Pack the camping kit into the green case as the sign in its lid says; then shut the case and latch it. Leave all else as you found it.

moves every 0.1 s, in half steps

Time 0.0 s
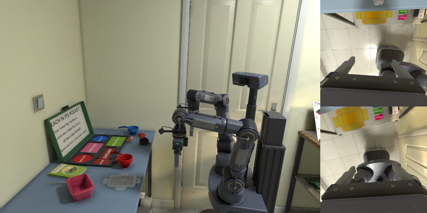C515 R552628563500600500519500598110e608589615 L526639494500600500519500598110e602593482

R503498501 L503498501
R503496501 L503496501
R503488501e500490500 L503488501e500490500
R501478502e501476502 L501476502e500476500
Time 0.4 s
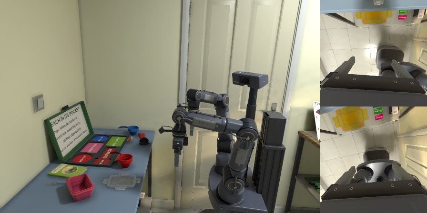C515 R553627563500600500519500598110e608589614 L526638494500600500519500598110e602592482

R501466502e501464502 L501466502e500464500
R501458502e500460500 L503458501e500460500
R503448501e499458498 L503448501e500458500
R503448501e499458498 L503446501e500458500
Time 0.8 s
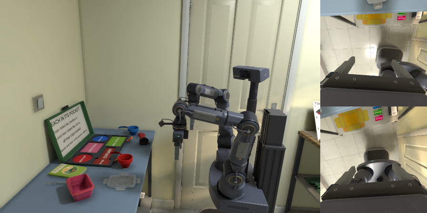C515 R552617563500600500519500598110e608580614 L526628494500600500519500598110e602584482

R503452501e499458498 L501450502e498458501
R503454501e500456500 L503452501e500456500
R504456502e501456502 L503456501e500456500
R504456502e501456502 L504456502e500456500
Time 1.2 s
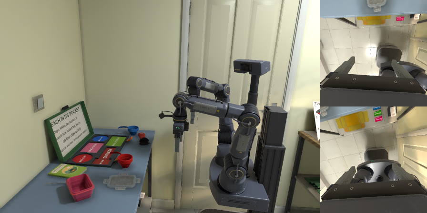C515 R552607563500600500519500598110e608571614 L526618494500600500519500598110e602575482

R503454501e500456500 L503454501e500456500
R503458501e500456500 L503456501e500456500
R503458501e500456500 L503456501e500458500
R501456502e500458500 L503456501e500458500
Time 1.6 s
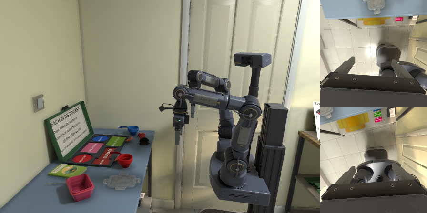C515 R552598563500600500519500598110e608562614 L526609494500600500519500598110e602565482

R501454502e500458500 L501456502e500458500
R503456501e500456500 L501456502e500456500
R504458502e501456502 L504456502e500456500
R504458502e501458502 L504456502e502458499
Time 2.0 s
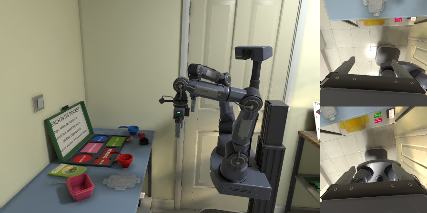C515 R552589563500600500519500598110e608553614 L526600494500600500519500598110e602556482

R503458501e500458500 L503458501e500458500
R503456501e500456500 L501456502e500456500
R503458501e500458500 L503458501e500458500
R503460501e501458502 L504458502e500458500
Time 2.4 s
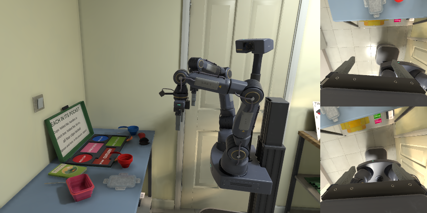C515 R552580563500600500519500598110e608544614 L526591494500600500519500598110e602547482

R503464501e502456503 L503464501e503456501
R504476502e502466503 L503478501e503466501
Re503484501 L503488501
R501496502
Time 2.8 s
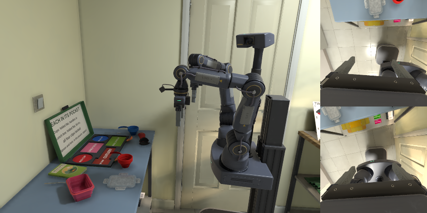C515 R552577563500600500519500598110e608537615 L526587494500600500519500598110e602540482

hold
hold
hold
B501500500
B508501502
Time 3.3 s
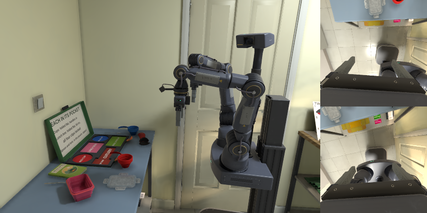C515 R552576563500600500519500598110e608537614 L526587494500600500519500598110e602540482

B519503505
B531506508
B541508510
B551510512
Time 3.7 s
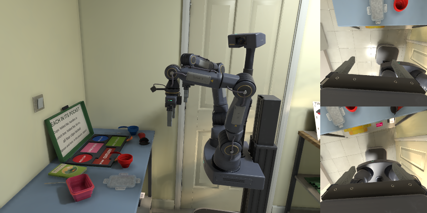C515 R538576561500600500516500599110e595537614 L513587491500600500516500599110e592540482

B557511514
B563512516
B565512516
B566513516
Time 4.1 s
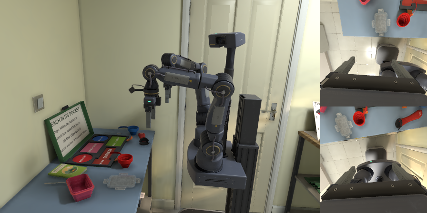C515 R510576557500600500512500599110e566537612 L489587486500600500512500599110e569540480

B564512516
B559511515
B552510513
B545508511
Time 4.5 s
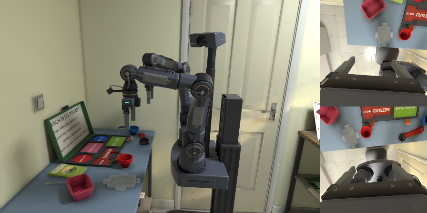C515 R486576552500600500508500600110e538537609 L467587480500600500508500600110e547540477

B535506509
B523504506
B510502502
hold
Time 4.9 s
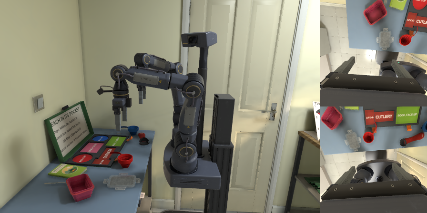C515 R477576550500600500506500600110e527537608 L460587477500600500506500600110e538540476

hold
hold
hold
hold
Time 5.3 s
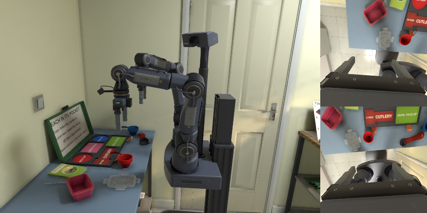C515 R477576550500600500506500600110e527537608 L460587478500600500506500600110e537540476

hold
hold
R492518530500514500500
R481536561500528500500
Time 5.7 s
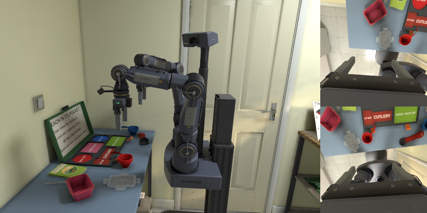C515 R476579554500600500513499599110e527537609 L460587477500600500506500600110e537540476

R472550585500538500500
R469554591500542500500
R470556593500544500500
R469556591501544502500
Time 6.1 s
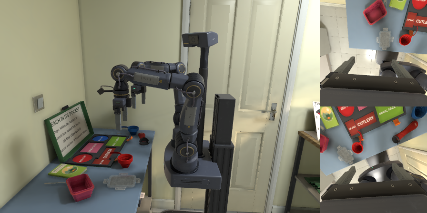C515 R469591573501600500543500590110e531537618 L460587478500600500506500600110e537540476

R468558594501544502500
R467556592500544500500
R468556594500544500500
R468556594500544500500
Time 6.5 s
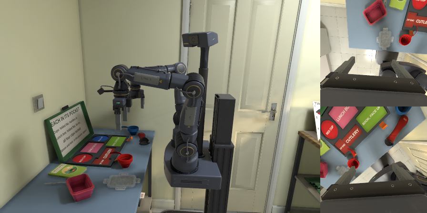C515 R462603592501600500569499572110e533538624 L460587478500600500506500600110e537540476

R468556594501544502500
R469556591501544502500
R469558591501544502500
R467558592500544500500
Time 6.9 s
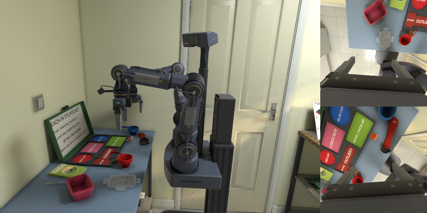C515 R455616612500600500589500546110e530539625 L460587478500600500506500600110e537540476

R468556590500542500500
R467556592501544502500
R467556592501544502500
R469554591501544502500
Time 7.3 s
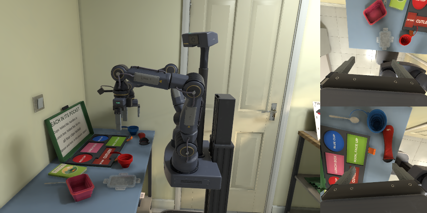C515 R447628631501600500599499515110e521541624 L460587478500600500506500600110e537540476

R469556591501544502500
R469556591501544502500
R468556590500542500500
R468556590500542500500
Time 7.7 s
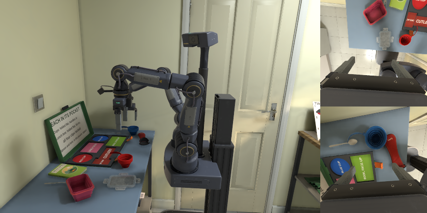C515 R440640651501600500599499483110e507546625 L460587478500600500506500600110e538540476

R467558592501544502500
R468556590501544502500
R471550580501538502500
R476542568501532502500
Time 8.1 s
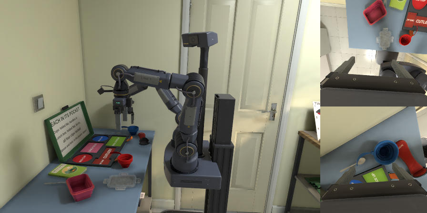C515 R433652669500600500589499455110e493557630 L460587478500600500506500600110e538540476

R487524540501520502500
hold
hold
R501496497
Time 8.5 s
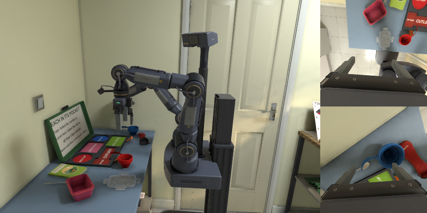C515 R432654672500600500586500449110e490560632 L460587478500600500506500600110e538540476

hold
hold
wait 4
R504496500
hold
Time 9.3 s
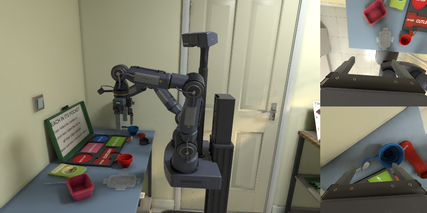C515 R432654672500600500586500449110e490560632 L460587478500600500506500600110e538540476

hold
hold
R498518501
R497536502
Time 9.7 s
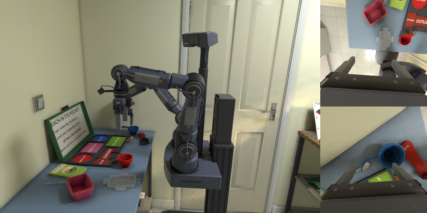C515 R432656672500600500586500449110e489561632 L460587478500600500506500600110e538540476

R498548501
R498546501500498500500
R500540500
R502528499500500500460
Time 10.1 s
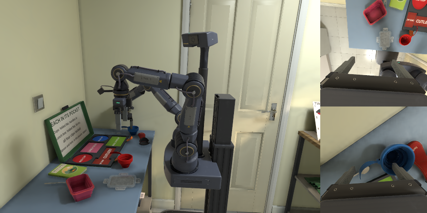C515 R431666673500600500587500450110e485565633 L460587478500600500506500600110e538540476

R505516497500500500460
R510504497501500502460
R511498496
R511496496500500500460
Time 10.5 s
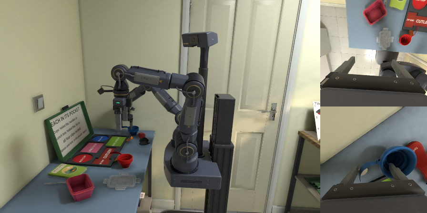C515 R433667672500600500587500450092e486565633 L460587478500600500506500600110e538540476

R510498494500500500460
R510498494500500500460
R510498494500500500460
R510498494500500500460
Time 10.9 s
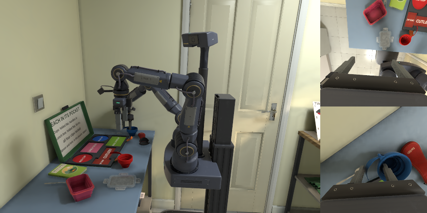C515 R435667671500600500587500450047e487563633 L460587478500600500506500600110e538540476

R510498494500500500466
R510498497
R506498499
hold
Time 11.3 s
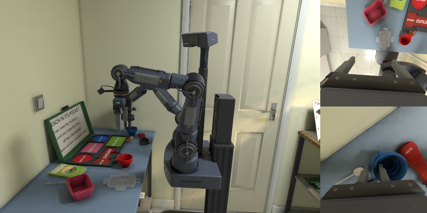C515 R436667670500600500587500450029e488562632 L460587478500600500506500600110e538540476

hold
R495484491500490500500
R482470483500478500500
R465470470500458500500
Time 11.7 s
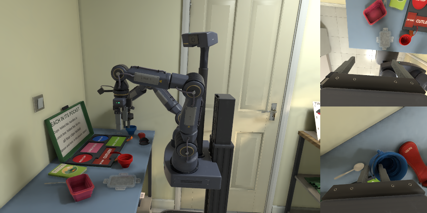C515 R433663668500600501592500460029e488561632 L460587478500600500506500600110e538540476

R453478461500442500500
R447484455500434500500
R445486451500432500500
R448490452500434500500
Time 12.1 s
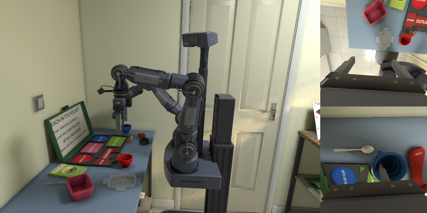C515 R423660659500600501600500501029e485563630 L460587478500600500506500600110e538540476

R446492453500434500500
R444494454498434501500
R447496455498434501500
R446498453500432500500
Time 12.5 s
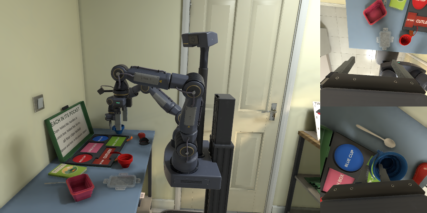C515 R411659649500600500587500549029e480569629 L460587478500600500506500600110e538540476

R446498453501432502500
R446498453501434502500
R447498455500434500500
R446498453500434500500
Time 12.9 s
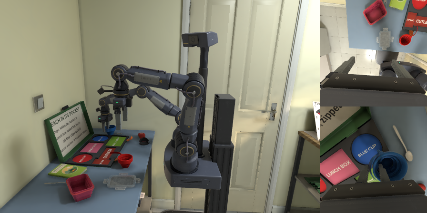C515 R398659638500600500548500588029e473577626 L460587478500600500506500600110e538540476

R447500455498436501500
R452498459499442503500
R462500467501452502500
R479498480500470500500
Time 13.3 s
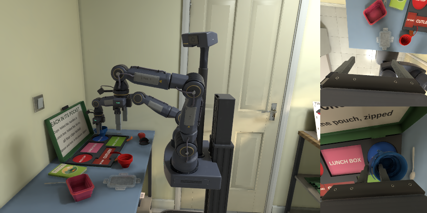C515 R389659631499600500514500599029e466589622 L460587478500600500506500600110e538540476

hold
hold
hold
hold
R500510500
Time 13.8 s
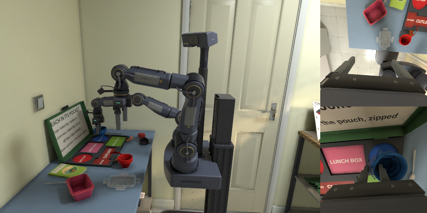C515 R388659630500600499509501600029e465591621 L460587478500600500506500600110e538540476

R498522501
R498528501
R501524502500500500510
R503512501500500500509
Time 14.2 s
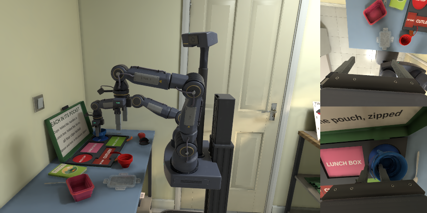C515 R387665630500600499509501600029e464594621 L460587478500600500506500600110e538540476

hold
hold
hold
hold
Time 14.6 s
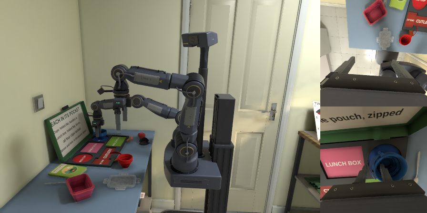C515 R387665630500600499509501600038e464594621 L460587478500600500506500600110e538540476

hold
hold
R503476501
R503456505500500500540
R504460523
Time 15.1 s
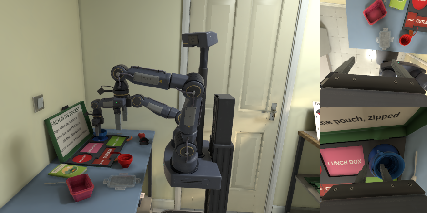C515 R387661630500600499509501600038e465593621 L460587478500600500506500600110e538540476

R508482540
R508500551500502500500
R506508548
R506522529
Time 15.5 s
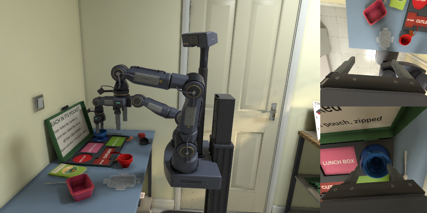C515 R388660640500600499510501600078e465595626 L460587478500600500506500600110e538540476

R504532511
R504540502
R504544502
R504538502
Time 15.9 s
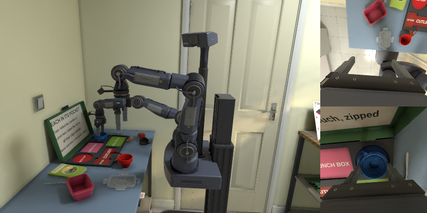C515 R388667641500600499509501600078e465597627 L460587478500600500506500600110e538540476

R502526499
R502512499
hold
R502506499500500500500
hold
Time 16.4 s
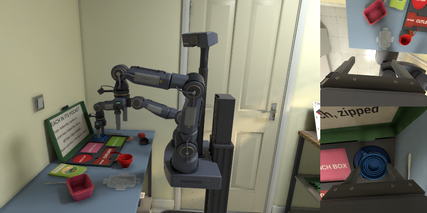C515 R388670641500600500510500600078e464598627 L460587478500600500506500600110e538540476

hold
R513484499500504500500
R529466499500512500486
R555460502500524500500
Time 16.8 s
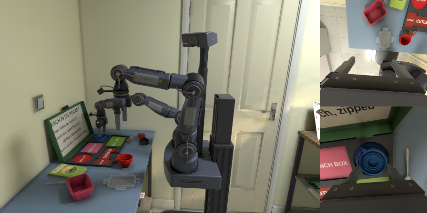C515 R392666641500600500515500599078e466592627 L460587478500600500506500600110e538541476

R578470502500534500500
R597478502500542500500
R608482501500546500500
R613488502499548498500
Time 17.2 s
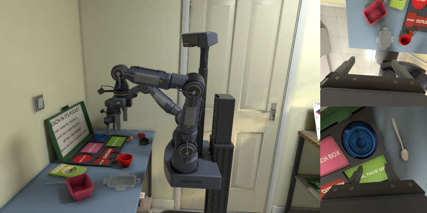C515 R412662641499600501545500589064e479570629 L460587478500600500506500600110e538540476

R619492501499550498500
R619498501499552498500
R615500501499550498500
R618504502499550498500
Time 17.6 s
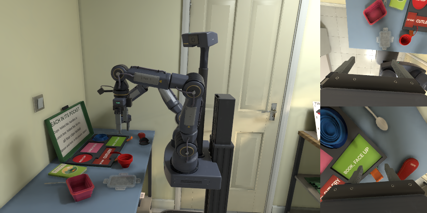C515 R433661642499600500572500570064e494555629 L460587478500600500506500600110e538540476

R618510502500550500500
R614516504499550498500
R611522503499550498500
R599524501499544498500
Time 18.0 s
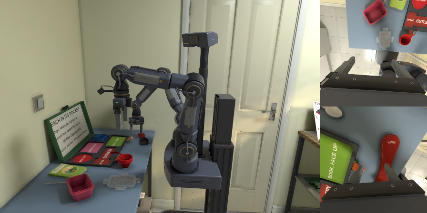C515 R460666642499600500594501535064e507547629 L460587478500600500506500600110e537540476

R582522500502534499500
R552514501502522499500
R526506501
hold
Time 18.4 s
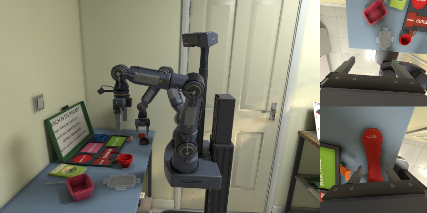C515 R469668642500600500598500522064e512545628 L460587478500600500506500600110e537540476

R502500499500500500500
hold
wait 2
R501518502
R501538502
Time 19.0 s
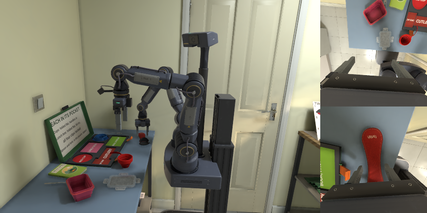C515 R469670642500600501598500522064e510546628 L460587478500600500506500600110e537540476

R501542502
R500532500
R502516499
R503506501
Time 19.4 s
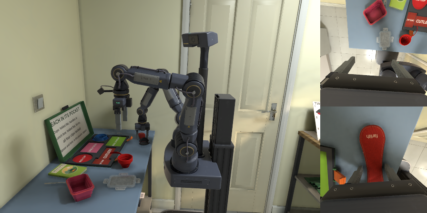C515 R469677642500600500598500522064e504549629 L460587478500600500506500600110e537540476

hold
R502498499500502500477
R502498499
hold
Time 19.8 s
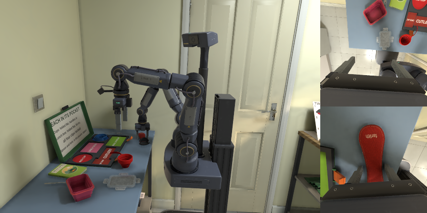C515 R469677642500600500598500521064e504549629 L460587478500600500506500600110e537540476

hold
hold
hold
hold
hold
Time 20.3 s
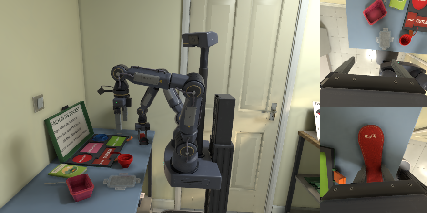C515 R469677642500600500598500521044e504549629 L460587478500600500506500600110e537540476

R500478500500500500497
R500452500
R497424495
R491410485500502500500
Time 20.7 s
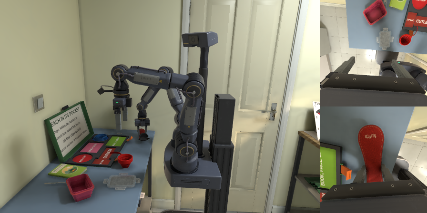C515 R468665642500600500598500521044e511545628 L460587478500600500506500600110e537540476

R474414464500506500500
R458428446500508500500
R446458430500508500500
R438480416500510500500
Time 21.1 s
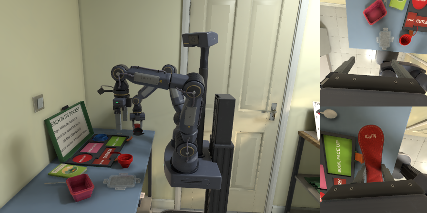C515 R459653630500600501599500515044e518541624 L460587478500600500506500600110e537540476

R434494414500510500500
R434498414500510500500
R435500415498510501500
R434500414498510501500
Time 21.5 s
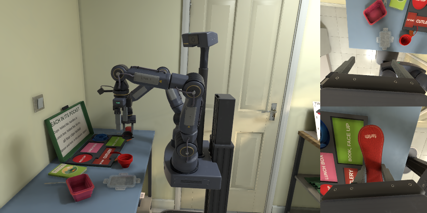C515 R444653611500600501600500508044e507544613 L460587478500600500506500600110e537540476

R435498415500510500500
R434498414500510500500
R434498414498508501500
R435500415498508501500
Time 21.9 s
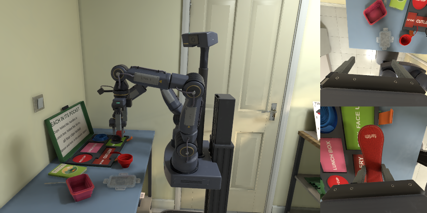C515 R430652593501600500600499501044e496550602 L460587478500600500506500600110e538540476

R435506415500510500500
R438514420501510502500
R445538428499510503500
R457560444498510501500
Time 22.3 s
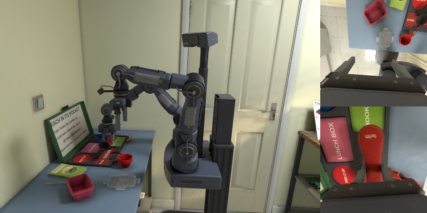C515 R417658576501600501600500493044e486560590 L460587478500600500506500600110e538540476

R474570469500508500500
R490560487
R499536498499502503500
hold
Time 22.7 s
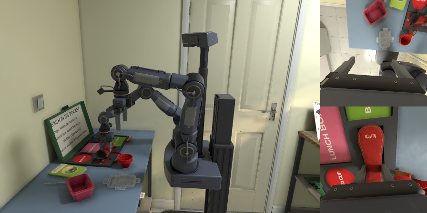C515 R414669573500600501600500490044e479568585 L460587478500600500506500600110e538540476

hold
hold
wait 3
R502498503
hold
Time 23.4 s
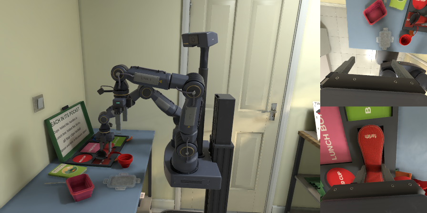C515 R414669574500600501600500490044e480568585 L460587478500600500506500600110e538540476

R502498503
hold
hold
R501514502500498500500
R500528500500496500500
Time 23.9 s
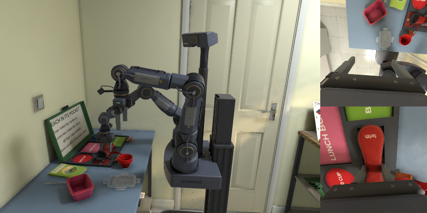C515 R414671574500600501600500491044e479568585 L460587478500600500506500600110e538540476

R502530499
R503524501500498500506
R503514501
hold
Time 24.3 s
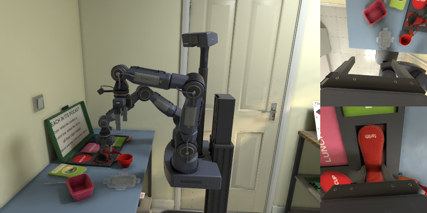C515 R414675574500600501600500492044e477571585 L460587478500600500506500600110e538540476

hold
hold
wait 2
R501500502498500501500
hold
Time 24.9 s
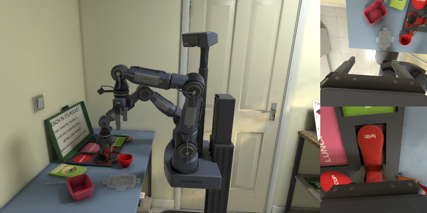C515 R415675573500600500600500492050e477571585 L460587478500600500506500600110e538540476

hold
R501480502 L478518511504500502460
R497460499500498500486 L454540521507502503460
R484446489503486505500 L435560528509502504460
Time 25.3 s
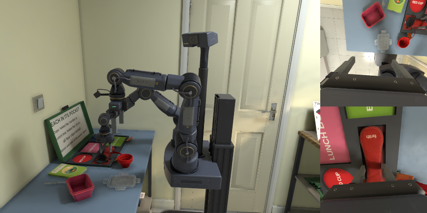C515 R414670573500600501600500494050e478569586 L454593480499600504507497600109e534541476

R472446477504470511500 L424568532510502505500
R462450464505456516500 L420572534513502506460
R455456460504452519500 L420570534513504506460
R450464455502450520500 L417572533514504508463
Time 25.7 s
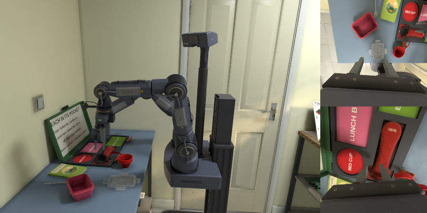C515 R405660565487599502596512525036e480567584 L437608487496599513509488599051e519542476

R449472454502450520500 L416572534514502508500
R448482452501450521500 L417572533513502506500
R447488450498448520500 L418572535511502507500
R448496452498450520500 L417570533511502507500
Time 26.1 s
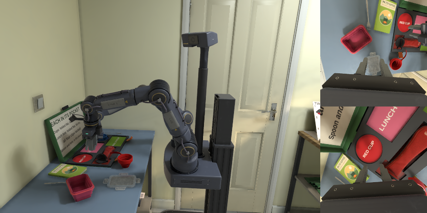C515 R393657555474596495578524558036e478571583 L419624494492597522512479597036e502548476

R450504451495452519500 L418568535513502506500
R450510448494450520500 L418572535513502506500
R451518450492450519500 L419570532511504507500
R453524449492450519500 L418570535514504508500
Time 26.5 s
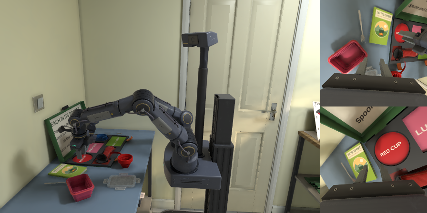C515 R382660544466592480548536580036e472579585 L401639501490595531515471594036e485559477

R454530451491450517500 L416572534514502508500
R462528460490458515500 L417570533513502506500
R474522472492468510500 L418568535513502506500
R489512486494482506500 L420568534513502506500
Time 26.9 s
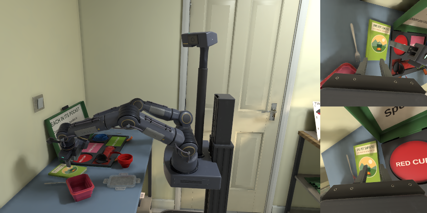C515 R375666536466587465521543588036e465593587 L383654508487590541517462591036e469577479

R498504497 L421568531511502507500
L433556529510502505500
L449544524508502505500
L472524515505500504500
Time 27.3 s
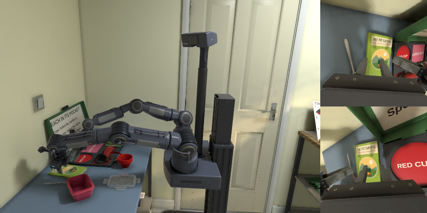C515 R374666536466587464520544588036e464594587 L370666513485587547520456588036e457599485

hold
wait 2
L503498501
hold
hold
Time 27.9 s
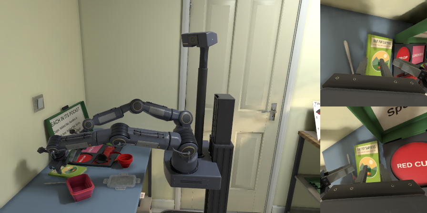C515 R374666536466587464520544588036e464594587 L369666513484587547520456588036e456601486

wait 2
L505496501
L507496503
L507496503
hold
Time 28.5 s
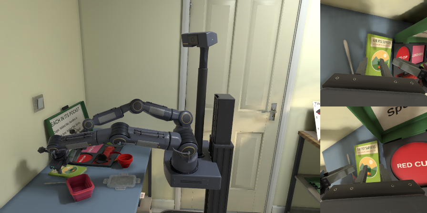C515 R374666536466587464520544588036e464594587 L370666513484587547520456588036e457600486

hold
hold
R503514498 L504514500
R505530497 L505530497
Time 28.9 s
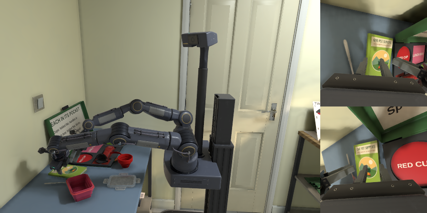C515 R375668535466587464520544588036e464595587 L370668513484587547520456588036e457601485

R505536497 L506536499
R502530496 L505528504
R500516493 L506516510
R500504488 L507506515
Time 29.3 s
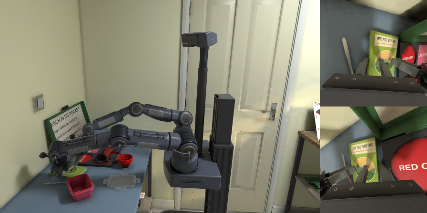C515 R374674534466587464520544588036e463599586 L370673514484587547520456588036e456603485

R501498486 L506498517
R501498486 L507498519
R501498486 L507498519
hold
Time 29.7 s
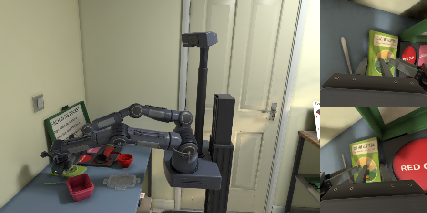C515 R374674533466588466520542588037e463601584 L371673514483588545520458589037e457601485

hold
R503480486 L507480519
R508462486497504502500 L510462520503506498500
R523444484495516503500 L519446519504516500500
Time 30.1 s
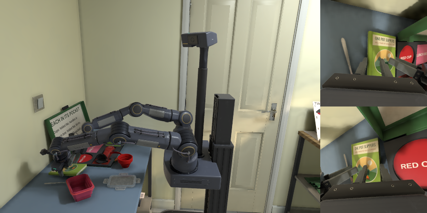C515 R375670533465588468523541588037e464598584 L371669514485588545522459588037e457599485

R540438481494526501500 L528442520506528499500
R549442480494530501500 L536444521506534499500
R553448480496534500500 L538452521506536499500
R555458479495534503500 L543462521505536497500
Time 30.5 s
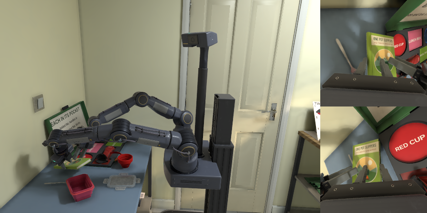C515 R383661532459588475540541582037e473580580 L376660514494588547539458582037e458596485

R557466478495534503500 L547470521505538497500
R558474479495534503500 L551478523506538499500
R558478479495534503500 L554484524506536499500
R558476479495534503500 L554484524505536497500
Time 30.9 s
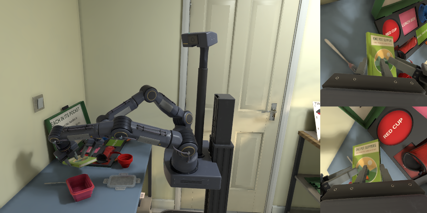C515 R397656530453588489561541567037e485569570 L386655515507588547560459568038e459592484

R554472477495532503500 L553480522504536495500
R548470478493530504500 L551478523504536495500
R540470481493528504500 L547476521507532496500
R521478485 L533484520507518496500
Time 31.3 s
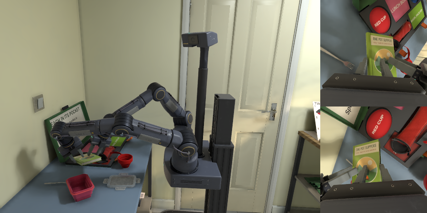C515 R408652528452588499574541552038e498564561 L393651516517588544574459554038e461589485

R504486488496504505500
R494490490496500505500 L513498518504504495500
hold
hold
R492492491
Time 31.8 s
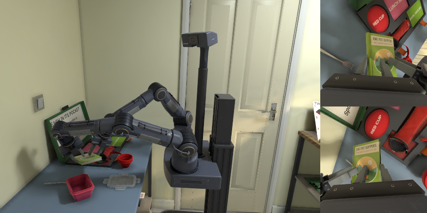C515 R408652528452588500575541552038e499564559 L394651516518588544574459553038e461588485

R492492491 B500500494
B499500483
B499500469
B499499458
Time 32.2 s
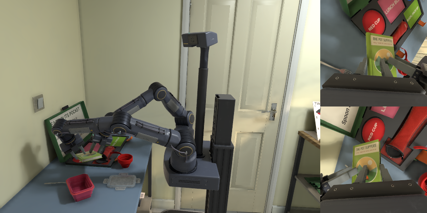C515 R407652537453588503578541547038e500564562 L392650526520588543578459548038e458588489

B499499449
B498499438
B498499432
B498499426
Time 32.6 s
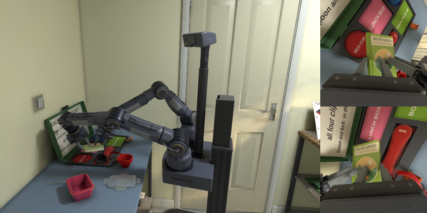C515 R407652565454588511586541532038e502564572 L390651557528588538585459533038e449588507

L517498513 B498499421
B497499419
B497499423
B498499424
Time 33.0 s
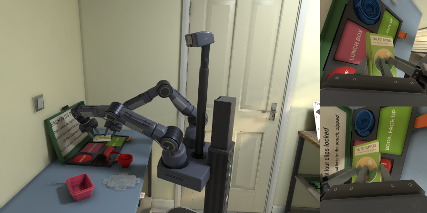C515 R415652599458588522591541511038e509564584 L397650595536588530590459512038e442588533

B498500428
B498500435
B498499444
B499499455
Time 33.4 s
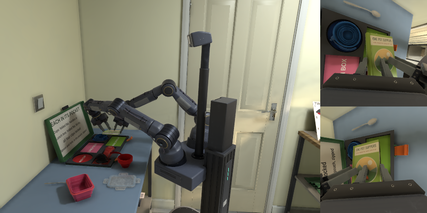C515 R426652624462588529591541494038e516564592 L408651623541588523591459496038e441588555

B499499465
B499500478
B500500489
hold
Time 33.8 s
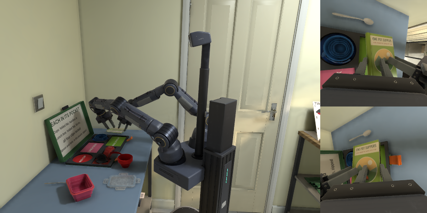C515 R431652631464588531591541489038e520564595 L412650632542588521591459490038e442588564

hold
hold
hold
R488484496 L520494502
R486486492 L519496500500500493500
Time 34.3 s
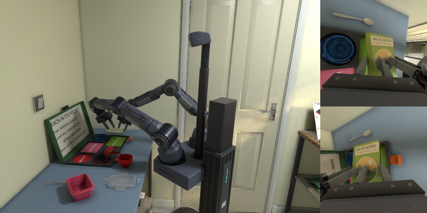C515 R431651631464588531591541489038e520564595 L412650632542588521591459491038e442588564

R482516490 L517526497
R481554488501496509500 L515560493500500493500
R481564488 L514570492500500493500
R482552490 L515560493
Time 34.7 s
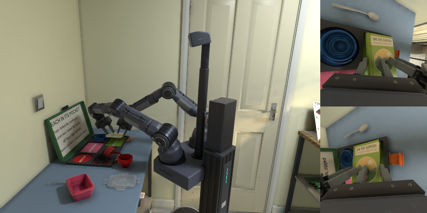C515 R429662629463588531591541490038e516568594 L411661630542588522591459492038e440591562

R486524492 L518534499
R487504494498498508500
hold
R486492497500498507500 L520498502500500493500
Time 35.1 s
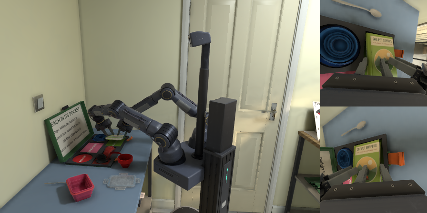C515 R429665629463588530591541490038e515570593 L411664629542588522591459492038e439592562

hold
hold
hold
R486506492500500507500 L519516500499504494500
R484522489500502507500 L517530497499506494500
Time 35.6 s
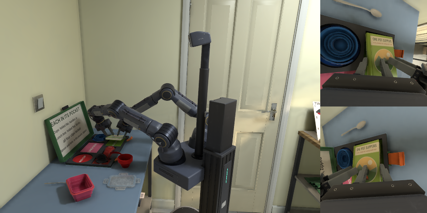C515 R429666629463588531591541490037e514571593 L410665629542588522591459492038e439593562

R484528489500502507500 L517536497
R487518494 L517526501
R496504498 L513514502
R505502497 L504506502
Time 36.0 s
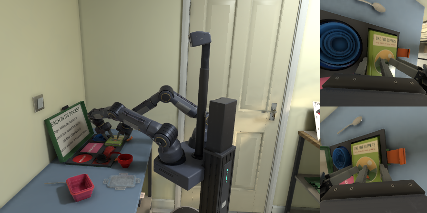C515 R429670627464588531590541489037e513574591 L410670629542588521591459490038e438596563

R510498497 L498498501
R517488497 L494488501
R515468498 L492468502
R510454501 L497454502
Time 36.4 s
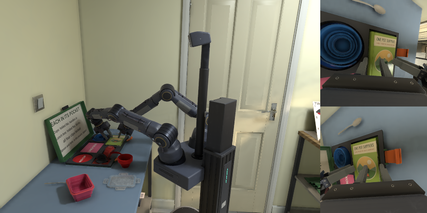C515 R431668627461587531589544490036e515571590 L408668629545587521589456490036e438599565

R506466499 L500464500
R504486500
hold
hold
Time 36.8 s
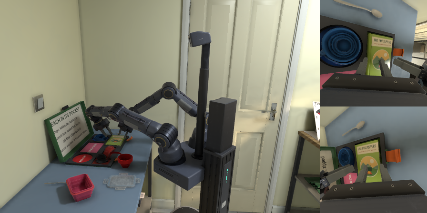C515 R431664627461587531589544489036e517568591 L408664629545587521589456490036e439598565

hold
R520488498496486493500 L504492472499498503497
R537480496491470482500 L506488440497492507500
R552470497490460476500 L507482411496488509500
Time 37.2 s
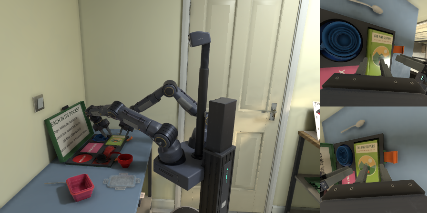C515 R435662626464590525592538497036e519564597 L408663624543588521590458492036e438591559

R558470495490454471500 L508482397495488510500
R561468496489452469500 L507480391495486510500
R559468497490452468500 L508482393493486509500
R561466501492452467500 L508486390493486509500
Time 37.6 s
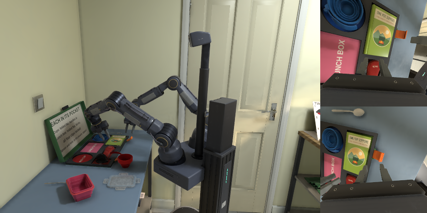C515 R447656626479597508594519528036e526558612 L409659601534591522593464504033e442573540

R560468499493454469500 L509490392493488509500
R554472500495458473500 L508492390492486510500
R544478499496466477500 L508494393492486510500
R528486500498480485500 L509498392491486508500
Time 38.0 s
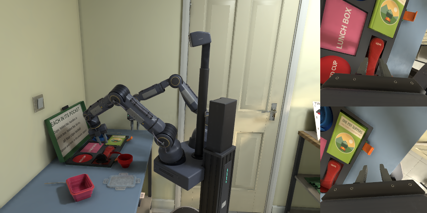C515 R457650625495600501585503553036e530557618 L410658581526594521595471513033e450562527

L509498392492486507500
L508498390492486507500
L508498390491486508500
L509498392491488508500
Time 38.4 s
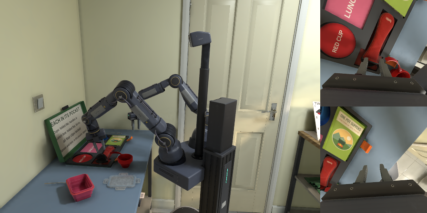C515 R459649625500600500582500557036e529557618 L412658555518597517594478526033e459555517

L508498393492488510500
L508498390492486510500
L508498390491486508500
L508498390491486508500
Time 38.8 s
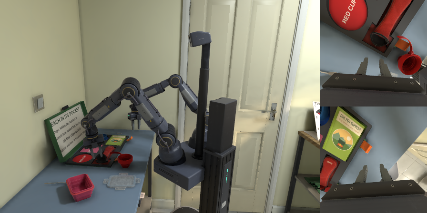C515 R459649625500600500582500557036e529557618 L413658532510599513592486537033e467551511

L508498390491486508500
L508496390490486506500
L511494391490486506500
L510494389490486506500
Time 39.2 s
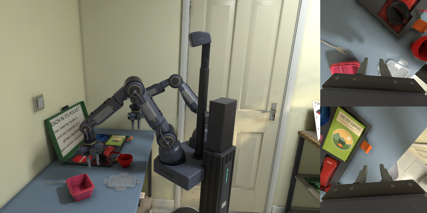C515 R459649626500600500582500557036e529557618 L414658508504600507588493547033e472549508

L509494394490486506500
L507496407491488505500
L508496428493490504500
L506496459
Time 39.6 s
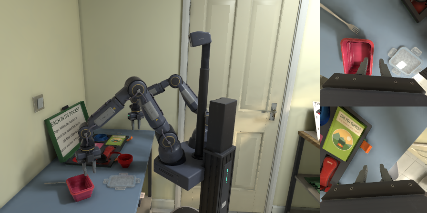C515 R459649625500600500582500557036e529557618 L415657490501600502584499554033e473548505

hold
hold
hold
hold
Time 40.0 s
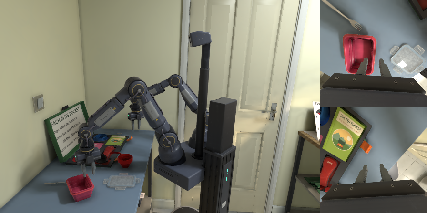C515 R459649626500600500582500557036e529557618 L416657487500600501583500555033e473548505

hold
hold
L501498502
hold
L501498502
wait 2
L506522499
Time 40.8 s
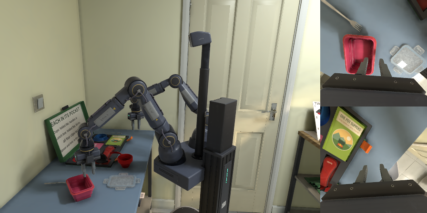C515 R459649626500600500582500557036e529557618 L415657487500600501583500555033e473549505

L510542497
L510548497
L504536500
L503522501
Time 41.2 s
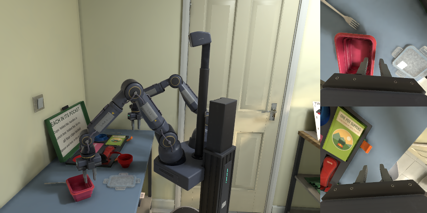C515 R459649625500600500582500557036e529557618 L417665487500600501583499555033e469552504

hold
hold
L503496501498500501474
hold
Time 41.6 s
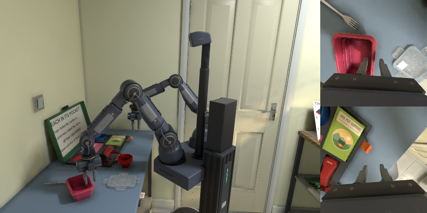C515 R459649626500600500582500557036e529557618 L417667487500600500583500555033e468552504

L502498499
hold
hold
hold
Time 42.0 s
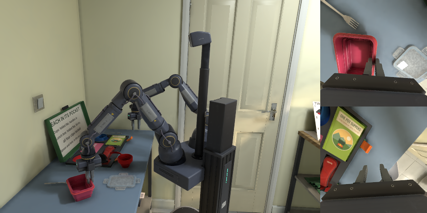C515 R459649626500600500582500557036e529557618 L416667487500600500583500555008e468552504

hold
hold
L501480513500502500500
L499464529500504500500
L493454558501510502500
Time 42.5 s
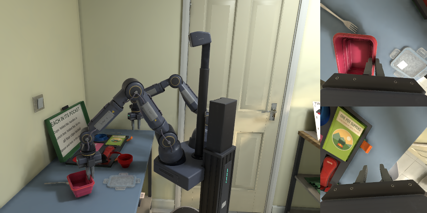C515 R459649625500600500582500557036e529557618 L416663491500600500585500553008e470550505

L486454585501516502500
L484456601500518500500
L482462606500518500500
L482468606500518500500
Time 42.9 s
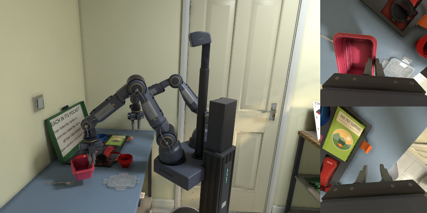C515 R459649626500600500582500557036e529557618 L412654512500600500591500542008e474547509

L482474609500518500500
L482484609500518500500
L483492611501520502500
L482496614501520502500
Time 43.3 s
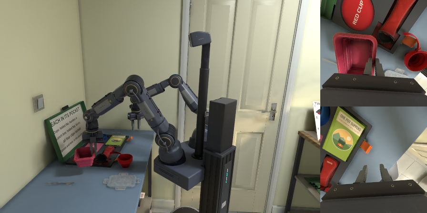C515 R459649626500600500582500557036e529557618 L408652532500600500595500531008e470548513

L482496614500520500500
L483498611500518500500
L483498611501518502500
L483502611501520502500
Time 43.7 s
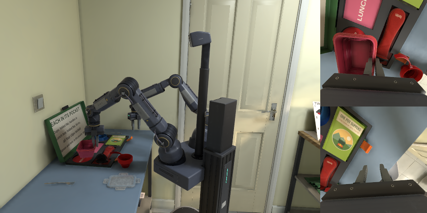C515 R459649626500600500582500557036e529557618 L403652559500600500599500515008e462552522

L482506609501520502500e453534547
L482510614500518500500
L483514608500518500500
L483520608501520502500
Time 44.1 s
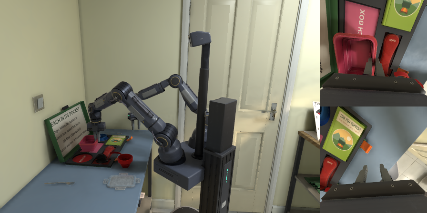C515 R459649626500600500582500557036e529557618 L400654580501600500600499503008e452560533

L484524605501518502500
L485522588501514502500
L490516569501512502500
L496508535
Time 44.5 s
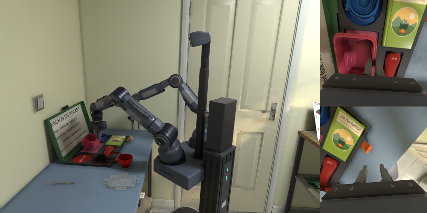C515 R459649626500600500582500557036e530557618 L396660600500600500600500491008e446570546

L500500512
hold
hold
hold
L503510501
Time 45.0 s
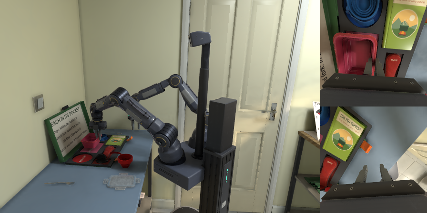C515 R459649625500600500582500557036e530557618 L396660600500600500600500491008e446570547

L501524502
L500528500
L500522500500500500518
L502512499
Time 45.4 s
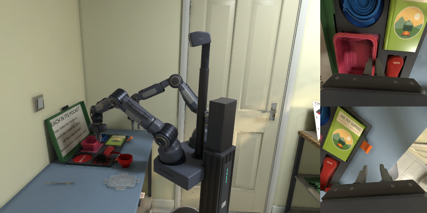C515 R459649626500600500582500557036e529557618 L396665601500600500600500491008e444573548

hold
hold
hold
hold
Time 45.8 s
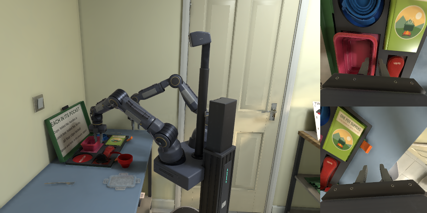C515 R459649626500600500582500557036e529557618 L396666600500600500600500491026e444573548

hold
hold
L504472500
L500450500500500500540
L482454501501500502540
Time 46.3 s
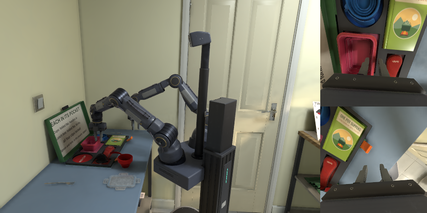C515 R459649626500600500582500557036e529557618 L396662600500600500600500491026e445571548

L463478504500500500540
L449494505500500500540
L449504505500500500540
L469518502500500500540
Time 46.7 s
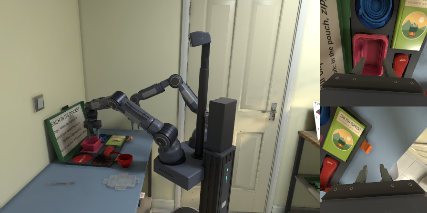C515 R458649626500600500582500557036e529557618 L386658601500600500600500491059e442577551

L489532502500500500529
L498538501
L502542499
L502542499
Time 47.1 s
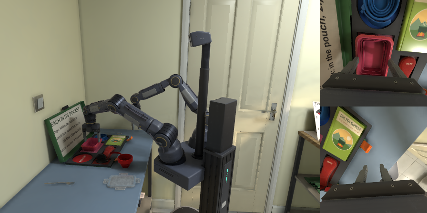C515 R459649625500600500582500557036e529557618 L384666602500600500600500491088e440582552

L502530499
L503512501
L504504500
hold
hold
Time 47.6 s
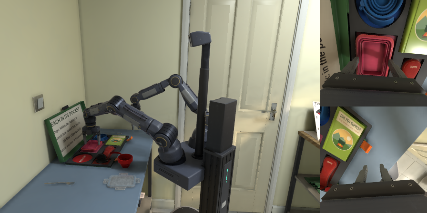C515 R459649625500600500582500557036e529557618 L384670602500600501600500491088e439584553

hold
L504476500
L504448500
L503428501
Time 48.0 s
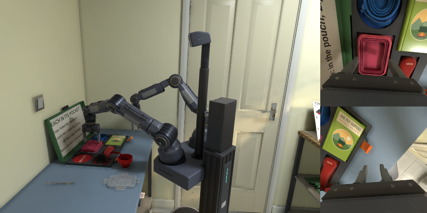C515 R459649626500600500582500557036e529557618 L384663602500600500600500491088e440582552

L503434501
L503460501
L503484501
hold
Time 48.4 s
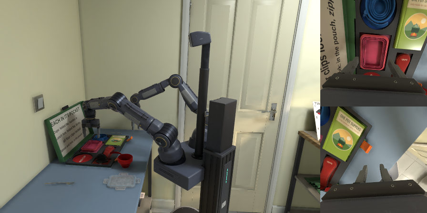C515 R459649626500600500582500557036e530557618 L384656602500600500600500491088e442578552

hold
B500500501
B501501510
B502502526
B503503544
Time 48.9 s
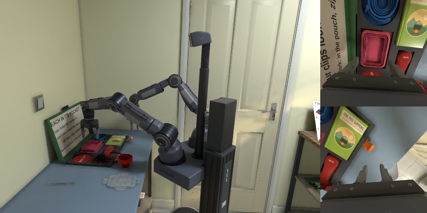C515 R456649622500600500580500560036e527557617 L382656596500600500600500494088e441578548

B503504556
B504505564
B504505563
B503504556
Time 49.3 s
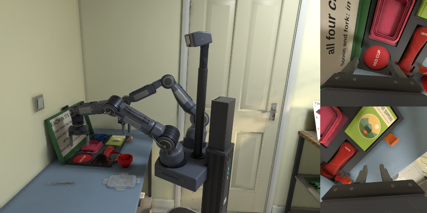C515 R443649602500600500568500573036e514557610 L374656563500600500599500512088e442578527

B502503542
B501502526
hold
hold
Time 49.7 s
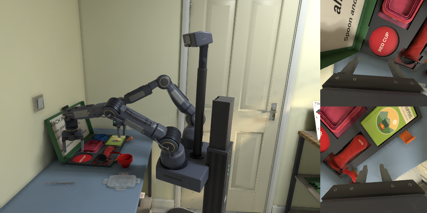C515 R438649592500600500562500579036e508557606 L373656548500600501598500520088e444578517

hold
hold
hold
R513498518 L530498503500478500522
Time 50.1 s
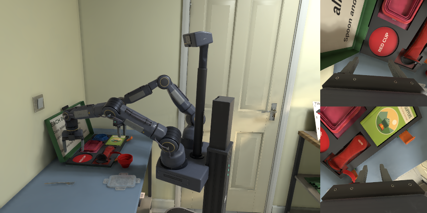C515 R438649593500600500562500579036e508557606 L373656548500600500598500520088e443578517

R524498539 L556496508500454500500
R536498560 L575494508500438500500
R543498572 L580496508500432500500
R546498577 L582498509500430500500
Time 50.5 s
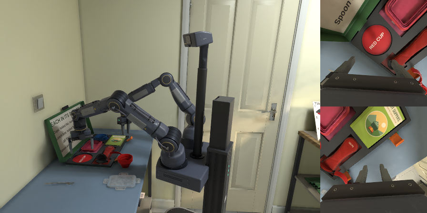C515 R445649604500600500562500579036e513553613 L387656550500600501582500557110e451567515

R544498574 L582496509500428500500
R535498558 L581496507500430500500
R526498543 L581496507500430500500
R514498524 L582498509500430500500
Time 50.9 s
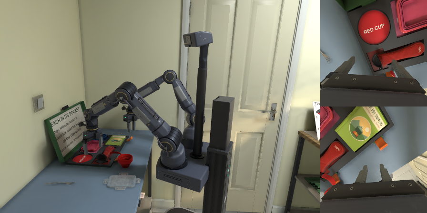C515 R452649617500600500562500579036e519550619 L404656551499600500543500590110e462556516

R507500508 L580498508499430498500
L580498508499430498500
L581496507502430499500
L584496508502430499500
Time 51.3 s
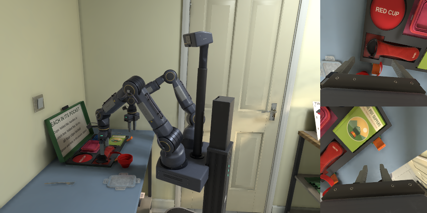C515 R453649617500600500562500579036e520550620 L419656553500600500499500600110e472549517

L580498508500432500500
L572498508500436500500
L560498506500448500500
L537498503499468498500
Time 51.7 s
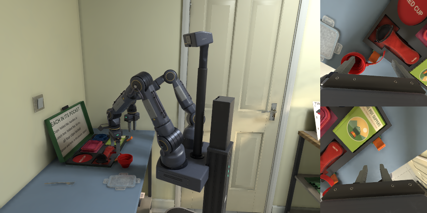C515 R453649618500600500562500579036e520550620 L435655554500600500453500588110e480544517

hold
hold
L502498499
hold
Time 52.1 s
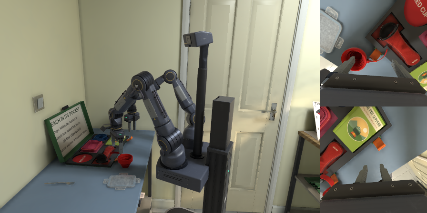C515 R452649617500600500562500579036e520550620 L438655555500600500445501583110e481544517

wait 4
L502500499
hold
hold
hold
L502524496501498502500
L503548493501496502500
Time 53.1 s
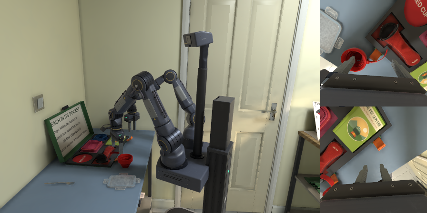C515 R453649617500600500562500579036e520550620 L438656554500600500445500584110e480544517

L502554496
L502542499500498500460
L505524497500500500460
R502498499 L508506493500500500460
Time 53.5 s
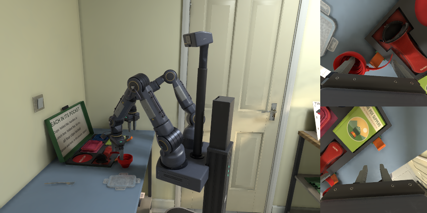C515 R452649618500600500562500579036e520550620 L438667553500600500443500582108e475547522

L508498490500500500460
L508498490500500500490
L507498491500500500460
L507498491500500500460
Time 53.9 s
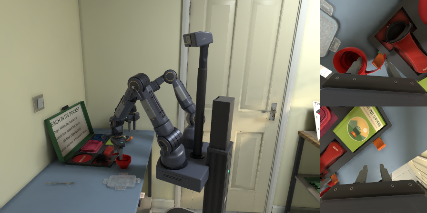C515 R452649617500600500562500579036e520550620 L439667552500600500443500582068e476546520

L508498490500500500460
L509500492500500500460
L509500492500500500460
L507498491500500500490
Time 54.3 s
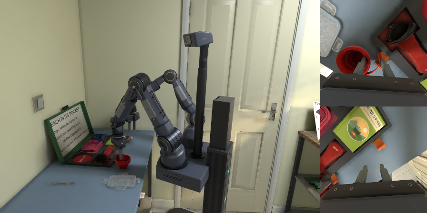C515 R452649617500600500562500579036e520550620 L441667550500600500443500582037e477546519

L504498495500500500490
L503498498500500500492
hold
hold
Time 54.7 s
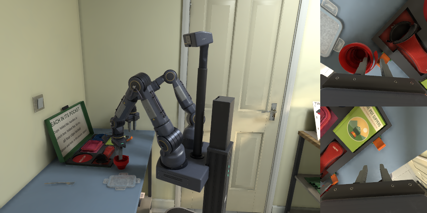C515 R452649617500600500562500579036e520550620 L441667549500600500443500582042e477545519

L503498501500500500478
hold
hold
L500498500
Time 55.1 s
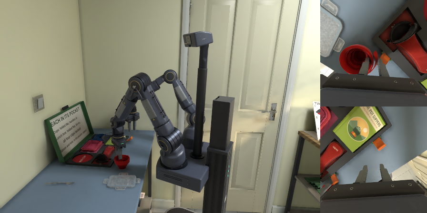C515 R452649617500600500562500579036e520550620 L441667549501600500443500582025e477545519

hold
hold
L503498501500500500490
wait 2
L502498499
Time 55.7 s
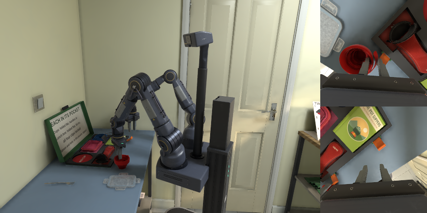C515 R452649617500600500562500579036e520550620 L441667549501600500443500582025e477546519

hold
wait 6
L503496501500500500505
L503478501
L498456501500504500500
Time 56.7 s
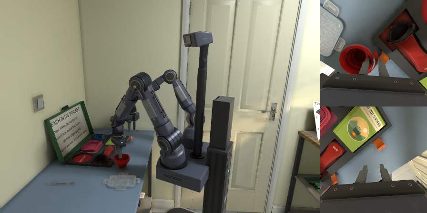C515 R452649617500600500562500579036e520550620 L441664549501600500444500583024e478545518

L484434508500516500500
L465424516500530500500
L441438526500542500500
L418460535500550500500
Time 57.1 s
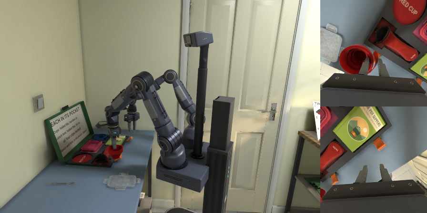C515 R453649617500600500562500579036e520550620 L431650553501600500465500594025e481544514

L408482541500554500500
L403494544498556501500
L406500542499554503500
L404498542501556502500
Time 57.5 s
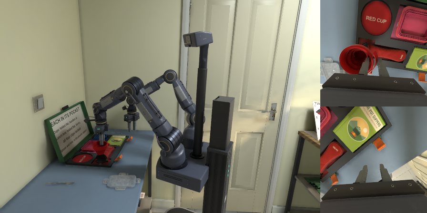C515 R452649617500600500562500579036e520550620 L410649562501600500505500600025e468551522

L404498539501556502500
L404502539500556500500
L412514532500554500500
L423528523501550502500
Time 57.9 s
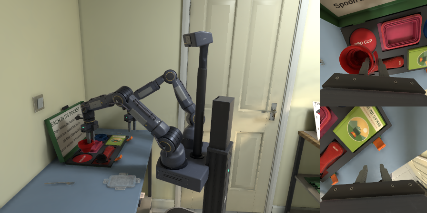C515 R452649617500600500562500579036e520550620 L391651570502600500544500590025e454565529

L453542512501540502500
L484546505499526503500
L498530501499512503500
L503510501501504502500
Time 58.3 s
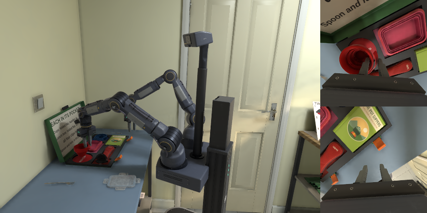C515 R452649617500600500562500579036e520550620 L386659571501600499558500581025e448573532

hold
hold
hold
L502510499
L503522498
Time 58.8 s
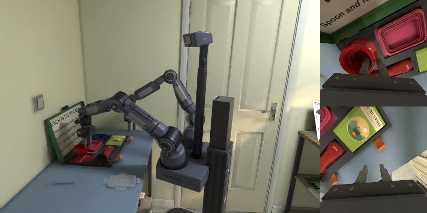C515 R452649617500600500562500579036e520550620 L386660571500600500558500581025e448573532

L503528498
L502522499500500500513
L503512501
L503502501
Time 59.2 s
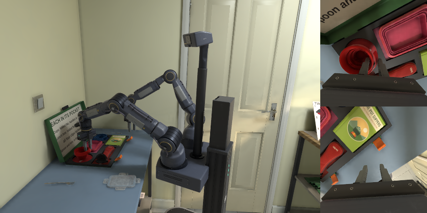C515 R452649617500600500562500579036e520550620 L386665571501600500558500581025e447575532

hold
hold
hold
L502474499
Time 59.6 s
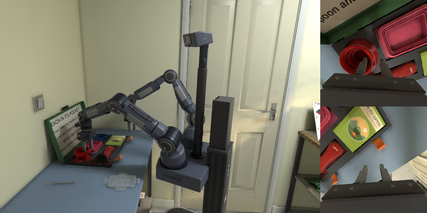C515 R452649617500600500562500579036e520550620 L387665571501600500558500581038e447575532

L500454496501500502540
L488460484
L478484467
L470500457
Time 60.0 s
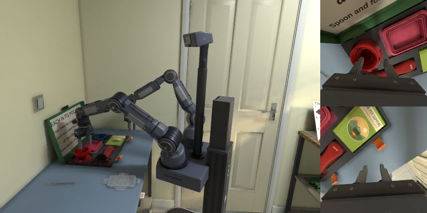C515 R452649617500600500562500579036e520550620 L384658567500600500558500581059e448573530

L471508459
L483520475
L494532490
L502540499498500501500
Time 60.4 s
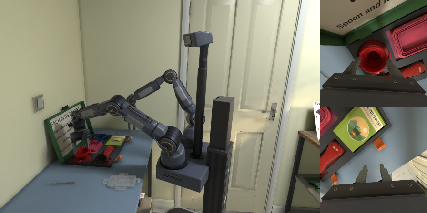C515 R453649617500600500562500579036e520550620 L379663562500600501558499581078e445577528

L502544499
L502538499
L503526501
hold
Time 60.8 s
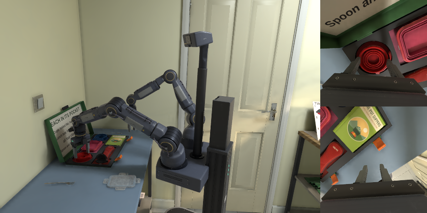C515 R452649617500600500562500579036e520550620 L379670562500600500558500581078e444580529

L503504501
hold
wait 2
L501488490500496500500
L501472474500492500460
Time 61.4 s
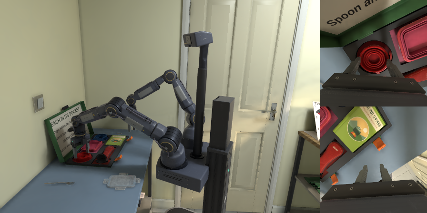C515 R452649617500600500562500579036e520550620 L379669560500600500557500582078e444580528

L494472440500484500460
L492488414500476500460
L488496395500470500500
L489496397498470501500
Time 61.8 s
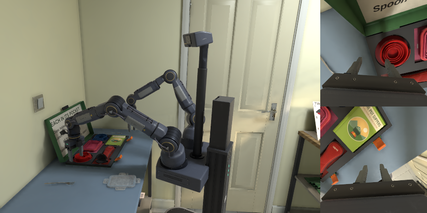C515 R452649617500600500562500579036e520550620 L377666542500600500541500591061e445576520

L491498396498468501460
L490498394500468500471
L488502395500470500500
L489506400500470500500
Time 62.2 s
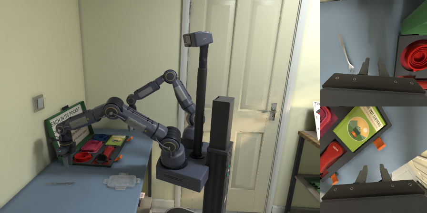C515 R452649617500600500562500579036e520550620 L374667520500600500520500598025e445576510

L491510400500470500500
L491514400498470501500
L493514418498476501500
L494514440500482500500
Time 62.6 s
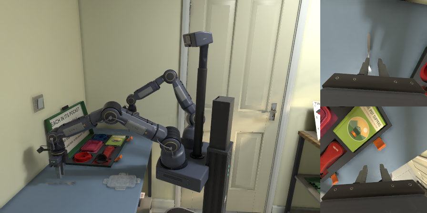C515 R452649617500600500562500579036e520550620 L372670501500600500500500600025e444580503

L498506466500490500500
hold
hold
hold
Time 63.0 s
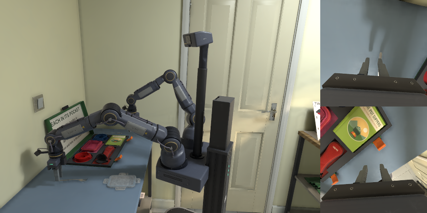C515 R452649617500600500562500579036e520550620 L371671498500600500497500600025e444581501

hold
hold
L503498501
L513498506
L532498514
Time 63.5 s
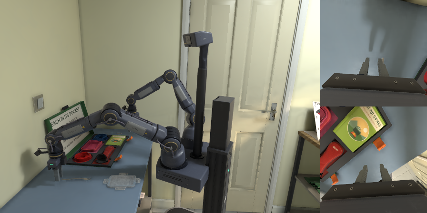C515 R452649617500600500562500579036e520550620 L372671498500600500497500600025e444580501

L551496523501498502500
L568496531501496502500
L566496533500496500500
L556498527
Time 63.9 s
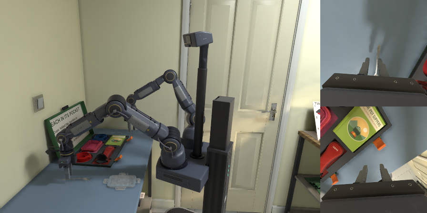C515 R452649617500600500562500579036e520550620 L383671503500600500495500600025e451570502

L536498518
L519498508
hold
hold
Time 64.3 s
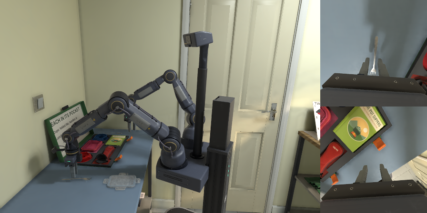C515 R452649617500600500562500579036e520550620 L389671506500600500495500600025e453567502

hold
hold
L509514507
L515530510500498500500
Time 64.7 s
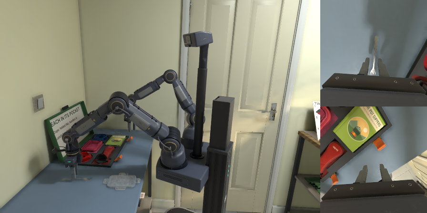C515 R452649617500600500562500579036e520550620 L390673507500600500495500600025e453567502

L513532506
L505520501
L503510501
hold
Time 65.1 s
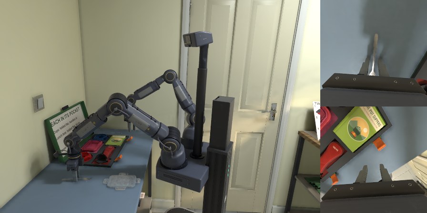C515 R452649617500600500562500579036e520550620 L390677507500600500494500600025e451569503

hold
L503498501500500500482
hold
hold
hold
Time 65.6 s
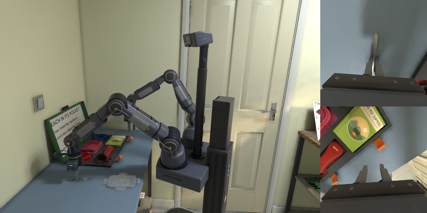C515 R452649617500600500562500579036e520550620 L390678507500600500494500600006e451569503

hold
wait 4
L506484506499490503500
L512472512498478504500
L521470523498460504500
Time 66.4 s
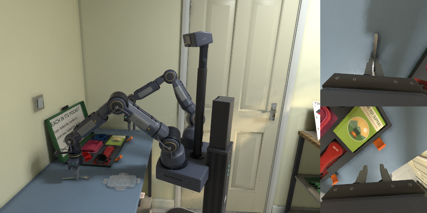C515 R452649617500600500562500579036e520550620 L391675508499600500486500599006e453566504

L527478530497446507500
L530484531495440508500e523472531
L533486532495438508500e521474534
L533484532496436505500
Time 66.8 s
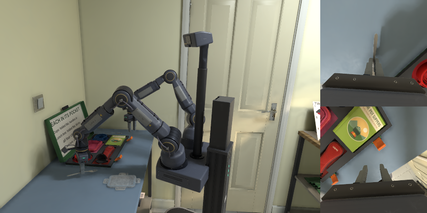C515 R452649617500600500562500579036e520550620 L396672514496600496452501588006e458560510

L531484533496436505500
L532486530494436506500
L533486532494436506500
L533484532493438504500
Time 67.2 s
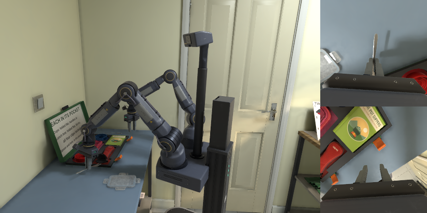C515 R452649617500600500562500579036e520550620 L404669521495599489414501552006e462555520

L535484530493438504500
L531486528493444504500
L525490522495454503500
L515494514498472501500
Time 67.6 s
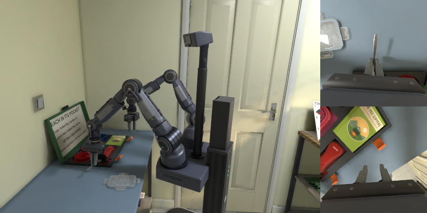C515 R452649617500600500562500579036e520550620 L410666527498599483401500513006e467553530

hold
hold
hold
hold
L506506510
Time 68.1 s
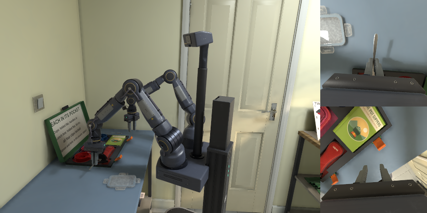C515 R452649617500600500562500579036e520550620 L410666527499599483400500509006e467553531

L510516520
L511520526498500501500
L507518526
L506514529
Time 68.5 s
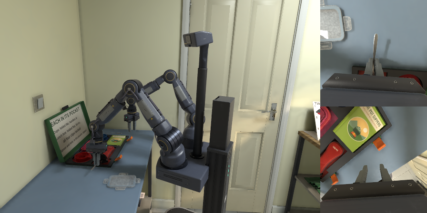C515 R452649617500600500562500579036e520550620 L411669531498598482400500509006e466555535

L505512532
L504508535504500500500
L506506536507500500500
L506504536507500500500
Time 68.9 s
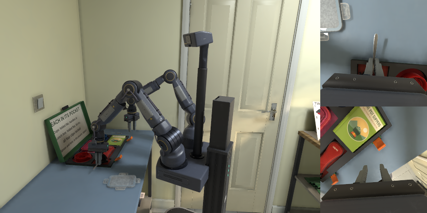C515 R452649617500600500562500579036e520550620 L412672539498599485400500509006e465557538

L507504535506500499500
L506502534504500500500
L504502530503500501513
L502500520503500501500
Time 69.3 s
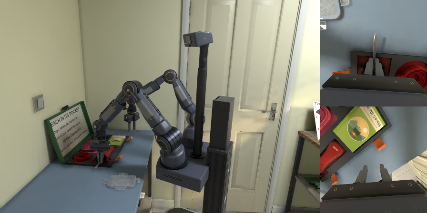C515 R452649617500600500562500579036e520550620 L413673546499599488400500509006e466557540

hold
L502498499
hold
hold
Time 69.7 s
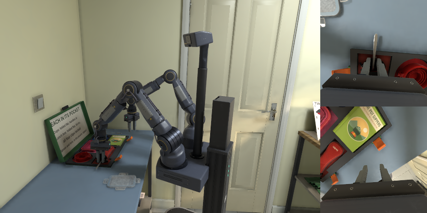C515 R452649617500600500562500579036e520550620 L413673547499599489400500509019e465557540

L501498497503500501500
L500498481515500498500
L500500461530500496500
L498500445536500497500
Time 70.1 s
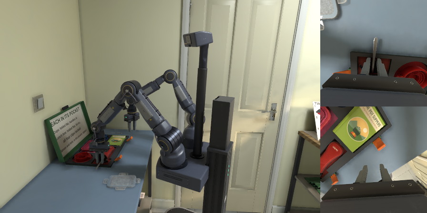C515 R452649618500600500562500579036e520550620 L413674543500600499400500509019e463556531

L495500442534500498500
L497502444521500499500
L496504451509500499489
L499502471
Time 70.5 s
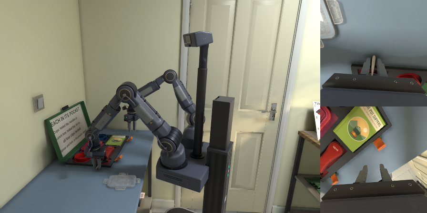C515 R452649617500600500562500579036e520550620 L412674531501599516400500509019e461556514

hold
L503498501
hold
hold
hold
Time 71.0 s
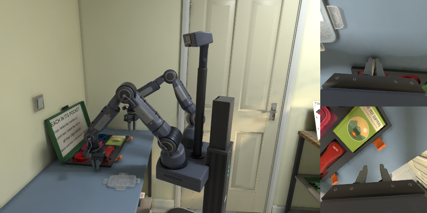C515 R452649617500600500562500579036e520550620 L411674530501599516400500509008e461557514

hold
L507494515497500499500
L509492527496498500500
L511492533
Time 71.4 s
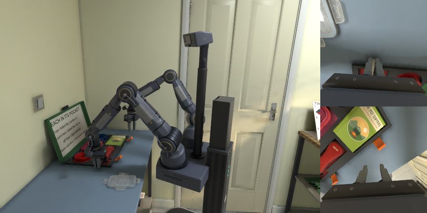C515 R452649617500600500562500579036e520550620 L412674534501599514400500508008e462556516

L509492534498498501500
L509494534498498501500
L510496536
L510498536500498500500
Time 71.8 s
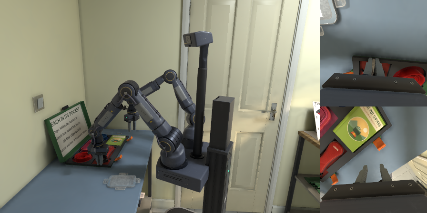C515 R452649617500600500562500579036e520550620 L414673541501599513400500507008e463555520

L510498536
L510498536500498500500
L509498534500496500500
L507498535
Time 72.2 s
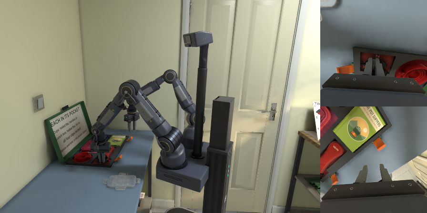C515 R452649617500600500562500579036e520550620 L416673549501599513400500505008e464555525

L508498533500498500508
L505498520
hold
hold
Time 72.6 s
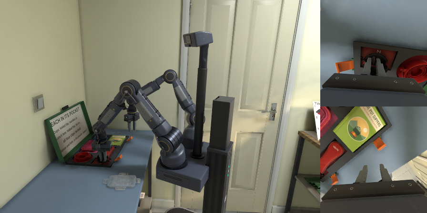C515 R452649617500600500562500579036e520550620 L416673552501599513400500504016e464555527

hold
hold
hold
hold
L503472501
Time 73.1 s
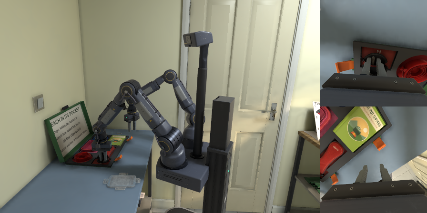C515 R452649617500600500562500579036e520550620 L416673552501599513400500504016e464555527

L502444496
L505426490503504501500
L509430480502512499540
L524464458502534499540
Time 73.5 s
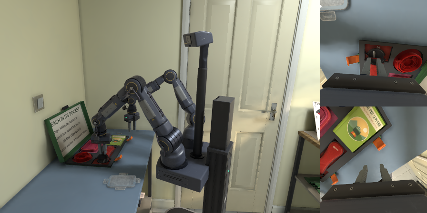C515 R453649617500600500562500579036e520550620 L417659549502599514401500511016e471549522

L537500438503556498540
L545516427505568497540
L545516427505568497540
L545516424504570495540
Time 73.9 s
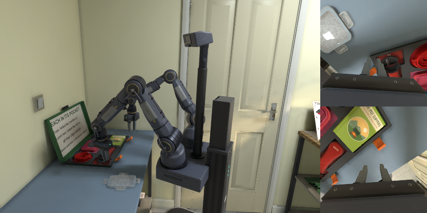C515 R452649617500600500562500579036e520550620 L426662534510598515417500556022e472548511

L545516424504568495540
L545516424504570495540
L546516426504570495540
L545516424502568496540
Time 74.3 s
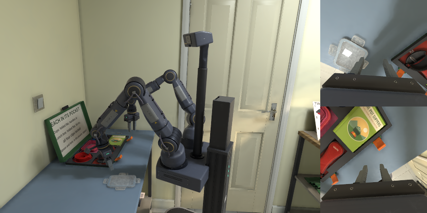C515 R452649617500600500562500579036e520550620 L435666518520597510455500589056e473549503

L545516424501568495540
L540514431501562495540
L533512443501552495537
L520506467501530497500
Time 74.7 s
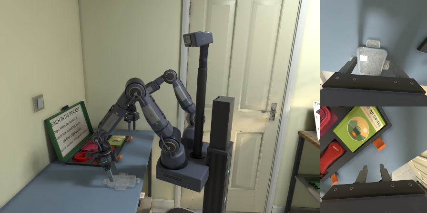C515 R452649617500600500562500579036e520550620 L442669504526596502494500600097e474549498

hold
hold
L501498502
hold
hold
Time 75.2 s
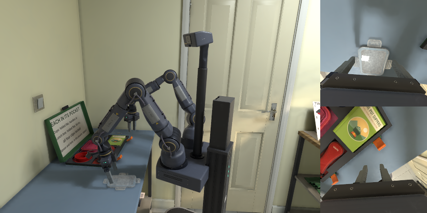C515 R452649617500600500562500579036e520550620 L443669504526596501496500600110e474550498

L502518499
L503536498
L503536498
L503526498499498503500
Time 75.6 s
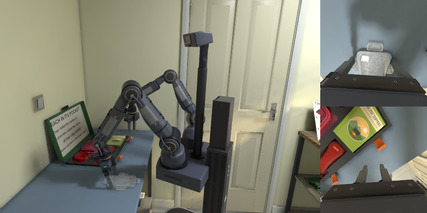C515 R452649617500600500562500579036e520550620 L443676503526596501496500600110e469552498

L503512501
L503502501500500500500
hold
L501498502500500500491
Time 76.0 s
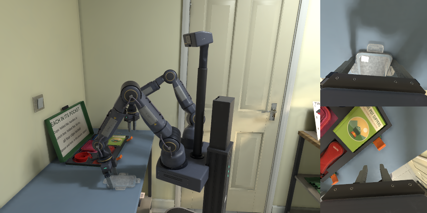C515 R452649617500600500562500579036e520550620 L443677503526597501495500600110e468553499

L503498501
hold
hold
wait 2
L501498502500500500495
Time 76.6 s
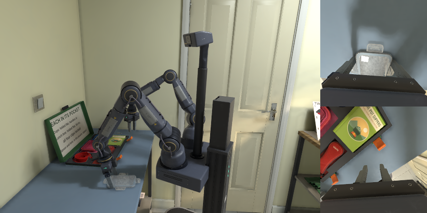C515 R452649617500600500562500579036e520550620 L443677503526597501495500600105e468553499

hold
hold
hold
L496480509500496500500
L488460523500488500500
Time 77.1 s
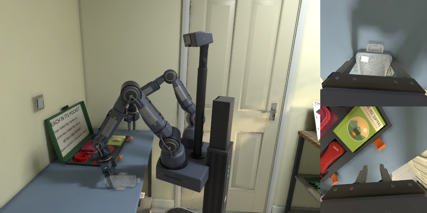C515 R452649617500600500562500579036e520550620 L442676504526597502494500600105e469553499

L474446550500474500500
L461444575500460500500
L450448588500454500500
L446456593500452500500
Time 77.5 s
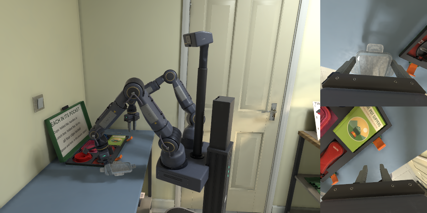C515 R452649617500600500562500579036e520550620 L436666515525597507473500596105e472550503

L444466597500450500500
L445478598501450502500
L441488601501450502500
L440494599501450502500
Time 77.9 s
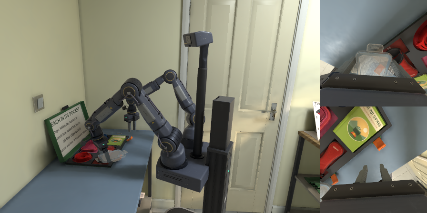C515 R452649617500600500562500579036e520550620 L422660538520597516437501578105e467552511

L440498602501450502500
L441498601501450502500
L441498601501450502500
L439498600501450502500
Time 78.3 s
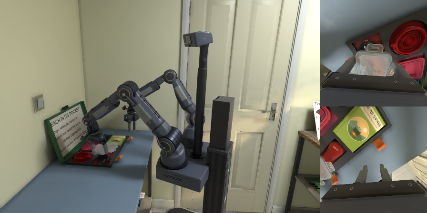C515 R452649617500600500562500579036e520550620 L409659560513597522413500550105e461557524

L438498598501448502500
L441498596501450502500
L452498580501460502500
L465498558501470502500
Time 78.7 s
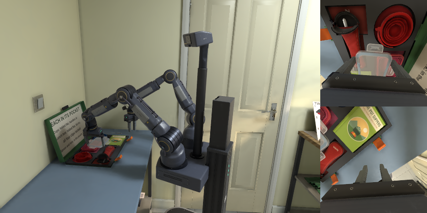C515 R452649617500600500562500579036e520550620 L396659580505597525401500517105e457565537

L481498530501482502500
hold
hold
L502498499
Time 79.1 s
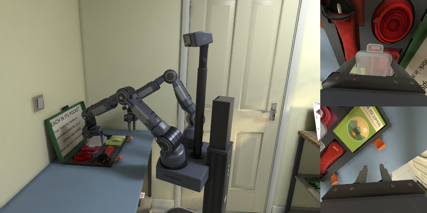C515 R452649617500600500562500579036e520550620 L394659584502597526400500509105e456566540

hold
hold
hold
L483506510502500499500
L464514522504500500500
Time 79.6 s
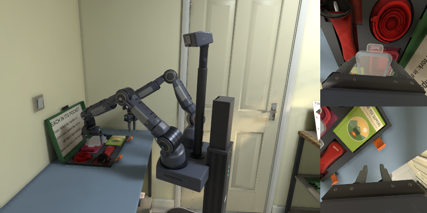C515 R453649617500600500562500579036e520550620 L391660585503596527400500509105e455568541

L454524528506500499500
L454526528507500500500
L467530520
L485530509
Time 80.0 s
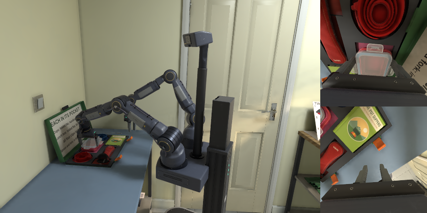C515 R452649617500600500562500579036e520550620 L383667590503595530400500509105e448580544

L497522502
L501514502
L502504503
L503500505
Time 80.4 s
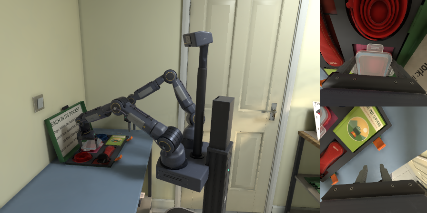C515 R452649617500600500562500579036e520550620 L382670591503595530400500509105e447582544

L502500508
L502500508498500501500
L503502505496500500500
L504504502494500501500
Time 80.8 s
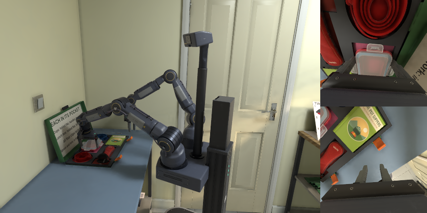C515 R452649617500600500562500579036e520550620 L382670592503596527400500509105e447583546

L503506501
L504510500498500501500
hold
hold
L503504501500500500510
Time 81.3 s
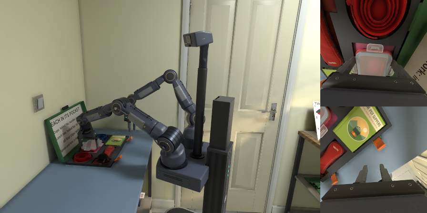C515 R452649617500600500562500579036e520550620 L382670592502597526400500509105e447584547

L504500500500500500504
L504498500
hold
L502496499
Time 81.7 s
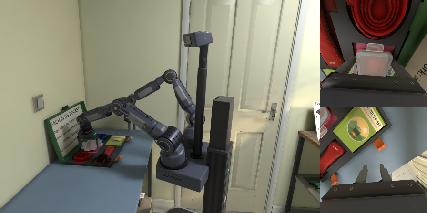C515 R452649617500600500562500579036e520550620 L383670592503597526400500509109e448583547

hold
hold
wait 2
L502480499498510504500
L501464502494524506500
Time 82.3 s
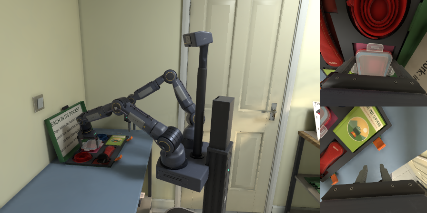C515 R452649617500600500562500579036e520550620 L382669591502597525401499512109e448583547

L499466503488542512500
L500484504486556515500
L499492505487564517500
L498492504488566519500
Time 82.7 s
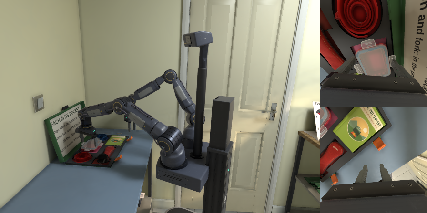C515 R452649617500600500562500579036e520550620 L382664592500599516412492548109e449583549

L496494505489564521500
L494492506492564521500
L495492508495566522500
L495494508497564523500
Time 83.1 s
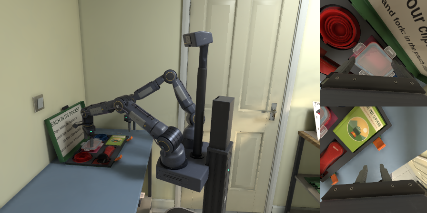C515 R452649617500600500562500579036e520550620 L380663594491599512447485583109e451580550

L496496509500564523500
R499500498500498500464 L496496512501564525500
R477506493502492503500 L497496511503564524500
R453516484504484507500 L496496512504564523500
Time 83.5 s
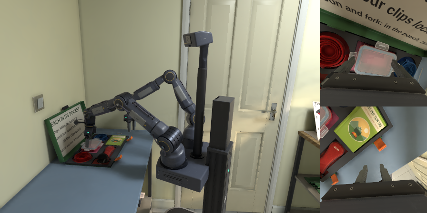C515 R450650617499600500560500580030e518551619 L379663596481596520494479598109e451576546

R428526473505476509500 L496496512508564521500
R411530469504470511500 L497496514511564522500
R404532469506468513500 L499496514512564521500
R403530467507468515500 L501496513514564520500
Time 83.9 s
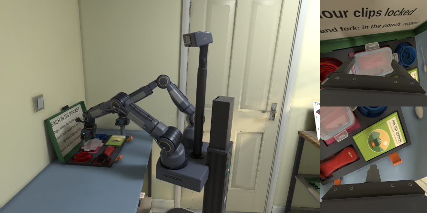C515 R433656611492600503543501590000e506559616 L378662599480591536542475587109e448576536

R403532467505468516500 L501496513516566519500
R406530468504468514500 L504496514516566516500
R404532469504468514500 L505496516517566513500
R411530469504470514500 L505496516519564512500
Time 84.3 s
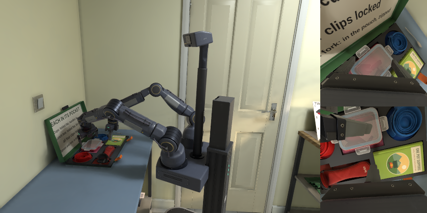C515 R412663604481598503520500598000e494573612 L378662602491584554580474554109e441584526

R438532479502478511500 L508496514520564509500
R463536489500488507500 L509498511521564508500
R480536498500496504500 L509508511519552505500
R489532502 L511522507514538503500
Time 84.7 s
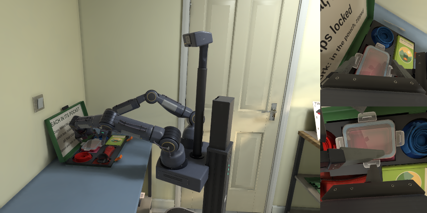C515 R402671601476597502509500600000e488584610 L379662605513575565596474511109e436599525

R495518503 L514530503505520501500
R499504503 L516530500
R496496500 L519520500500502500500
R491498501 L525512499
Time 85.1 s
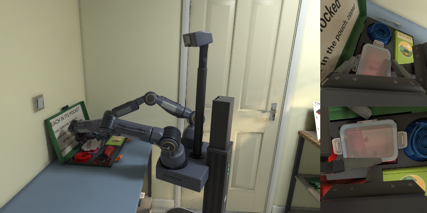C515 R400673601476597502510500600000e487587609 L381667605518573566597476501109e435604525

R485498502 L529510499
R480498502 L535510500
R481496504 L539508500
R483496503 L545508501
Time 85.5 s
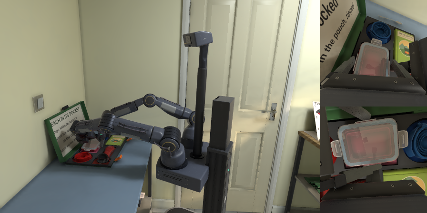C515 R400673601479598502509500600000e486590609 L382667604514574566598479503110e435600521

L545506505
hold
L541506510499506487500
hold
R483496503 L538506510
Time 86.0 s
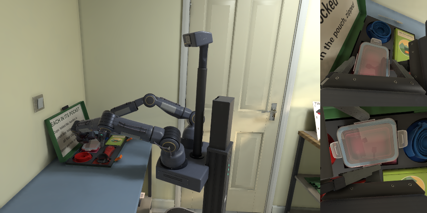C515 R400673601479598502509499600000e486589609 L383667603513574566598480504110e435599520

R498492501 L523504512
R514482501 L508502514
R516454500 L495486510
R516430500 L487466506
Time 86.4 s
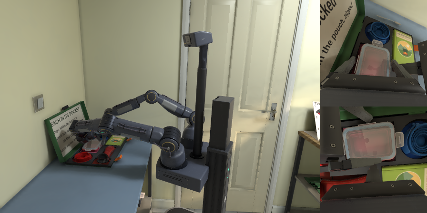C515 R402667601476597502509500600000e489583610 L382666605518573566597475501109e435602524

R509420499 L489444502
R504428500 L497432502
R503458501 L500434500
R503484501 L503446501
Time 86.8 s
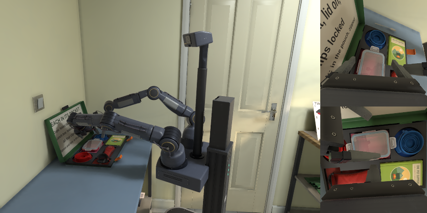C515 R403656601476597502510500600000e492577610 L381653605519573566597474501109e436599526

L503470501
hold
hold
hold
B500500501
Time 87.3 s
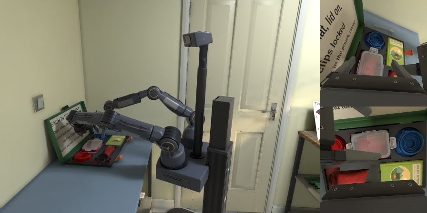C515 R403656601476597502510500600000e492577610 L381651605519573565597474501109e436597527

B501497509
B503492524
B505487541
B507483554
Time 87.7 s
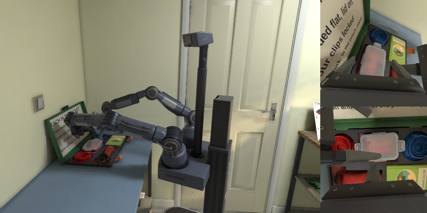C515 R400656592476597500501500600000e489577609 L377651594513573567596474510109e439597522

B508480563
B509478568
B509478570
B509480564
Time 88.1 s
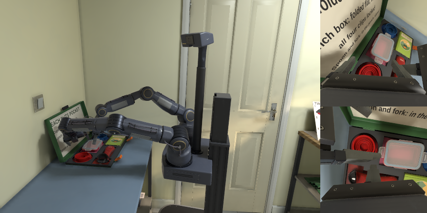C515 R396656571476597495481500598000e480577605 L373651568500573568592474528109e448597510

B507483555
B505487542
B503492524
hold
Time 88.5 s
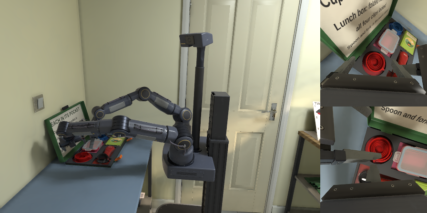C515 R395656559477597493471500596000e474577601 L373650554492573568589474538109e455597503

hold
hold
hold
R498502532499504498500
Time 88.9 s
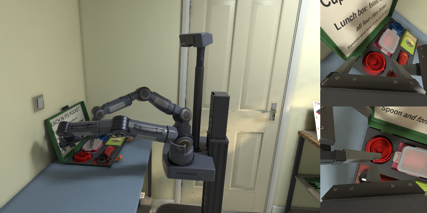C515 R395656559477597493471500596000e474577601 L373651554493573568589474538109e455597503

R493508562498510497500 L504500507497502502460
R491512590496514493500 L513514525483514506460
R491514601495516491500 L522528545466530509460
R489516609495516491500 L528538562453540514500
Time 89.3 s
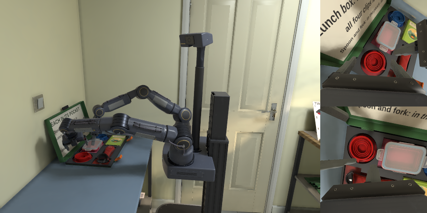C515 R393659578481598492482504598000e473576611 L376655561498583556595484528096e454596509

R488514608496516493500 L528542565448542518460
R489514609498516492500 L529542567445544521460
R489514609496518493500 L526542566448542522460
R488516608495518491500 L521542555459536520460
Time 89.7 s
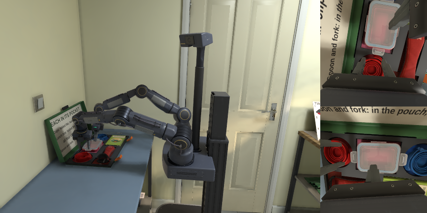C515 R390662601485599491494508600000e470577623 L381664574496598522600504499040e454592528

R488514605495516491500 L514544538473524514460
R489514602496516493500 L508542521486512508467
R489516598494516494500 L505538516495504503500
R491524571495512496500 L502522508
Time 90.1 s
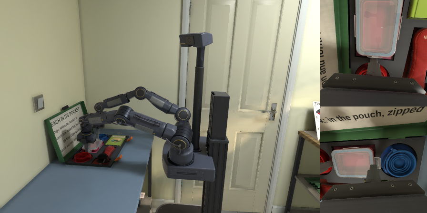C515 R387666622490599489506512599000e468583634 L382673579492599513599509490000e454594536

R496532540498508497500
R499534510
R501532495 L504498500
R501522486 L505498509
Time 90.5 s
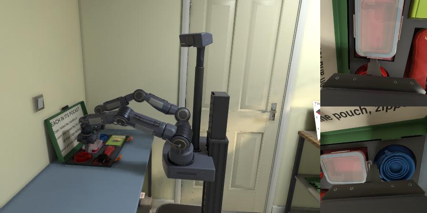C515 R386672625490599488509512599000e466588636 L382673579492599513599509490000e454594536

R500510481 L503498517
R500508477 L504500526
R501508471 L506502529
R502508464
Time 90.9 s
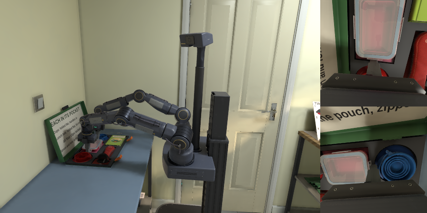C515 R386672624490599491509510599000e466588635 L382673581492599511599509491000e454596538

R501508460
R501508460
hold
L507498524
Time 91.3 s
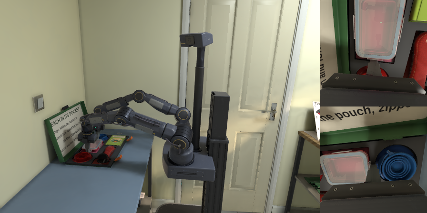C515 R386672624490599492509509599000e466588634 L382673581492599510599509491000e454596539

hold
hold
R501508460 L509500530
R501510455 L508500533
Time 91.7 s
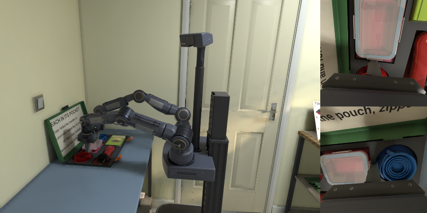C515 R386672623490599492510508599000e466588633 L382673581492599509599509491000e454596539

L509500534
R501510455
hold
hold
R503508470 L507496515
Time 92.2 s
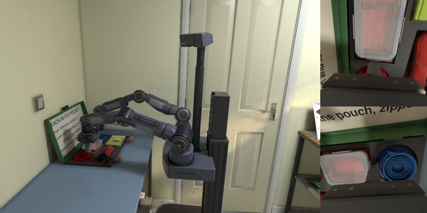C515 R386672623490599493510508599000e465588633 L382674581492599508599509491000e454597540

R504506484 L505490497
R506500499 L504472488
R506486513 L506456480
R508468521 L521458450502496499500
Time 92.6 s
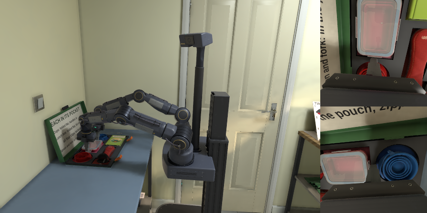C515 R386672623491599489508511599000e466588635 L382670579492599512599509490000e454592535

R509456523499500503524 L538472423499490498500
R518462541502498503500 L551480406499488498500
R526478563505498504500 L555486402498488497500
R531488579507498503500 L556488399496486498500
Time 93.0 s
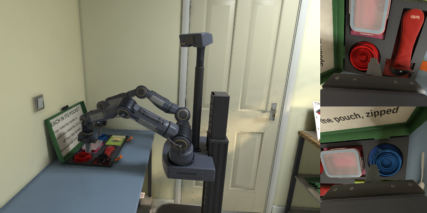C515 R389665633489599490507510599000e470581640 L391664560493599511600508498000e461577520

R532492581507498503500 L558490398496486498500
R534496580507498503500 L558488398498486497500
R533498583507498503500 L558488398498486497500
R533504583507498503500 L558488398495486496500
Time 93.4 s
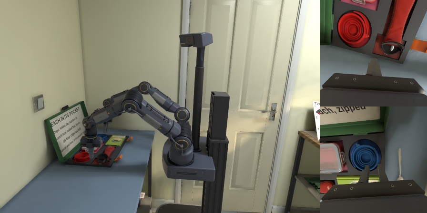C515 R396664650487599495506506600024e476575648 L403662538493599508599506509000e470566507

R531510579508498505500 L556488399495488496500
R532518576508498505500 L556488399498488497500
R530522573505498504500 L556488399498486497500
R524520560504498502500 L558488398496486498500
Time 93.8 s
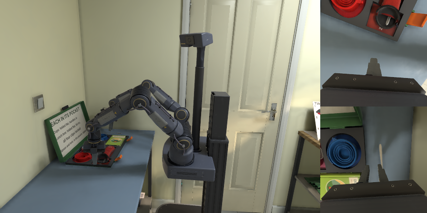C515 R402667664484599499504502600024e481573656 L413660520494600506598504517000e481559497

R518516541504500502500 L556488399496486498500
R510508520 L556490399498486497500
L558490398497486495500
L556488399497488495500
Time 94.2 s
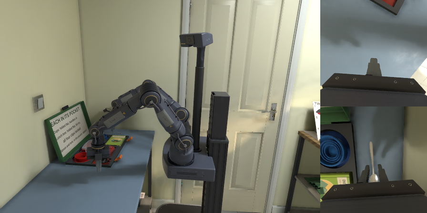C515 R405670672483598501504500600024e482573658 L426658495496600503596503528000e492554490

L556488399498488497500
L556488399498486497500
L557488400498486497500
L551490414498488497500
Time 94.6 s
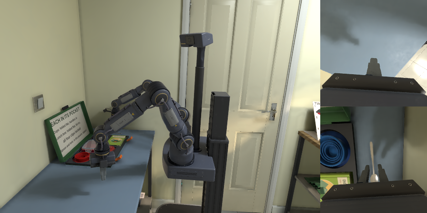C515 R405670672483598501504500600024e482573658 L437656474499600501593501537000e501551485

R503500501 L541492429496490498500
L524494455
L510496485
hold
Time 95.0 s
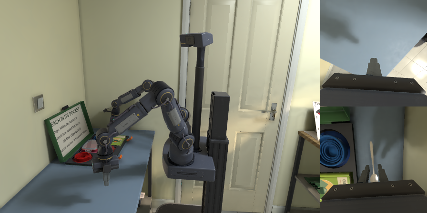C515 R405670672483598501504500600024e482573658 L443655464500600500591500541000e504551484

hold
hold
hold
R499514498
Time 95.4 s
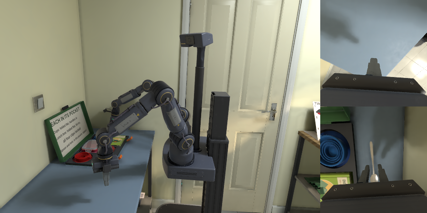C515 R405670672483598501504500600024e482573658 L443655464500600500591500541000e504551484

R496530498
R497534499
R500522500
R503510501
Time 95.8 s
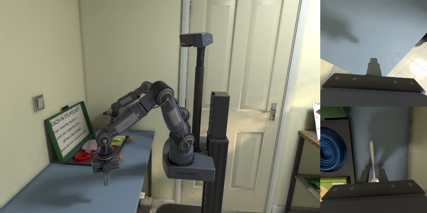C515 R404677671483599501504500600024e479577658 L443655464500600500591500541000e504551484

R503502501
hold
R502498499500500500483
hold
hold
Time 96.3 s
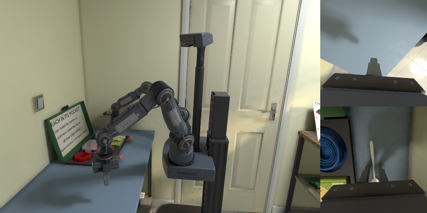C515 R404677671483599501504500600017e479577658 L443655464500600500591500541000e504551484

R501500502
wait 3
R503500501500500500497
hold
hold
R503500501500500500507
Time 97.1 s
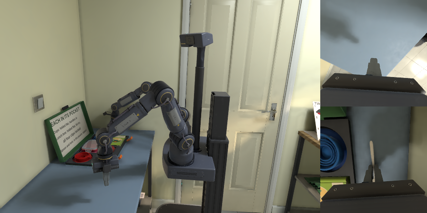C515 R404677672483599501504500600006e479577658 L443655464500600500591500541000e504551484

hold
hold
hold
hold
hold
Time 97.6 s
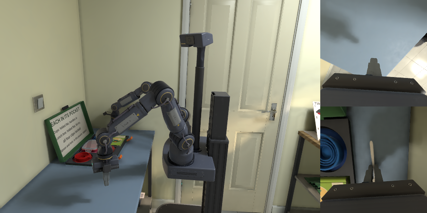C515 R404677672483599501504500600005e479577658 L443655464500600500591500541000e504551484

R502478496500498500500
R501454490498494501500
R501426474499488503500
R502414457499482503500
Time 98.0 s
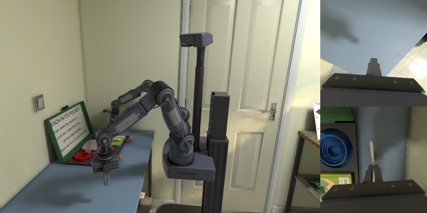C515 R404669669482598500499500600005e482572658 L443655464500600500591500541000e504551484

R503410440499476503500
R503420428499474503500
R505438411499470503500
R506456401499468503500
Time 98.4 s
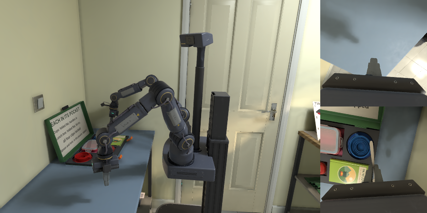C515 R404652654480598496481500598005e488563653 L443655464500600500591500541000e504551484

R506476394497468502500
R506490394497470502500
R506498389497470502500
R506500386498468504500
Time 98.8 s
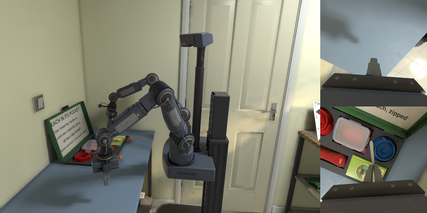C515 R405649634480598490461501592005e488560647 L443655464500600500591500541000e504551484

R506498386498468504500
R507498391497468502500
R506498389495470503500
R507500391495470503500
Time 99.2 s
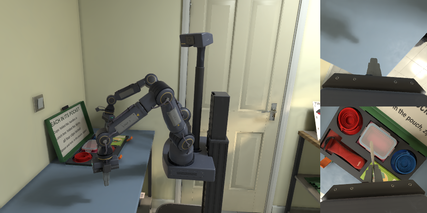C515 R406649607481597483439502579005e485561641 L443655464500600500591500541000e504551484

R509498387498468504500
R507498388498468504500
R507498391497470502500
R507498391497468502500
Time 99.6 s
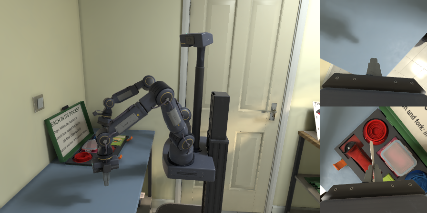C515 R407649583484596477422502563005e480564632 L443655464500600500591500541000e504551484

R508498393498470504500
R508498390496470505500
R508498390496468505500
R507502391497468502500
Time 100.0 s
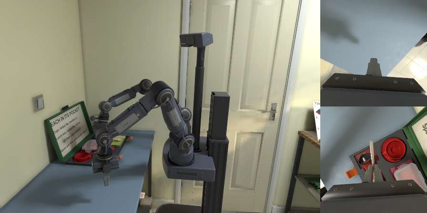C515 R408649560488595472410501544005e476569621 L443655464500600500591500541000e504551484

R508514393497468502500
R507528395497470502500
R507544407495472503500
R508558416497472502500
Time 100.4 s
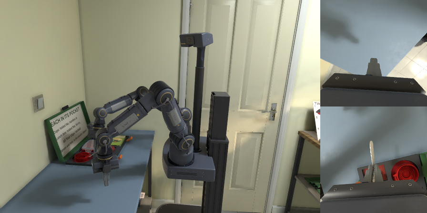C515 R409655538494595468403501523005e470580607 L443655464500600500591500541000e504551484

R507558435497476502500
R506546459497484502500
R503526482
hold
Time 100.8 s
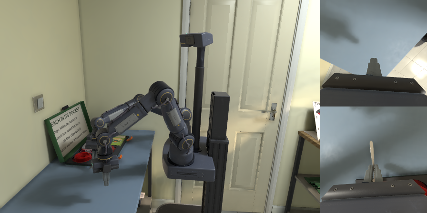C515 R410665528497594466400501510005e468591599 L443655464500600500591500541000e504551484

hold
hold
R503498501
hold
hold
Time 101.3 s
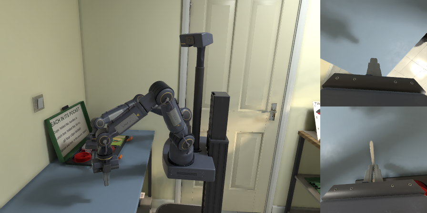C515 R410665527497594466401500510005e468591599 L443655464500600500591500541000e504551484

hold
R501498506 B500501501
R500498516 B500503503
R500496528500502500500 B500507505
R501496537 B501510507
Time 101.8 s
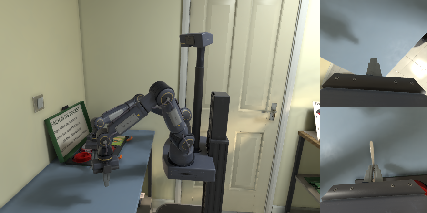C515 R410665528497594466400500510005e467589600 L443655463500600500591500542000e505551482

R501498541500504500500 B501512508
R499500545500504500500 B501513509
R500498547500504500500 B500513509
R501498541500504500500 B500512509
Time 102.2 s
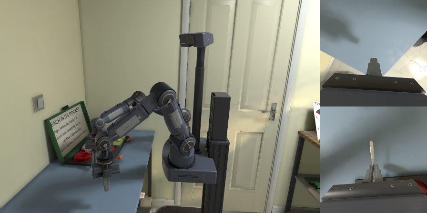C515 R410665528497594466400500510005e466585600 L445655454500600500590500544000e506551476

R502498534 B501510507
R501498525 B501507505
hold
hold
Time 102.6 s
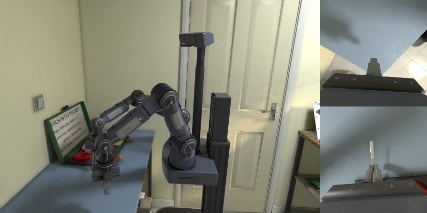C515 R410665527497594466400501510005e465583599 L447655449500600500589500546000e507551472

hold
hold
hold
R503508512
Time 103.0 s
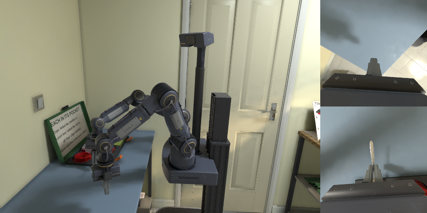C515 R410665527497594466400501510005e465583599 L447655449500600500589500546000e507551472

R502516522
R501520529498498501500
R503518528
R504514530
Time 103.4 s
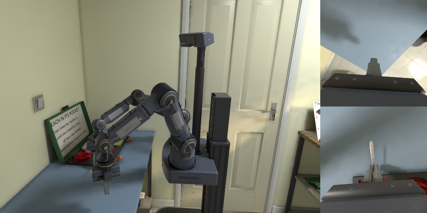C515 R410669532497594465400500509005e464584603 L447655449500600500589500546000e507551472

R503510533503500501500
R504508537504500500500
R506506536506500499500
R504504537506500499500
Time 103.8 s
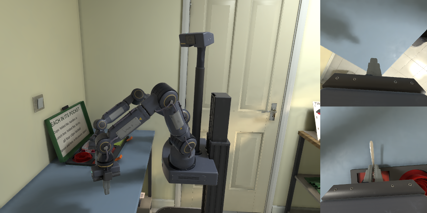C515 R410672539497595468400500509005e464582607 L447655449500600500589500546000e507551472

R506504536507500500500
R506502536
R505502532503500501514
R502500520
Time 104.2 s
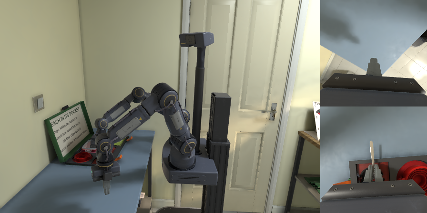C515 R411672546497596471400500509005e465580610 L447655449500600500589500546000e507551472

hold
R502498503
hold
hold
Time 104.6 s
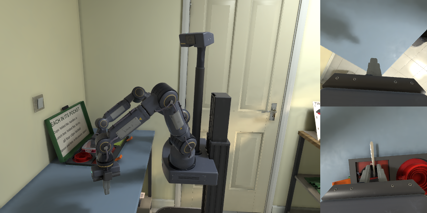C515 R411673547497596471400500509019e465580611 L447655449500600500589500546000e507551472

R502500499504500500500
R500502484524500497500
R498504466546500495500
R499502452554498496500
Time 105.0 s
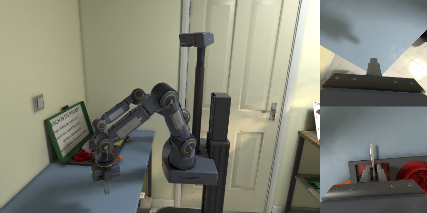C515 R411673545499598482400501509019e465583598 L447655449500600500589500546000e507551472

R500502449552500497500
R498502450537500499500
R500504449521500499489
R500504465
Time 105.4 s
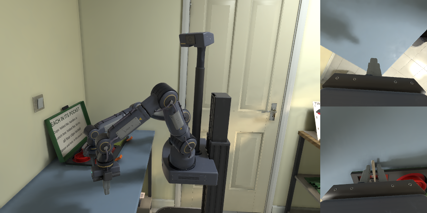C515 R410674533502599515400500508019e468600574 L447655449500600500589500546000e507551472

R501502483
hold
R503498501501500502497
hold
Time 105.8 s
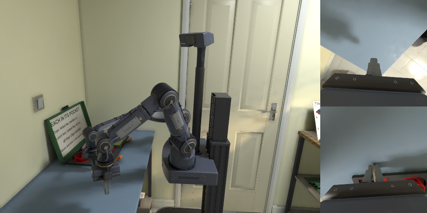C515 R410674531502599516400500509008e469604571 L447655449500600500589500546000e507551472

hold
hold
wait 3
R503496505
hold
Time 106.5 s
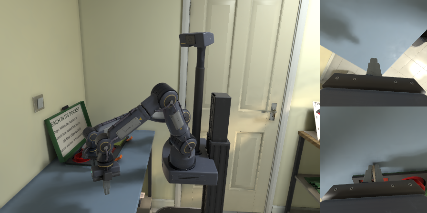C515 R410674531501599517400500509008e469603571 L447655449500600500589500546000e507551472

hold
hold
R504494514497500499500
R508492528496500500500
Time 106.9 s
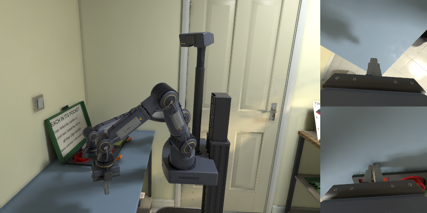C515 R410674532501599516400500508008e468601572 L447655449500600500589500546000e507551472

R508490537496502500500
R508492537
R506494536
R506496536
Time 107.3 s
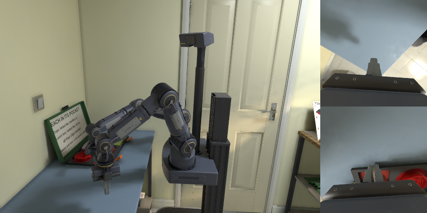C515 R411673539501599514400500509007e468592580 L447655449500600500589500546000e507551472

R505498539502502499500
R504498537
R502498538
R502500543
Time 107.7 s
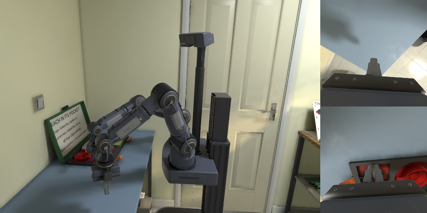C515 R411673544502599513400500510007e467587585 L447655449500600500589500546000e507551472

R501500548503502501500
R501500544
R501500532
hold
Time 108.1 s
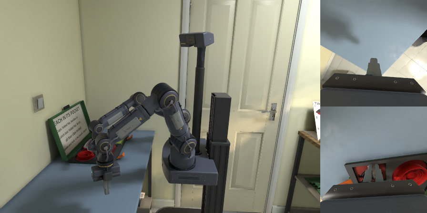C515 R412673551501599513401500511007e467584589 L447655449500600500589500546000e507551472

hold
hold
R502500499
R501500486503498501500
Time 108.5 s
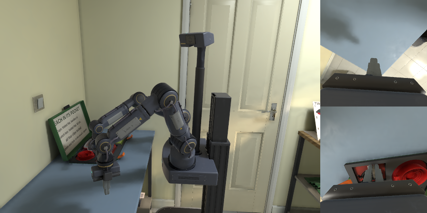C515 R411673551502599514401500511007e467584589 L447655449500600500589500546000e507551472

R501500471
R503502466500496500504
R502502473
R502500487500498500500
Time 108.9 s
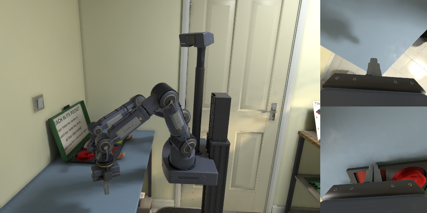C515 R411673546501599514400500509002e467588584 L447655449500600500589500546000e507551472

hold
R501498502
hold
hold
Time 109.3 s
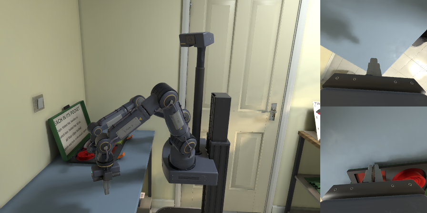C515 R411673545501599515400500508006e467588584 L447655449500600500589500546000e507551472

R503498501500500500506
hold
R502498503500500500512
R504498502
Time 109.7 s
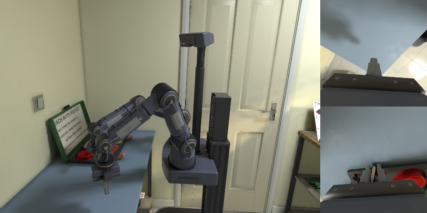C515 R411673545501599515400500508024e467588584 L447655449500600500589500546000e507551472

hold
R505496501
R507490503
R505476501
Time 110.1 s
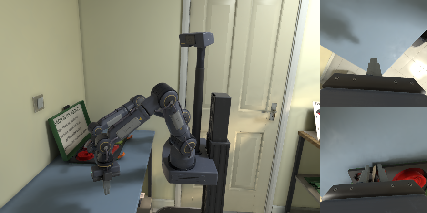C515 R412673545501599515400500508024e468587584 L447655449500600500589500546000e507551472

R505462501
R505456501
R505456501
R504470500
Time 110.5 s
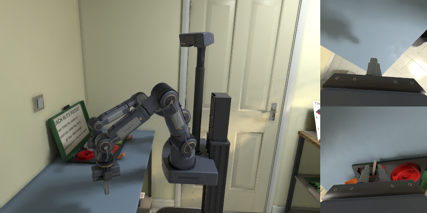C515 R413665545501599515400500508024e469583585 L447655449500600500589500546000e507551472

R503484501
hold
hold
hold
R506488513489500502540 L491500531499480498519
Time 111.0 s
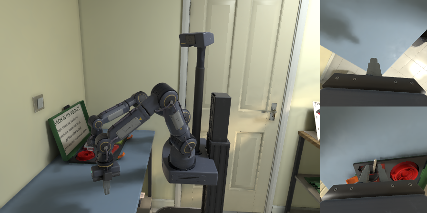C515 R413663545501599515400500508024e470582585 L447655449500600500589500546000e507551472

R508478525480502502500 L481504561499456498500
R512474547467502503500 L473506586498442497500
R516480558458502504500 L470508593498436497500
R519484566454504505500 L467508597498432497500
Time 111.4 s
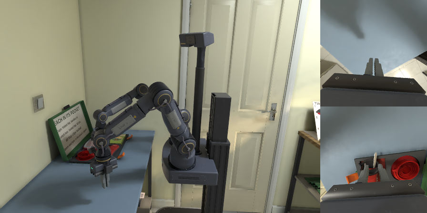C515 R415659553499600493400499510035e472571603 L441656465503600499566499575012e502551477

R520490565453504503500 L467508597498430497500
R520496568451504504500 L467508597498430497500
R520500568452504506500 L465508598498430497500
R520506568452504506500 L467508597500430496500
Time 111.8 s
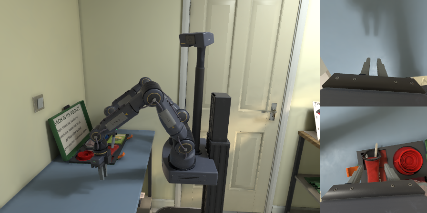C515 R418658565495593464401500512064e477567632 L435658482506600499527499596019e493552485

R518514561454502505500 L469508596500432496500
R512528551461502505500 L467508597500430496500
R508540533470502504500 L467508597501430497500
R505544516482502501500 L467510597503430498500
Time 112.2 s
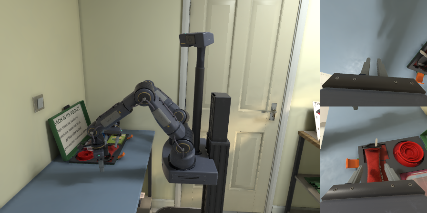C515 R421663577491576436401500514064e479577655 L427660505509600503471500596019e484554496

R503540505 L465510598503430498500
R502530499 L466508595503432498500
R502524499 L465508598505432497500
L466508595505432497500
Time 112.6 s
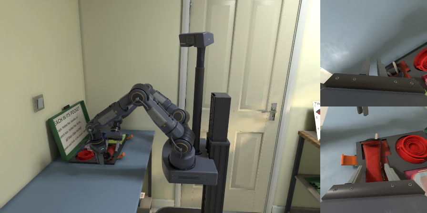C515 R421670578490574434401501515064e477583658 L420662524508599509433499574019e477558508

R503502501 L467508592503434498500
L470506586503438498500
R503498501500500500476 L477506570503450498500
R502498499 L486502539502472499500
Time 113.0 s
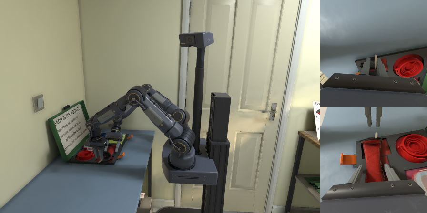C515 R421671578490574434401501515064e477583658 L412664544505599515405500532019e473562520

hold
L502498499
hold
hold
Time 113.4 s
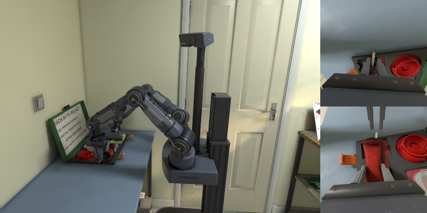C515 R421671578490574434401501515044e477583658 L412664546505599515404500529019e472563521

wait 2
R502500499500500500495
hold
L502498499500498500500
hold
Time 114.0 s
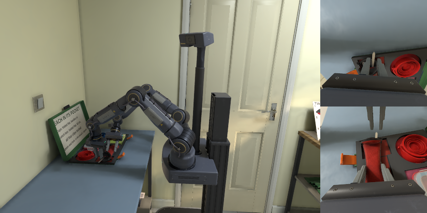C515 R421671578491574434401501515044e477583658 L412664546505599515404500528019e472563521

hold
hold
hold
L502518499496500486500
L501536497493500476500
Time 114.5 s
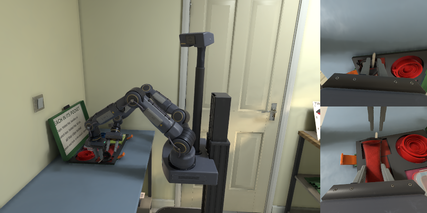C515 R421671578490574434401501515044e477584658 L412667546511598513404507528019e471565522

L501540497495498480500
L503528498497498490500
R502500499501500502500
L502502499
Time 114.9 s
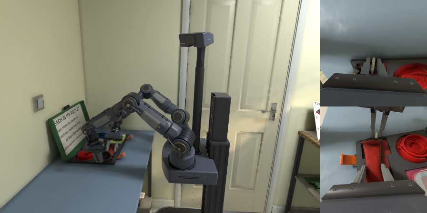C515 R421671578490574434401500515044e477583658 L412672546518598511405515527019e466572524

hold
L502500499501500502497
hold
L502498499
hold
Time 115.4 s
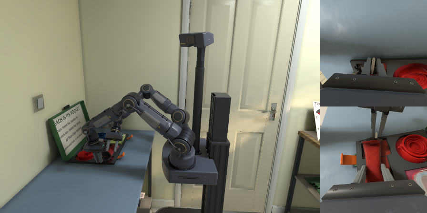C515 R421671578490574434401500515044e477583658 L412672546517598511405514527016e466572524

L502498499500500500497
hold
L502498499500500500497
hold
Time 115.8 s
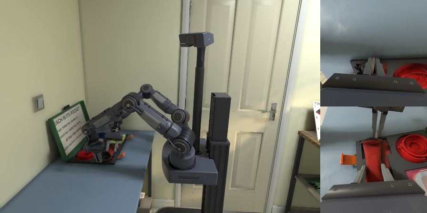C515 R421671578490574434401501515044e477583658 L412672546517598511405514527010e466572524

L502498499500500500497
hold
hold
hold
L502498499500500504500
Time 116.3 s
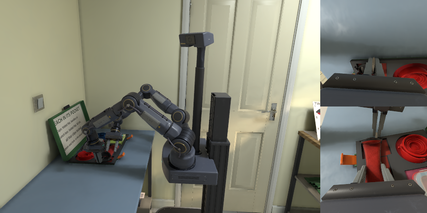C515 R421671578490574434401501515044e477583658 L412672546517598511405514527008e466572524

L503494498503498512500
L506492499504496519500
L507492500503496517500
L509496504502494511500
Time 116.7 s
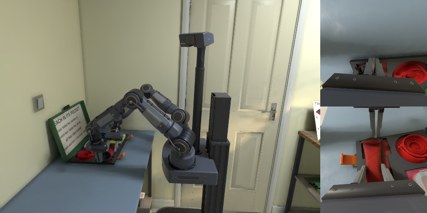C515 R422671578490574434401500515044e477583658 L413671545507599513403503525008e470566523

L510496508501494506500
L509496511502494503500
L507496512501494502500
L507498512
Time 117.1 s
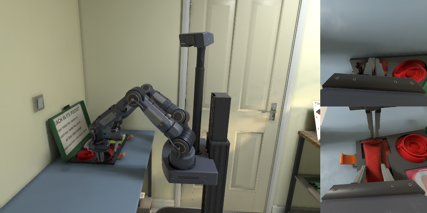C515 R421671578490574434401500515044e477583658 L414671547503599514402500521008e472564523

L508500509500496500500
L506500510
L504498511500496500500
L506498513
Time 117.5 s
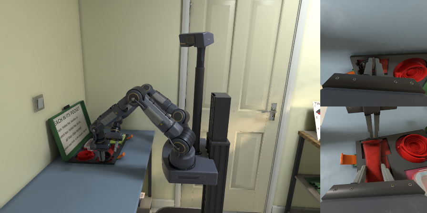C515 R421671578490574434401501515044e477583658 L415671549503599514402500519008e472564525

L506498513
L504498511
L503498512
L503498512502498499500
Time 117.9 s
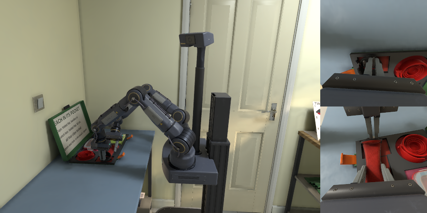C515 R421671578490574434401501515044e477583658 L416671552503599514402500518007e473563526

L503498512
L503498510
hold
hold
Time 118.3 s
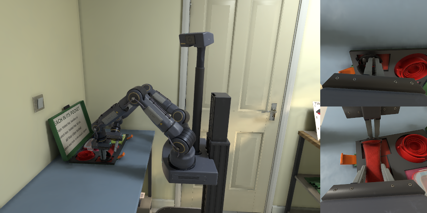C515 R421671578490574434401501515044e477583658 L416671554503599514402500517007e473564527

hold
L504500502500496500500
L508500505503494501507
hold
hold
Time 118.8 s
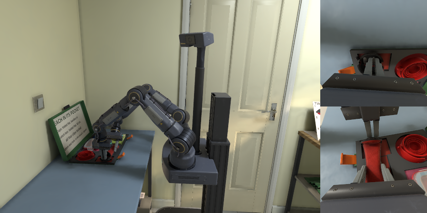C515 R421671578490574434401500515044e477583658 L417671554502599515401500515007e473563527

hold
L502498499500500500500
hold
hold
L500476496
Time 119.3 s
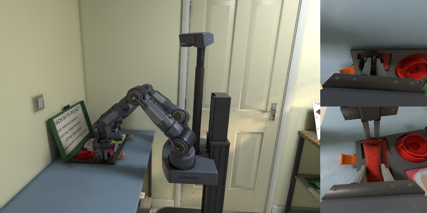C515 R421671578490574434401500515044e477583658 L417671554503599515401500515014e473563527

L500450493
L501432497497500502500
R500498500 L501430506491502501486
R493494509500496500500 L499452526480506502500
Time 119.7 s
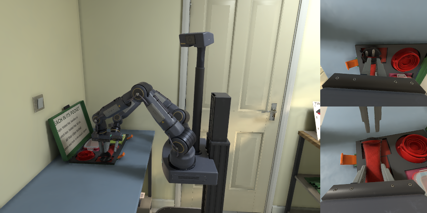C515 R421671578491574434401501514044e477583658 L416658555502599511401500516014e478558527

R486490520500492500500 L496478540474508504500
R482492527498490501500 L498496532481506504500
R482494527498490501500
R489496516
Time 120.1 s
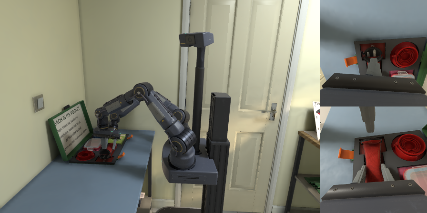C515 R418670583495574433400500508044e477586659 L416657560500600500402500519000e480559536

hold
hold
L502498499
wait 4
R500498496
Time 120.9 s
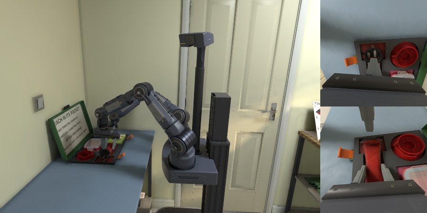C515 R417670584495574433400500508044e477586659 L416657560500600500402500519000e480559536

L502500496
hold
hold
L502498499
R502500499 L501498502
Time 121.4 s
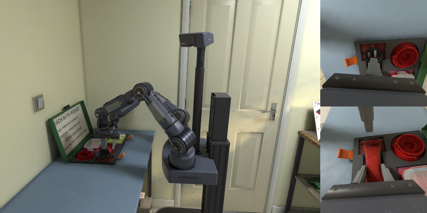C515 R417670583495574433400500508044e477586659 L416657560500600500402500519000e480559536

R502504499 L502504520
R502510499 L504512542
R502514499 L505522551
R503514498 L505530546
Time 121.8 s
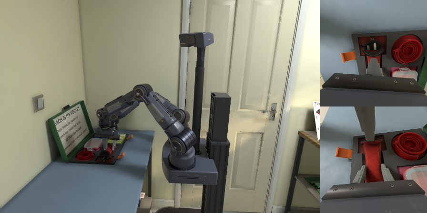C515 R417673583495574433400500508044e476588659 L416660568500600500402500519000e479562540

R503508498 L503536528
L503540510
L503524482
L501504462
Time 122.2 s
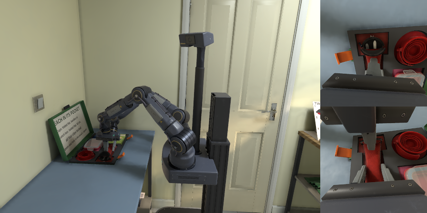C515 R417673583495574433400501508044e476588659 L416667568500600500402500519000e477565543

L500496453
L498500454
L499512459
L500520465
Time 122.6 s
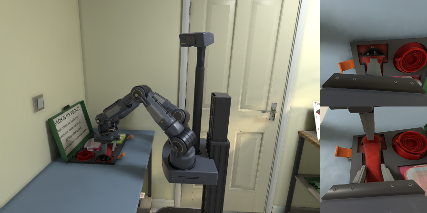C515 R417673583495574433400501508044e476589659 L416667560500600500402500519000e477563538

L500524477
L502520487
L502514492
L501510495
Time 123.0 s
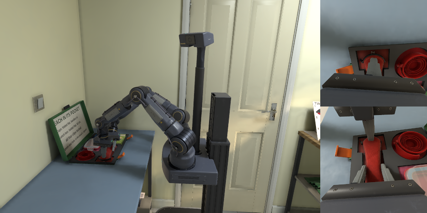C515 R417673583495574433400501508044e476589659 L416671557500600500402500519000e475564537

L501506497
hold
hold
L517494501500504500500
L533486508500510500500
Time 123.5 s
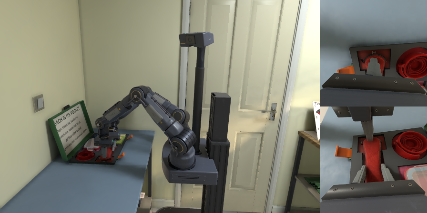C515 R417673583495574433400501508044e476589659 L418671557500600500402500521000e475564537

L551486516500518500500
L558496519500522500500
L551508516500518500500
L533516508500514500500
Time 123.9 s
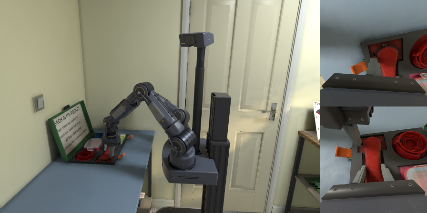C515 R417673583495574433400500508044e476589659 L428671561500600500406500534000e481559537

L516518495500518500500
L502514485500526500500
L493506474500540500500
L489502469500556500500
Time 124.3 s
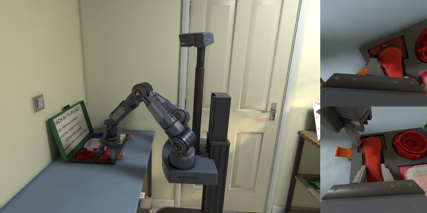C515 R417673583495574433400500508044e476589659 L428673558500600500417500556000e479559535

L487500471500564500500
L485500472500568500500
L482500474500568500500
L479500477500568500500
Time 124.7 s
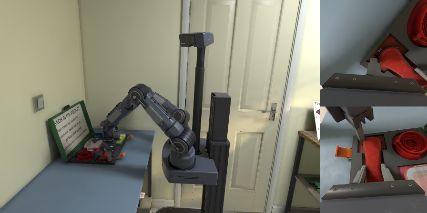C515 R417673583495574433400501508044e476589659 L424673552500600500453500589000e475561526

L477498481500568500500
L476498484498568501500
L474498488498566501500
L473498490500566500500
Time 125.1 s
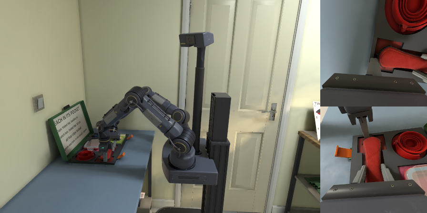C515 R417673583495574433400500508044e476588659 L419673550500600500502500600000e471564520

L471500494500568500500
L471500499500566500500
L473500505500566500500
L472498508500568500500
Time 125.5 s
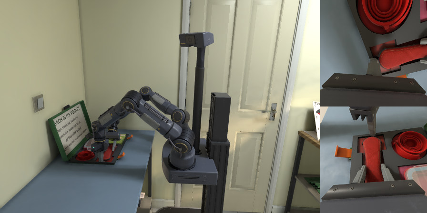C515 R417673583495574433400501508044e476588659 L412673549500600500549500587000e467569516

L474498511500570500500
R502500499501498502500 L476498514501568502500
L478498518501566502500
L480498521500566500500
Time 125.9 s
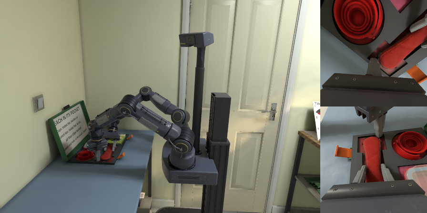C515 R417673583495574433400500508044e476588659 L407673552500600500584500554000e463574515

L485500521500554500500
L489500521500540500500
L496500512500522500500
hold
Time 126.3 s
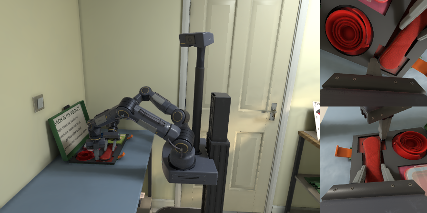C515 R417673583495574433400500508044e476588659 L405673555500600499595500530000e461578516

hold
L502498503
L501500506
hold
hold
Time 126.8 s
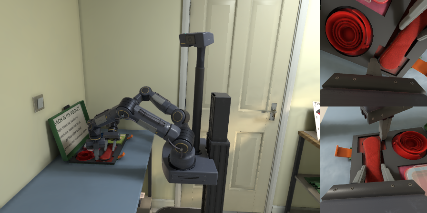C515 R417673583495574433400500508044e476588659 L404673556500600499595500530000e461578516

hold
L501498506
L502498508
hold
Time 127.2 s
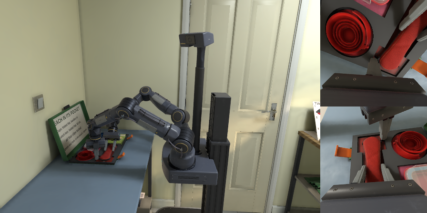C515 R417673583495574433400500508044e476588659 L404673556500600499595500530000e461578517

R502500496500498500500 L503500505
hold
hold
R502498496500498500510 L505496492
R502498496500498500506 L506490483
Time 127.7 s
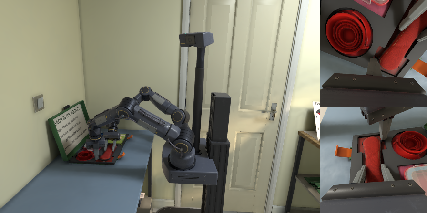C515 R417673583495574433400501508044e476588659 L404673556500600499595500530000e461578516

R501496497 L506472480
L511454487503496501500
R502492499 L529452499504482502500
R502486499 L550458510507466503500e534452482
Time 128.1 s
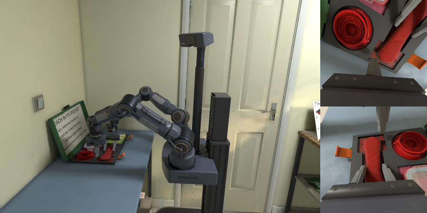C515 R417673583496574433400501507050e476588659 L406667554500600501594500533000e465572513

R502466499 L563468516508456505500
R498446501500502500540 L569474517509452507500
R480434505498514504540 L570482519509452507500
R456428512493528504540 L572486519509450507500
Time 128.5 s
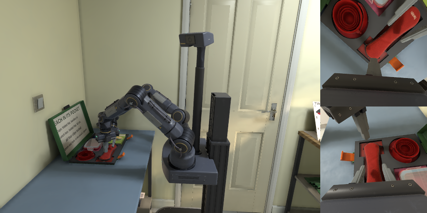C515 R415663583493574433401500511051e479582659 L421661557494600506577501564000e475560511

R432422520490542503540 L571492518507450508500
R418420523489552504528 L570498516507450508500
R411418526490556506500 L571502518508450509500
R412418528490556506500 L571506518506450510500
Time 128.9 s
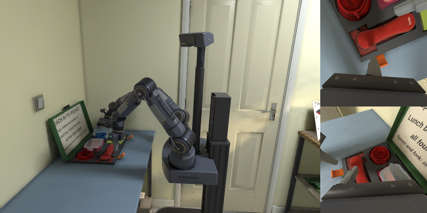C515 R401649588471569434408499540094e483575658 L434660561487599507552501585000e486551515

R412416528489556509500 L570510516505450509500
R413418529489556509500 L568514515503452510500
R414420531492556510500 L561520512503456510500
R416420532495556510500 L550526510502464508500
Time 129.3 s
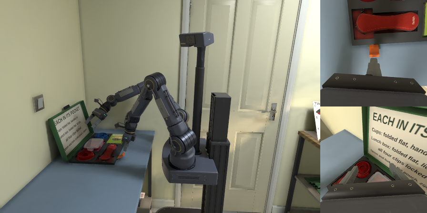C515 R380630595439561449436499577094e485566649 L449663565476597503516501599000e497545527

R414418531495558510500 L526532505502476503500
R413418534496558512500 L504534502
R414418535497556514500 L492536498
R418420535498556513500 L492530498
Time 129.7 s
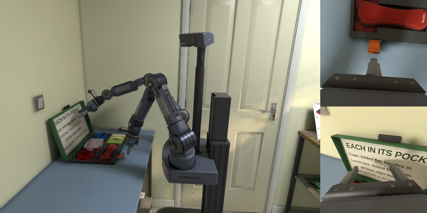C515 R362613602419554477472499596094e483558629 L452670566474597501505500600000e497547536

R423420535497554511500 L497518499
R429428526497548511500
R445464517500530507500
R455498506502514503500
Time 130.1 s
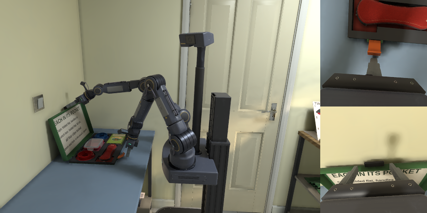C515 R347599608412547502503501600094e477564607 L451673565474597501505500600000e496549538

R459518506
R464520503501502502472
R480512502
R496504500
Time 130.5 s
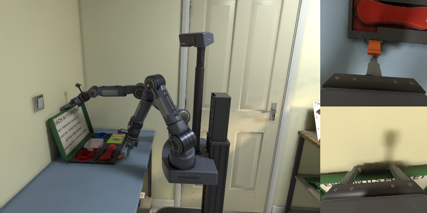C515 R339603609412547505506501600091e470573606 L451673566474597501505500600000e496549538

hold
hold
hold
hold
R503498501500500500496
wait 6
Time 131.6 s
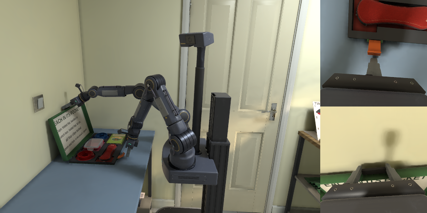C515 R339603609412547505505501600070e470573606 L451673565474597501505500600000e496549538

hold
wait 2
R531490500500500496500
R560484499501500490500
R591480496500500484505 L503498501
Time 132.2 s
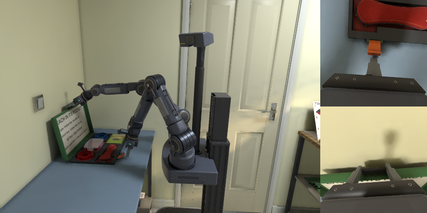C515 R344601608413549504505500600070e474567606 L451673565475597501505500600000e496549538

R607482496499502482500
R616490495499500479500
R614498495498502480500
R614508495499502479500
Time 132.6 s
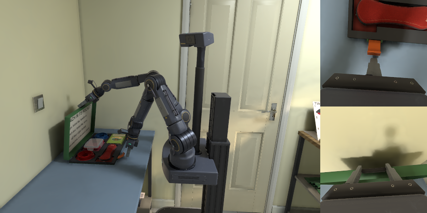C515 R370600607421561504505500600070e491551606 L451673566475597501505500600000e496549538

R614516495498500478500
R612524496498502478500
R612532496499502479500
R606540494499500479500
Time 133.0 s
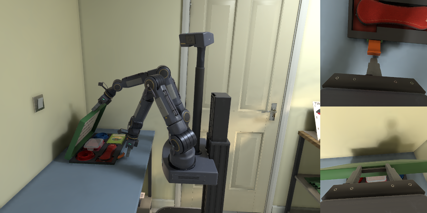C515 R393606606430572504505500600070e507542609 L451673566475597501505500600000e496549538

R605546495497502479500
R600556496498502478500e544486504
R597562495499502479500
R593570495498502478500
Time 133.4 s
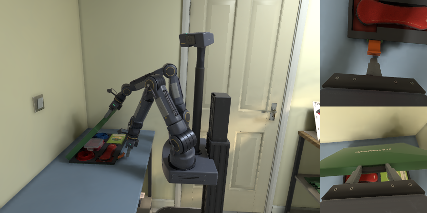C515 R413619605441581503505500600070e518538611 L451673566475597501505500600000e496549538

R584574496498502478500
R579580495498502478500
R574588495498502478500
R563592497498502478500
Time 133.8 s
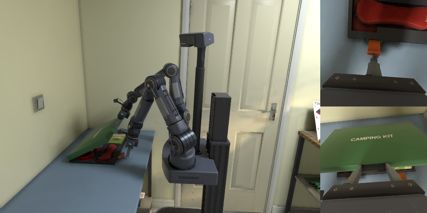C515 R428637604453588502505500600070e519538611 L451673566474597501505500600000e496549538

R556598497498502478500
R547602497498502478500
R538600498499502479500
R527588498499502479500
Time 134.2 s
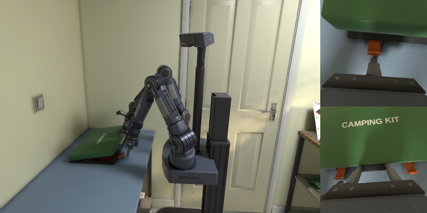C515 R437658604466594501505500600070e509541608 L451673566474597501505500600000e496549538

R516568500500502484500
R509550499500502488500
R506536499500502493500
R504528500500502496500
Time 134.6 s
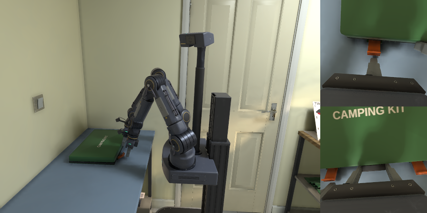C515 R439668604472596501505500600070e499546606 L451673566474597501505500600000e496549538

R504522500500502496500
hold
R504514500500502496500
hold
hold
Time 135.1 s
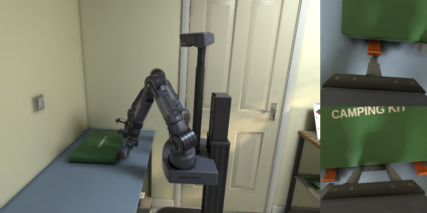C515 R439669604473596501505500600070e497547606 L451673566474597501505500600000e495549538

R503512501500502496516
R503508501
R503506501
R506502499
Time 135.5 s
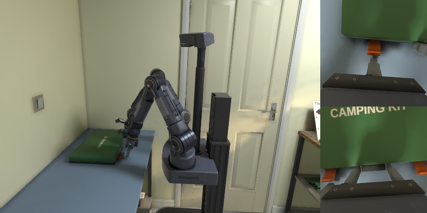C515 R439670604474597501505500600084e497547606 L451673566475597501505500600000e495549538

R518486499
R527468495501496502460
R505460478500476504460
R473460463499454505460
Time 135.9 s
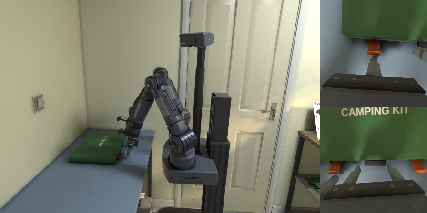C515 R441664600473596498494500600072e502544608 L451673566474597501505500600000e496549538

R446468453498440504460
R435480450499434505460
R431488448497434507460
R433492447496434505460
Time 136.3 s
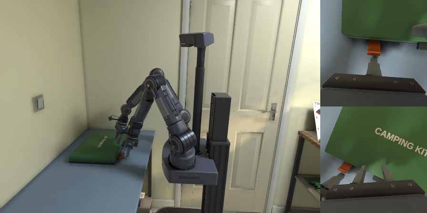C515 R427660590474595484449501586046e496548618 L451673566474597501505500600000e496549538

R431496448496434505460
R434498449494434506460
R436498448494434506465
R438500451494436506500 L500498500
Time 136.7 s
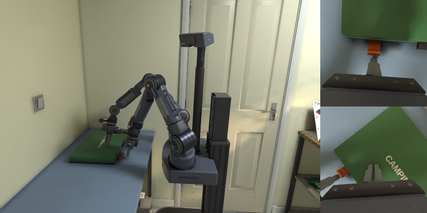C515 R413660579482594470415501552002e483558626 L451673566474597501505500600000e496549538

R449512458496448505500 L486498499
R466524471497464502500 L469494500
R488528484498480501500 L467484499
R504528495 L466476502
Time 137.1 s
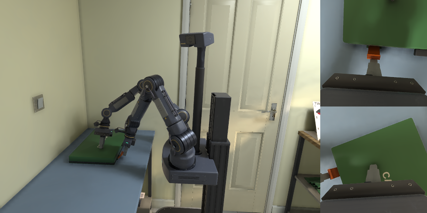C515 R407664574489593464405501531000e473570627 L446670566475597501505500600000e493549535

R511526498 L466478502
R513528499e496504493 L468484501
R516530500 L472490500
L477496500
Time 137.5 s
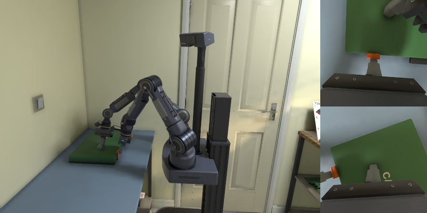C515 R407665574486592464405498531000e473569626 L440668566475597501505500600000e491550532

L477498500
L471496501
L473494502
hold
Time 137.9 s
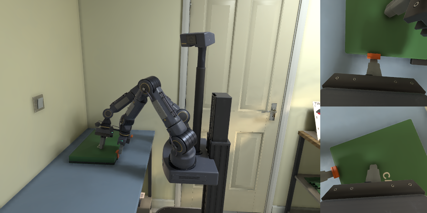C515 R407665574485592464405497531000e473569626 L439668566478598501506501600000e488551531

hold
hold
R509520499
R504508500
R500492500
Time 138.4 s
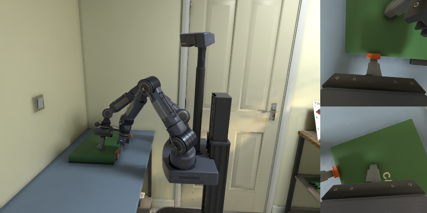C515 R406665575486592464405498531000e473569626 L438668566477597501505500600000e488551531

R505478501 L488496500
R512468523502508499500 L518494499
R525474553502516499500 L538488501
R535486582502524499500 L530474508500508504500
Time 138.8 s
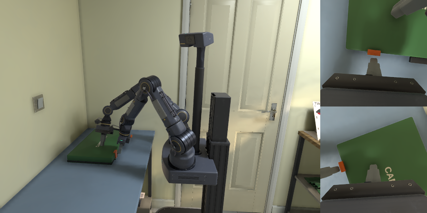C515 R407661578487593465406500534000e477565629 L438667566475597501505500600000e491549532

R541500599502528499500 L501462518500520504500
R544506604502530499500 L469470537502540508500
R548506604503532498500 L446486558503558510500
R554504601502536496500 L437494573504568511500
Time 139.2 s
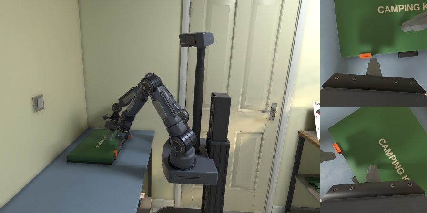C515 R417661601480593470417500555000e487558638 L435661574472595510531499595000e489550528

R557504599502540496500 L436494583506570510500
R561502594502544496500 L444496592508564509500
R565502589504546495500 L449496598507558508500
R571502588504550495500 L458496605507550508500
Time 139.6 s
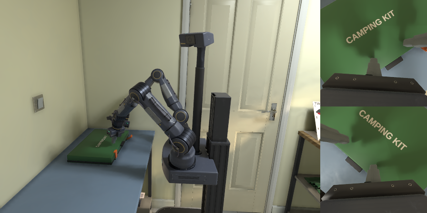C515 R430662621475594479438501579000e500551642 L422661593474593527572499570000e475561525

R575504586504552495500 L464496608508544505500
R580508575504558495500 L470496609508542505500
R588516564503564493500 L469496612508540505500
R588526538503564493500 L471496611508540505500
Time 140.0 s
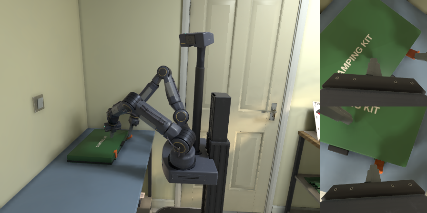C515 R447664638472596492476501597000e511545641 L414660616482591538590499544000e465576533

R577534519501558495500 L473498607508538505500
R541538506502538496500 L478510583505530504500
R505538501501518497500 L485520560504522502500
R492524498 L495526531504512502500
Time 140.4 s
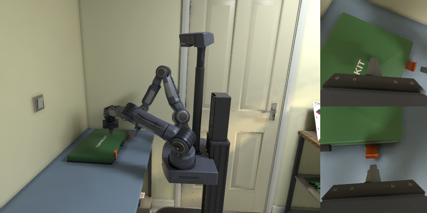C515 R456672640474597501506500600000e507545636 L410662635490589545597499523000e461594547

L505530509
L512524497
R499498498 L517530497
R484498500 L517532497
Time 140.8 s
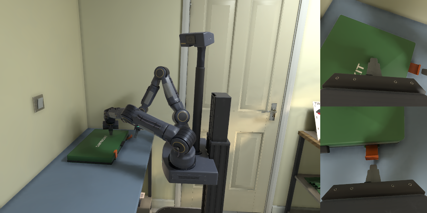C515 R455673640474597501506500600000e505546636 L409664636488587547598502522000e461595547

R468496501
R464486503
R469474502
R463472501
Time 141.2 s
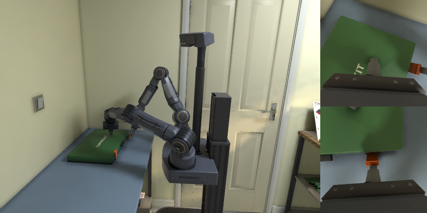C515 R449670641474597501506500600000e504546635 L409664636487587548598502522000e461595546

R468482501
R472490500
R477494500
R479496501
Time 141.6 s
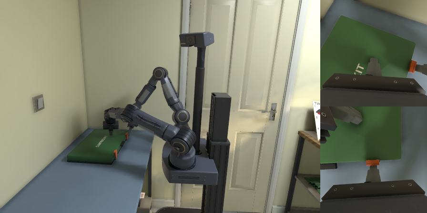C515 R443668641475597501506500600000e502547635 L409664636488587548598502522000e461595546

R477496500
R477496500
hold
hold
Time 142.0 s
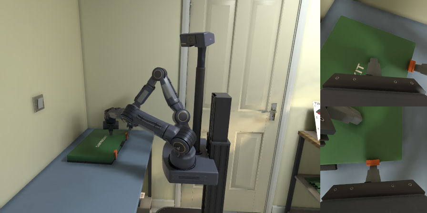C515 R442668641477597501506501600000e501548635 L409664636487587548598502522000e461595546

R503492501 L512522497
R523484500 L508512498
R532464502 L503498498
R528436504501500502540 L501482495496500498540
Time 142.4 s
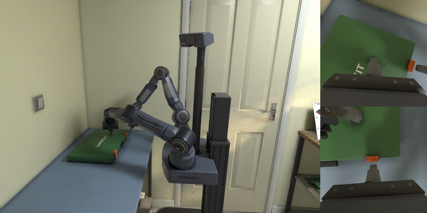C515 R445665641474597501506501600000e507545635 L409664636490588546598500521000e461595547

R525410511501500502540 L510464478499500498540e497476476
R525400515501500502540 L524456455500500500540e495450445
R525404518500500500540 L537460429500500500540
R521424515500500500540 L549468415500500500540
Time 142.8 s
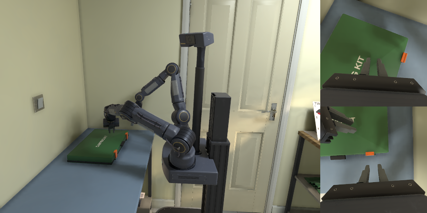C515 R450645644474596501506500600030e527540638 L414657628490588546598500521026e461586537

R511460507500500500540 L551474406500500500540
R503486501502500499540 L552474404500500500540
R501498497502500499531 L551476406499500498535
L553474405
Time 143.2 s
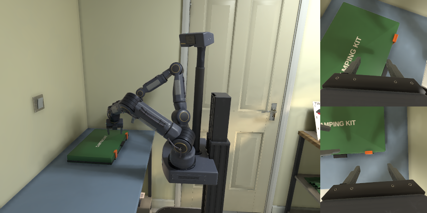C515 R451640646474597502506500600088e532540639 L424652609489588546598501521084e466571518

L554474404
R502500499 L552474408
L551474406
L553474405
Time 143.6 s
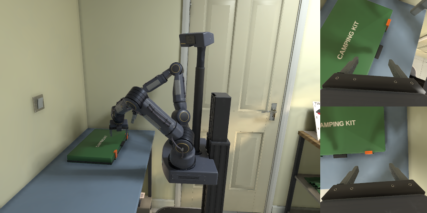C515 R451640646474597502506500600090e532540639 L435646589490588546598500521090e476560500

L552474408
L551474406
L547476416
L540480427
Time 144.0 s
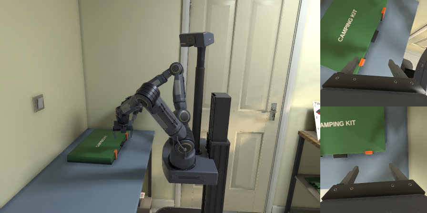C515 R451640646474597502506500600090e532540639 L444642572490588546598500521090e490553485

L524488458
hold
hold
hold
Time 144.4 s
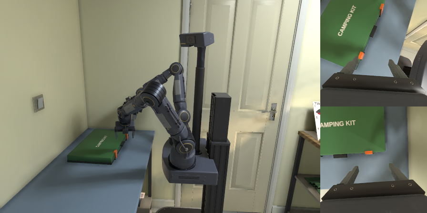C515 R451640646474597502506500600090e531540639 L448640564490589545598500521090e495552482

L502498499
hold
L501498497
L501498497
hold
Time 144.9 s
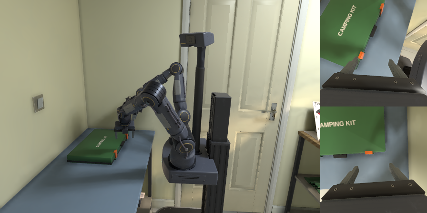C515 R451640646474597502506500600090e532540639 L448640564490589545598500521090e495552482

hold
hold
hold
hold
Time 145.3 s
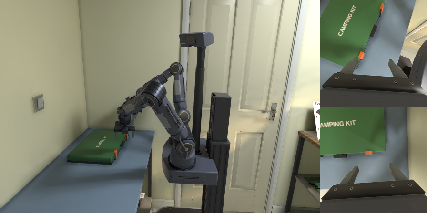C515 R451640646474597502506500600090e532540639 L448640564490589545598500521090e496551482

hold
hold
hold
hold
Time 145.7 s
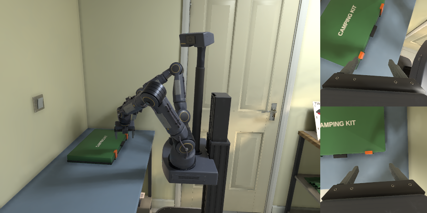C515 R451640646474597502506500600090e532540639 L448640564490589545598500521090e496551482

done
